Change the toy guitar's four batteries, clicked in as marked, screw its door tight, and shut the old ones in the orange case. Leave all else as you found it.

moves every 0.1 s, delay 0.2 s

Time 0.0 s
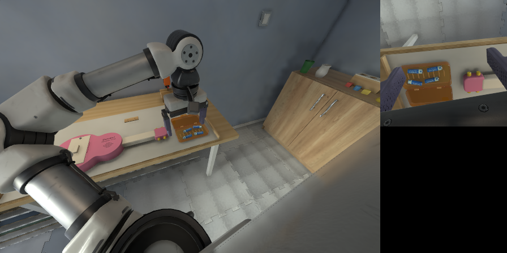C544 R496576326500600500411500454110e418542286 E473544

hold
R500498500
R500494500e500494500
R500488500e500487500
R500482500e500481500
R500477500e500478500
R500472500e501475500
R500472500e501475500
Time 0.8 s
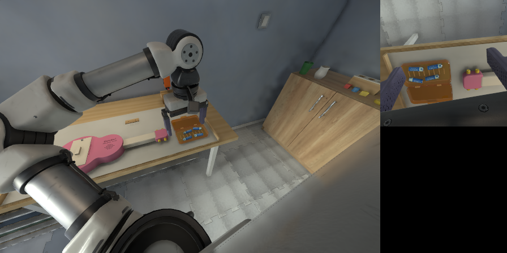C544 R496576326500600500411500454110e418541286 E473544

R500475500e501477500
R500479500e500479500
R500479500e500479500
R500480500e500479500
R500480500e500479500
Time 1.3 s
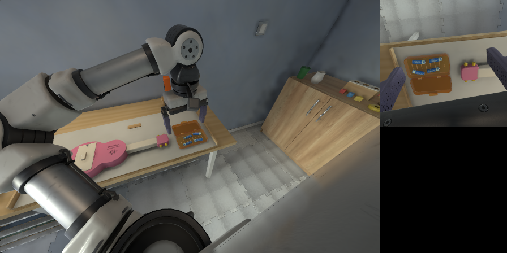C544 R496574326500600500411500454110e419540286 E473544

R500480500e500479500
R500480500e500479500
R500479500e500479500
R500479500e500479500
R500479500e500479500
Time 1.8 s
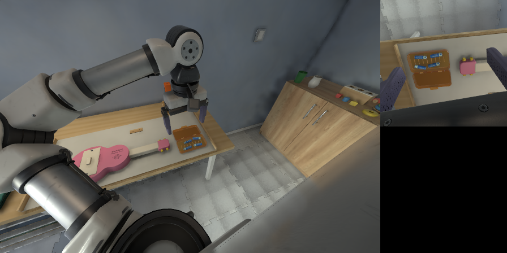C544 R496575326500600500411500454110e419540286 E473544

R500479500e500479500
R500479500e500479500
R500480500e500479500
R500481500e500480501
R500484500e499481501
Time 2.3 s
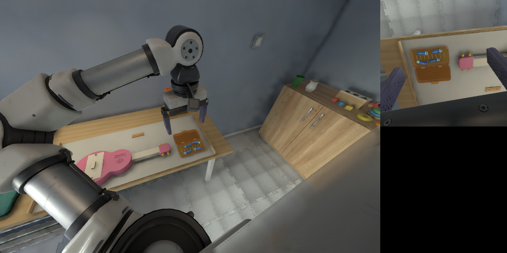C544 R496575326500600500411500454110e419540286 E473544

R500490500e499486500
R500496500
hold
hold
hold
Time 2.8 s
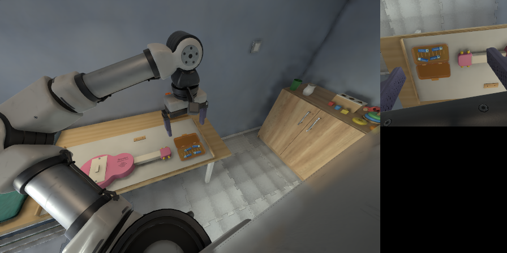C544 R496577326500600500411500454110e418542286 E473544

hold
hold
B506502494
B519506482
B535510468
B543511462
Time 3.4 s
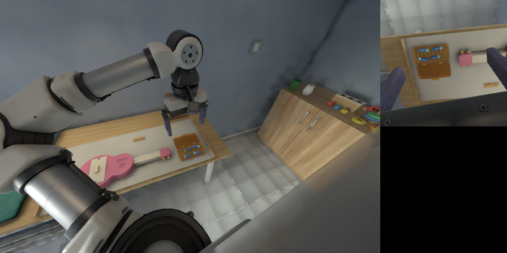C544 R495576326500600500411500454110e418542287 E473544

B539511465
B525507477
R502498497
hold
hold
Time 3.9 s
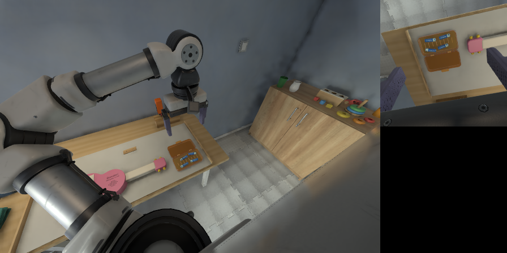C544 R496577326500600499411500454110e419542286 E473545

hold
hold
hold
hold
E502500
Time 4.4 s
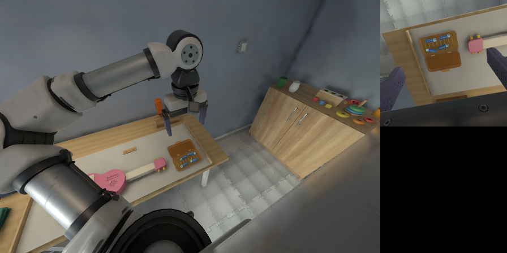C544 R496576326500600500411500454110e418542286 E473544

E516498
E537495
E552494
E548494
hold
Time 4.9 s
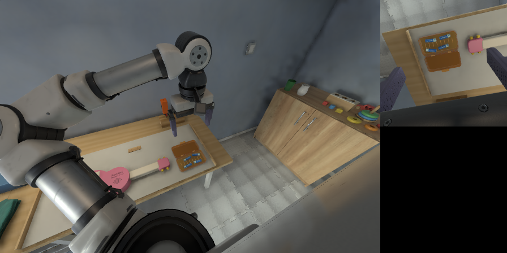C544 R506577325500600500407500464110e425542294 E479544

hold
hold
hold
hold
hold
R499501501500499500470
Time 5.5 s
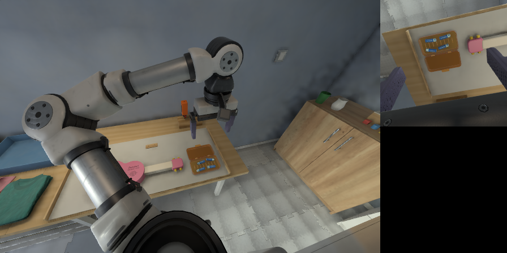C543 R516577324500600500403500474110e432543301 E485543

R497503506500492501500
R493505513500483502500
R489508522500473504500
R485511527500465505500
R483513531501461505500e504489496
R483513531501459505500e504499504
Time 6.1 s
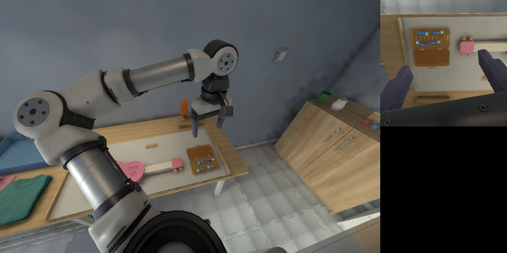C543 R512580331496600498417495444080e433539299 E485543

R483513531501459506500e506500507
R483513531500459506500e508498507
R483513531500460506500e507505511
R484514531500460505500e507508513
R484515531499459505500
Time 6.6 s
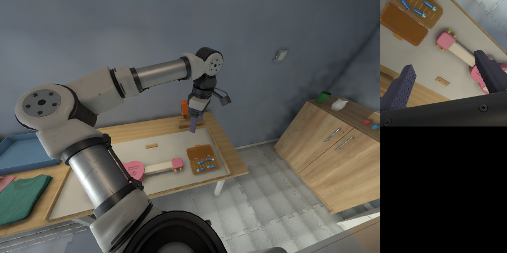C543 R504587347488599492475490404080e435538302 E485543

R484515531499459505500
R484514531499459505500
R484515531498460505500
R484516532497459505500
R485517532497459504500
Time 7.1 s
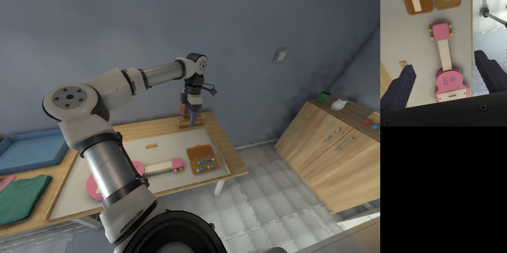C543 R496594363489597480545487411080e441540308 E485543

R486517533496459503500
R485517533496460503500
R485518533495460502500
R486519534495460502500
R486519535494459501500e518519518
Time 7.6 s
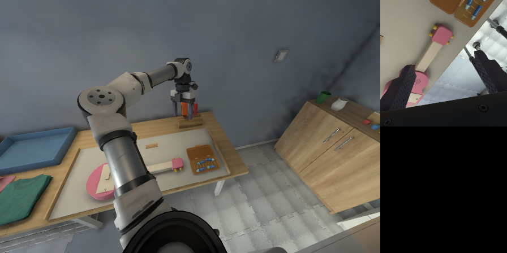C543 R489603379501595468592486463080e447547317 E485543

R487519536494460500500e520521518
R486520537493460498500
R487521536493461497500
R489519531494467497500
R492515526495474497500
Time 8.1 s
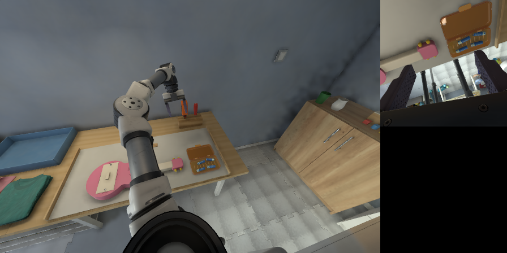C543 R482613397526590465593486533080e458560327 E485543

R494511518497481497500
R497507510498489498500
hold
hold
hold
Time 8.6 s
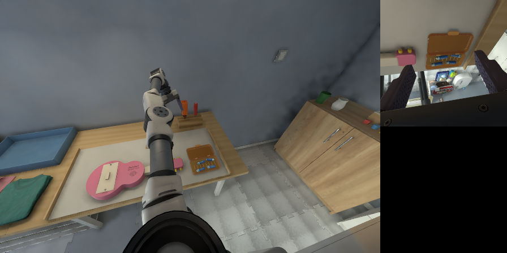C543 R479618405539587470579485560080e474572334 E485543

hold
R500501501500499500500e506503502
hold
hold
hold
hold
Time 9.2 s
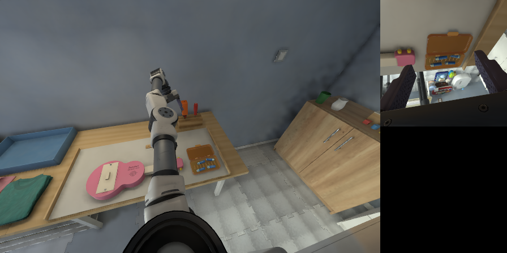C543 R479618405539587470578485560080e475572334 E485543

Re507503502
R500500499
hold
R500500499 B501500500
hold
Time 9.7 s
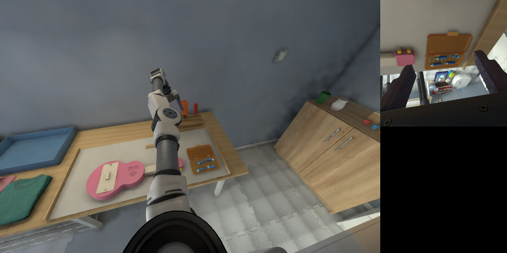C543 R479618405539587470579485560080e478574335 E485543

hold
hold
hold
R500500500
R499502502500499500500
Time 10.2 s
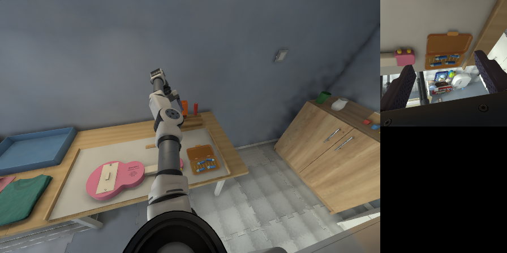C543 R479618405539587470579485560080e479574335 E485543

R498504505501496500500
R496507508501492500500
R497511511501489500500e483500496
R495513512501486500500e473497492
R494515513501482500500e468495491
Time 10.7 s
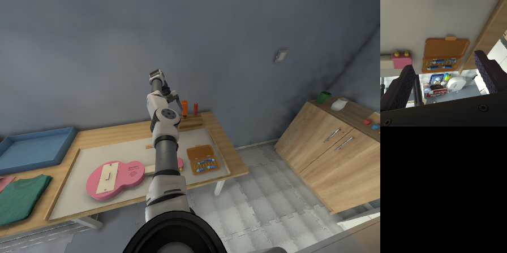C543 R478621407542587475573485567080e474574334 E485543

R495516513501479498500e464494488
R496517510500476496500
R497517507498474495500
R498516503497473493500
R500515499496473492500e460494478
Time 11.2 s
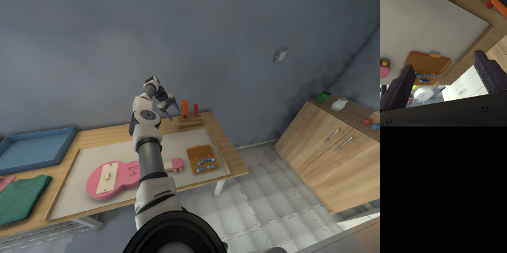C543 R476629412551586491543483589080e456571328 E485543

R500513495494473491500e463491476
R501511492493474490500e467491476
R502510490493476490500
R502508489493479491500
R501506490494482492500
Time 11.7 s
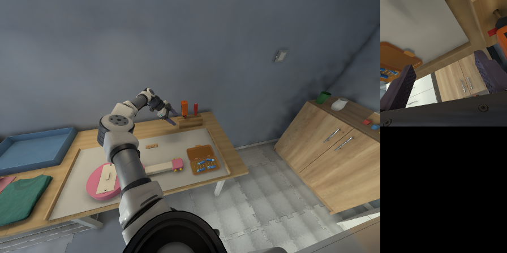C543 R477636410563577509497491600080e439568317 E485543

R501504492495486494500
R501503495496491496500
R501501497
hold
hold
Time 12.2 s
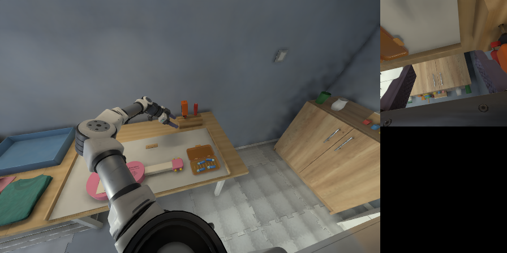C543 R478638406567572517476500597080e432567311 E485543

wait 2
B502500500
B510501500
B525502500
B542503500
B554503500
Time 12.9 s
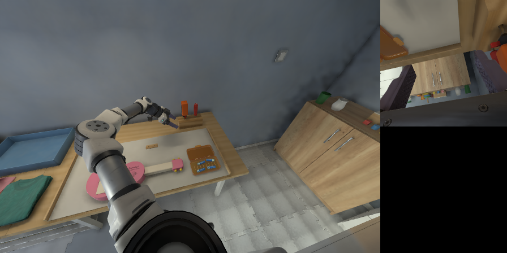C543 R477637407567572517476500597080e431567313 E485543

B558503499
B555503499
B544503500
B529502500
hold
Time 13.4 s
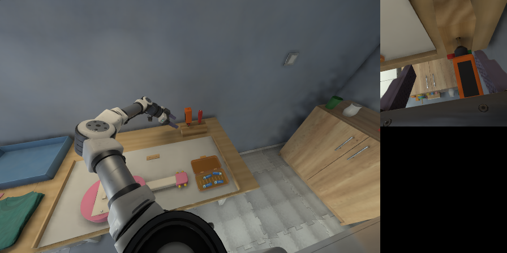C543 R478638406567572516476500597080e431567312 E485543

hold
hold
hold
hold
hold
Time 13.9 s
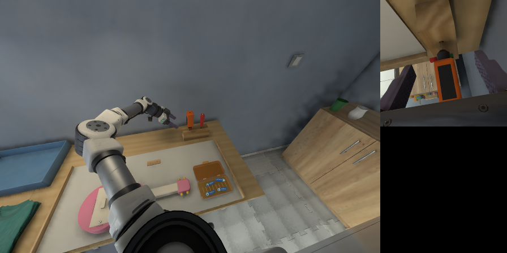C543 R477637407567572517476500597080e431567311 E485543

R500499500
hold
hold
hold
R512502501500501499500
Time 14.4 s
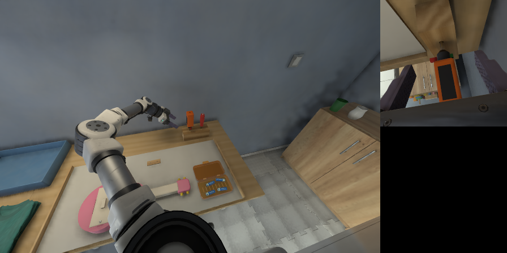C543 R477638406567572517476500597080e432567311 E485543

R525504503501501497500
R538510505501502496500
R540515507501502496500
R538520508
R530523509
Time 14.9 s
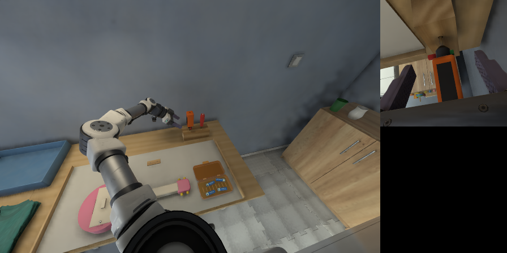C543 R488640408570569516478500598080e435571314 E485543

R522521508
R515516507
R507508508
R501503509
R499500510
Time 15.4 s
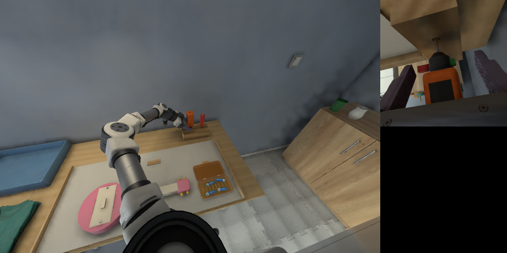C543 R500649412571568515479500598080e441578320 E485543

R498498509
R498490503500500501500
R500481495500500503500
R500473491499500507500
R501473490497500512500
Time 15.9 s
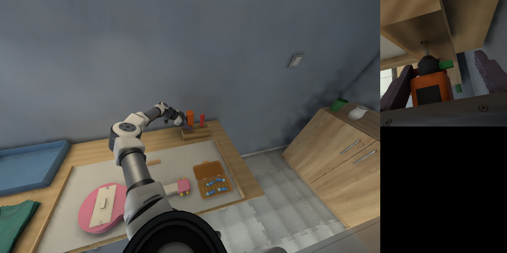C543 R500648414571569515479500598080e443576321 E485543

R501478492495500519500
R502485495494500526500
R502491497494500530500e536465513
R501495498493500531500e536481513
R500499499493499529500e534494514
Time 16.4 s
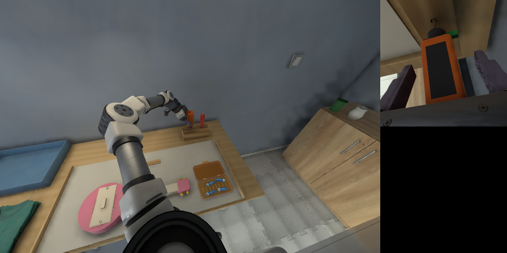C543 R500637411547588510479500598080e452554323 E485543

R500500501494499527500e534500514
R500501500496500521500e526504512
R500500500497500515500e518506509
R499500500498500508500
R500500500
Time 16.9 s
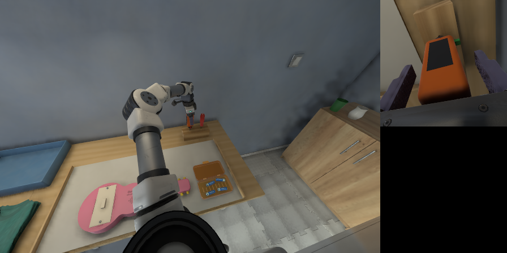C543 R500637410504600501479500598080e466554329 E485543

hold
hold
R500500500500500500460
R500500500500500500460
R500500500500500500460
R500500500500500500460
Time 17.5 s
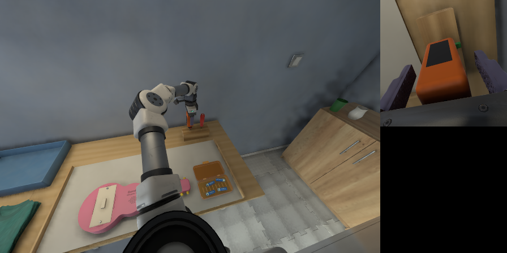C543 R500637410500600500478500598074e467555329 E485543

R500500500500500500460
R500500500500500500460
R501500501501500500490
R501500501501500500490
R501498501501500500490
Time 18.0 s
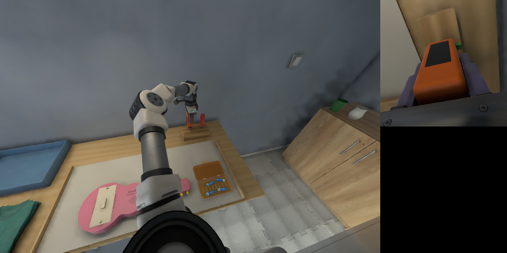C543 R500637410499600499478501598042e467555329 E485543

R501488501e496498498
R501474501e493496496
R500455500501500499500e495486494
R497446497e495477491
R485449485e477477483
R472463471e456486476
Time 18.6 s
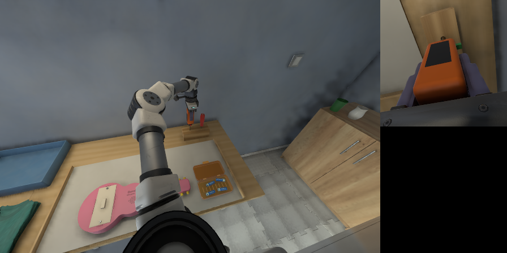C543 R500625410500600500478500598042e466550327 E485543

R459481460e440497468
R454493454e437505463
R451500451e441505459
R451500450e445508456
R452500450499500500500e451506453
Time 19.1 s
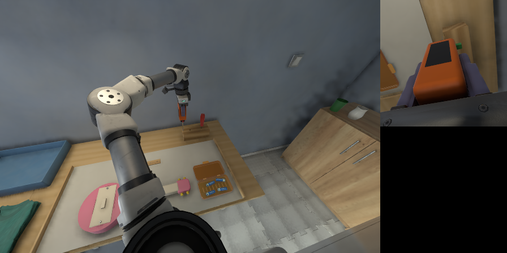C543 R484612394500600501479499598042e439547311 E485543

R452501450
R452501451
R451500450
R452500450
R452500450
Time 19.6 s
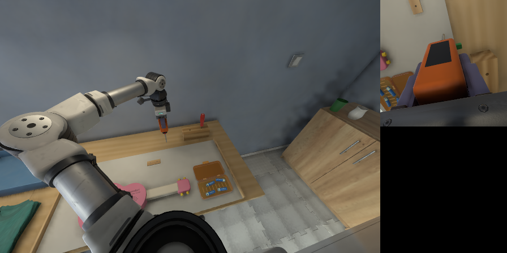C543 R460612370500600501479499598042e418548285 E485543

R452500451
R451500450499500500500
R452500450e489505442
R452500451499500500500
R453500451
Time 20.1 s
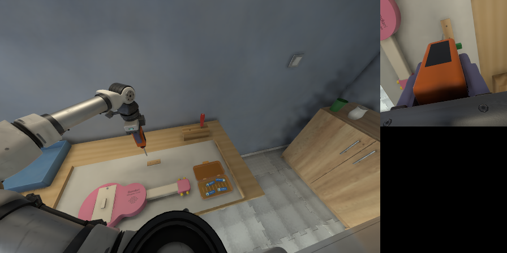C543 R436612345500600501479499598042e410547255 E485543

R452499451
R453499451
R453501452
R457508456
R464515463499500500500
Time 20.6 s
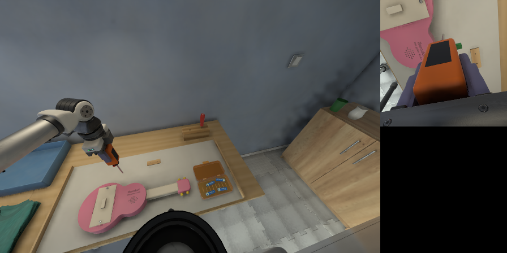C543 R412612321500600501479499598042e410550228 E485543

R477520476
R489519489
R497512497
hold
hold
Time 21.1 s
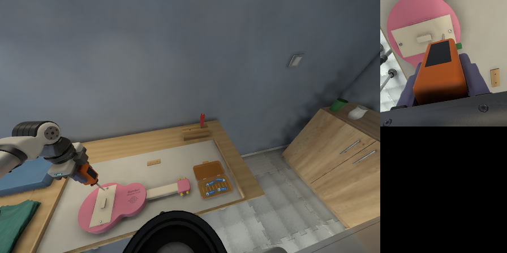C543 R399621308500600500479500598042e411555219 E485543

hold
hold
R500501509
R501503516
R501504514
R500503506
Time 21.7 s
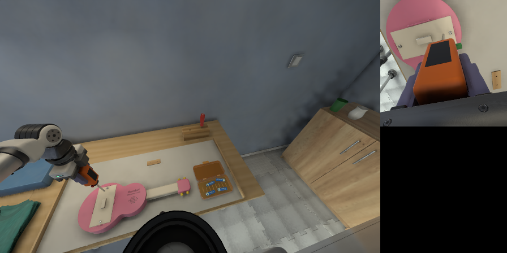C543 R399621310500600500479500598042e410555222 E485543

R500503500
R500505500
R500511500e498509500
R500515500
R500516500
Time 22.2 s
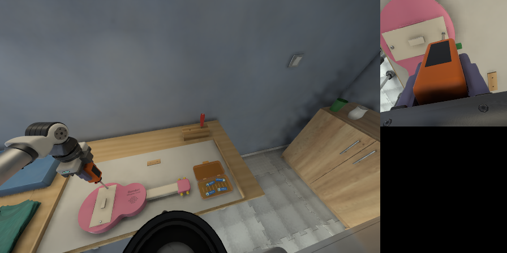C543 R399623313500600500479500598042e409557223 E485543

hold
hold
hold
hold
hold
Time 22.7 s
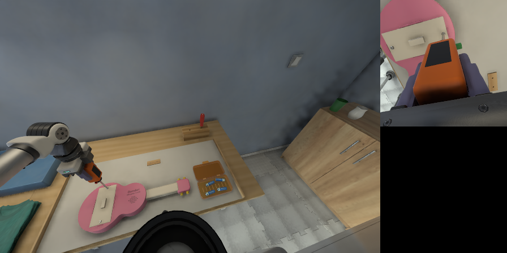C543 R398623313499600500479500598042e409557224 E485543

hold
hold
hold
hold
hold
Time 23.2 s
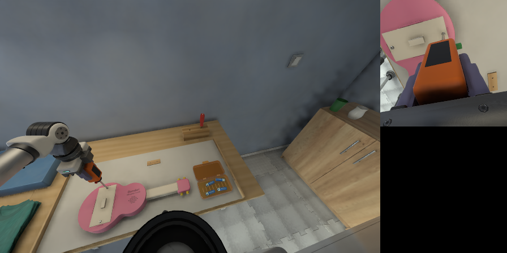C543 R398623313499600500479500598042e409557224 E485543

hold
R500514500
R500510500
hold
hold
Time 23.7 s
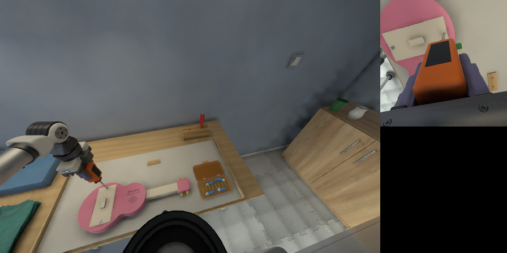C543 R398623313499600500479500598042e409557224 E485543

hold
hold
hold
R500509500
R500508500
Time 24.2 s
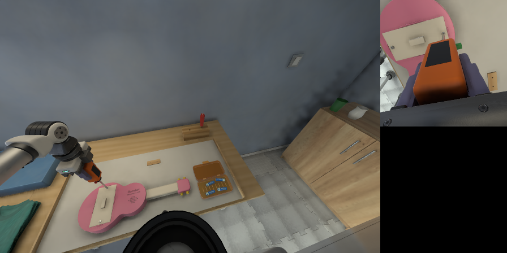C543 R399622313499600500479500598042e409556224 E485543

hold
hold
hold
hold
hold
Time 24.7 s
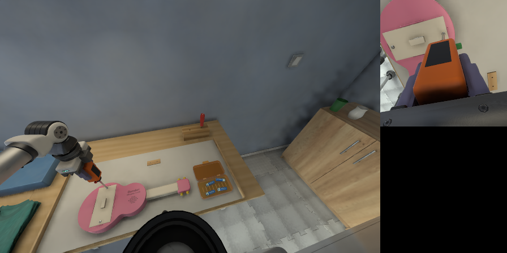C543 R399622313499600500479500598042e409556224 E485543

R500509500
hold
hold
hold
hold
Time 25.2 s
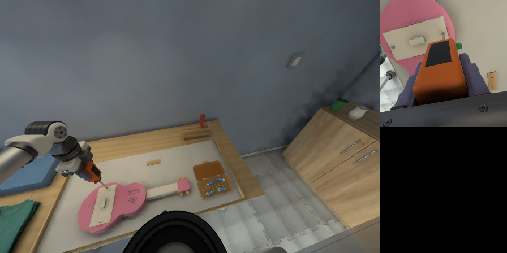C543 R399622313499600500479500598042e409556224 E485543

hold
Re498510497
Re496520497
Re495527497
R500508500e496524498
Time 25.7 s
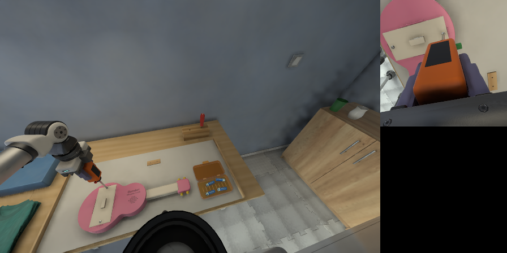C543 R399622313499600500479500598042e408559223 E485543

R500501500e499508499
R501494498e502495495
R504490486
R509489470
R512494456
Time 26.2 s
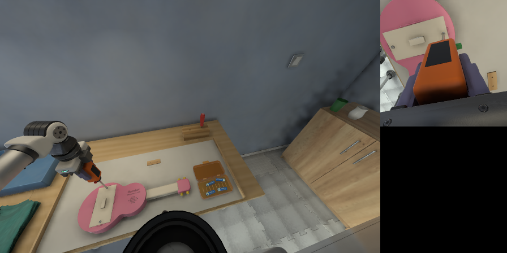C543 R399621312500600500479500598042e409562220 E485543

R514498451
R514501452
R513501456
R510500466
R506500477
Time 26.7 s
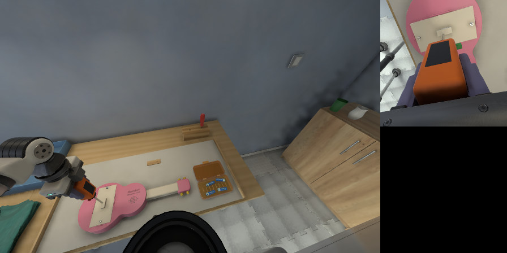C543 R405620291500600500479500598042e419561199 E485543

R503500489
R501500496
hold
hold
hold
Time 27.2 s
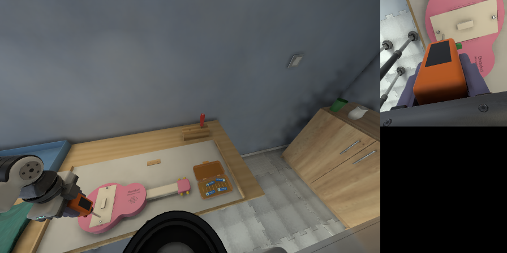C543 R407620282500600500479500598042e423561193 E485543

Re497512501
Re495524501
Re494532501
Re494535503
Re494535505
R501500499e496533505
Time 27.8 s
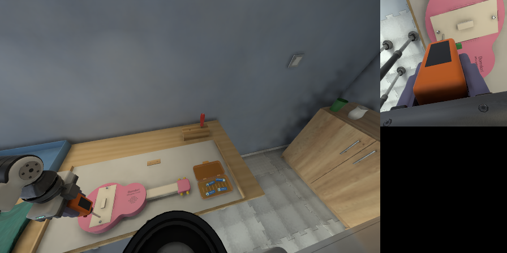C543 R407620282500600500479500598042e421573193 E485543

R500503494e501526499
R500507489e506522493
R499506490e506514493
R500504496
R500505499
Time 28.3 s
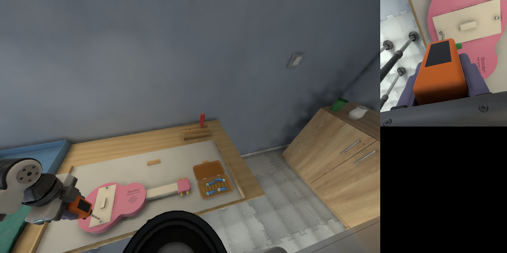C543 R407622280500600500479500598042e422586193 E485543

R500506500
R500510500e501515501
R500516500e501519503
R500518501
hold
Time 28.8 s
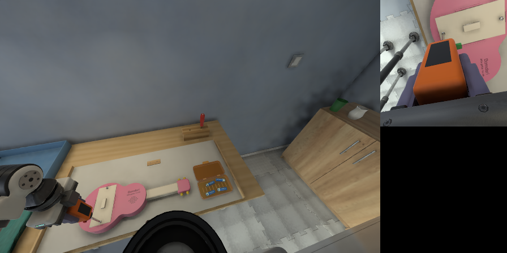C543 R407623279499600501479499598042e421589193 E485543

hold
hold
hold
hold
hold
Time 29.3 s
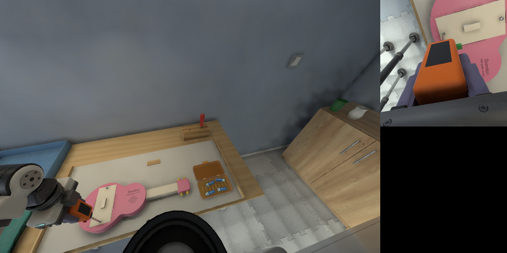C543 R406623280499600500479499598042e421589194 E485543

hold
hold
hold
hold
hold
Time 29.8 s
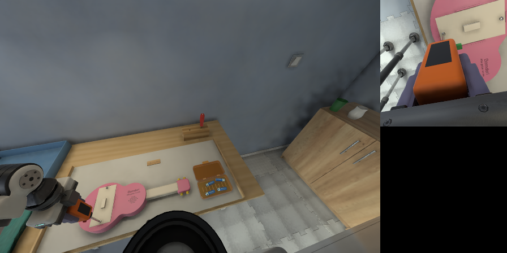C543 R406623280499600500479499598042e421589194 E485543

hold
hold
hold
hold
hold
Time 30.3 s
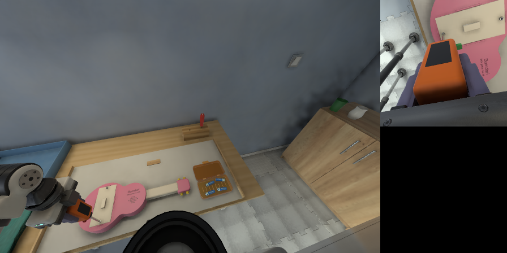C543 R406622280499600500479499598042e421589194 E485543

R500519501
R500514501
R500508501e502495496
R500507501e501493498
Re501497499
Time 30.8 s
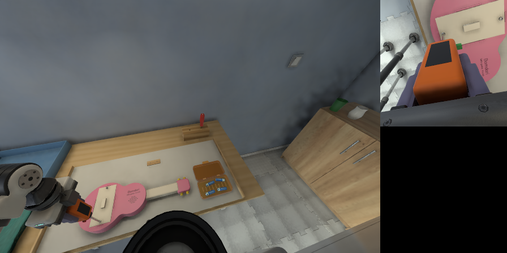C543 R407622279498600500479499598042e421587194 E485543

hold
hold
hold
hold
hold
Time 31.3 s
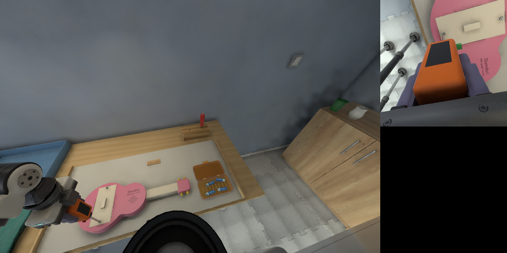C543 R407622279499600500479500598042e421586193 E485543

hold
hold
hold
hold
hold
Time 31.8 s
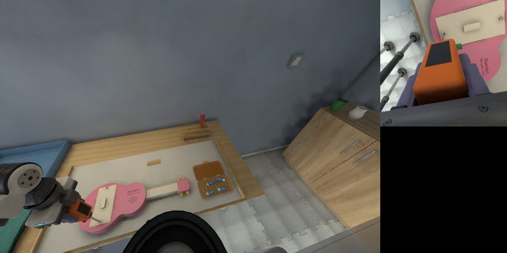C543 R407622279499600500479500598042e421586193 E485543

hold
hold
R500497500e501488498
R501486502e499479500
R508473512
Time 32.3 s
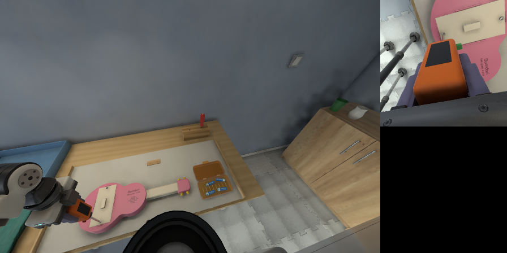C543 R407622279499600500479500598042e421585193 E485543

R518468525e492439516
R528478541e488430528
R535491551
R540499557
R540500558
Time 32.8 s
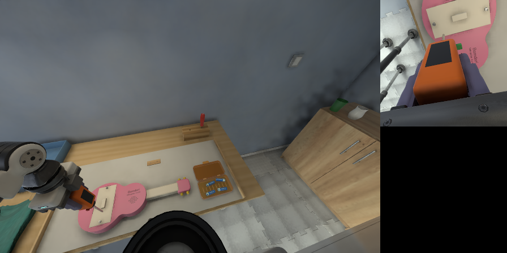C543 R415612291500600500479500598042e416562204 E485543

R541499558
R541499558
R540499558
R540499558e493501572
R540499557e498506573
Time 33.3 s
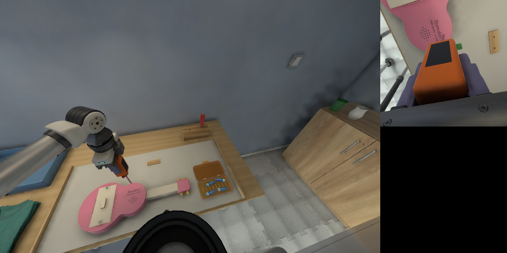C543 R435612319500600499479501598042e407555237 E485543

R540500557
R540499558501499500500
R540499558
R540498558
R540499557
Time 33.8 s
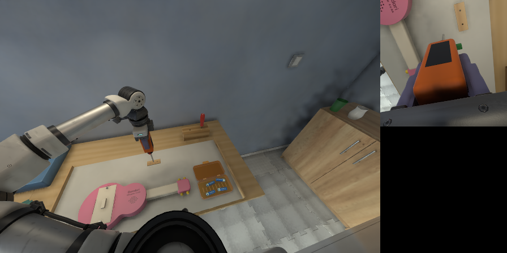C543 R455612347500600499478501598042e411555273 E485543

R540499557
R539499557
R539498557
R539498558
R539499558
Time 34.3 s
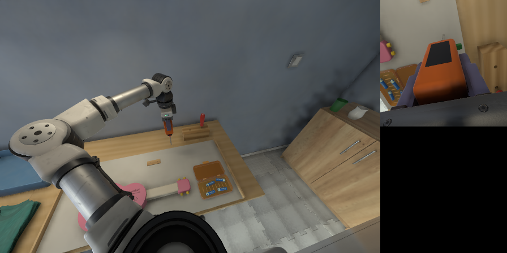C543 R476612376500600499478501598042e428555303 E485543

R538499557
R536501553
R532504547502500500500
R522509534
R512512521
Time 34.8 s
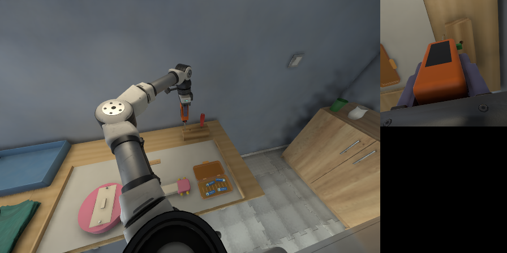C543 R495613403500600499478501598042e455559325 E485543

R502509509
hold
hold
hold
R500499500
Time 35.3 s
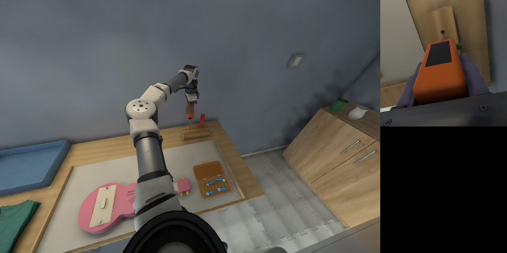C543 R500617411500600500478500598042e461561329 E485543

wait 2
R499503499
R499507498
R498511498
R499512499
R500516500
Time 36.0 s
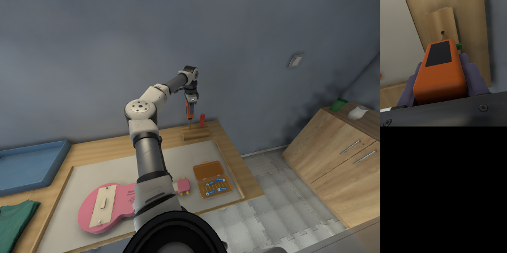C543 R500619410500600500478500598042e460563328 E485543

R500519500
R500525500
R500529500
R500528500
R500522500
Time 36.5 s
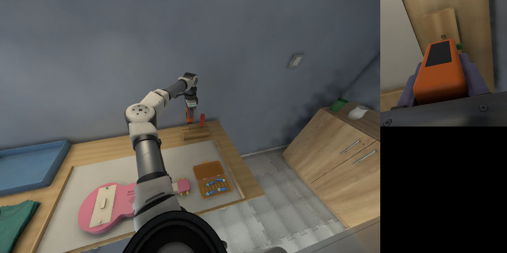C543 R500629410500600500478500598042e459568329 E485543

R500511500
R500503500
hold
hold
R500501500500500500520
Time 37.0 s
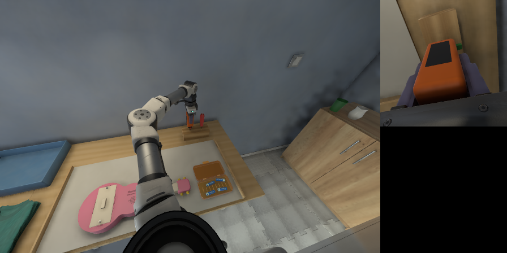C543 R500637410500600500478500598042e459571329 E485543

hold
hold
hold
hold
hold
R500493500
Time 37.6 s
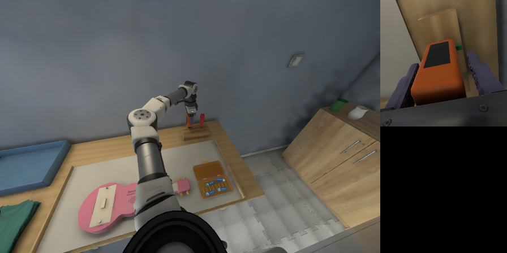C543 R500637410500600500478500598062e459571329 E485543

R500482500
R499465500
R499450499
R491449488499500501500
R477462472
R463480457
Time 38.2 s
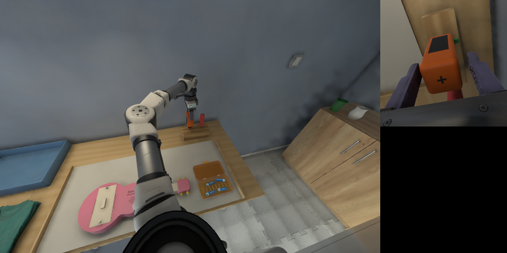C543 R499622410500600500478500598062e458562328 E485543

R456492450
R455499447
R455501446499499499500
R455501445
R455501446
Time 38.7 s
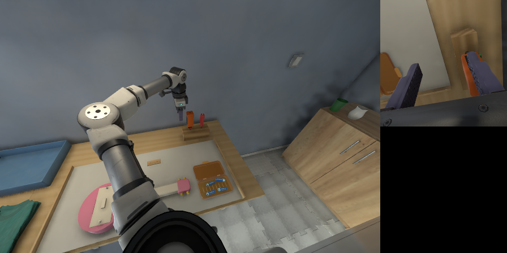C543 R481614388499600500478500598062e432555308 E485543

R455501446
R455502446
R455501446499499500500
R455501446e476502438
R455501446e480504436
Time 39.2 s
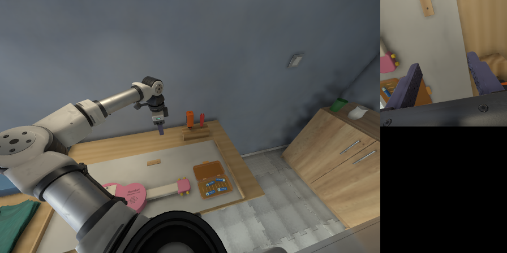C543 R458614361500600500477500597062e414552279 E485543

R455501446e485505435
R455501446e490504434
R455501446e495505434
R455500447499499500500e500505436
R455500447
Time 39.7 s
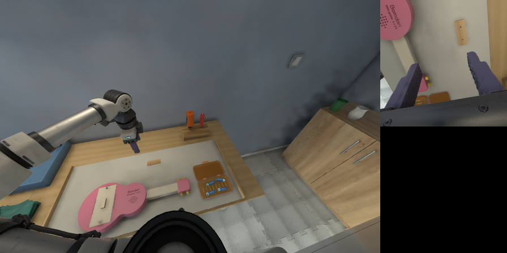C543 R436614335500600500476500597062e407555246 E485543

R456504447
R457510448
R460523453
R466538459
R474552469
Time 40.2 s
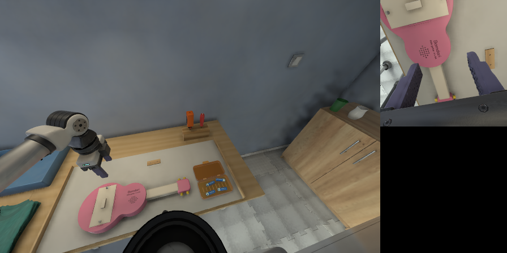C543 R414616309500600500475500597062e411559216 E485543

R481561477e503534483
R488563486
R493561492
R496550495
R498537498
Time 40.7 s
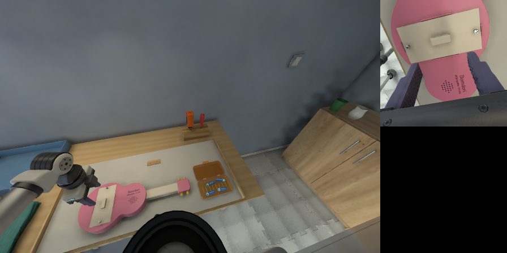C543 R403644296500600500475500597062e413575207 E485543

R499522499
hold
hold
hold
hold
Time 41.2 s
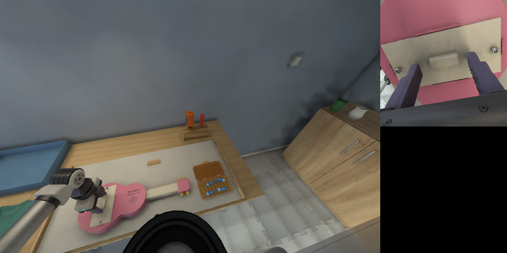C543 R402658296500600500475500597062e412580207 E485543

hold
R501506501
R501511501
R501510501
hold
hold
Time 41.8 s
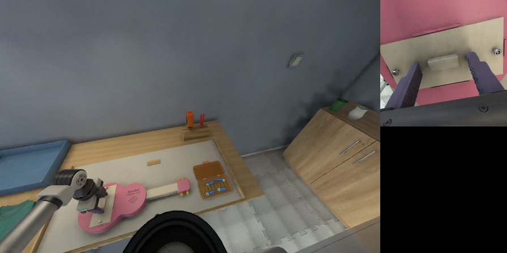C543 R403660296500600500475500597062e412582208 E485543

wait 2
R500500500500499500460
R500500500500499500460
R500500500500500500460
R500500500500500500460
R500500500500500500460
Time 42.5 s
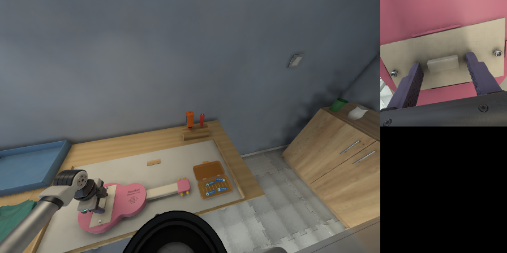C543 R403661296500600500475500597043e412582208 E485543

R500500500500500500490
R500499500500500500490
R500497500500500500490
R500496500
R500497500
R500498500
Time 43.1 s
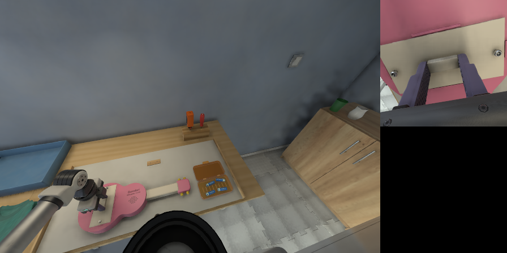C543 R403660296500600500475500597039e412581208 E485543

R500498500
R500497500
R500496500
R500496500
hold
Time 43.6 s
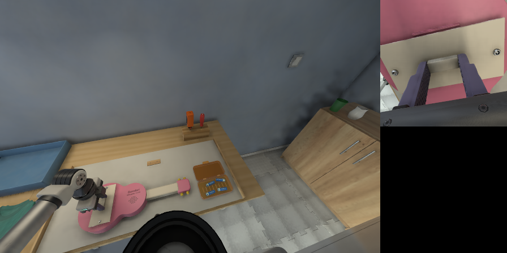C543 R403659296500600500475500597039e412581208 E485543

hold
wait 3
R508496502
R518492505
R532493509
R543497512
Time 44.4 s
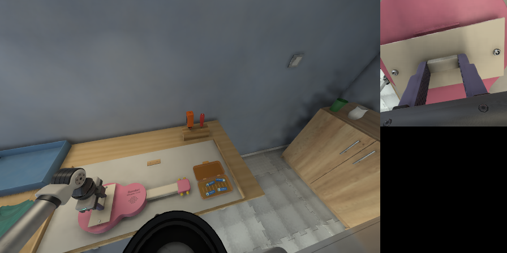C543 R405657296500600500475500597039e412580208 E485543

R550500514
R551500514500500500500e492505520
R548500513e493508522
R543501511e493509522
R532503509500500500500
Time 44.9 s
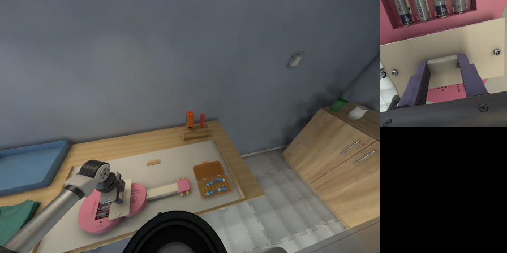C543 R427654302499600500475500597039e409580216 E485543

R521510505
R509511503
R503512501
R500509500
hold
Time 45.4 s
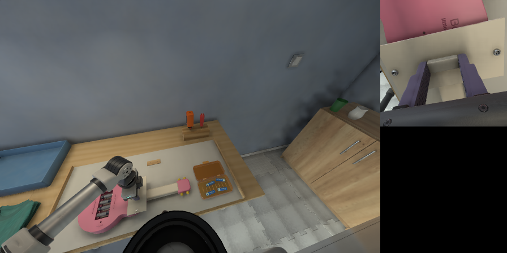C543 R438659305499600500475500597039e407584222 E485543

hold
R500501500500500501510
R500501500500500501509
hold
hold
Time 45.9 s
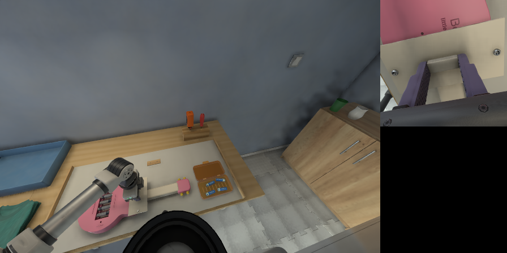C543 R439660305499600500475500597045e407585222 E485543

R500498500
R499489499
R497479498
R486474492
R473476485
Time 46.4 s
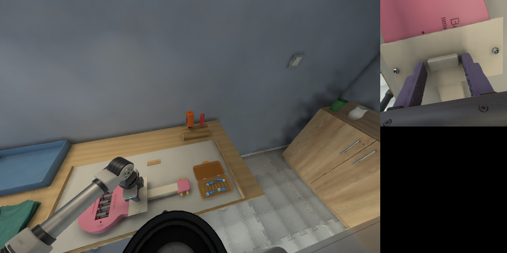C543 R438657305499600500475500597048e407583222 E485543

R460484478
R454494475
R451500473e516499465
R452503473
R458511476
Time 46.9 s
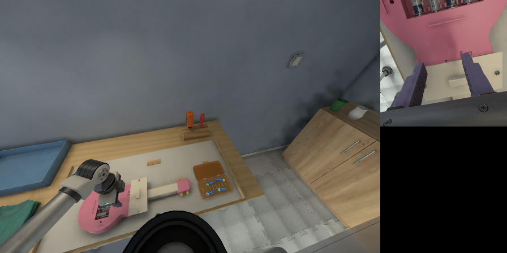C543 R419650295499600500475500597048e413577206 E485543

R466520480
R479523488
R490520494500500500500
R498511499
hold
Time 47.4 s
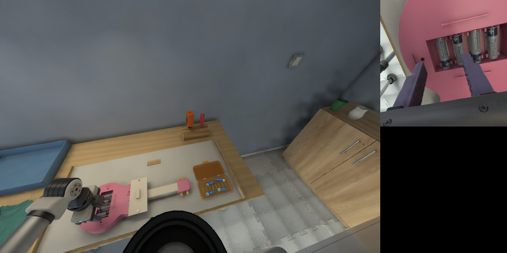C543 R405658287499600500475500597048e417580199 E485543

R500500500
hold
hold
R500500501500500500467
hold
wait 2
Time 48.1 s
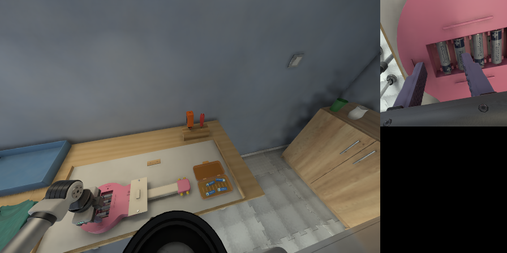C543 R405659287499600500475500597048e417581199 E485543

hold
hold
R500501500
R500504500
R499506500
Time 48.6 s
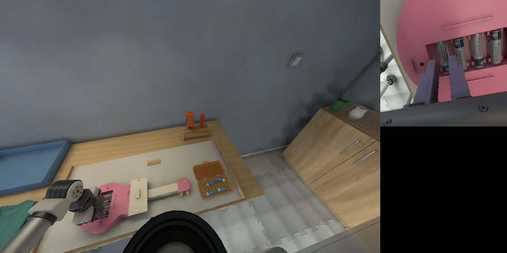C543 R405659287499600500475500597015e417581199 E485543

R499506501500500499500
R500506501
R501506500
R500506500
R500506500
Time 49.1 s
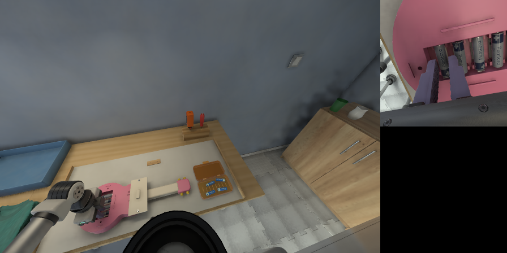C543 R405662287500600500475500597015e417583200 E485543

R500506500
R500506500
R500507500
hold
hold
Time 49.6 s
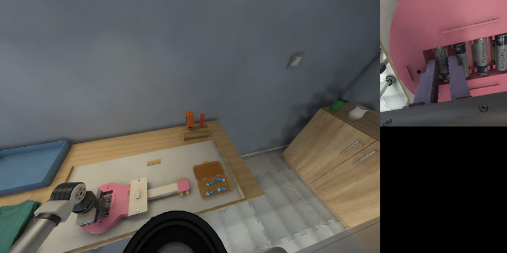C543 R405665287500600500475500597014e416584200 E485543

hold
hold
R500499500500500500485
hold
hold
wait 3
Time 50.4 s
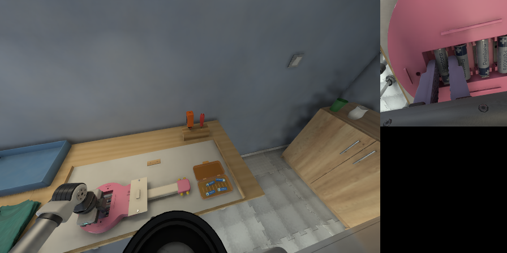C543 R405666287500600500475500597013e416584200 E485543

R499500500499500502500
R499499500498500508500
R499496500497500513500
R499491500496500515500
R499486501497500513500
R500484500498500508500
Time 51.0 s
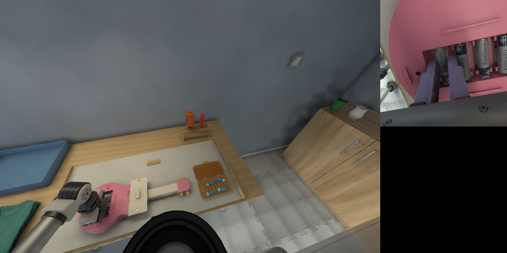C543 R405665287489599497475500597013e415581202 E485543

R501487500
R500492500
hold
hold
hold
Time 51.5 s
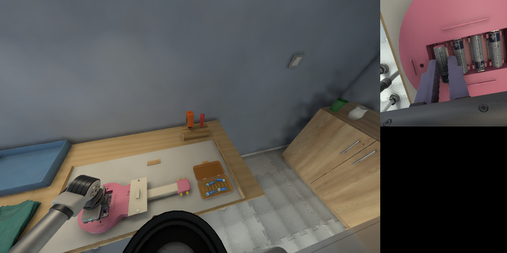C543 R404659287480598495475500597012e415577203 E485543

R505491502502502492500
R511481506504505485500
R524479517503516484500
R538485528501528488500
R549493537500538493500e483505534
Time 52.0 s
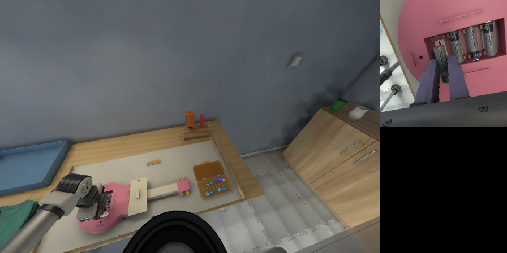C543 R409653290494600499484500599012e415576202 E485543

R551497539500541497500
R552500540500541499500
R552501540500541500500
R552500540500542500500
R552500538500542500500
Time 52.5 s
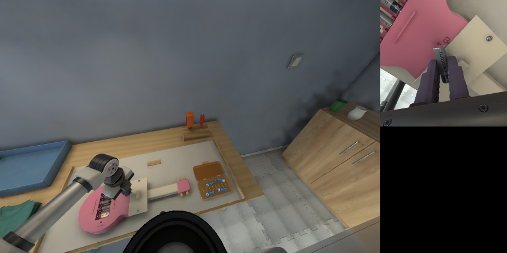C543 R434653309500600500550500586012e406578224 E485543

R552500535500541500500
R553500532500541499500e499506563
R555500527500541499500
R556500523500541499500
R556499518500542500500
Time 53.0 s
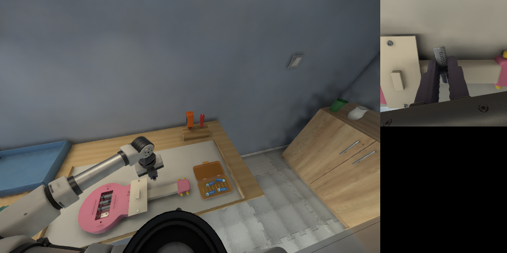C543 R461651325500600499595500531012e404578256 E485543

R557500513500542500500
R559500507500541500500
R560500503500541499500
R561500498500541499500
R561500494500541499500e530505551
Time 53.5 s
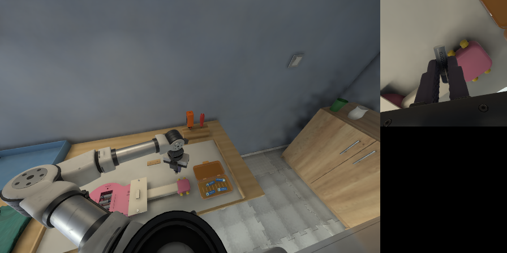C543 R489651330499600500592500460012e413578285 E485543

R562500489500541500500e535504552
R563500487500541500500e541503552
R564501485500542500500e547504551
R562504486500541500500
R554515487500535500500
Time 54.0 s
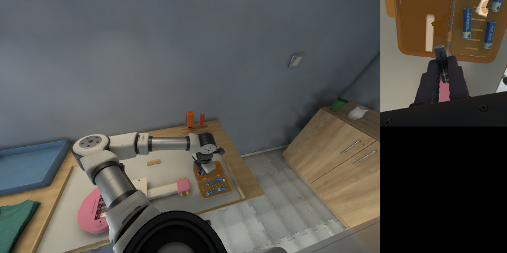C543 R520651325499600500542500409012e432579312 E485543

R543526490500528500500
R526529494500517499500
R512524498500508499500
R503514499
R500505500
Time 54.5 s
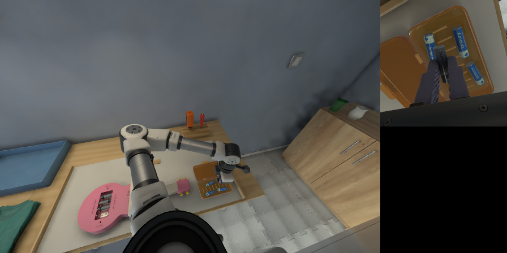C543 R539662320500600500501500400012e450586325 E485543

hold
hold
R498505498500499500500
R496510497
R496513497499499500500
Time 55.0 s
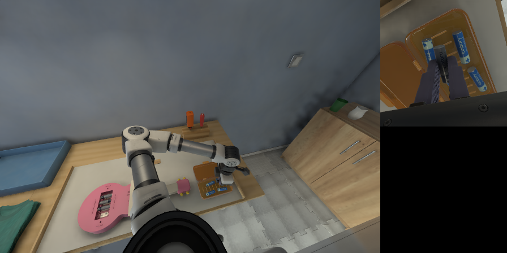C543 R539664320500600500502500400012e450587325 E485543

R498512498
R499512500
R500510500
R500507500
hold
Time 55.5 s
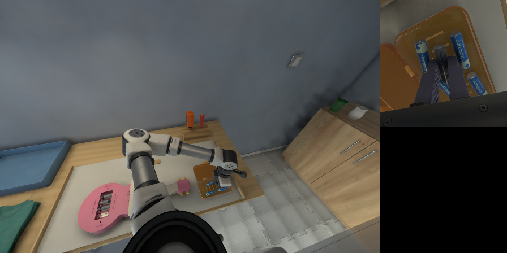C543 R538670320500600499502499400013e450590324 E485543

hold
hold
hold
hold
R500500500500500500500
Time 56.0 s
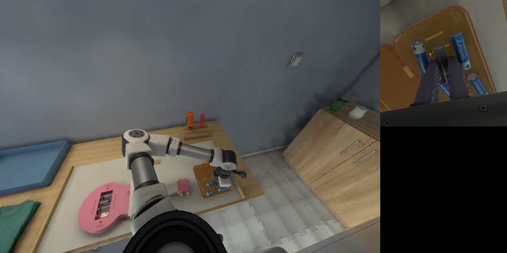C543 R538670320500600500503500400012e449590324 E485543

hold
hold
hold
R500500500500500500510
R500500500500500500505
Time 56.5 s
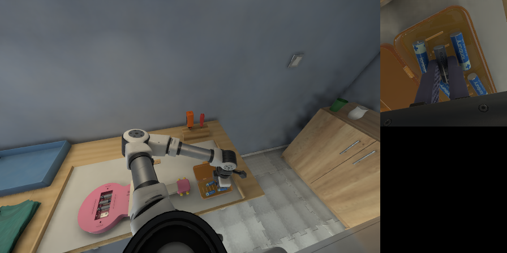C543 R538670320500600500503500400012e449590324 E485543

hold
hold
R500498500
R498490500500497501500
R492483499500493501500
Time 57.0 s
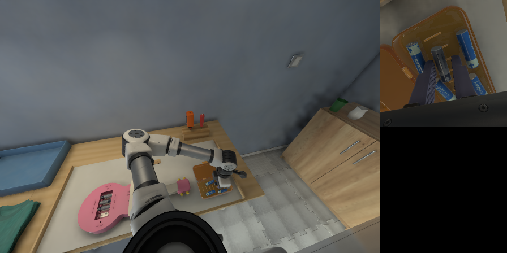C543 R538670320500600500503500400017e449590324 E485543

R479486498500482501500
R469494497501473500500
R470500497500474500500
R479502498500481500500
R490502499
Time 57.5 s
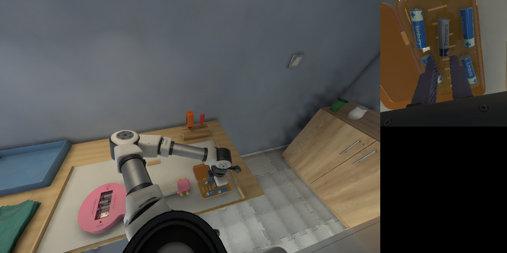C543 R528665319500600500533500406017e439587317 E485543

R497501499500497500500
hold
hold
hold
R500500500500500500482
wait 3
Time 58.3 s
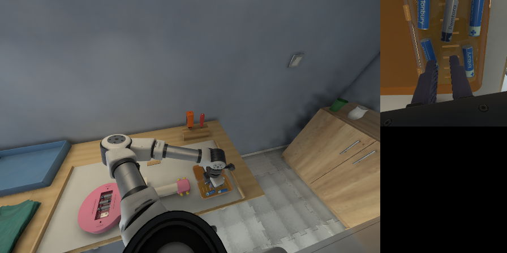C543 R525665318500600500541500409017e437588315 E485543

hold
hold
R500501502500501500500
R500502506500505500500
R499503510500509500500
R499503511500511500500
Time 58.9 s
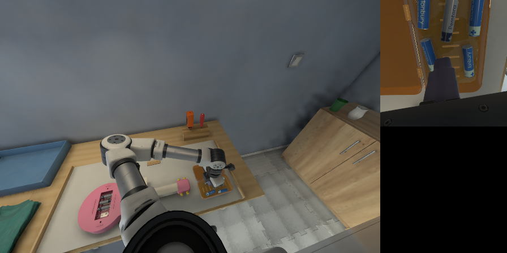C543 R525666319500600500540500408000e437587315 E485543

R499503509500509500500
R500504505500506500500
R500506502
R500506501
R500505501
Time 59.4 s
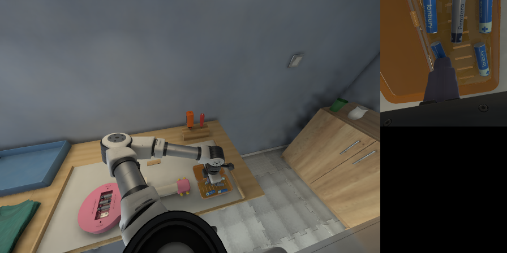C543 R525667323500600500526500403000e437587316 E485543

hold
hold
R502502496
R504502491
R505502489
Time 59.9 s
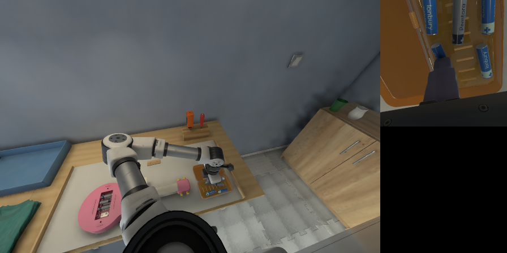C543 R525669323500600500526500403000e437587316 E485543

R504502491
R503502494
hold
hold
R500501500
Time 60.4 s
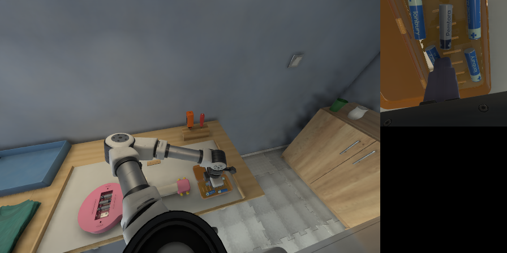C543 R526669319500600500526500403000e439588317 E485543

R500497500
R500491500500499500500
R499490502500495500500
R497492504500490500500
R495495505500488500500e493505494
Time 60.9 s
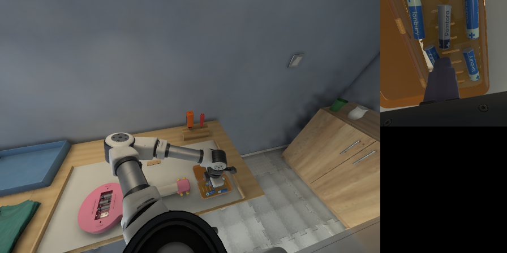C543 R527666319500600500527500404000e438586317 E485543

R496496504500490500500e494504495
R498498502500494500500
hold
hold
hold
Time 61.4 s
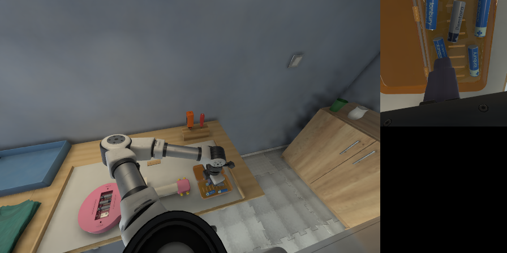C543 R525665321500600500541500409000e437588315 E485543

hold
R500500500500500500517
hold
hold
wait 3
R500501500
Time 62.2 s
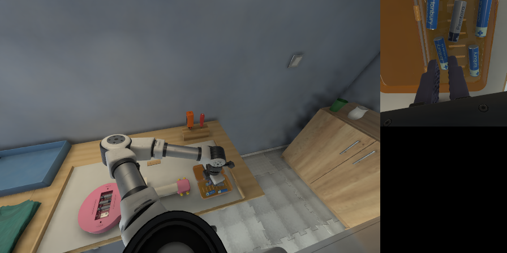C543 R525665321499600500541500409017e437588315 E485543

R500503499
R501505499500500499500
R501506498
R501506499
R500506500
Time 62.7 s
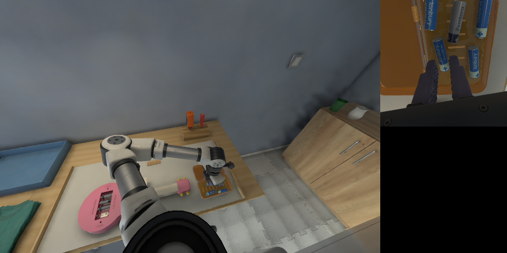C543 R525666320500600500541500409017e436589315 E485543

R500506501
R499506501
R499506501
R500506501
R500507500
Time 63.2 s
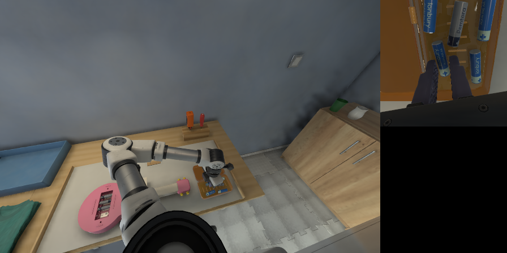C543 R525669321500600500541500409017e437590315 E485543

R500506500
R500504500
hold
hold
R500501500500500500483
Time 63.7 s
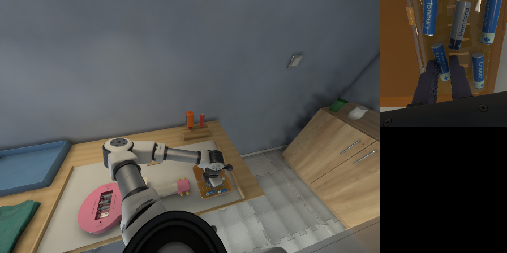C543 R525672321500600500541500409017e437591315 E485543

hold
hold
hold
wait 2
R500500500
R500491501
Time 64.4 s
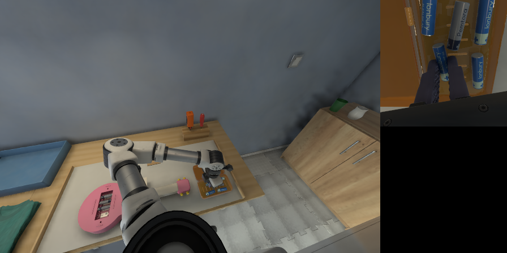C543 R525672321500600500541500409012e437591315 E485543

R500478501500499500500
R493462502500495500500
R484452503500490500500
R466459507500479500500
R449475511500468500500
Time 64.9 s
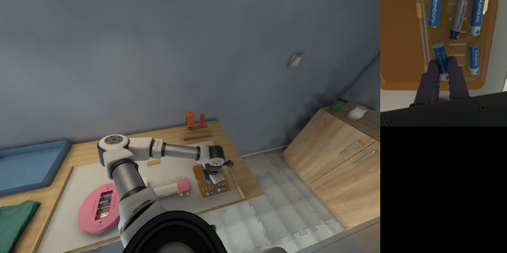C543 R522658322500600500547500412012e433584313 E485543

R437490513500460500500e456494445
R434496514500458500500e461500442
R435500511500458500500
R436500507500459500500
R437501500500459501500
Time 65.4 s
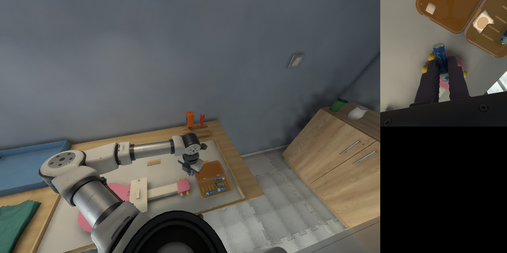C543 R494652328501600500591499458012e413581287 E485543

R438500495500458501500
R440500488500458500500
R441500483500459500500
R442500477500459500500
R443500472500459501500e498499436
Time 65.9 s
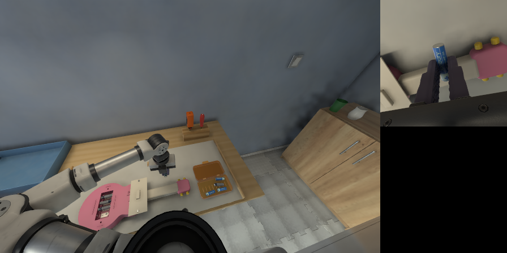C543 R463652325501600500596499529012e404579256 E485543

R444500468500458501500e503500435
R445500465500458500500
R446499462500459500500
R446500460499459500500
R446500460499459500500
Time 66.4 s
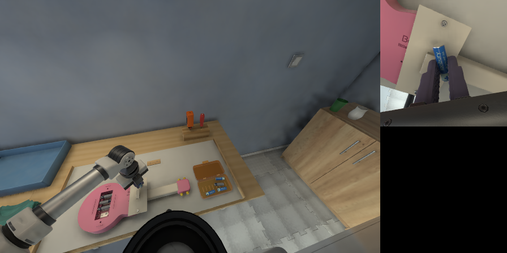C543 R435652309501600501553499585012e406578224 E485543

R446501460500459500500
R450505463500461501500e519505459
R456511467500465501500
R469517477499476500500
R482519487499487500500
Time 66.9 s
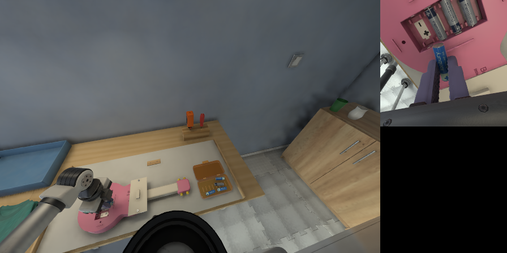C543 R410653290500600501487499599012e416579201 E485543

R494514495500495501500
hold
R500501500
hold
hold
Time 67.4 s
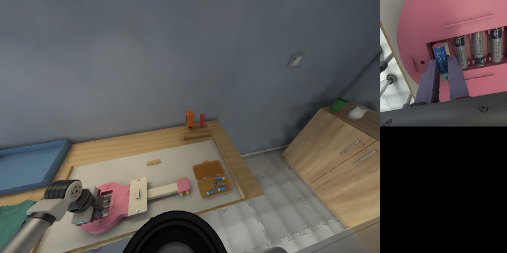C543 R405659287500600500475500597012e417581199 E485543

hold
R501500501501501497500
R502501501501501494500
R502502501502501492500
R502503502502500492500
R501504501501500495500
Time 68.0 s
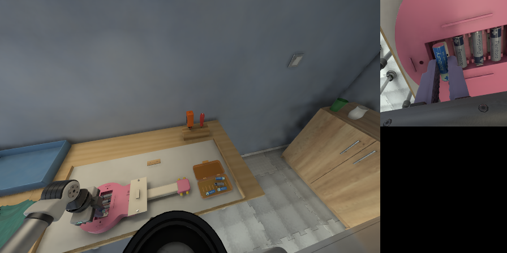C543 R405659287506600502476500597012e417582199 E485543

R501505500
R499504499
R498503499
R498504500499500504500
R499506500498500509500
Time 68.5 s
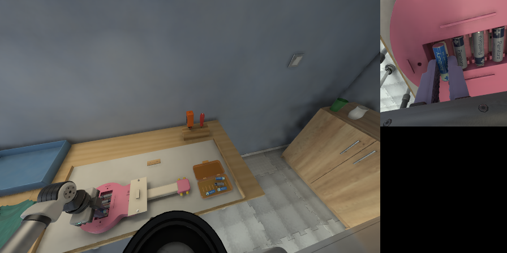C543 R405661287511599503476500597012e417584199 E485543

R500508500498500509500
R500508500498500507500
R500509500
R500508500
hold
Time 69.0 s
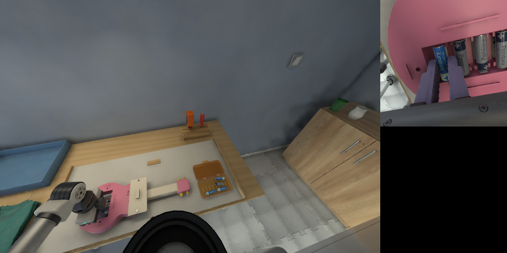C543 R405664287499600499476500597012e416583200 E485543

R500504500
hold
hold
R500502500500500500510
R500501500500500500503
R500500500
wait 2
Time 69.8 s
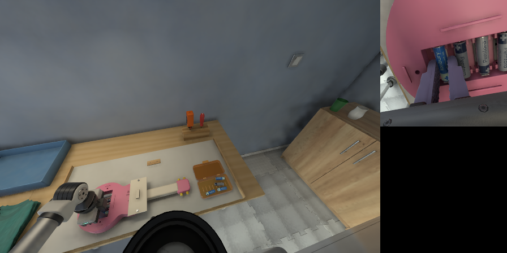C543 R405665287499600499476500597017e416584200 E485543

hold
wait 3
R500498500
R500496500
R500492500
R500490501500500499500
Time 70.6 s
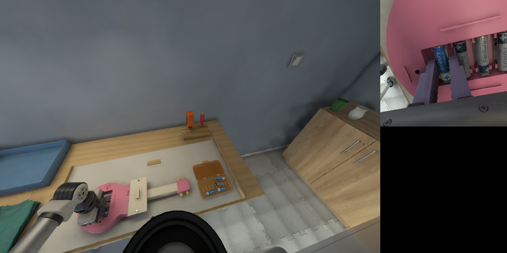C543 R405665287499600499476500597015e416583200 E485543

R498487506501500499500
R496486511
R495490515
R495496514
R496500509
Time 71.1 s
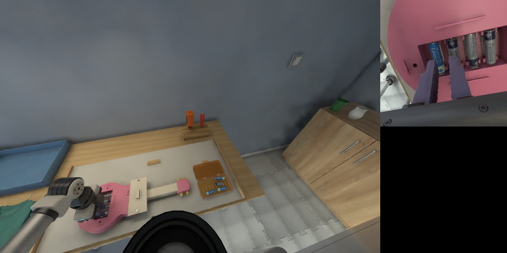C543 R404659291500600500476500597015e415581203 E485543

hold
hold
R500500500
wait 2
R500502500
R500504500
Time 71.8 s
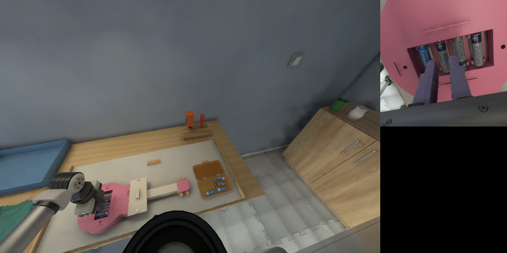C543 R403659293500600500476500597015e414581205 E485543

R500506500
R500506500
R500506500
R499506500
R499506500
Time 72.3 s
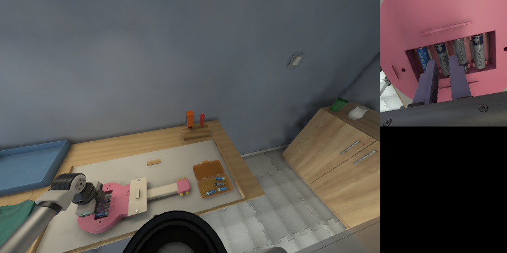C543 R403661293500600500476500597015e413583205 E485543

R500506500
R501506500
R500507500
R500506500
hold
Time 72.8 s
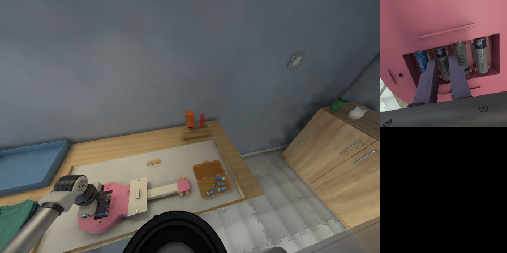C543 R403664293500600500476500597015e413584206 E485543

hold
hold
R500502500500499500485
hold
hold
hold
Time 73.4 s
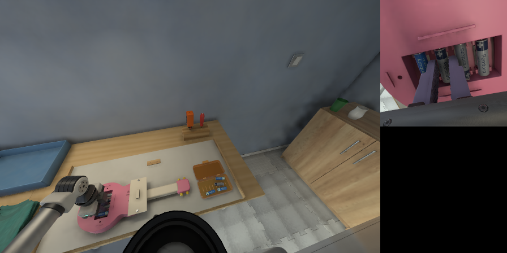C543 R403665293500600500475500597015e413584206 E485543

R500501500
R500500500498501506500
R500498500496501513500
R500490500496500515500
R500481501497500512500
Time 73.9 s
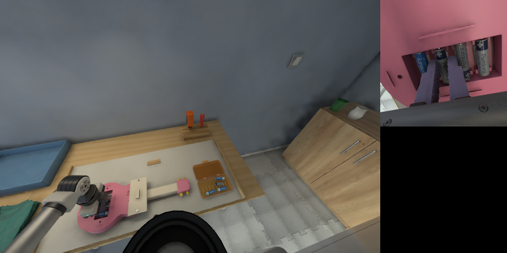C543 R403665293492600498476500597012e413582207 E485543

R507471505500504499500
R518466509502510485500
R531474517502521482500e499498502
R542487525501531489500e492504517
R550497530500538496500
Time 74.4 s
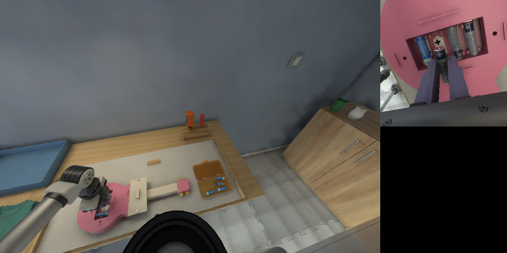C543 R409652296497600499489501599012e412576208 E485543

R551500532500540499500
R550500531500540499500
R550500531500540500500
R551500530500540500500
R551500529500540500500
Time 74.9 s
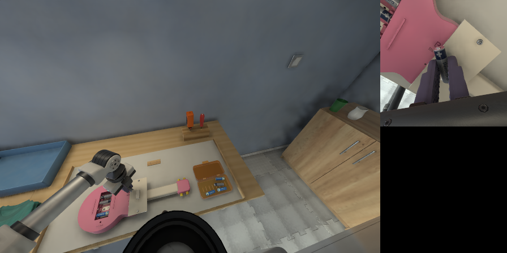C543 R434652311500600500554500584012e406578227 E485543

R551500527500540499500e496504554
R550500525500540500500e499505555
R551500522500539500500
R552500518500539500500
R552500513500540499500
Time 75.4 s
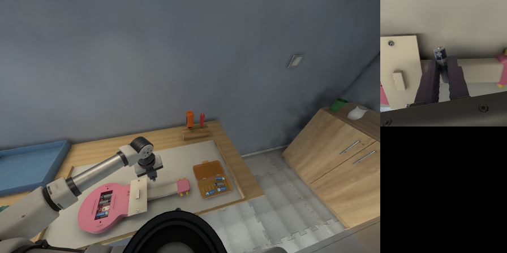C543 R459652324499600500596501530012e404578255 E485543

R552500509500540499500
R552500504500539500500
R554500499500539500500
R554500492500540500500
R555500486499540499500e522505545
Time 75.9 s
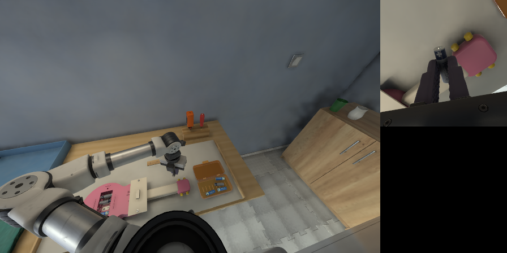C543 R486652327499600500592501462012e410578280 E485543

R555502482499540500500
R555505481500539500500
R548515483500534500500
R538525486500528499500
R524529491500517499500
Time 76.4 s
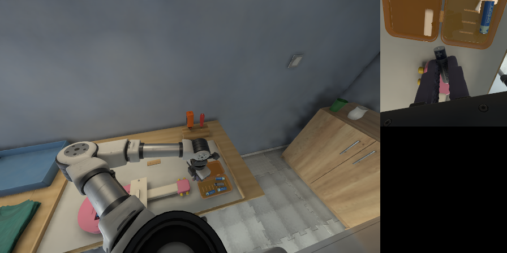C543 R512654319499600500548501412012e425580304 E485543

R511525495500508499500
R503515499500502500500
R500506500
hold
hold
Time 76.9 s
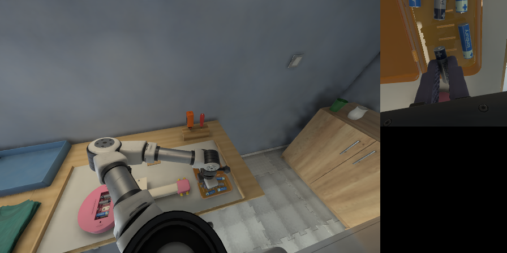C543 R519664317500600500533500406012e431586310 E485543

R500506501
R500513501499501500500
R500516501
R499514500
R500509500
hold
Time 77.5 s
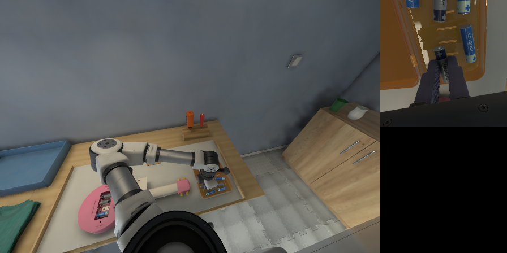C543 R519669317499600499533500405012e431588310 E485543

hold
R500501500500500500510
R500501500500500500505
hold
hold
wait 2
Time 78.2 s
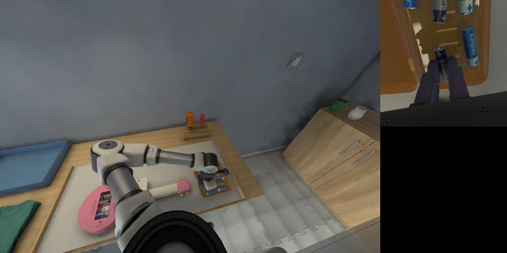C543 R519670317500600500533500405018e431589310 E485543

R500495500
R500486500
R505483494
R513487483
R516494477
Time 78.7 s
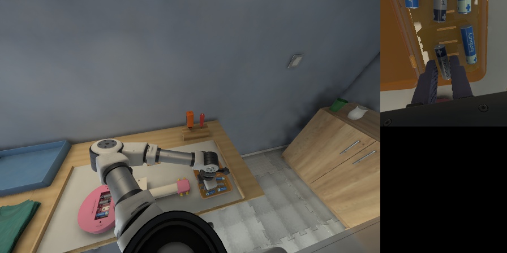C543 R519666316500600500533500405017e431587311 E485543

R514498480e510509509
R509500487
hold
hold
hold
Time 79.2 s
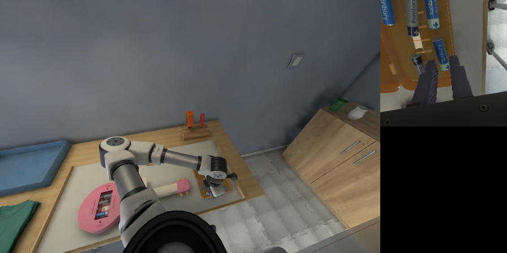C543 R525665308500600500533500405017e436589314 E485543

R500500500501500499500
hold
R500500500500500500500
hold
hold
R500500500500500500482
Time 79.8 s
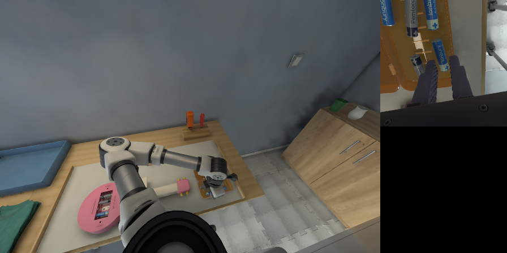C543 R525665308500600500533500405017e436589314 E485543

hold
hold
hold
hold
hold
hold
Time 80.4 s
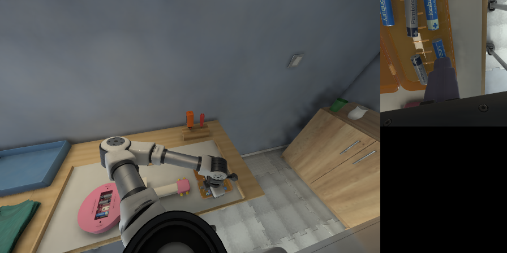C543 R525665308500600500533500405000e436589314 E485543

R501504501500499500500
R502507502500497500500
R502509502
R501508501
R500506500
R500504499
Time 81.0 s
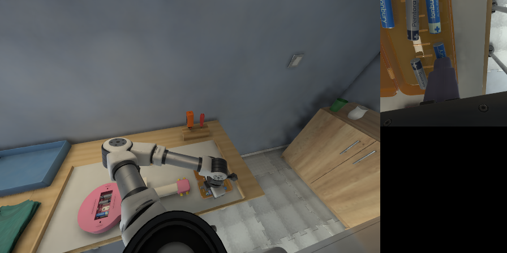C543 R525668309500600500535500406000e436591315 E485543

hold
R500502500
hold
hold
R499502503
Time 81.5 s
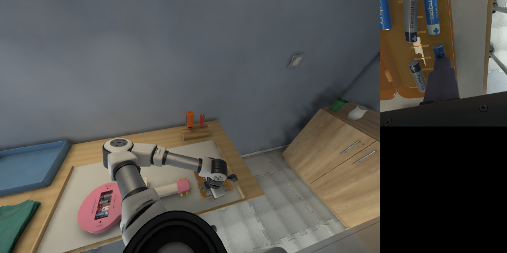C543 R525668309500600500535500406000e437592315 E485543

R498502506
R497502507
R497502506
hold
hold
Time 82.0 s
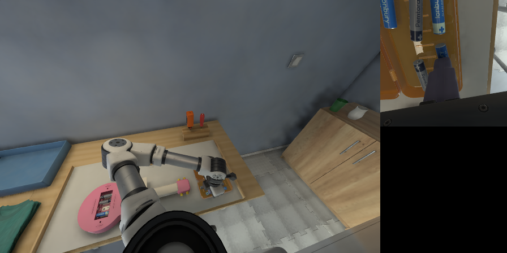C543 R525668311500600500535500406000e436591314 E485543

hold
R500501500
R500497500
R500492500
R500489500
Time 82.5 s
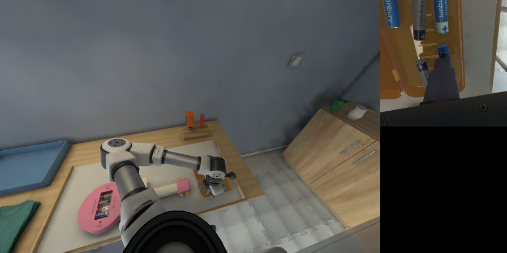C543 R524668311500600500535500406000e436591314 E485543

R500490499
hold
hold
hold
hold
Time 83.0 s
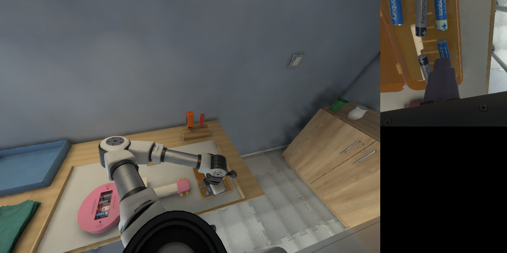C543 R524665311500600500535500406000e435589314 E485543

hold
R500500500500500500517
hold
hold
hold
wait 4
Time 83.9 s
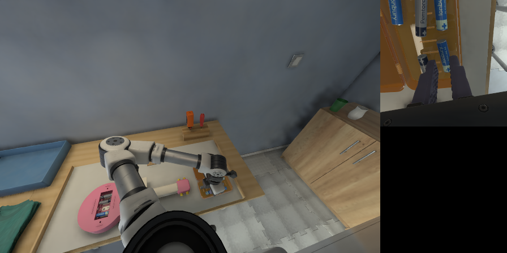C543 R524665311500600500535500406017e435589314 E485543

R499501500
R499503500
R499505500499499500500
R500506500
R500506500
R500506499
R500506499
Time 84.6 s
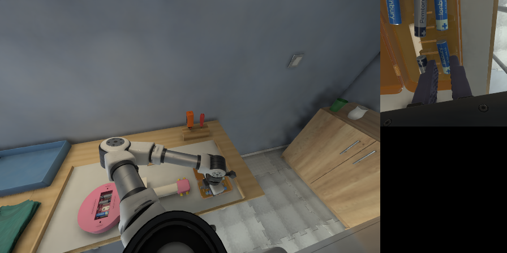C543 R524667311500600499536499407017e435590314 E485543

R500506499
R500506499
R500507499
R500507500
R500505500
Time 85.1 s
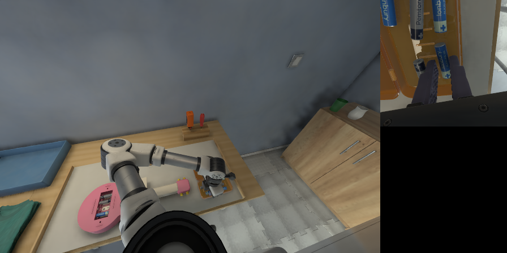C543 R524670310500600499536499407017e436592314 E485543

hold
hold
R500500500500500500483
hold
hold
hold
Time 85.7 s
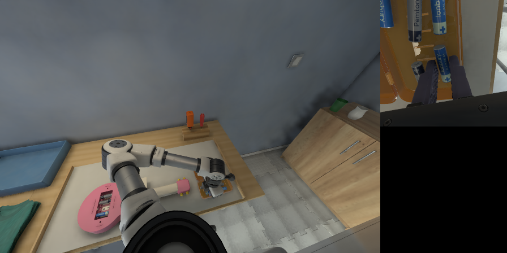C543 R524671310500600499536499407013e436592314 E485543

R500499500
R500490500
R500477501501500500500
R494462504
R486453508e482473487
R469460518500501500500e468473471
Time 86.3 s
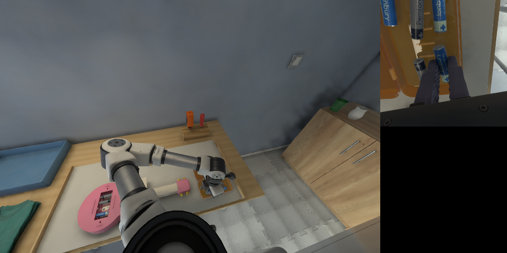C543 R524665311500600500536500407012e434587314 E485543

R455475526e461477459
R444490532500501500500e461483451
R441497533500501500500
R439500531500502500500
R437500525500502501500
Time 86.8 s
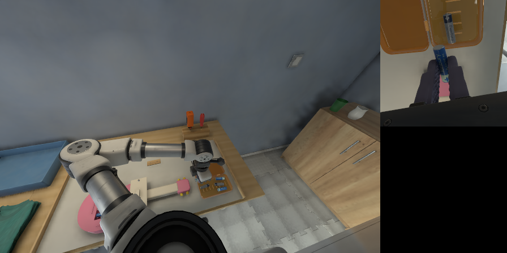C543 R505651322501600500534500406012e417577294 E485543

R435500516500502501500
R433500506500502501500
R433500495500502500500e482495440
R434500487500502500500
R436500478500502500500
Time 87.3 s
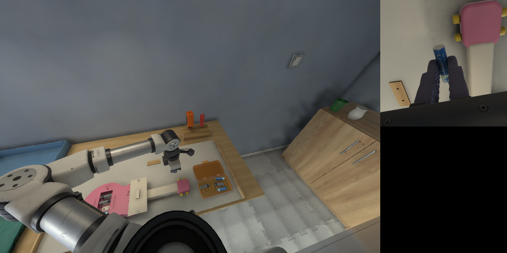C543 R473652331500600500531500405012e406572268 E485543

R439499472500502501500
R441500467
R443500464499502501500
R443500463
R444500463500502500500e511496443
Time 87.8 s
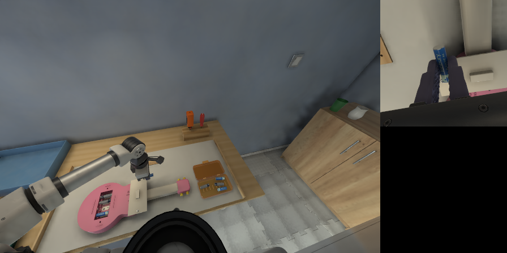C543 R442651318500600501529501404012e405568236 E485543

R444500462e514498448
R445501462500502500500e515499455
R449506465
R455512470499501501500
R470518480499501501500
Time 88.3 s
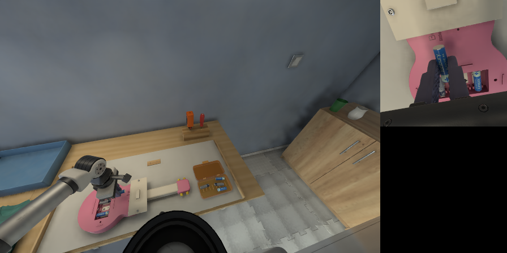C543 R414652300501600501525501403012e411567211 E485543

R484519489
R494513497
hold
hold
hold
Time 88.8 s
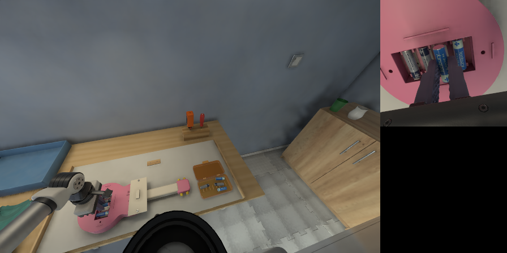C543 R403659293500600500524500403012e412570208 E485543

hold
R499501499499500503500
R498502499498500507500
R498503499498500509500
R498503500498500509500
R498504500
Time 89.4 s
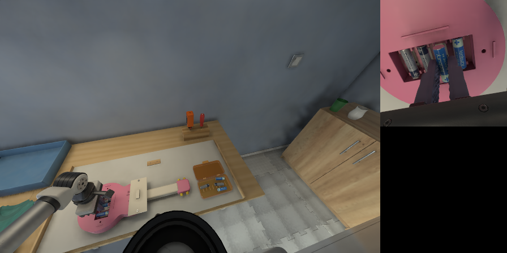C543 R402660293492600498524500403012e412568209 E485543

R500505500499500502500
R501504500
R502503501500500499500
R502504501501500495500
R501506500502500492500
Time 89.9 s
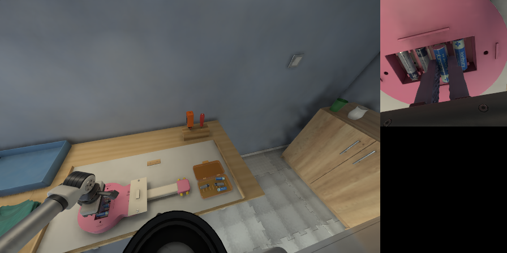C543 R402662293488599497524500403012e411569211 E485543

R500508500503500491500
R500509500502500494500
R500509500501500497500
R500508500
hold
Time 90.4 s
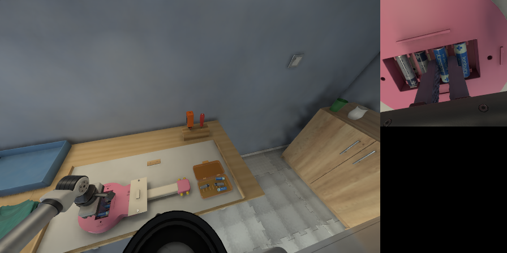C543 R403665293499600500524500403012e412573209 E485543

hold
hold
R500502499500500500510
R500501499500500500503
hold
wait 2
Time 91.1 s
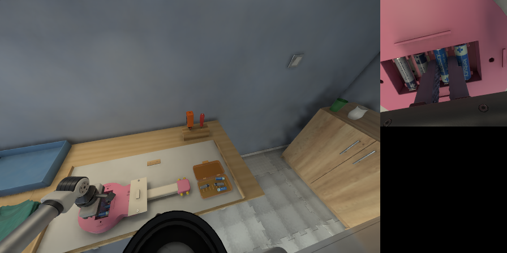C543 R403666293499600500524500403018e412573209 E485543

hold
hold
hold
R500498500
R500496500
R500492500
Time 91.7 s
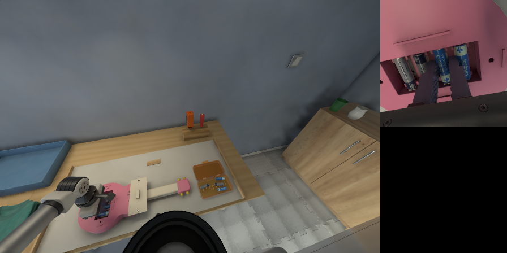C543 R403666293499600500524500403015e412573209 E485543

R500488501500500499500
R499484506
R497484512
R496490515
R495497515
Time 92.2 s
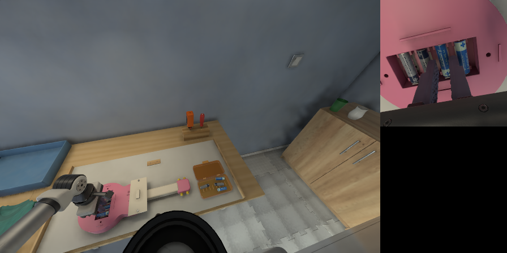C543 R402661294500600500524500403015e411570210 E485543

R497501510
hold
hold
hold
hold
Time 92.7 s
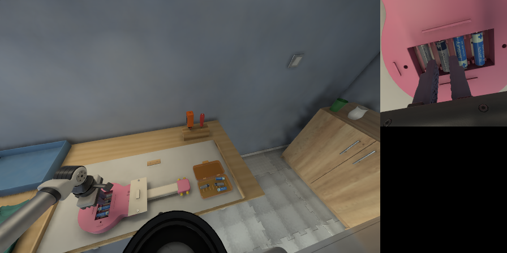C543 R401660299500600500524500403015e410570214 E485543

R500501500
R501503500
R501505500
R502506499
R501506499
R500506500
R499506500
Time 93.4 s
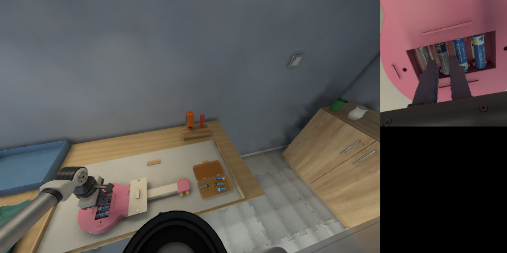C543 R402662299500600500524500403015e410571214 E485543

R500507500e500507499
R500507500
R500506500
R500505500
hold
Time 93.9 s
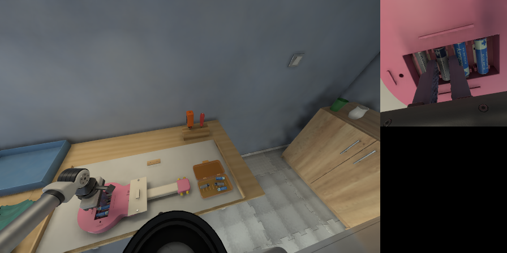C543 R401663299500600500524500403015e409573214 E485543

hold
hold
hold
R500501500500500500485
hold
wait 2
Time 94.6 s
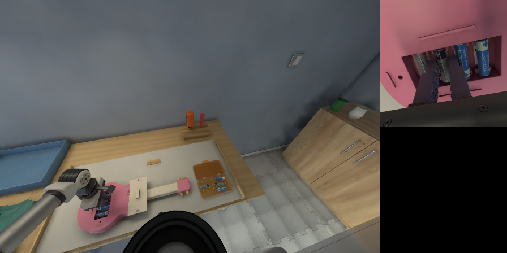C543 R401664299500600500525500403015e409573215 E485543

hold
hold
R500500500499500504500
R500499500497500511500
R500492500496501515500
R500482500496501514500
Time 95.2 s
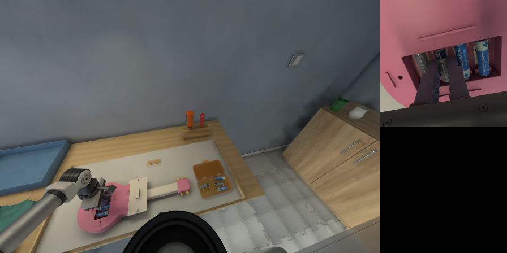C543 R401664299494600498525500403013e409572216 E485543

R507471503499500504500
R519466509503500488500
R534471517505500482500
R548484525503501487500
R558496531501501495500
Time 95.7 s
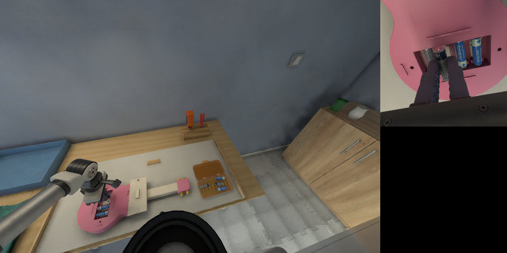C543 R408652302496600499524500403012e410564217 E485543

R560500533e488507539
R560500533e489507545
R560500532
R560501531
R561501530501501499500
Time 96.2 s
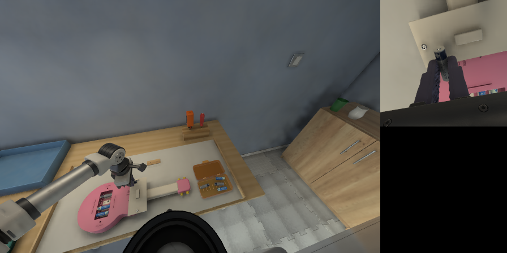C543 R437651317500600499523500403012e405567237 E485543

R562500527
R563500523
R565500517500501500500
R566500511
R567500503e519510558
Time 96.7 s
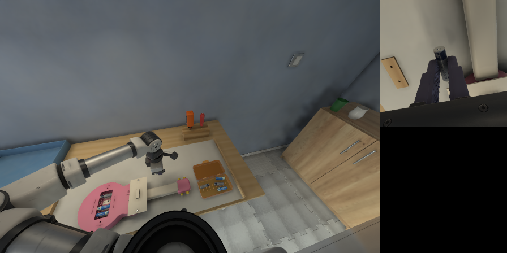C543 R469651329500600500522500403012e407569267 E485543

R567500494e521512554
R565500484
R563499477501501499500
R560501472
R559503469
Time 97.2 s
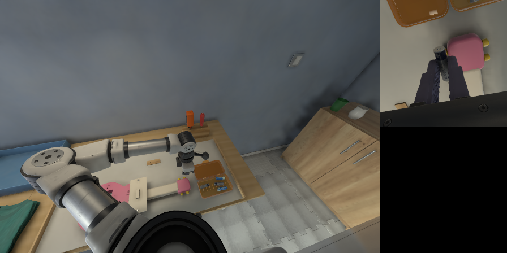C543 R501651325500600500521500402012e418573294 E485543

R554511471
R544523476
R529529484
R515527492
R505519497
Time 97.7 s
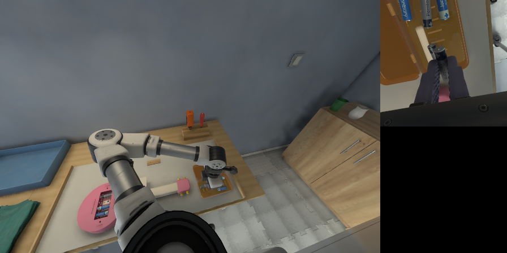C543 R525658312500600500521500402012e436582315 E485543

R501509499500501500500
R500502500
hold
hold
R500505500500499500500
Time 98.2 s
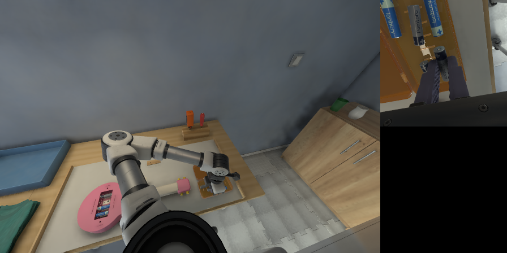C543 R526663311500600500520500402012e438585317 E485543

R500510500
R500513500
R499512500
R499511500
R500509500
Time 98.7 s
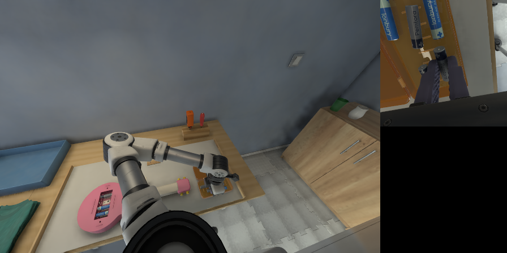C543 R526667311500600500521500402012e438587317 E485543

R501506500
hold
R500503500
hold
hold
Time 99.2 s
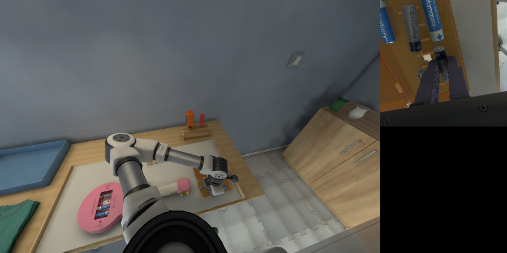C543 R526669311499600500521500402012e439588317 E485543

R500500500500500500500
hold
hold
hold
R500500500500500500510
R500500500500500500505
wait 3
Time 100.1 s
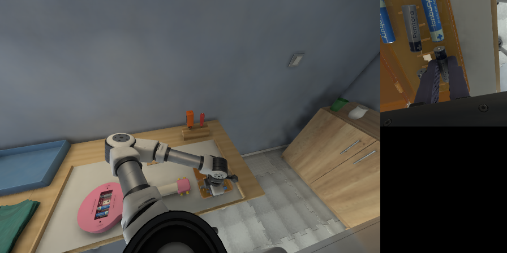C543 R526669311499600500521500402022e439588317 E485543

hold
R500497500
R501488500499500499500
R505481505
R515481518500499499500
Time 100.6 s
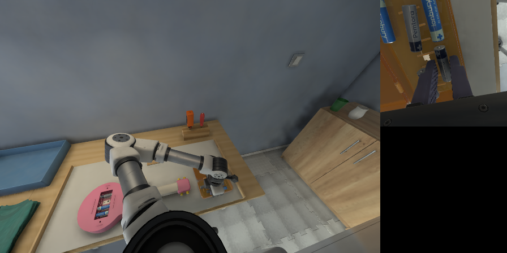C543 R526668311500600500521500402017e438587317 E485543

R525487530500498500500
R530494536500498500500
R527500532500498500500
R519505523
R512507514
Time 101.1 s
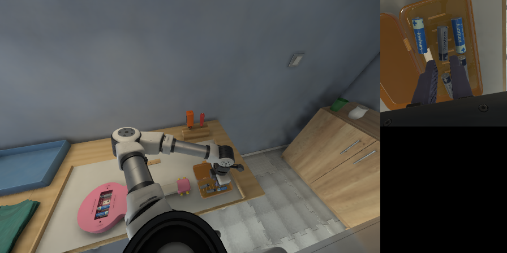C543 R536662323500600499523499403017e448585324 E485543

hold
hold
hold
hold
hold
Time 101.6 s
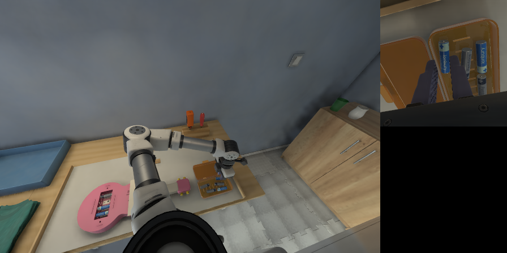C543 R540664328501600499524499403017e451586325 E485543

R500501500500500500482
hold
R500500500
hold
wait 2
R499501498500501500500
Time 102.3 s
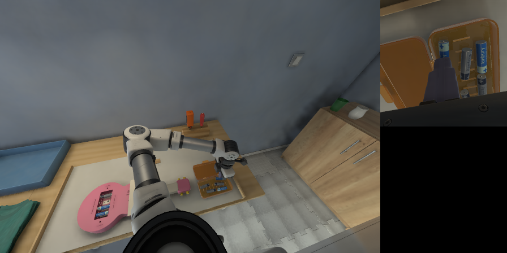C543 R540664328501600499524499403000e451586325 E485543

R498502494500505500500
R496502489500508500500
R495503484500511500500
R495504483500512501500
R496503486500510501500
R497502492500507500500
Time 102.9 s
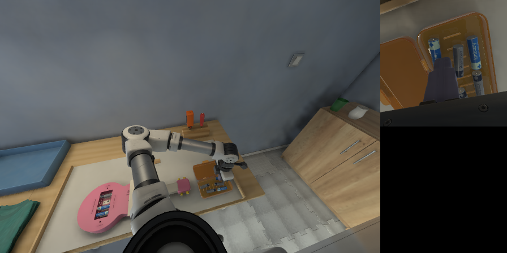C543 R538665323501600499512499401000e450586325 E485543

R498503496
R499504499500501500500
R500504500
R501504500
hold
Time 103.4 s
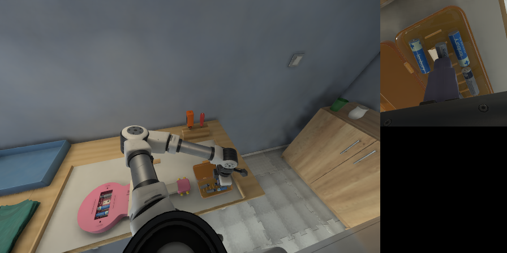C543 R537667320500600500504500400000e450586324 E485543

hold
R500502498
R500502495
R500502494
R501502495
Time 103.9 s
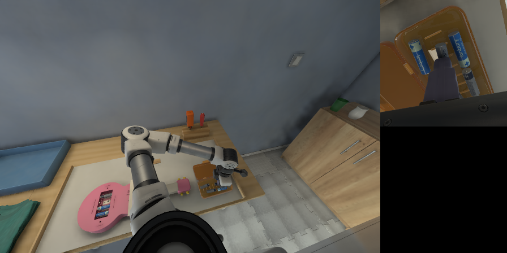C543 R537667319500600500504500400000e450586325 E485543

hold
hold
hold
hold
R500498500
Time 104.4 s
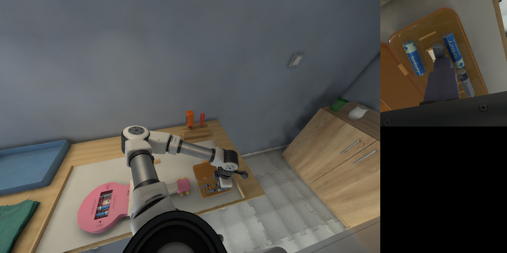C543 R538667318500600500504500400000e450586325 E485543

R501494501
R502493506500498500500
R504495512500497500500
R504496517500496500500
R505497518500495500500
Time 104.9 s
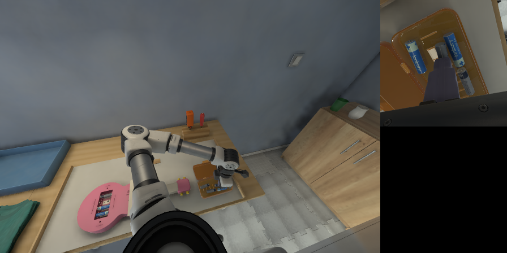C543 R538665319500600500505500400000e450585325 E485543

R505497516500496500500e502504501
R504498513500497500500e501503501
hold
R501499503
hold
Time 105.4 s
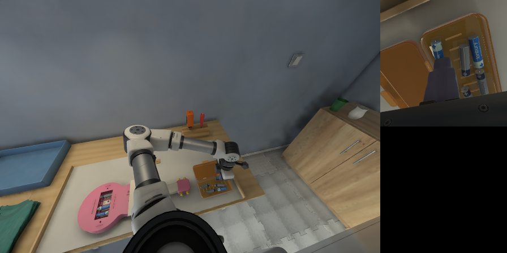C543 R540664327500600500512500401000e452586326 E485543

R500500500
hold
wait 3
R500500500500499500500
R500502500500495500500
R500505500501492500500
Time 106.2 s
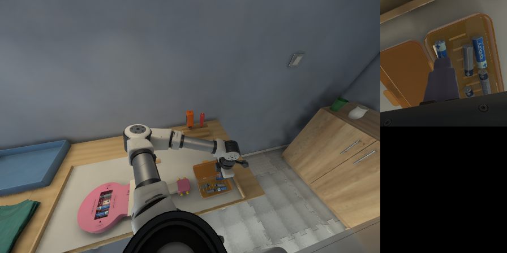C543 R540663327500600500512500401000e452585326 E485543

R500506500501491500500
R500505500500492500500
R500506500500495500500
R500507500
R500506501
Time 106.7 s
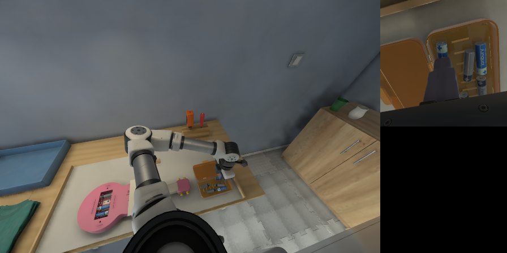C543 R540666327500600500525500403000e452588326 E485543

R500504502
hold
hold
R500501496
R501501492
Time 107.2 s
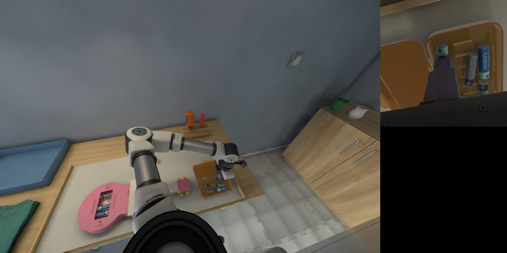C543 R540668327500600500525501403000e452588326 E485543

R501502490
R501501491
hold
hold
hold
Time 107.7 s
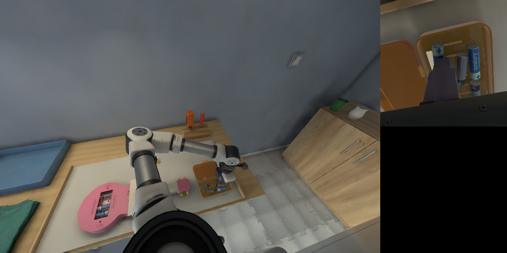C543 R541667324500600501525501403000e452589326 E485543

hold
R500496499
R500492500
R500490502500504500500
R500492504499509500500
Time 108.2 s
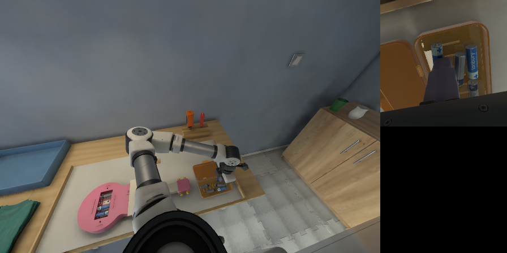C543 R541666323500600501525501403000e452588326 E485543

R500495504499512500500
R500497504500510500500
R500498502500506500500
hold
hold
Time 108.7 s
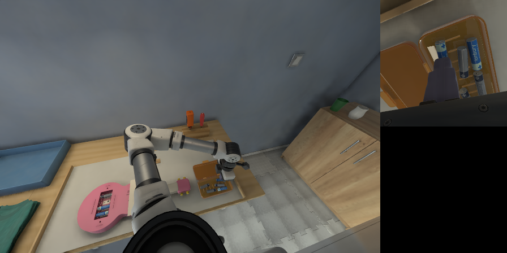C543 R541663325500600500510500401000e452585326 E485543

hold
hold
R500500500500500500517
hold
hold
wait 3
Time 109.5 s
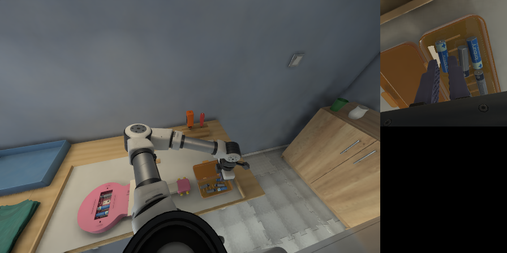C543 R541663325500600500510500400017e452585326 E485543

R500501500
R500503499500501500500
R500506498
R500506498500501500500
R500506499
R500506500
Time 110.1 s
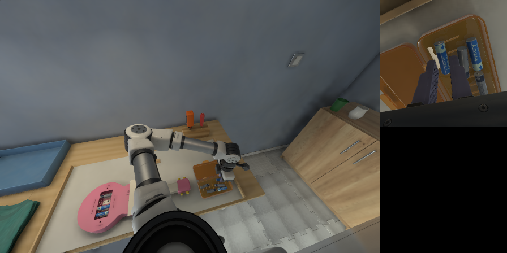C543 R541665325500600500509500400017e452586326 E485543

R500506501
R500506501
R500506501
R500507500
R500506500
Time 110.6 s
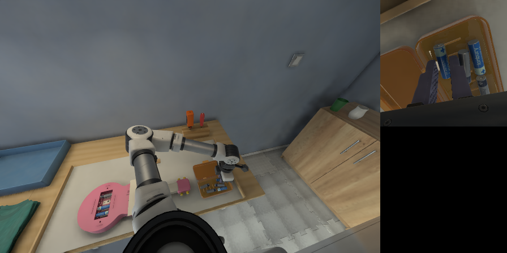C543 R541668325500600500509500400017e453587326 E485543

R500505500
R500503500
hold
hold
R499500501501501500483
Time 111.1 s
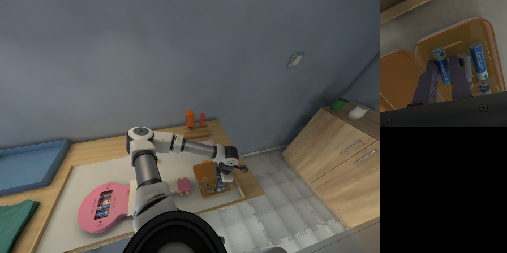C543 R541670325500600500509500400017e453589326 E485543

hold
R500500500500500500500
hold
hold
hold
hold
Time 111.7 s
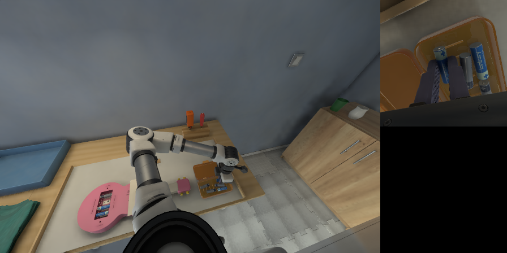C543 R541670325500600500508500400012e453588326 E485543

R500493500
R500482500
R496467501
R489456501e484477493
R474457502500499500500e470476484
R455470502500498500500e455481470
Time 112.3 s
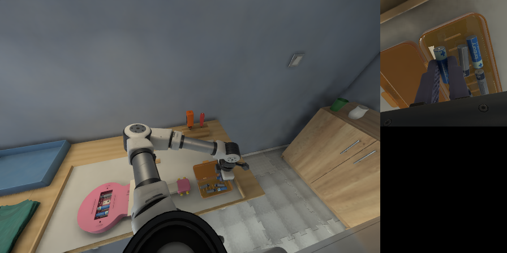C543 R539659325500600500508500400012e450582325 E485543

R441485503
R435494504500498500500
R434499504500498501500
R434500503499498501500
R434501500499498501500
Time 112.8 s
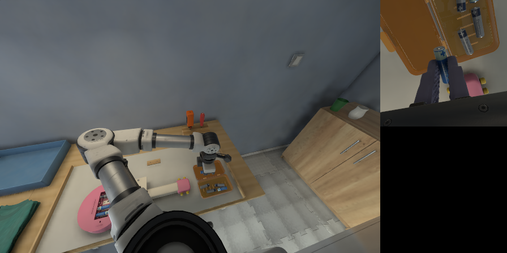C543 R512650327501600501511501401012e425574304 E485543

R434500497500498500500
R435500494500498500500e470495435
R435500491500498501500
R436500489500497501500
R436500486
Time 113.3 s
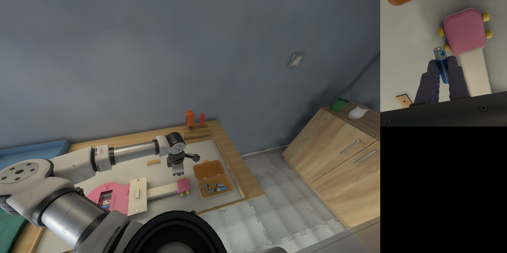C543 R479650326501600501515500401012e408570273 E485543

R437500483500498500500
R437500480499498500500
R438500478499497500500
R439500476
R439500475500498501500e507497448
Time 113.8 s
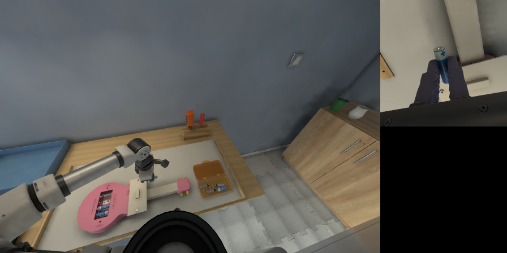C543 R448650317501600500519500402012e405566241 E485543

R440499475500498501500
R440500476500497501500
R439500476
R443505477500498500500
R450511479
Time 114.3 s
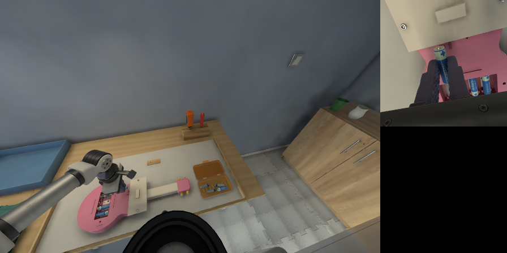C543 R417650305500600501522501403012e409564219 E485543

R464516485
R480518491499499501500
R492514497
R498508500
hold
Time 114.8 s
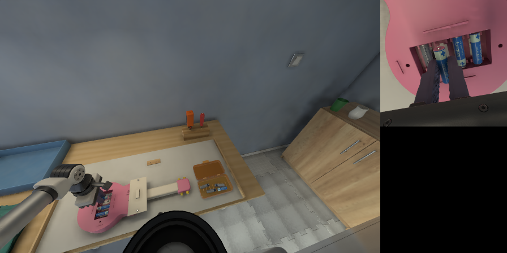C543 R401657299500600500524500403012e410568214 E485543

R501500500
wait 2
R500500500501500499500
R501501500502500493500
R502503501503500488500
R501506501502500490500
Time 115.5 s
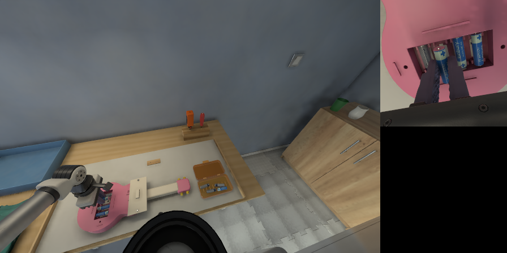C543 R401658299501600501524501403012e410569213 E485543

R501507500
R499505499
R498502499
R497503500499500505500
R499506500498500509500
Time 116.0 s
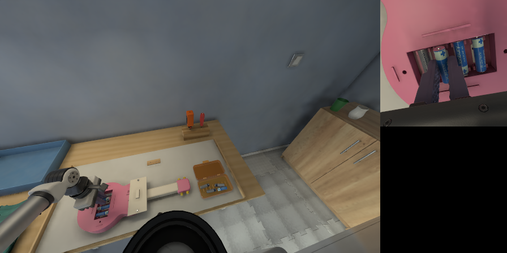C543 R402660299512599503524500403012e410573213 E485543

R500508500498500509500
R501508500498500506500
R500508500499500503500
R500508500
hold
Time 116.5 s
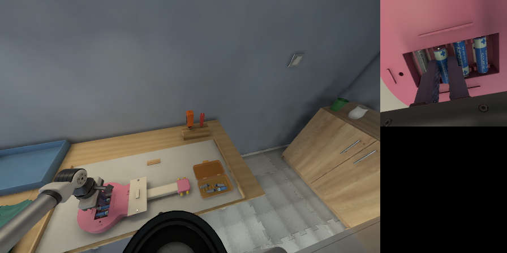C543 R401663299501600500524500403012e409571215 E485543

R500505500
hold
hold
hold
R500501500500500500510
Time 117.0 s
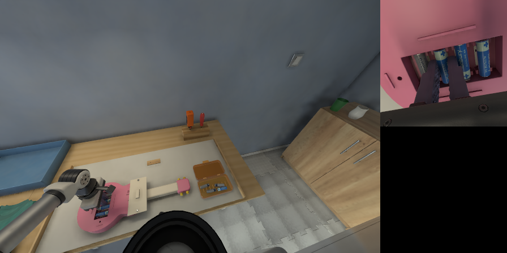C543 R401665299500600500524500403012e409572215 E485543

R500500500500500500503
hold
hold
hold
hold
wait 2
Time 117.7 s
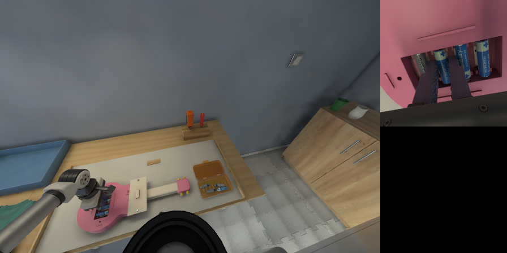C543 R401665299500600500524500403015e409572215 E485543

R500498500
R500496500
R500492500
R500488501
R499485505e500495501
R498486511e498496506
R496491515e496499512
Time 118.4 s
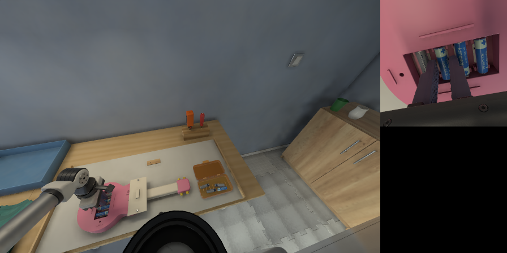C543 R401661299500600500524500403015e410569215 E485543

R496496515e495502515
R498500510
hold
hold
hold
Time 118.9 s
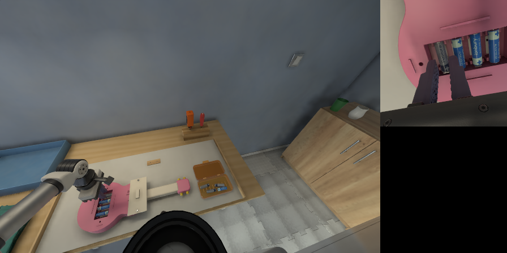C543 R400658305500600500524500403015e408570219 E485543

hold
R500501500
R500503500500500501500
R500505500
R500506500
R500507500
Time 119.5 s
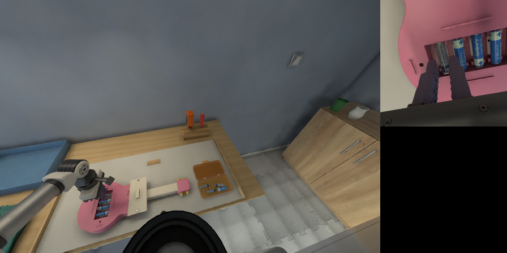C543 R400659305499600500524500403015e408571220 E485543

R500507500499500500500
R500506500
R500506500
R499506500
R499506500
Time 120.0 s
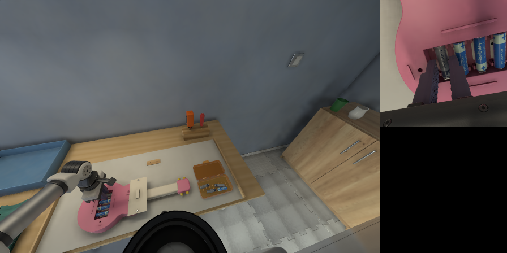C543 R400663305499600499524499403015e407572221 E485543

R500505500
R500504500
hold
hold
R500501500500500500485
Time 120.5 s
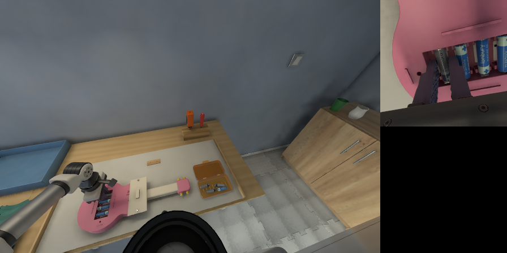C543 R400665305499600499524500403015e407573221 E485543

hold
hold
hold
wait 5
R500500500499500505500
R500498500497500512500
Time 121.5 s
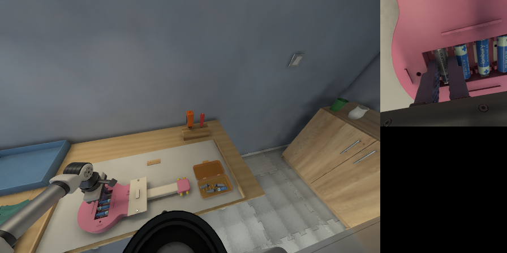C543 R400665305499600499524499403012e407573221 E485543

R500491500496500515500
R500481500497500514500
R507471502500500502500
R519466505504500487500
R535472510505501482500
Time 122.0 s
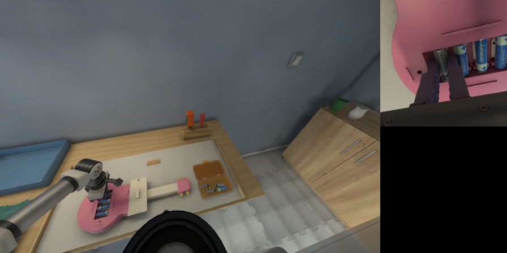C543 R400660305481598495524500403012e407565224 E485543

R550484514503502488500
R562496517501502495500
R564500518500502498500
R564501517500502499500
R564500517500502500500e493505538
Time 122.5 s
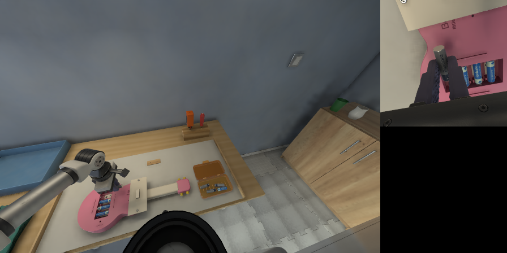C543 R422651311499600500522500403012e407564227 E485543

R564500517500502500500
R564500518501502499500
R564500517500503499500
R564500515
R565500513500502500500
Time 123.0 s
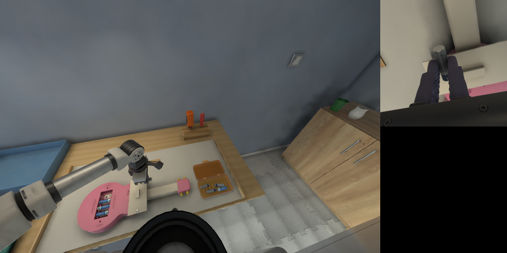C543 R454651319500600500519500402012e405566250 E485543

R565500512501502500500
R565500510501503500500e519512566
R565500509
R566500506500502499500
R566500505500502499500
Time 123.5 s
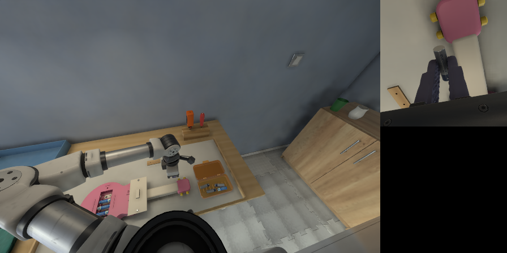C543 R486650325499600500515501401012e412570283 E485543

R566500502500503499500
R566500501
R566501499500502499500
R566503499500502499500e555513548
R559512498e554516540
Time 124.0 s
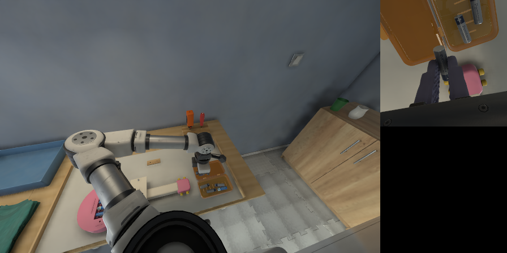C543 R519650326500600500511500401012e434574314 E485543

R547523499501502500500
R530528500
R514526500
R504517500
R500508500
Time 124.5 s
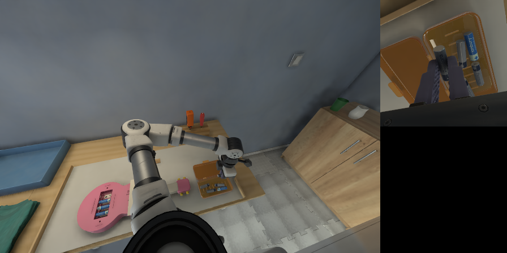C543 R542659325499600500508500400012e454582327 E485543

hold
hold
R500500500
R500505499499501500500
R499510499499502500500
R499513499
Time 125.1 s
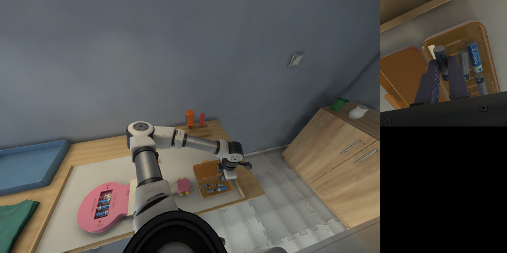C543 R543662325500600501508501400012e454584327 E485543

R500512500
R500511500
R500510500
hold
R500502500
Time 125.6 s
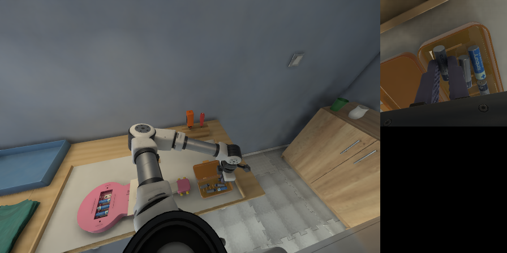C543 R542668325500600500507500400012e455587327 E485543

hold
hold
R500500500500500500500
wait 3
R500500500500500500510
R500500500500500500505
hold
hold
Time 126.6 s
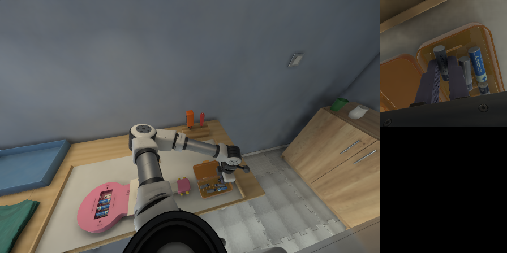C543 R542669325499600500506500400013e455587327 E485543

R500497500
R500489500500500499500
R499484495500497499500
R496486482500492499500
R495493472500490500500
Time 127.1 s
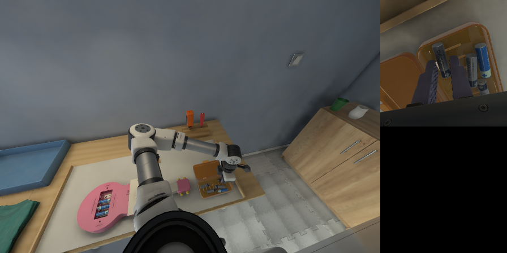C543 R542665324500600500508500400017e454585327 E485543

R495498473500490500500
R497500481500493500500
hold
R499500497
hold
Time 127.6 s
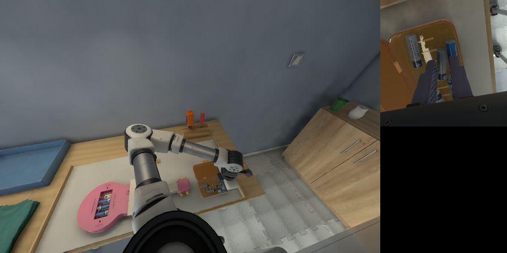C543 R540663314501600500521500402017e452585326 E485543

hold
hold
R500500500500500500482
hold
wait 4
R500501500500501500500
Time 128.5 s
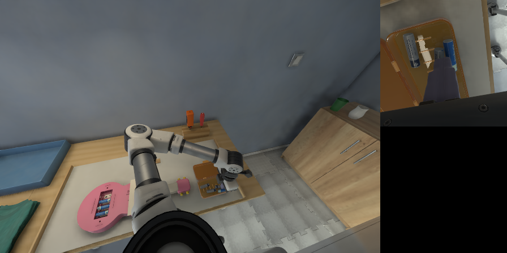C543 R540663314501600500521500402000e452585326 E485543

R498502500500505500500
R496503500500509500500
R494503500500513501500
R494503500499513501500
R495503500499511500500
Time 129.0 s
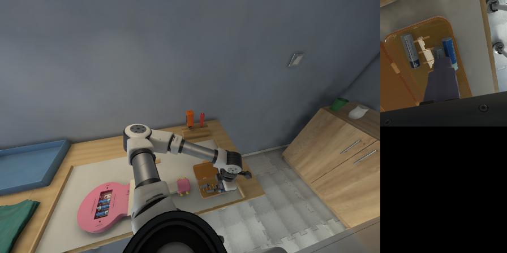C543 R539664314500600500510500401000e451584326 E485543

R496503500500508500500
R498503500
R500504500
R500505500
R500504500
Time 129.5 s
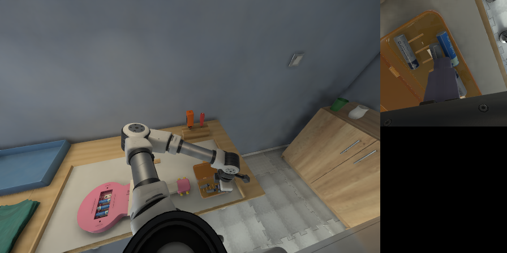C543 R537666314500600500498500400000e451584325 E485543

hold
hold
R500502506
R500502513
R500502518
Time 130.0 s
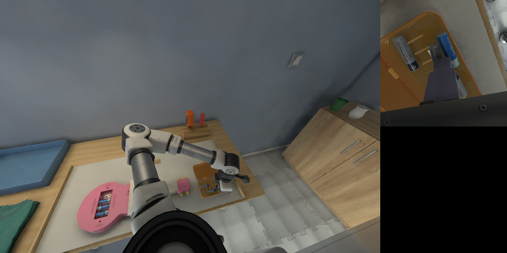C543 R537666314500600500498500400000e451584325 E485543

R500503519
R500502517
R500502514
R499502509
hold
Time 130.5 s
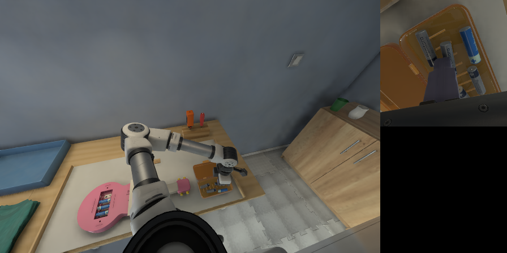C543 R538666322500600500498500400000e450583325 E485543

R499502501
R500501500
R500497500
R500493498500499500500
R501492492500495500500
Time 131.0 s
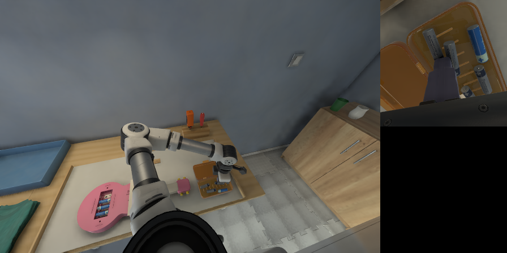C543 R538666323500600500498500400000e450583325 E485543

R503495485500491500500
R505497480500488500500
R506497478500487500500
R505497479500488500500
R504498484500491500500
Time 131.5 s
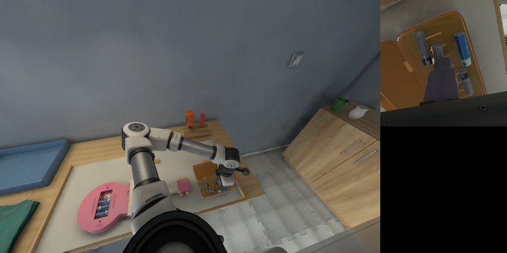C543 R539664316500600500513500401000e451583326 E485543

R502499491500495500500
hold
R500500499
hold
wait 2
R500501500
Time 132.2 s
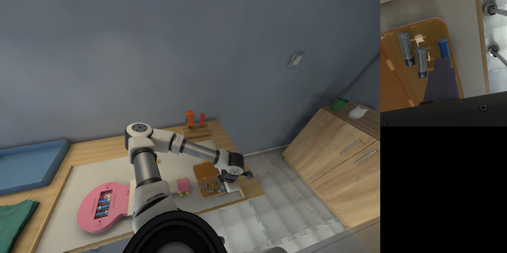C543 R540663312500600500522500402000e453584326 E485543

R500505501
R500509501e499509499
R500510501
R500508501
R500506500
R500505499
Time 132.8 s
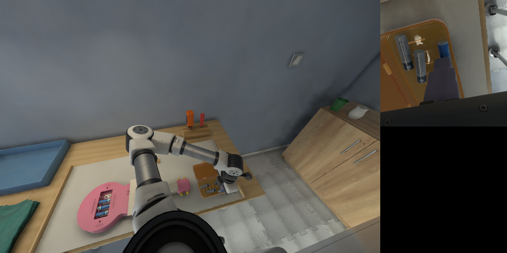C543 R540666312500600500522500402000e453587326 E485543

R500503499
hold
R500503499499500500500
hold
hold
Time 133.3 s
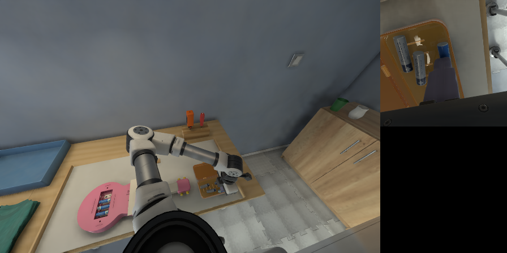C543 R540667312500600500522500402000e453588326 E485543

hold
R499503505
R498503511
R497503514
R498503511
R498503507
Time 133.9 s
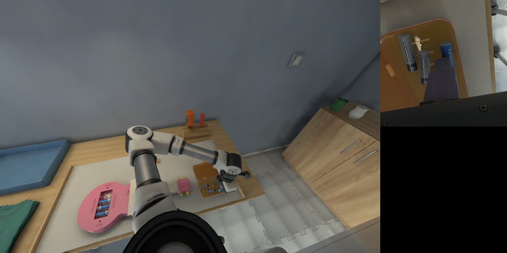C543 R540667315500600499522499402000e452587326 E485543

hold
hold
R500502501
R500497501
R500492500
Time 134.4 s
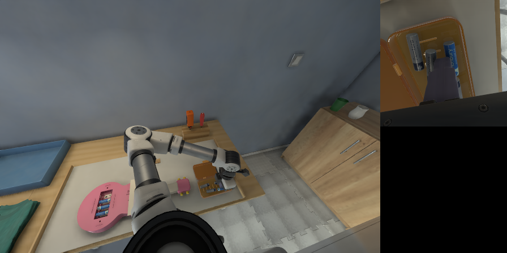C543 R539667316500600499522499402000e452587326 E485543

R499489495
R499490490
R499494492
hold
hold
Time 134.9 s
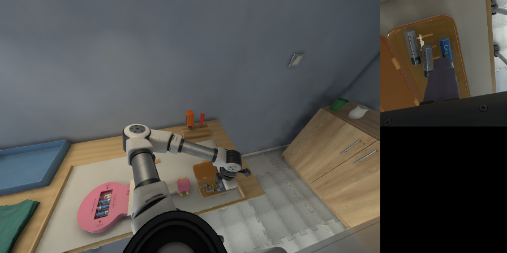C543 R539663314500600499522499402000e451585326 E485543

R500500500
hold
hold
R500500500500500500517
hold
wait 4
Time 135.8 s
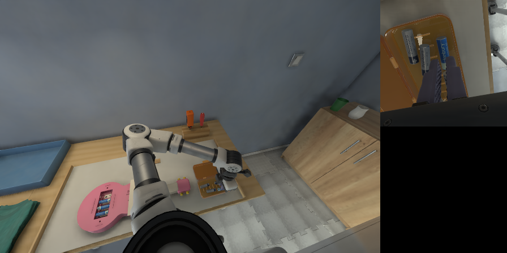C543 R539663314500600499522499402017e451585325 E485543

R500502500500499500500
R499504500501498500500
R498505501501498500500
R498506501500498500500
R499506500500498500500
R500506499
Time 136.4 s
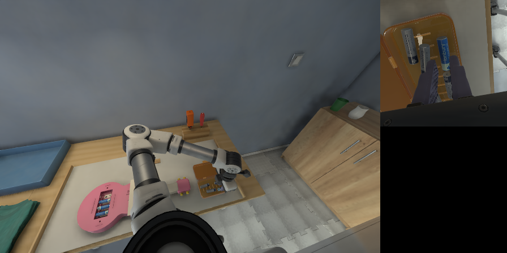C543 R538665314500600500524500403017e451586325 E485543

R501506499
R500506499
R500506499
R500506499
R501506500
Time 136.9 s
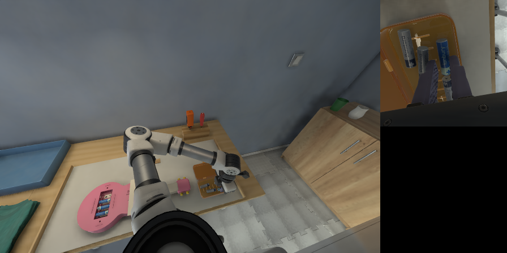C543 R538668314500600500525500403017e451587325 E485543

R500506500
R500504500
hold
hold
hold
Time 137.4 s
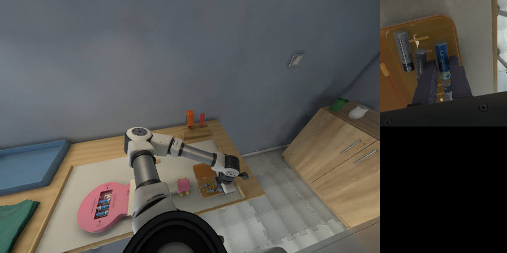C543 R539670314500600500525500403017e451588325 E485543

R500501500500500500483
hold
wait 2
R500494499
R500483499
R497469501
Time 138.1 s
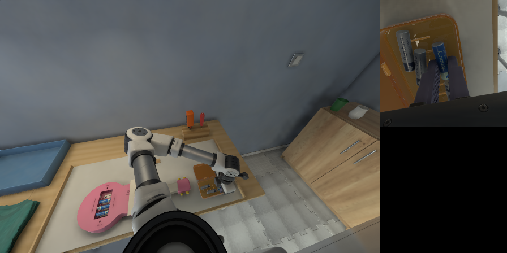C543 R539670314500600500525500403013e451588325 E485543

R491456505
R477456511
R459468518
R446484523e447485459
R440494526e448491453
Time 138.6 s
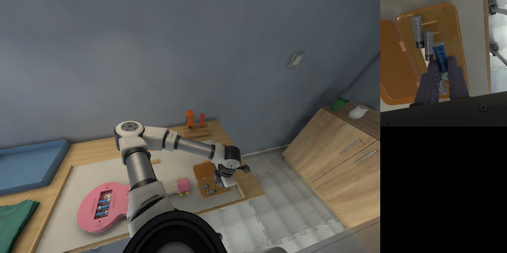C543 R532653316500600500525500403012e441576319 E485543

R439499525500500501500
R437501522
R436500516
R434500510
R434500503
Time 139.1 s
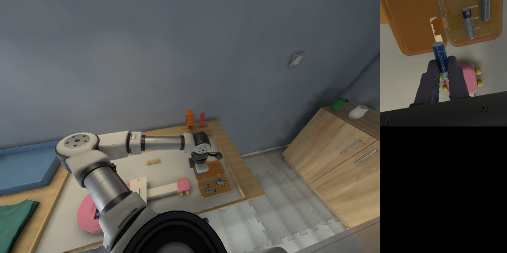C543 R503650328500600500525500403012e418571294 E485543

R434500497
R435500492e480495439
R435500488499500501500e485495441
R436500484e489494441
R437500481e493493441
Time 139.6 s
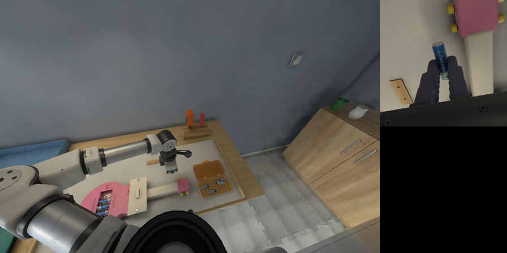C543 R470650328500600501525501403012e406568264 E485543

R438500479500501500500
R438500478
R438500477
R438500477
R438500478
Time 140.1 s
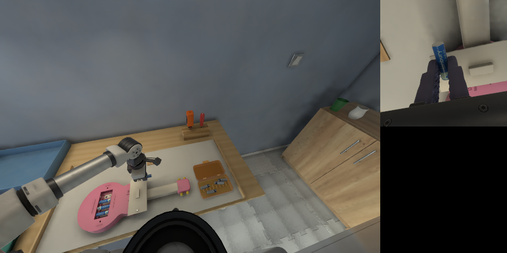C543 R439651319500600500524500403012e405565236 E485543

R438500478
R441504479
R447510481499500501500e504509480
R461516486
R477518492
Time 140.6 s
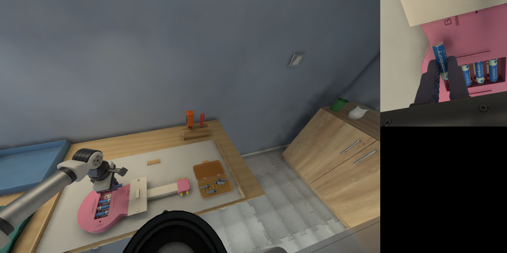C543 R408652308500600501524500403012e408566221 E485543

R491515497
hold
hold
hold
hold
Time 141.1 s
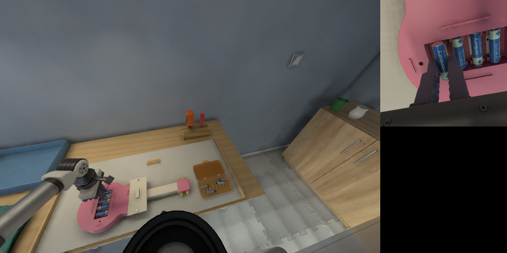C543 R400658305500600500524500403012e408569220 E485543

hold
R499501500499500503500
R497502500499500507500
R496503500498501509500
R495503499498501508500
R497504500498500505500
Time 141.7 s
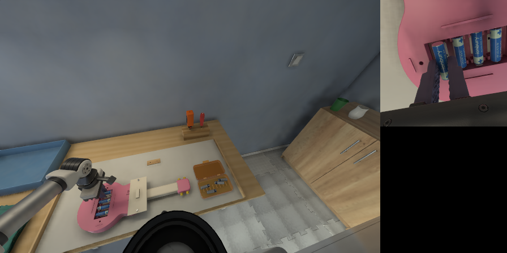C543 R399658305492600498524500403012e408567221 E485543

R499505500
R502504500500500501500
R502503500501500499500
R502504500502500495500
R501507500502500491500
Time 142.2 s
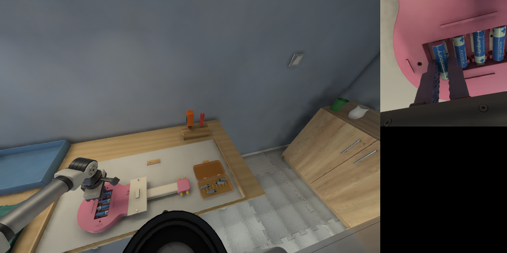C543 R399660305488599497524500403012e407567223 E485543

R500508500502500491500
R500509500502500494500
R500509500501500497500
R500508500
R500507500
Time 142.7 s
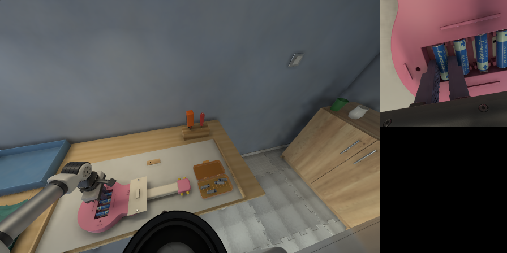C543 R399664305499600500524501403012e407572221 E485543

hold
hold
R500502500500500500510
R500501500500500500503
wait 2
R500500500
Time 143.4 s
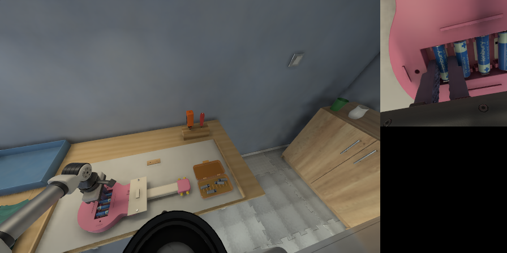C543 R399665305499600500524500403014e407573221 E485543

hold
hold
hold
R500498500
R500494500
R500487500
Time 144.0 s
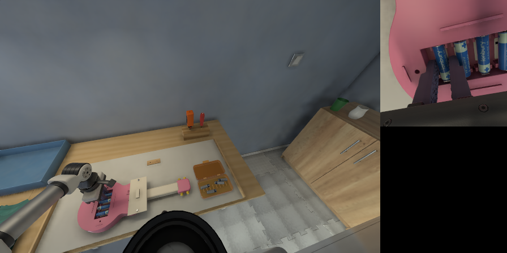C543 R399665305499600500524500403015e407573221 E485543

R501481500500498500500
R505474500500489500500
R510472500500477499500
R515478500500467499500
R517488500500461500500
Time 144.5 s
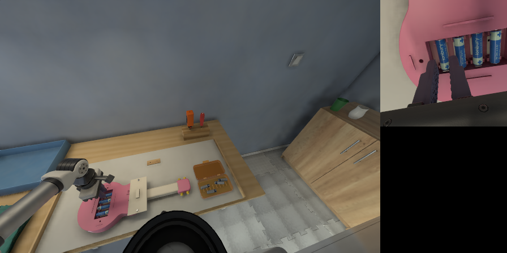C543 R401654305500600500538500407015e408567219 E485543

R518496500500459500500
R517499500500459500500
R518500500501459500500
R518500500501459500500e500502500
R518500500501458500500e500502500
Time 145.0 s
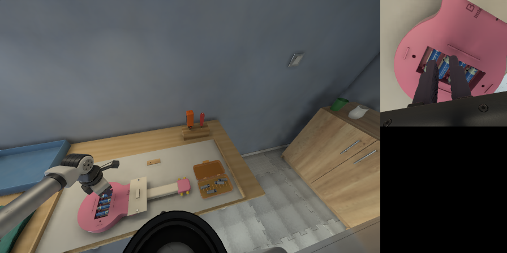C543 R409651305500600500588500453015e409563219 E485543

R518500501500458500500
R518501500500458500500
R518500500501459500500
R518500500501459500500
R518500500501458500500
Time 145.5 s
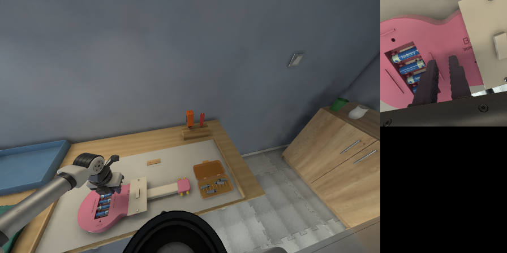C543 R418651305500600500597500522015e409563220 E485543

R518501500500458500500
R518500500500458499500
R517500500500459500500
R518500500501459500500
R518501500501459500500
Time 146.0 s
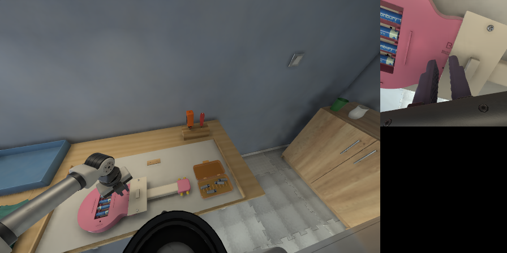C543 R427651305500600500559500581015e408562222 E485543

R518502501501458500500
R517504501500460500500e497508506
R516506500500463500500
R512508500500472499500
R508509499500481500500
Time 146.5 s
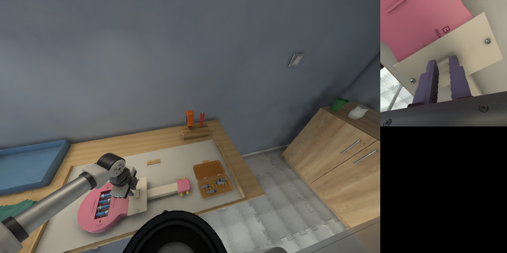C543 R436653305500600500494500600015e407565224 E485543

R503507500500490500500
hold
hold
hold
hold
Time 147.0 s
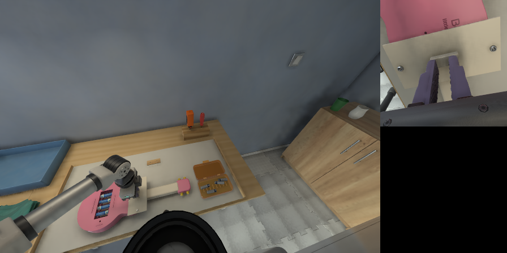C543 R438655305500600500476500597015e407567225 E485543

R500500500500500500538
hold
hold
hold
hold
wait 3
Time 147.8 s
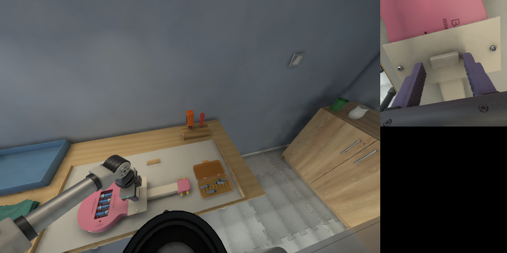C543 R438655305500600500476500597053e407567225 E485543

R500502501
R501506501
R501509502
R501509501
R500506500
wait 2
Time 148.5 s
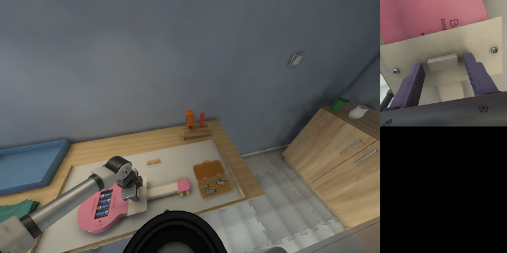C543 R438658305500600500476500597053e406569226 E485543

hold
R500500500500499500460
R500500500500499500460
R500500500500500500460
R500500500500500500460
R500500500500500500490
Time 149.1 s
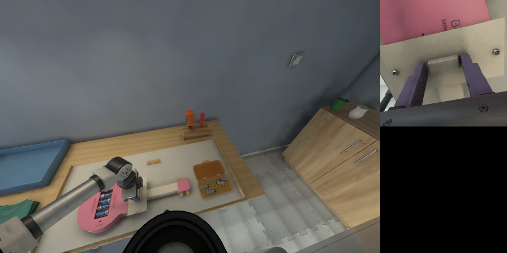C543 R438659305500600500476500597039e406569226 E485543

R500500500500500500490
R500496500500500500490
R500490500
R492486498
R479488494
R465493491
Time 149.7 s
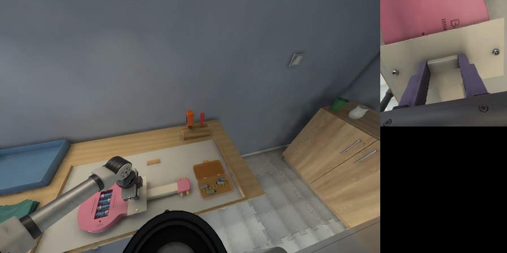C543 R438656305500600500476500597039e407567225 E485543

R458497489500501500500
R454499488
R453499488
R454499488
R457500489
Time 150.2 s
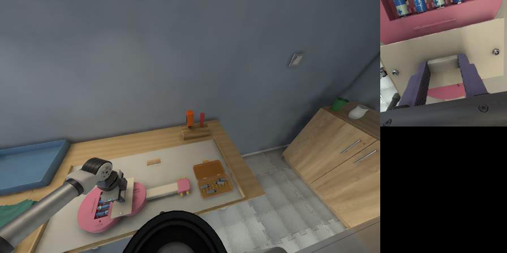C543 R420654301500600500476500597039e410564215 E485543

R466501491500501501500
R477504494499502501500
R488506497
R495506499500499500500
hold
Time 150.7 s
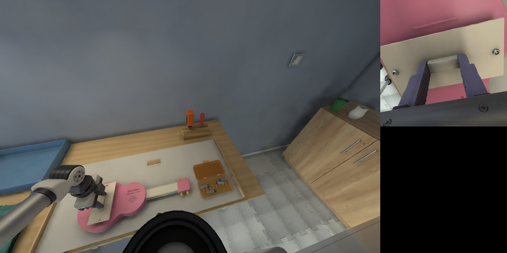C543 R403654296500600500478500598039e411565212 E485543

hold
hold
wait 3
R501500500500501500500
R502501500
R502502500
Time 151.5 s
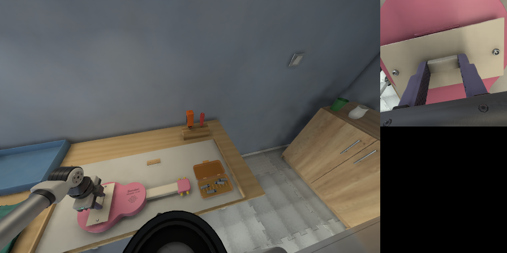C543 R402656296500600500477500597039e411566211 E485543

R501503500500498500500
hold
hold
hold
hold
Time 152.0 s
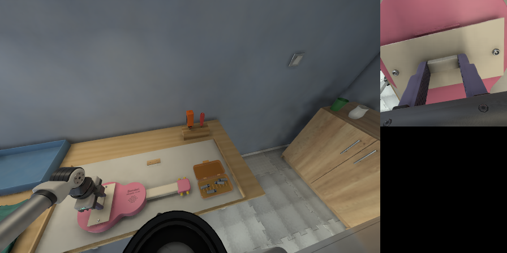C543 R403657296500600500476500597039e411566212 E485543

hold
R500501500
hold
R500502500
R500502500
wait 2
R500500500
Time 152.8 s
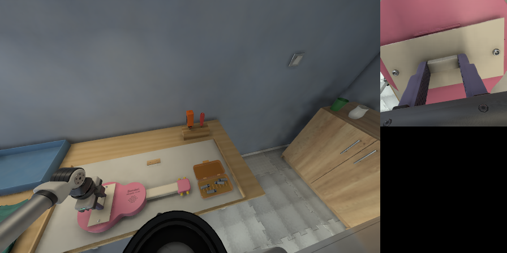C543 R403657296500600500476500597039e411566212 E485543

hold
hold
hold
hold
hold
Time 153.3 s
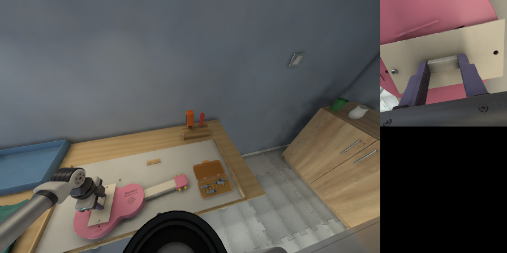C543 R403657296500600500476500597039e411567212 E485543

R500499500
R500498500
R500497500
R500496500
hold
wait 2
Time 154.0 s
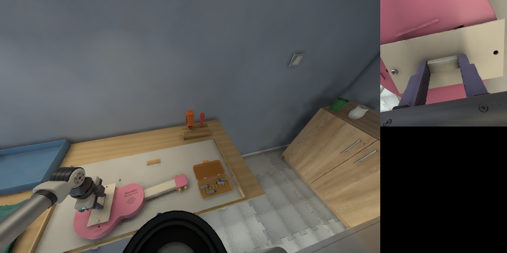C543 R403656296500600500476500597039e411566212 E485543

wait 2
R508495502
R517492504500498501500e500497500
R531493508500496501500
R541497510500495500500
R548500512500495500500
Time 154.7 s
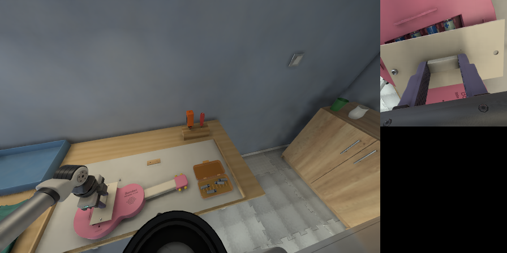C543 R409654298499600500473500596039e411565212 E485543

R549500512500495500500
R547500512500495500500
R541500511501495500500
R529504508
R518508504500498500500
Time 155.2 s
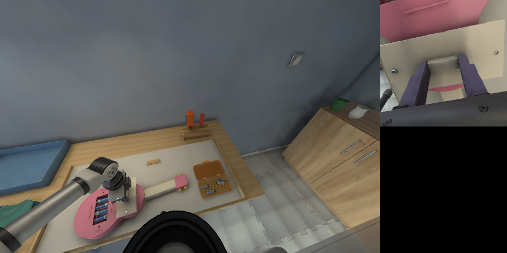C543 R432654303498600500465499594039e408565221 E485543

R508512502
R503512501
R500509500
hold
hold
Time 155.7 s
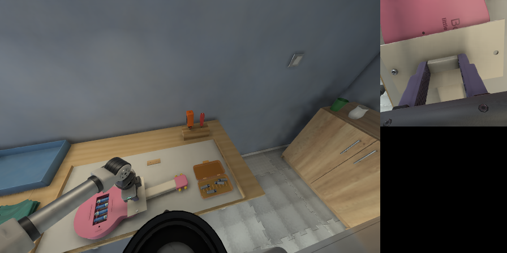C543 R437659305498600500463499593039e407569225 E485543

R500501500500500500510
R500501500500500500508
hold
hold
R500498500
R499489501500501501500
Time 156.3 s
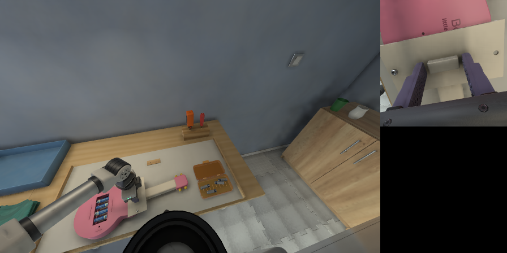C543 R437659304499600500463499593048e407569225 E485543

R496480502501505502500
R487481508503515506500
R477489514504526511500
R472496518505533514500
R471498519505535515500
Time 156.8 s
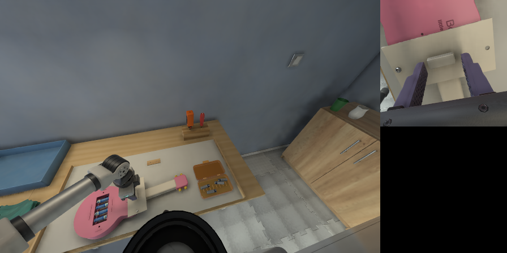C543 R433653306493600503476495597047e407563225 E485543

R470498519505536515500
R471498520506536516500
R472499520506536516500
R472499520506536515500
R472499520505536515500
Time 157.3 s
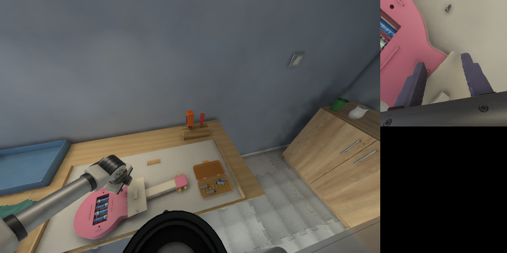C543 R419652316475594523538488592047e408559224 E485543

R474500520505535515500
R477506518505532514500e501500495
R481514514505527511500e500506499
R488523509503517507500
R495529504501508503500
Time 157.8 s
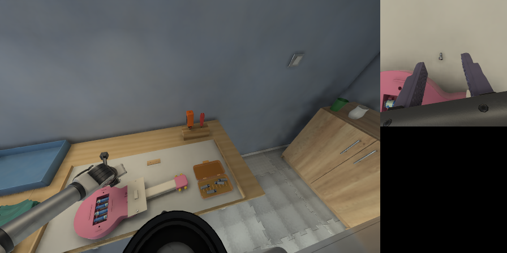C543 R406654326474584547585497553047e409559221 E485543

R499528502
R500523500
R500513500
hold
hold
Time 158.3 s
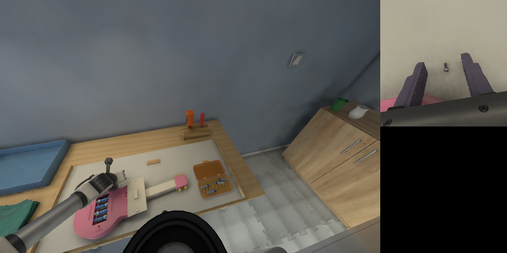C543 R404665328476582552590500543047e408570221 E485543

hold
hold
R500500500500500501472
hold
R500500500
hold
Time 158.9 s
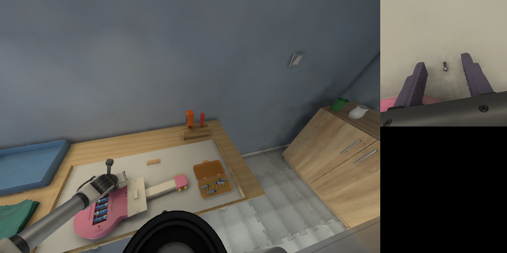C543 R404666328475582551590500543047e408570221 E485543

hold
hold
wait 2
R500502500
R500505500
R500507499500501500500
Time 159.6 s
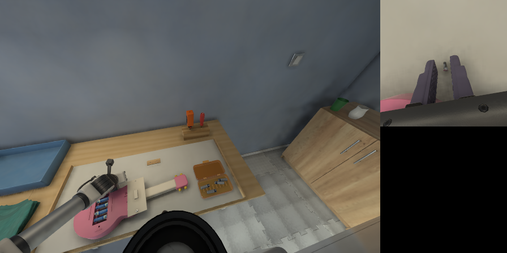C543 R404666328475582551590500543019e408571221 E485543

R501508499e500506500
R500507499e500506500
R500505500501499500500e500507500
R499502500501498500500e500506501
hold
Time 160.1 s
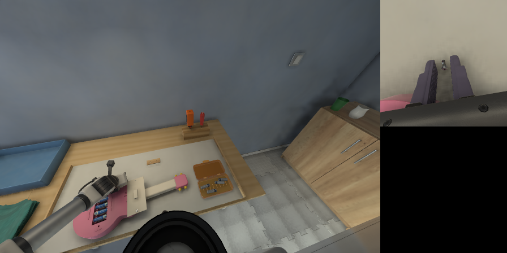C543 R404668328475582552590500543019e407573221 E485543

hold
hold
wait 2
R500500500500500500497
hold
hold
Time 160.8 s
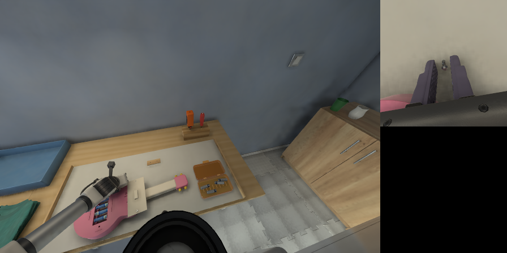C543 R404670328474582552590500544019e407575221 E485543

hold
R500500500500500500496
hold
R500500500500500500497
hold
R500500500500500500497
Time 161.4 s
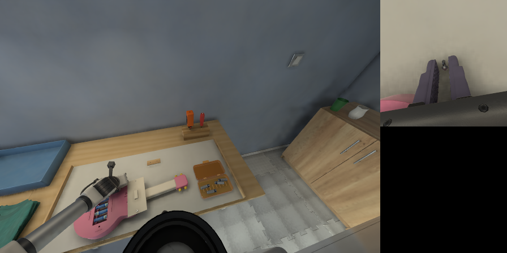C543 R404670328474582552590500544012e407575221 E485543

hold
R500500500500500500497
hold
hold
hold
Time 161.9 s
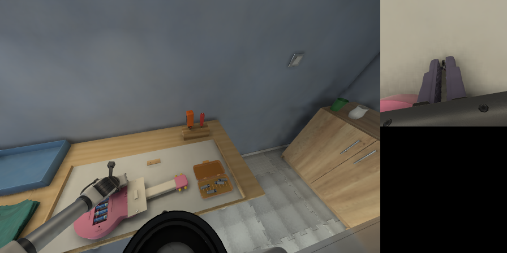C543 R404670328474582552590500544008e407575221 E485543

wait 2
R501493500498500500500
R501487499496500498500
R502484498491500496500
R502485497486500493500e500455530
R503484496481500491500e501461532
R505484495478499489500e501476528
R508484494476499488500e500485529
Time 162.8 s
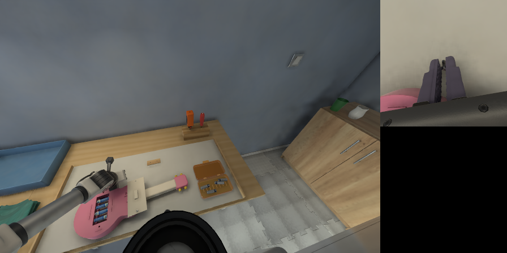C543 R405664327480590539590501544008e407558231 E485543

R511485494476500487500e499491530
R517486495476500487500
R523489494477499488500
R531493496478499489500
R536497496479500490500
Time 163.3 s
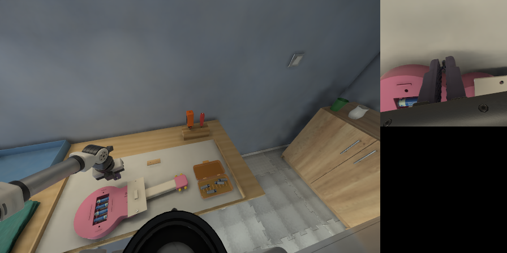C543 R410657324500600500590500544008e407553246 E485543

R538499497480500490500
R536499497482500491500
R527502498487500493500
R518505498491500496500
R508506499
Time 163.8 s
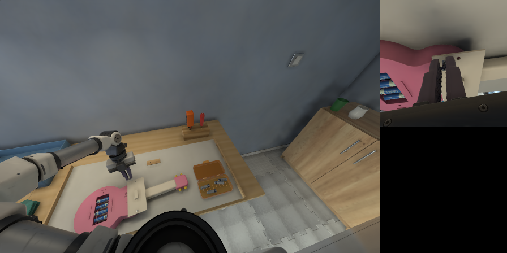C543 R428655322516593467590500544008e408557263 E485543

R503504500
R500502500
R500501500500500499500
hold
hold
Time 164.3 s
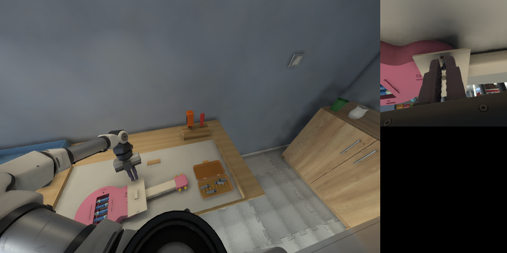C543 R431657321518591462590501544008e408559266 E485543

hold
R499502499
R499504499
hold
hold
hold
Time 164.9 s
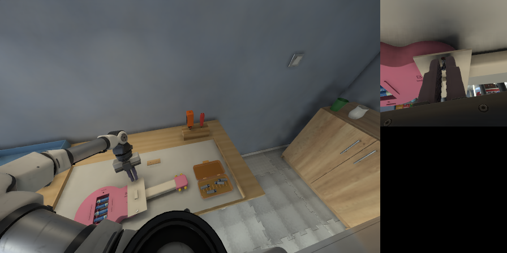C543 R430658321519590462590500544008e408560266 E485543

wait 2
R500501500
R500503499
hold
R500503500
hold
R500501500
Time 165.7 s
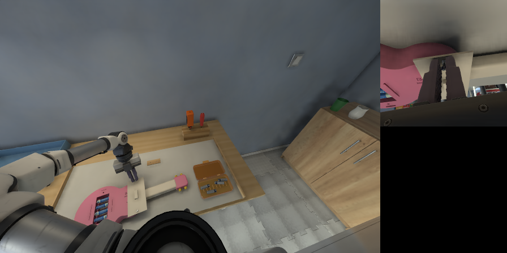C543 R430659321519590462590500544008e408560266 E485543

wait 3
R500500500500500500540
R500500500500500500540
R500500500500500500540
R500500500500500500540
R500500500500500500534
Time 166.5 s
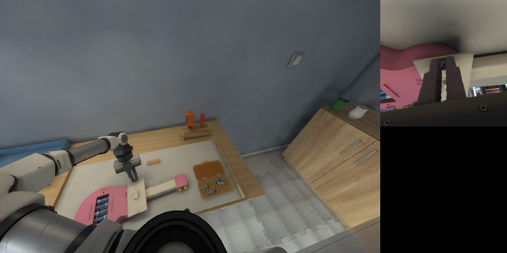C543 R430659321519590462590500544020e408560266 E485543

hold
hold
hold
hold
hold
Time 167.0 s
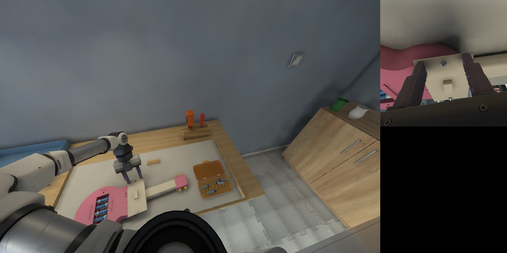C543 R430659321519590462590500544054e408560266 E485543

R500495499500498501500
R501487498501496502500
R503484496502488504500
R504489492503478507500
R506496488504469509500e498490469
R507499485505463511500e498493463
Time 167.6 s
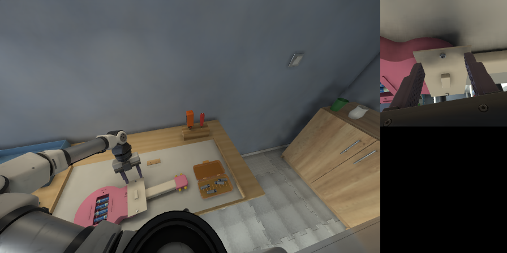C543 R431655320519592465585503553054e408555261 E485543

R507501484505461511500e497500458
R507501485505460512500e499498460
R506501485505460512500e500502462
R506500485505460512500e503497467
R506501484505461512500e502503467
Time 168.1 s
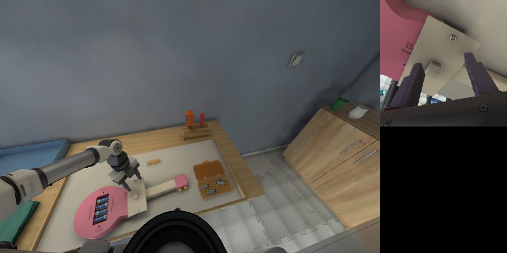C543 R434654313516598485534509594054e407553242 E485543

R505500484505462512500e504500475
R504501487504468509500
R502503491503477507500
R501504495501486504500
hold
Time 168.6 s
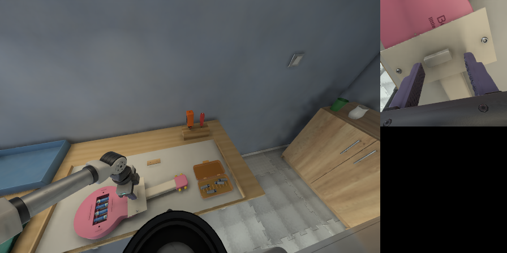C543 R437654305502600499473502596054e409552231 E485543

R500501499500498500500
hold
hold
hold
R500504500
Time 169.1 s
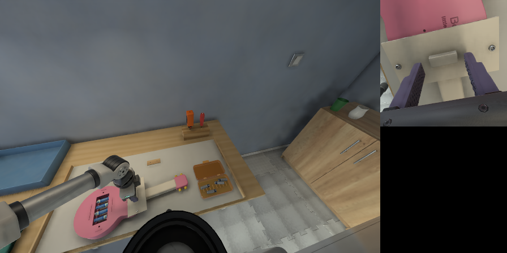C543 R437655304500600500464500593054e409552231 E485543

R500508500500501500500
R500510500
R500508500
R500505500
hold
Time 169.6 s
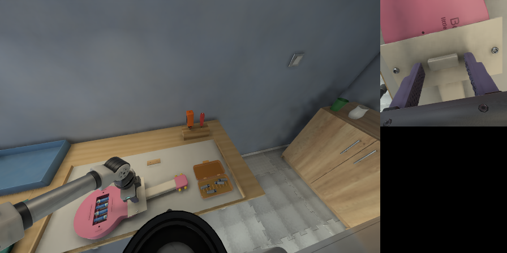C543 R437659304500600500465500594054e408554232 E485543

hold
hold
R500500500500500500460
R500500500500500500460
R500500500500500500460
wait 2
R500500500500500500460
R500500500500500500490
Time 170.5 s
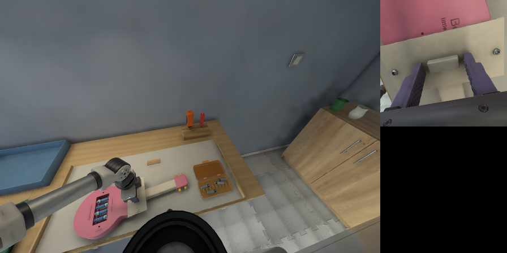C543 R437659304500600500465500594039e408554232 E485543

R500500500500500500490
R500496500500500500490
R500489500
R492485497
R480488492e504503475
R467493487e505512468
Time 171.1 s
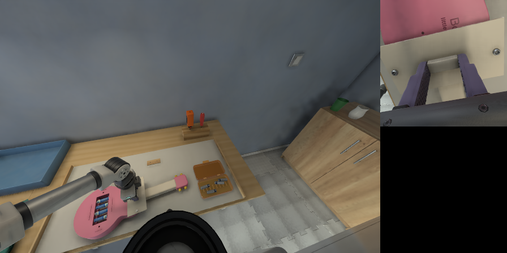C543 R437656304500600500465500594039e409552230 E485543

R460497484e506510467
R455499483e508502473
R454499483e508500478
R456500483e507501482
R459499484e506500485
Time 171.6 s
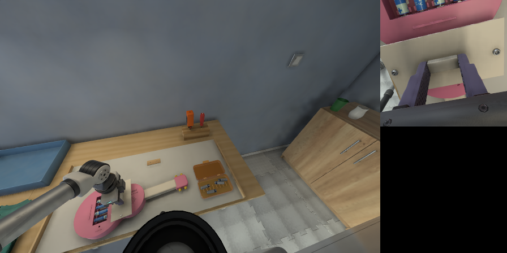C543 R419654298500600500465500594039e412555216 E485543

R467501487e503504491
R478504492500502500500
R489506496
R495505498500500501500
R499503500500498501500
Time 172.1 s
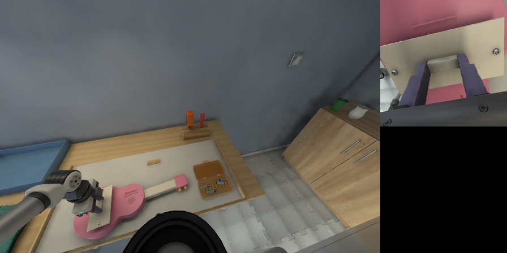C543 R403655292500600500467500594039e414557211 E485543

hold
hold
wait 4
R500501499
R500502499
R500503500
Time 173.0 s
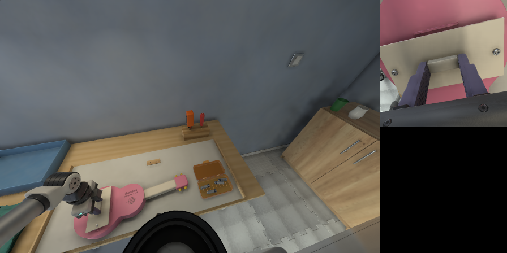C543 R402656292500600500465500594039e413557211 E485543

hold
hold
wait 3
R500501500
R500502500
R500503500
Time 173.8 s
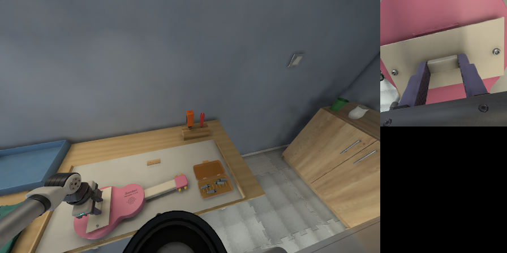C543 R402657292500600500465500594039e413558211 E485543

R500502500
hold
hold
hold
hold
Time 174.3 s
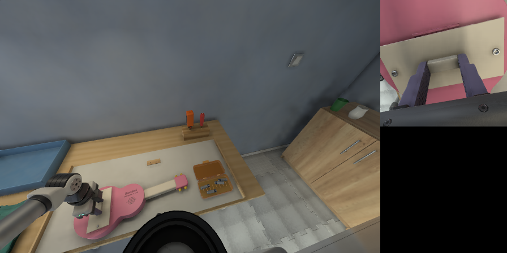C543 R402658292500600500465500594039e413558211 E485543

hold
R500501500
hold
R500501500
hold
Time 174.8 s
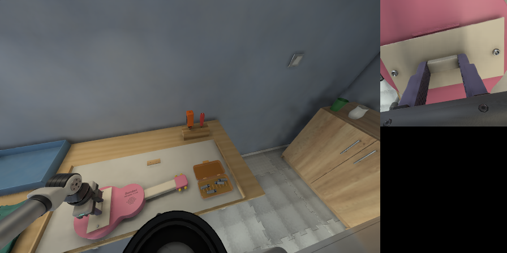C543 R402658292500600500465500594039e413559211 E485543

hold
hold
hold
R500499500
R500498500
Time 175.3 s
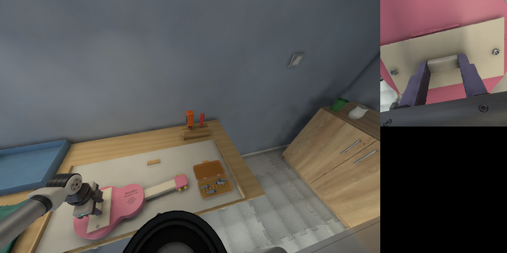C543 R402658292500600500465500594039e413559211 E485543

R500497500
R500496500
R500495500
R500495500
hold
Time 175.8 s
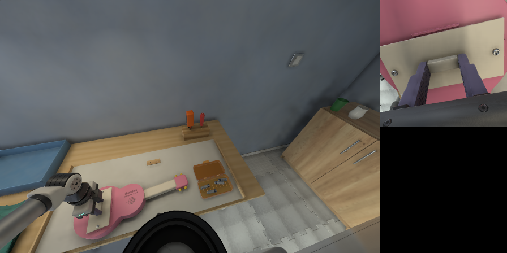C543 R402657292500600500465500594039e413558211 E485543

hold
R500500500
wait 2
R500501500
R500503500
R500504500
R500503500
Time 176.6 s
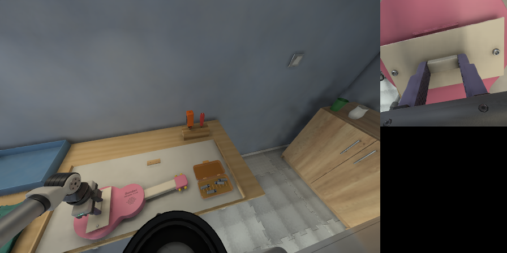C543 R402657292500600500465500594039e413558211 E485543

hold
hold
R500500500
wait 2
R500501500
R500503499
R500504499
R500503500
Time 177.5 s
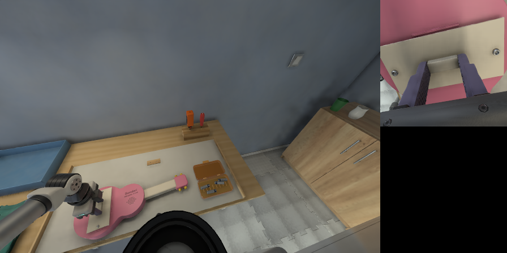C543 R402658291500600500465500594039e413559211 E485543

R500502500
hold
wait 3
R500501500500499501540
R500501500500499501540
R500501500500500500540
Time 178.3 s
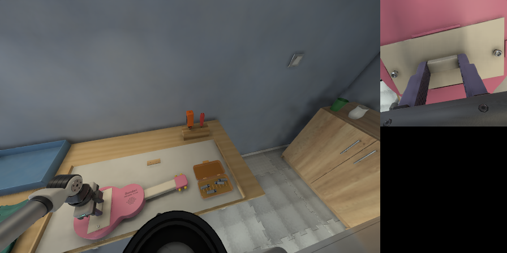C543 R402659291500600500465500594039e413559211 E485543

R500501500500500500540
R500501500500500500537
hold
hold
hold
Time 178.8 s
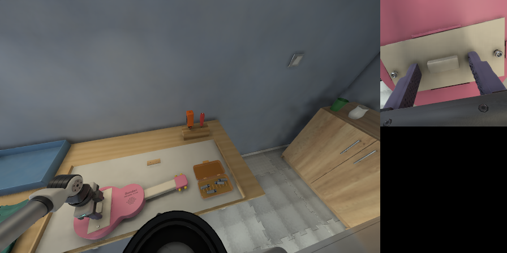C543 R402660291500600500465500594078e413559211 E485543

R500493501
R501482501
R506473509500500499500
R515470524501501497500
R526475541502502495500
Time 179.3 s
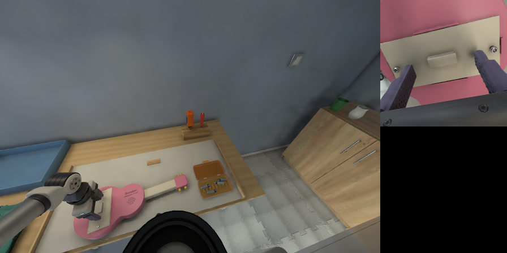C543 R403654292500600500465500594079e414556211 E485543

R533483552502502494500
R536490557502502493500
R537492558503502493500
R537492558503502492500
R538493558503502492500
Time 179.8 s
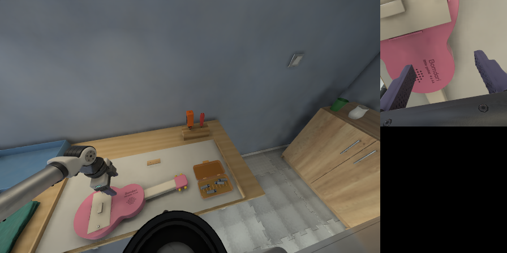C543 R418645316510599503468500595079e408556229 E485543

R538493558503502492500
R538493558503502491500
R537493557504502490500e499521549
R538494558504502489500e502522549
R538494558504502489500e505523549
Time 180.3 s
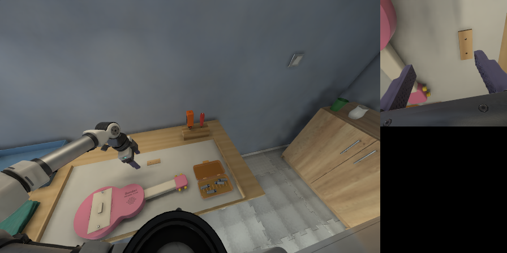C543 R437641345525597507471501596079e405563255 E485543

R539493558504502488500
R538494557504502488500
R538494558504502487500
R539494558504502486500
R539494558505501486500
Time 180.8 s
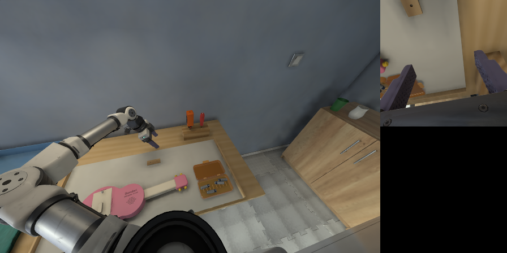C543 R457638374545589510475501597079e410574280 E485543

R539495557505501486500
R539496555504501486500
R540499547504501488500
R541503536504501490500
R536505524503500492500
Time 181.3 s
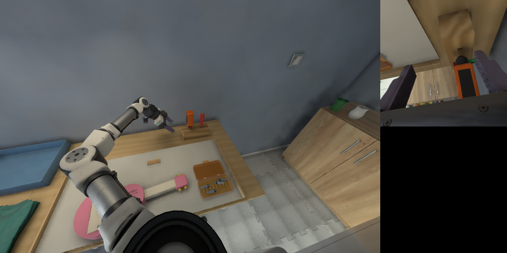C543 R477636401565575514478501598079e425585304 E485543

R528506514502500495500
R518505507501500497500
hold
hold
hold
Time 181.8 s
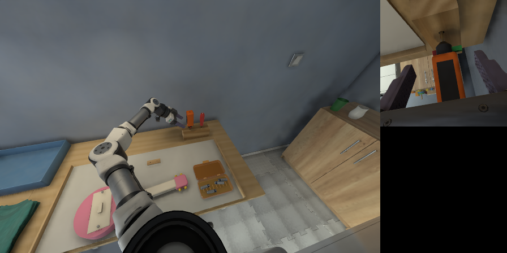C543 R489638408571569515479501598079e431591310 E485543

hold
R508507501
R517514502
R523520502501500500500
R522519502
R518517501
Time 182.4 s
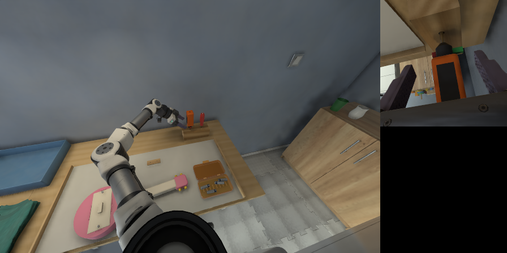C543 R494642408571569515479501598079e433593312 E485543

R514512500
R508507496
R504503492
R502500490
R502499490
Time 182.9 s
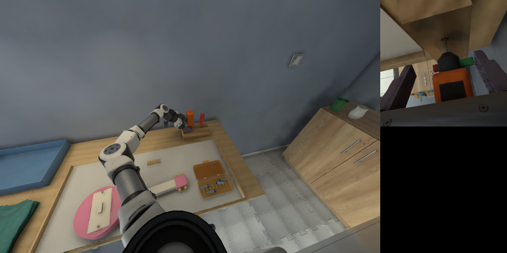C543 R501648408571568516478500598080e434595312 E485543

R499490498499500501500
R497481504499500503500
R497472509499500507500
R497472509498500512500
R498477508496500519500
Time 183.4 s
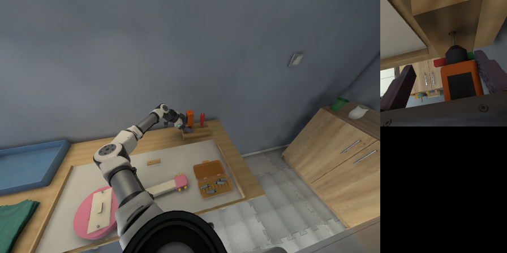C543 R501643406569570516478500598079e433590312 E485543

R499485506494500526500
R500491504493500530500
R500495502493499531500
R500498501494499530500
R499499501494500527500
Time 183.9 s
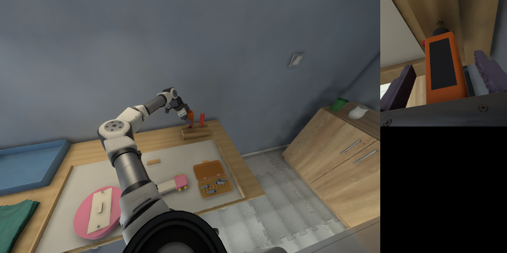C543 R500635409537593508479500598079e446568322 E485543

R499500501495500521500
R499500500497500514500
R500500500499500508500
hold
hold
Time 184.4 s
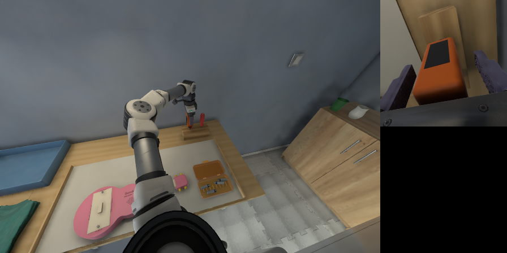C543 R499635410501600501479499598079e461561328 E485543

hold
R500500500500500500460
R500500499500500500460
R500500500500500500460
hold
R500500500500500499460
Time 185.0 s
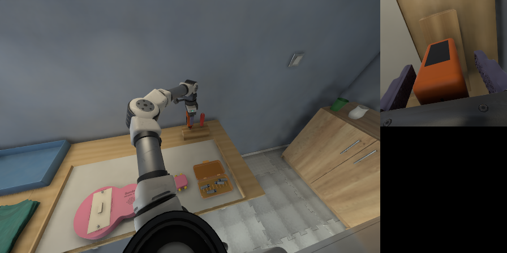C543 R500635410499600501479499598068e461561329 E485543

R500500499500500500460
R500500500500500500460
R500500500499500500490
R500500500499500500490
R500500500500500500490
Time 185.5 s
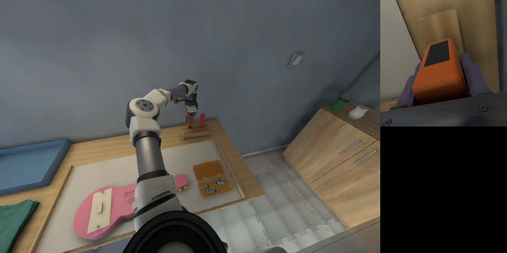C543 R499635410499600501479499598043e461561329 E485543

R500494499
R500482499
R500464499
R500448499499500499500
R492445491
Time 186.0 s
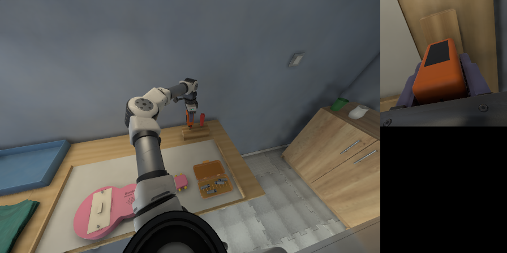C543 R500629409499600501479499598043e461558328 E485543

R479455477e473475480
R464472463e453480469
R456488454e443491462
R452498451499500500500e443497458
R452501450e445506456
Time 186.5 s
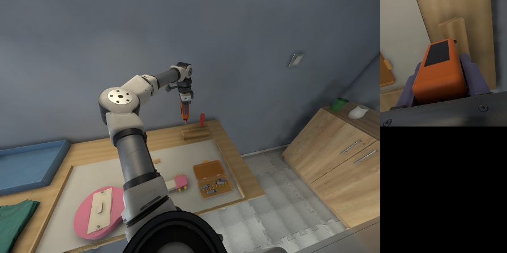C543 R488610397500600500479500598043e446548316 E485543

R452500450e450504452
R452500449
R452500449
R452500450
R452500450e468509444
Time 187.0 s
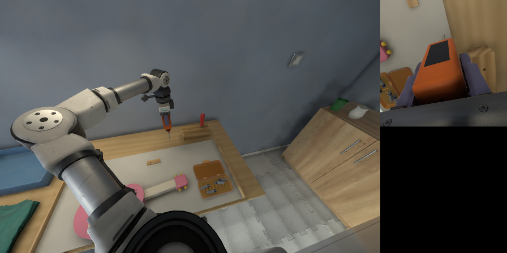C543 R464610372500600500479500598043e422547292 E485543

R452500450e470517443
R452500449e475515441
R452500449
R452500449499500500500
R452500450
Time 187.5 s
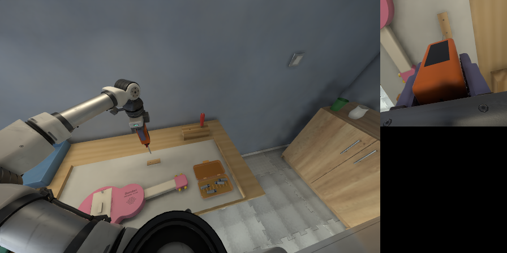C543 R440610348500600500479500598043e409552262 E485543

R452499450
R452499450
R452499450
R453500450
R455504453
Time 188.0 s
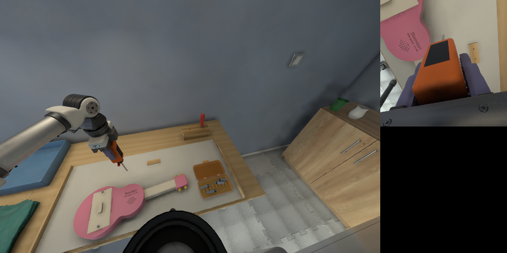C543 R416611323500600500479500598043e408554233 E485543

R460511458e509506461
R470517468e507507473
R482519481
R493516493
hold
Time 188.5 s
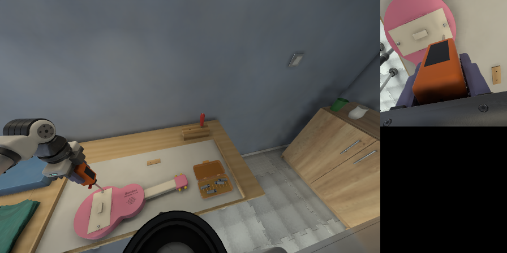C543 R398617305500600500479500598043e412558215 E485543

R500501500
hold
hold
hold
R498495500
R497492500
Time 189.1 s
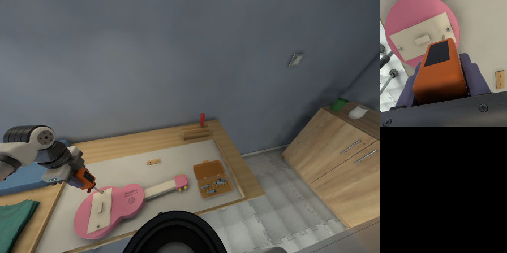C543 R398619304500600500479500598043e411559215 E485543

R497493500
hold
hold
hold
hold
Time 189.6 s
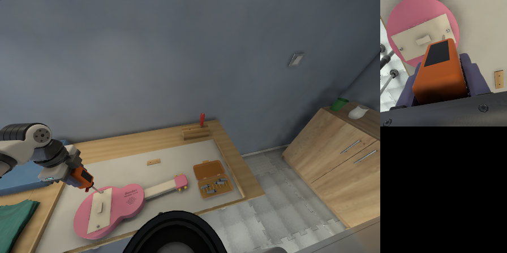C543 R397617304500600500479500598043e412558215 E485543

R497500505
R493502510
R494503509
R497503503
R500503500
R500505499
R500509500
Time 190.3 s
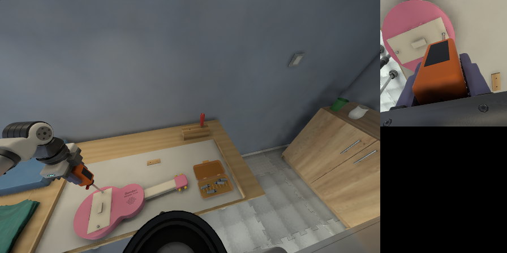C543 R395618307500600500479500598043e410559218 E485543

R500511500
R500508500
hold
hold
hold
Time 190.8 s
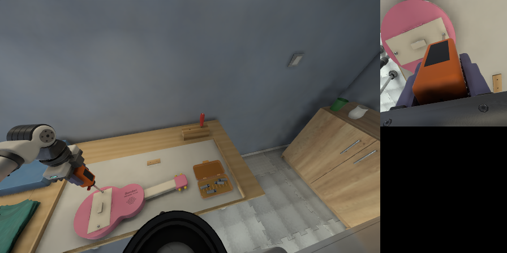C543 R395621308500600500479500598043e410560219 E485543

hold
hold
R499511500
R499515500
hold
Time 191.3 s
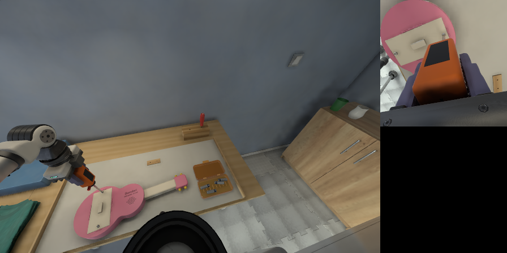C543 R395621307500600500479500598043e410560219 E485543

hold
R499515500
hold
hold
R499517500
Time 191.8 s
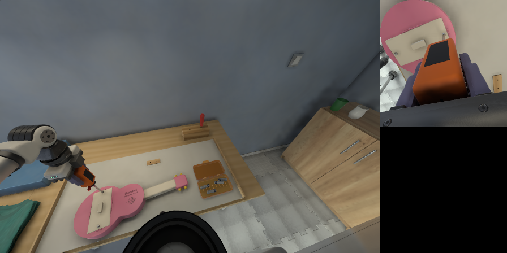C543 R395621308500600500479500598043e409560219 E485543

R499518500
hold
hold
hold
hold
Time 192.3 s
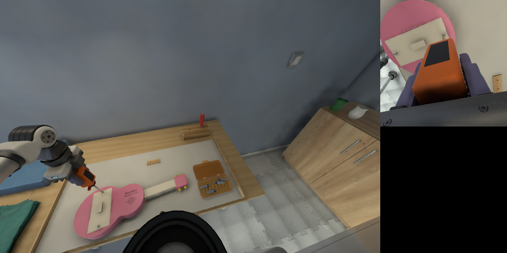C543 R395621308500600500479500598043e409560219 E485543

hold
hold
hold
hold
hold
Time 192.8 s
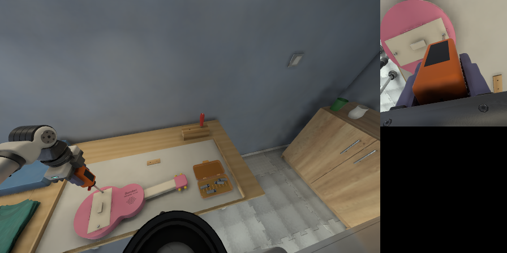C543 R395622308500600500479500598043e409560219 E485543

hold
hold
hold
hold
hold
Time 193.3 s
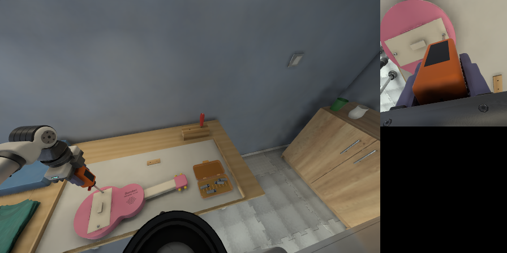C543 R395622308500600500479500598043e409561219 E485543

hold
hold
R499517500
R499519500
hold
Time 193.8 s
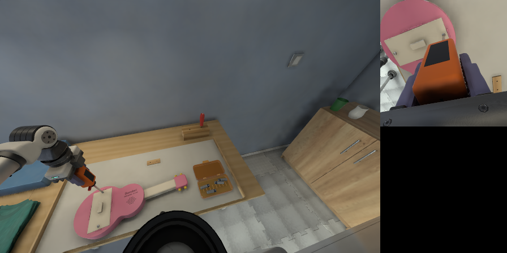C543 R395622308500600500478500597043e409561219 E485543

hold
Re498516497
R500519500e496530497
Re495541498
Re496547499
Re496548501
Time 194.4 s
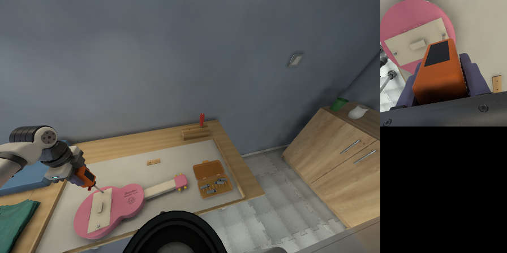C543 R395622308500600500478500597043e408568219 E485543

Re499549503
Re500548504
R500515500500498499500
R500509501500495499500e500504500
R500500501499494499500e500482497
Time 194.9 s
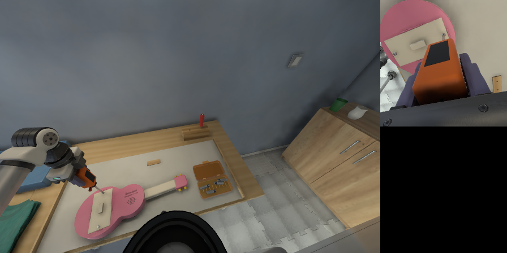C543 R395622308500600500477500597043e407585221 E485543

R500490500e500477496
R504484489500499500500e504483489
R511485474501501500500
R517492460500503500500
R519498454500503500500
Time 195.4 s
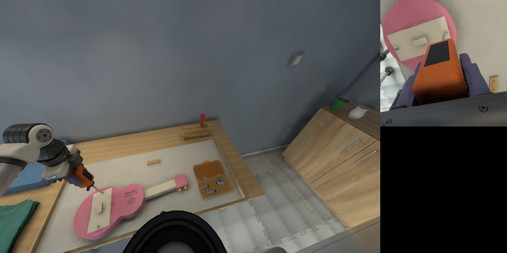C543 R397618303500600500473500596043e409578215 E485543

R519500454499503500500
R518501457500503500500
R514500464
R510500474500502499500e515514478
R506500485e507514492
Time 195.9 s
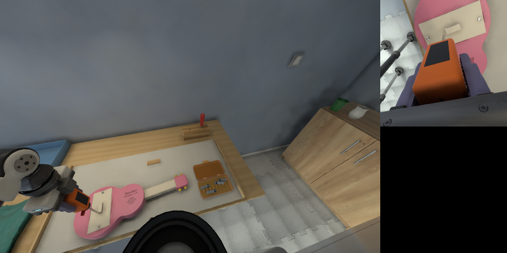C543 R406617282500600500477499597043e420580195 E485543

hold
hold
hold
hold
hold
Re499512502
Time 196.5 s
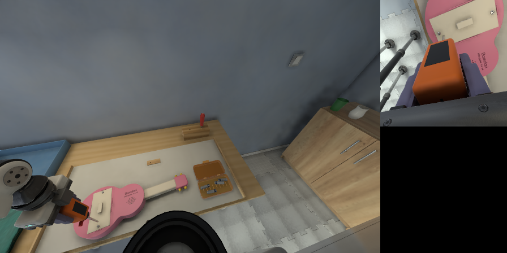C543 R407617278500600500479500598043e422583192 E485543

Re498520505
Re497525509
R500500497
R499501492
R499502489e506508495
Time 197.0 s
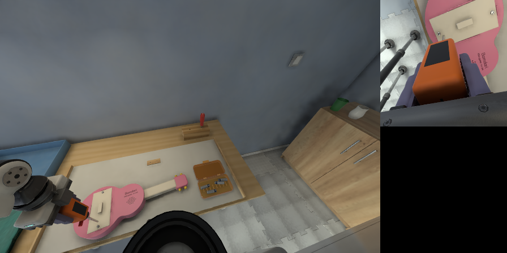C543 R407617278500600500479500598043e421591194 E485543

R499502493
R500503498
R500504500e500508503
R500507500e501516504
R500510500e502519505
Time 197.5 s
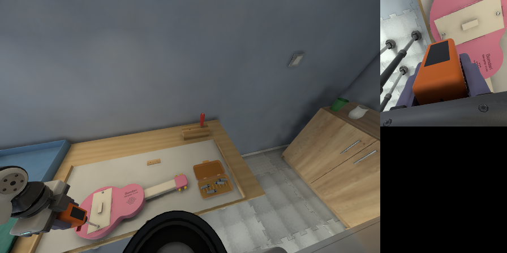C543 R407619275500600500478500598043e423595193 E485543

R500510500e502515503
R500509500
hold
hold
hold
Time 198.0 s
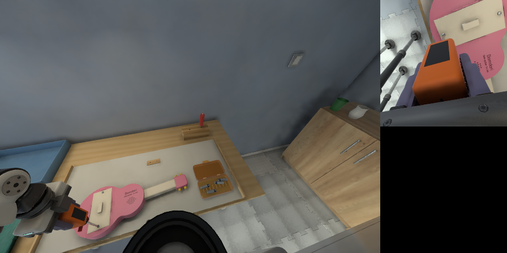C543 R406620275500600500478500598043e423600195 E485543

hold
hold
R500511501
R499514500
hold
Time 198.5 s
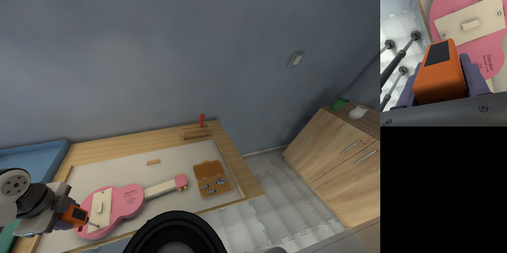C543 R406620275500600500478500598043e423600195 E485543

R499514501
hold
hold
hold
hold
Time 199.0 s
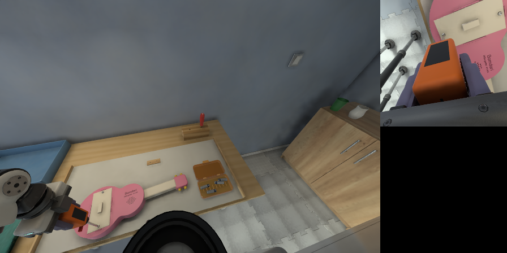C543 R406621275501600500478500598043e423600195 E485543

hold
hold
hold
hold
hold
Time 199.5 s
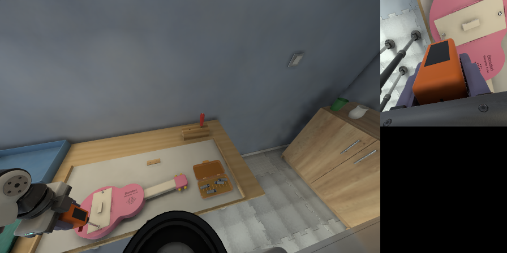C543 R406621275501600500478500598043e423600195 E485543

hold
hold
hold
R500513500
R500515500
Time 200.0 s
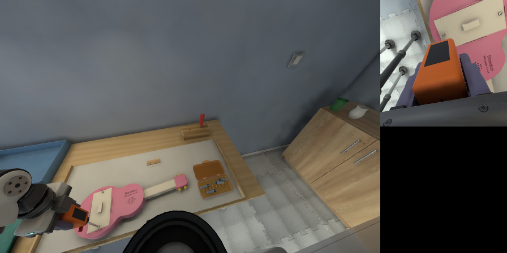C543 R406621275501600500478500598043e423600195 E485543

hold
hold
R500513501499501500500
hold
hold
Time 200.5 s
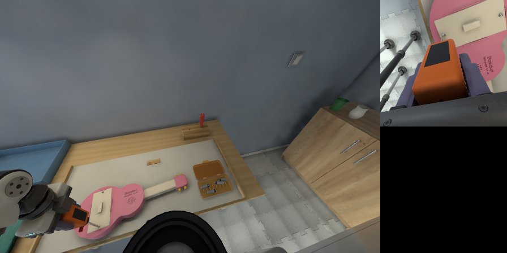C543 R406622275500600500477500597043e423601195 E485543

R500515500
R499516501e505515499
hold
R499516501
hold
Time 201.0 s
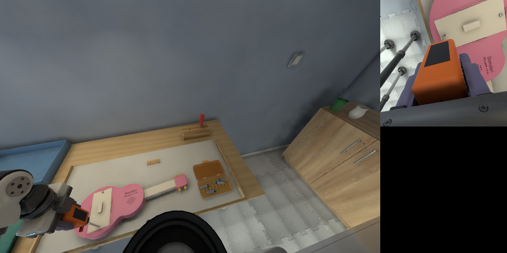C543 R406622275500600500477500597043e423603195 E485543

hold
R500508501499498500500e501496497
R500500501499495500500e499487495
R500487502e496470494
R503474505500500501500e494460495
R513469519500503501500e487447506
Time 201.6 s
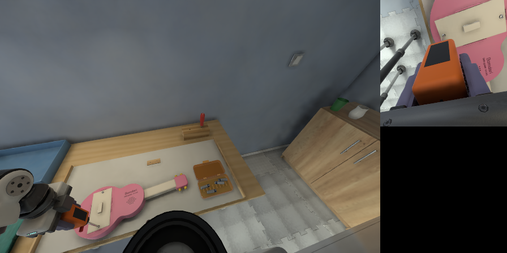C543 R407620275501600499473501596043e423597193 E485543

R525476536500504501500
R533487550500503500500e481430529
R537495556e482432537
R539498555e480453549
R540500557e477484560
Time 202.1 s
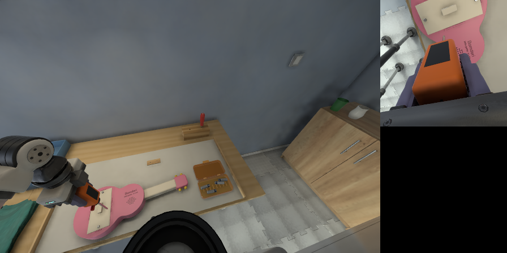C543 R418611292499600499477501597043e415568204 E485543

R538500559e480487566
R539500558
R540499557501500500500
R539499557
R538500557
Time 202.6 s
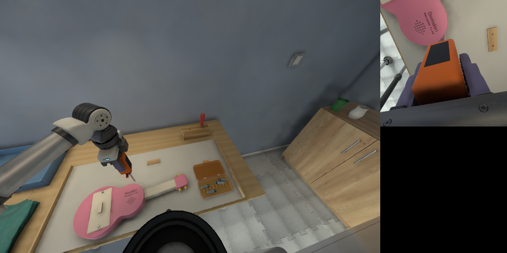C543 R438611321499600499477501597043e406559237 E485543

R538499557
R539499557e512497570
R539499558
R539500558
R538499557501501500500
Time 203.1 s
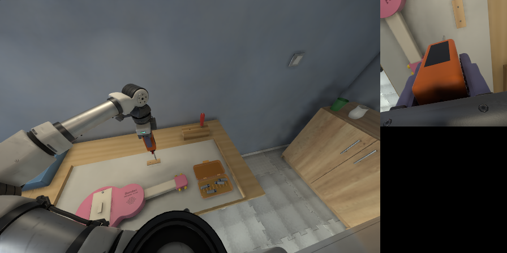C543 R458611349500600499478501597043e410556273 E485543

R538499557
R538498557
R538499557
R538499557
R538499557
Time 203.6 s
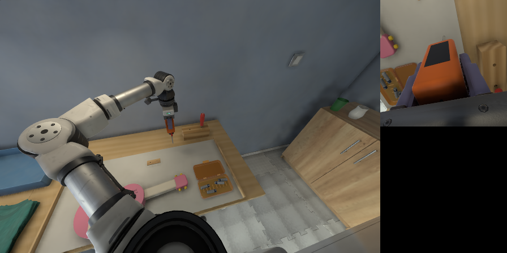C543 R477611377500600499478501598043e427556302 E485543

R538499557
R535500553
R531502547
R522505535
R514508523
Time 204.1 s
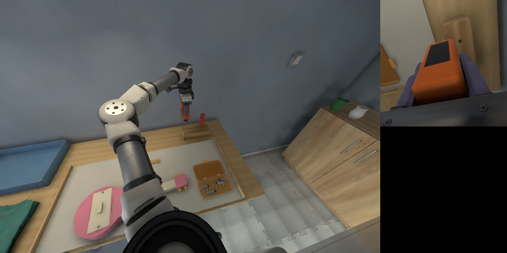C543 R496611403500600499478501598043e453559324 E485543

R505506511
hold
R498499500
hold
hold
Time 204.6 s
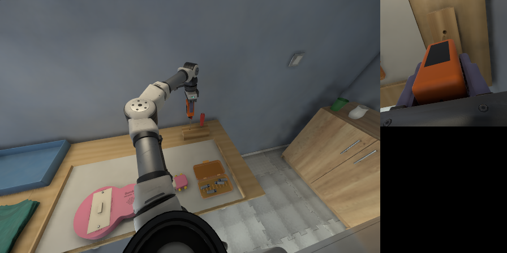C543 R500614409500600499478501598043e461561328 E485543

hold
R499503501
R497508501
R497512501
R498513501
R499515501
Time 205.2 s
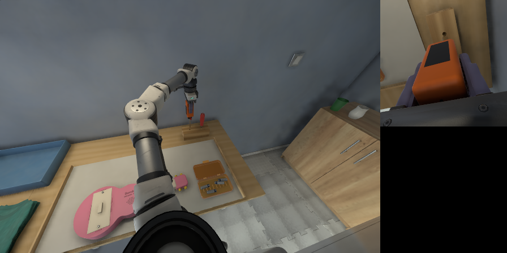C543 R499617410500600499478501598043e460562328 E485543

R500518500
R500525500
R500531500
R499531500
R499523500
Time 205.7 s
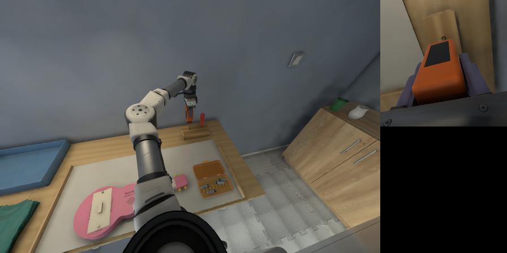C543 R499628410500600499478501598042e459568329 E485543

R499512499
R499504500
hold
hold
hold
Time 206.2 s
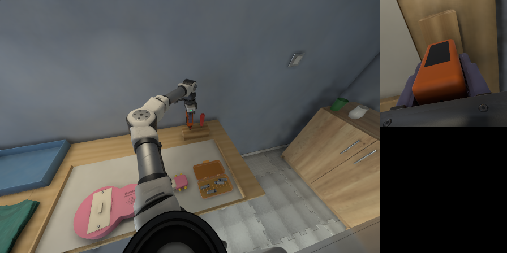C543 R499635410501600499478501598042e459571329 E485543

R499500499501500501519
hold
R499499500
hold
hold
hold
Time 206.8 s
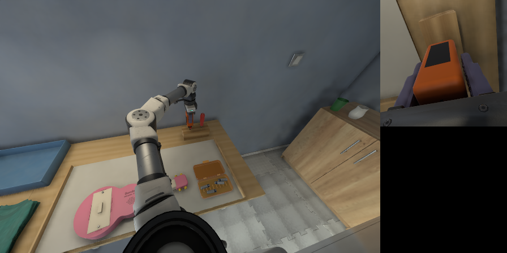C543 R499635410500600500478500598060e459571329 E485543

R500494500
R500482500
R500466499500501501500
R501450499500502501500
R503450493500510500500
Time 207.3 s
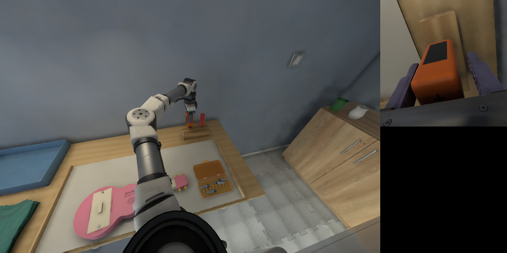C543 R498630410500600500478500598061e459567329 E485543

R507461484500524500500e490483492
R510479476500536500500e482492490
R511491473500541501500
R511498472499542501500
R511501473499542500500
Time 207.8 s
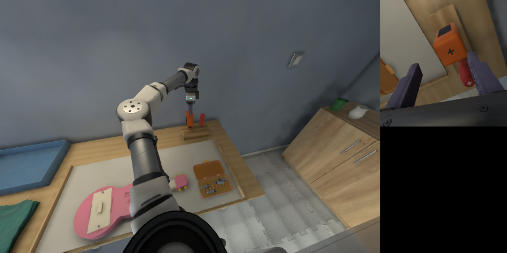C543 R501612403499600501514499599061e454560325 E485543

R511501473499541500500
R511501473499541500500
R512500472499541500500
R512500473499541499500
R511501473499541499500
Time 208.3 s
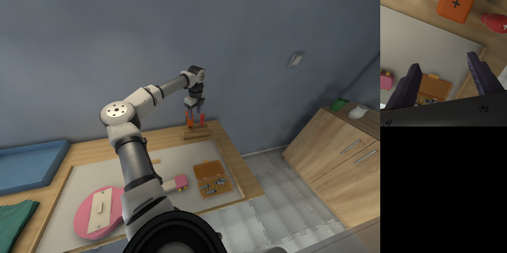C543 R507612390500600501576499565061e447560321 E485543

R511501473499542499500
R512500472499542498500
R512500472498541498500e491512496
R512500472497541497500e494512498
R511501472497541496500e494513498
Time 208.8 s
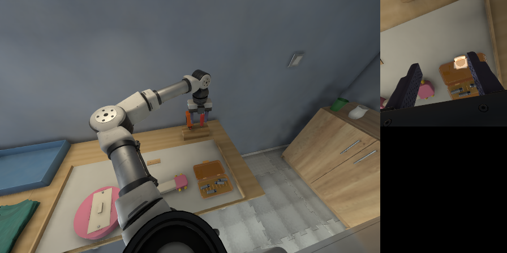C543 R512612376503600500600497498061e441563318 E485543

R511500472496541495500
R512500471495541495500
R512507471494541494500
R512518471493540494500
R510535474493536494500
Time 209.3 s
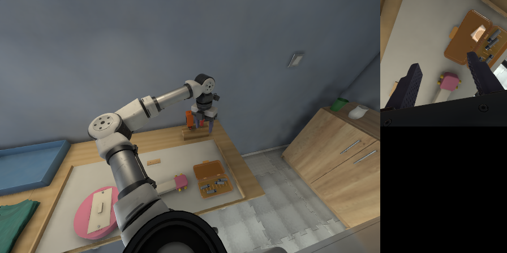C543 R518612361507599490574488434061e440569318 E485543

R508551479495529495500
R505563485496521496500
R502567490498514498500
R501565494499509499500e502537497
R501560497499505499500
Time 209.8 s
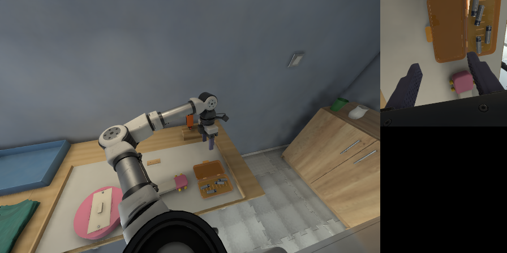C543 R522634351508597477530476408061e440586318 E485543

R501549499
R500536500
R500521500
R499509500
hold
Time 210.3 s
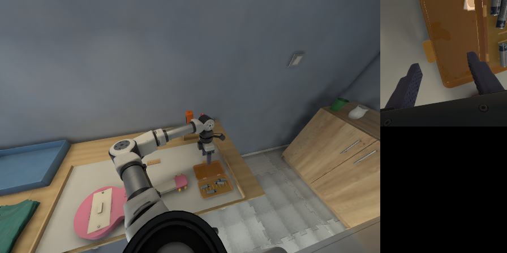C543 R523659349507597476524475406061e441598317 E485543

R500500500
hold
R500500500
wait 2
R502508499501501501500
R504516497
R505520495500501501500
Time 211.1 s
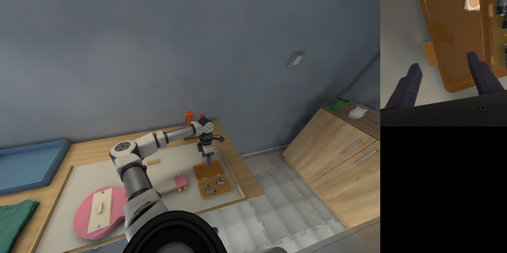C543 R523661349507597476524475406061e441598317 E485543

R503517496
R502512495
R501506495
R501497495
R501490496
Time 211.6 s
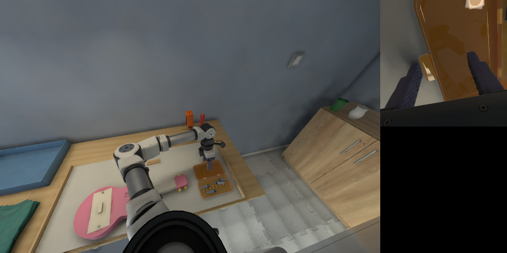C543 R524668347506597476523476406061e442601317 E485543

R501484496
R501481497501500500500
R501476495
R503472491501500501500
R504470486501500501500e496489500
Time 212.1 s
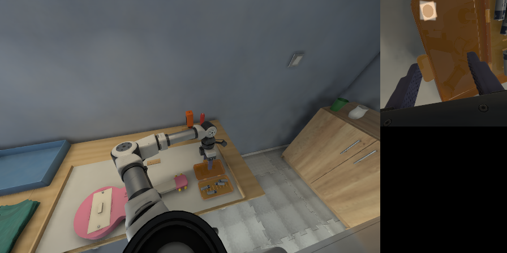C543 R525661345506597477524477406061e441597317 E485543

R505470481502500501500
R506471477502500500500
R507474474502500500500
R508478469501500500500
R509482465501500501500
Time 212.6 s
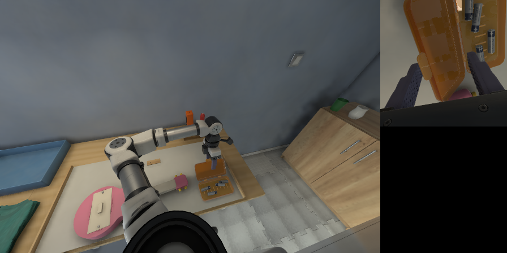C543 R527646335505598481524480405061e439591317 E485543

R510488462501500501500
R511494460501500500500
R510500461501500500500
R510505463e507507504
R509510466
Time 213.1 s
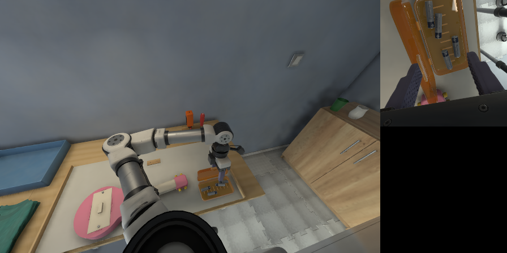C543 R532641316504599483524483404061e439588317 E485543

R508512469
R507512475
R505511481
R503507489
hold
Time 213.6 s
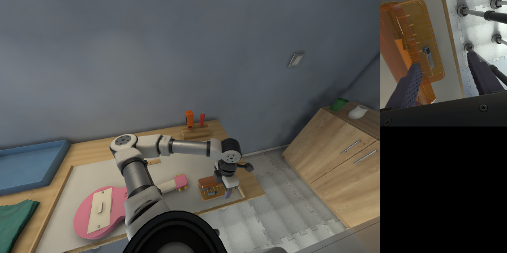C543 R535646302504599483524483404061e443592319 E485543

hold
hold
hold
R500510498
R501520495501500500500
R501526493
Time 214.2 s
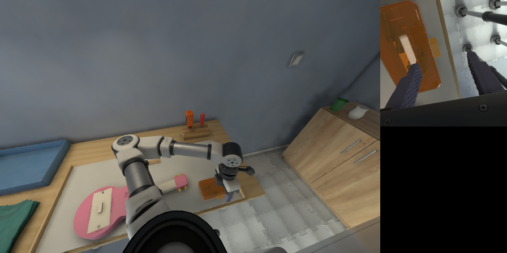C543 R536647301504599483524483404061e443593319 E485543

R501525493
R501522495
R501518497
R501514498e501509498
R500512498e500509497
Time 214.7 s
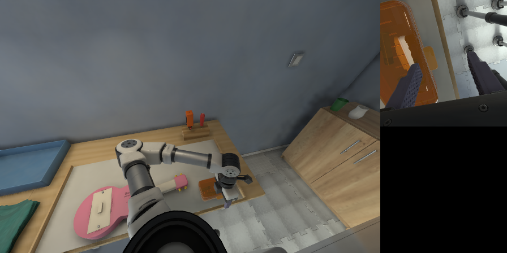C543 R536659298504599484524484404061e444598319 E485543

R500510498
hold
hold
R500497499498500500518
R500487499
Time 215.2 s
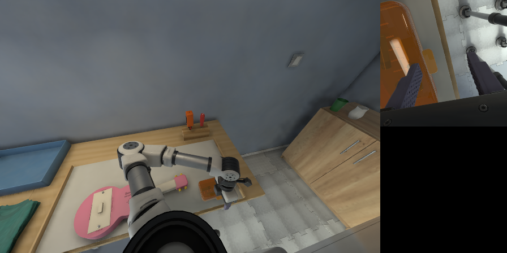C543 R536661298504599486524486404061e444600319 E485543

R499473503499500500500
R498464508502500500500
R495460519505500501500
R493462528507500502500
R492465532507500502500e494476500
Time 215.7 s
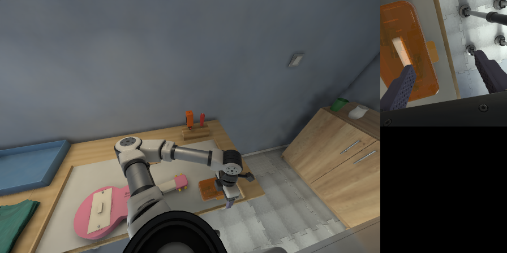C543 R535648301503599488524488404079e444592320 E485543

R493470529507500502500e497479500
R494477523506500502500e498485500
R496484515504501501500e498488499
R498492508
R500498503501500500500
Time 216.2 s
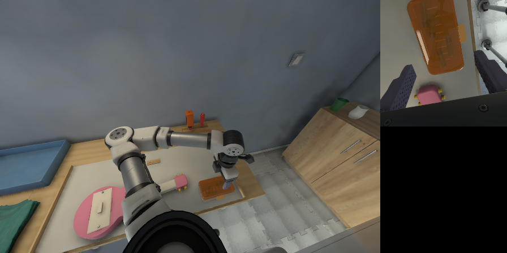C543 R532635314500600499524499403079e442583320 E485543

hold
hold
hold
hold
hold
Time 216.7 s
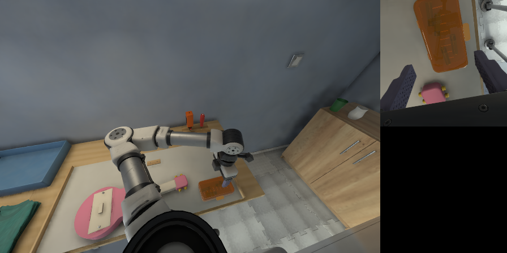C543 R532635315500600500524500403079e442583320 E485543

hold
hold
hold
hold
hold
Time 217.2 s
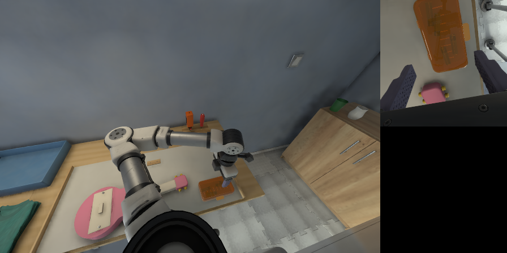C543 R532635315500600500524500403079e442583320 E485543

done
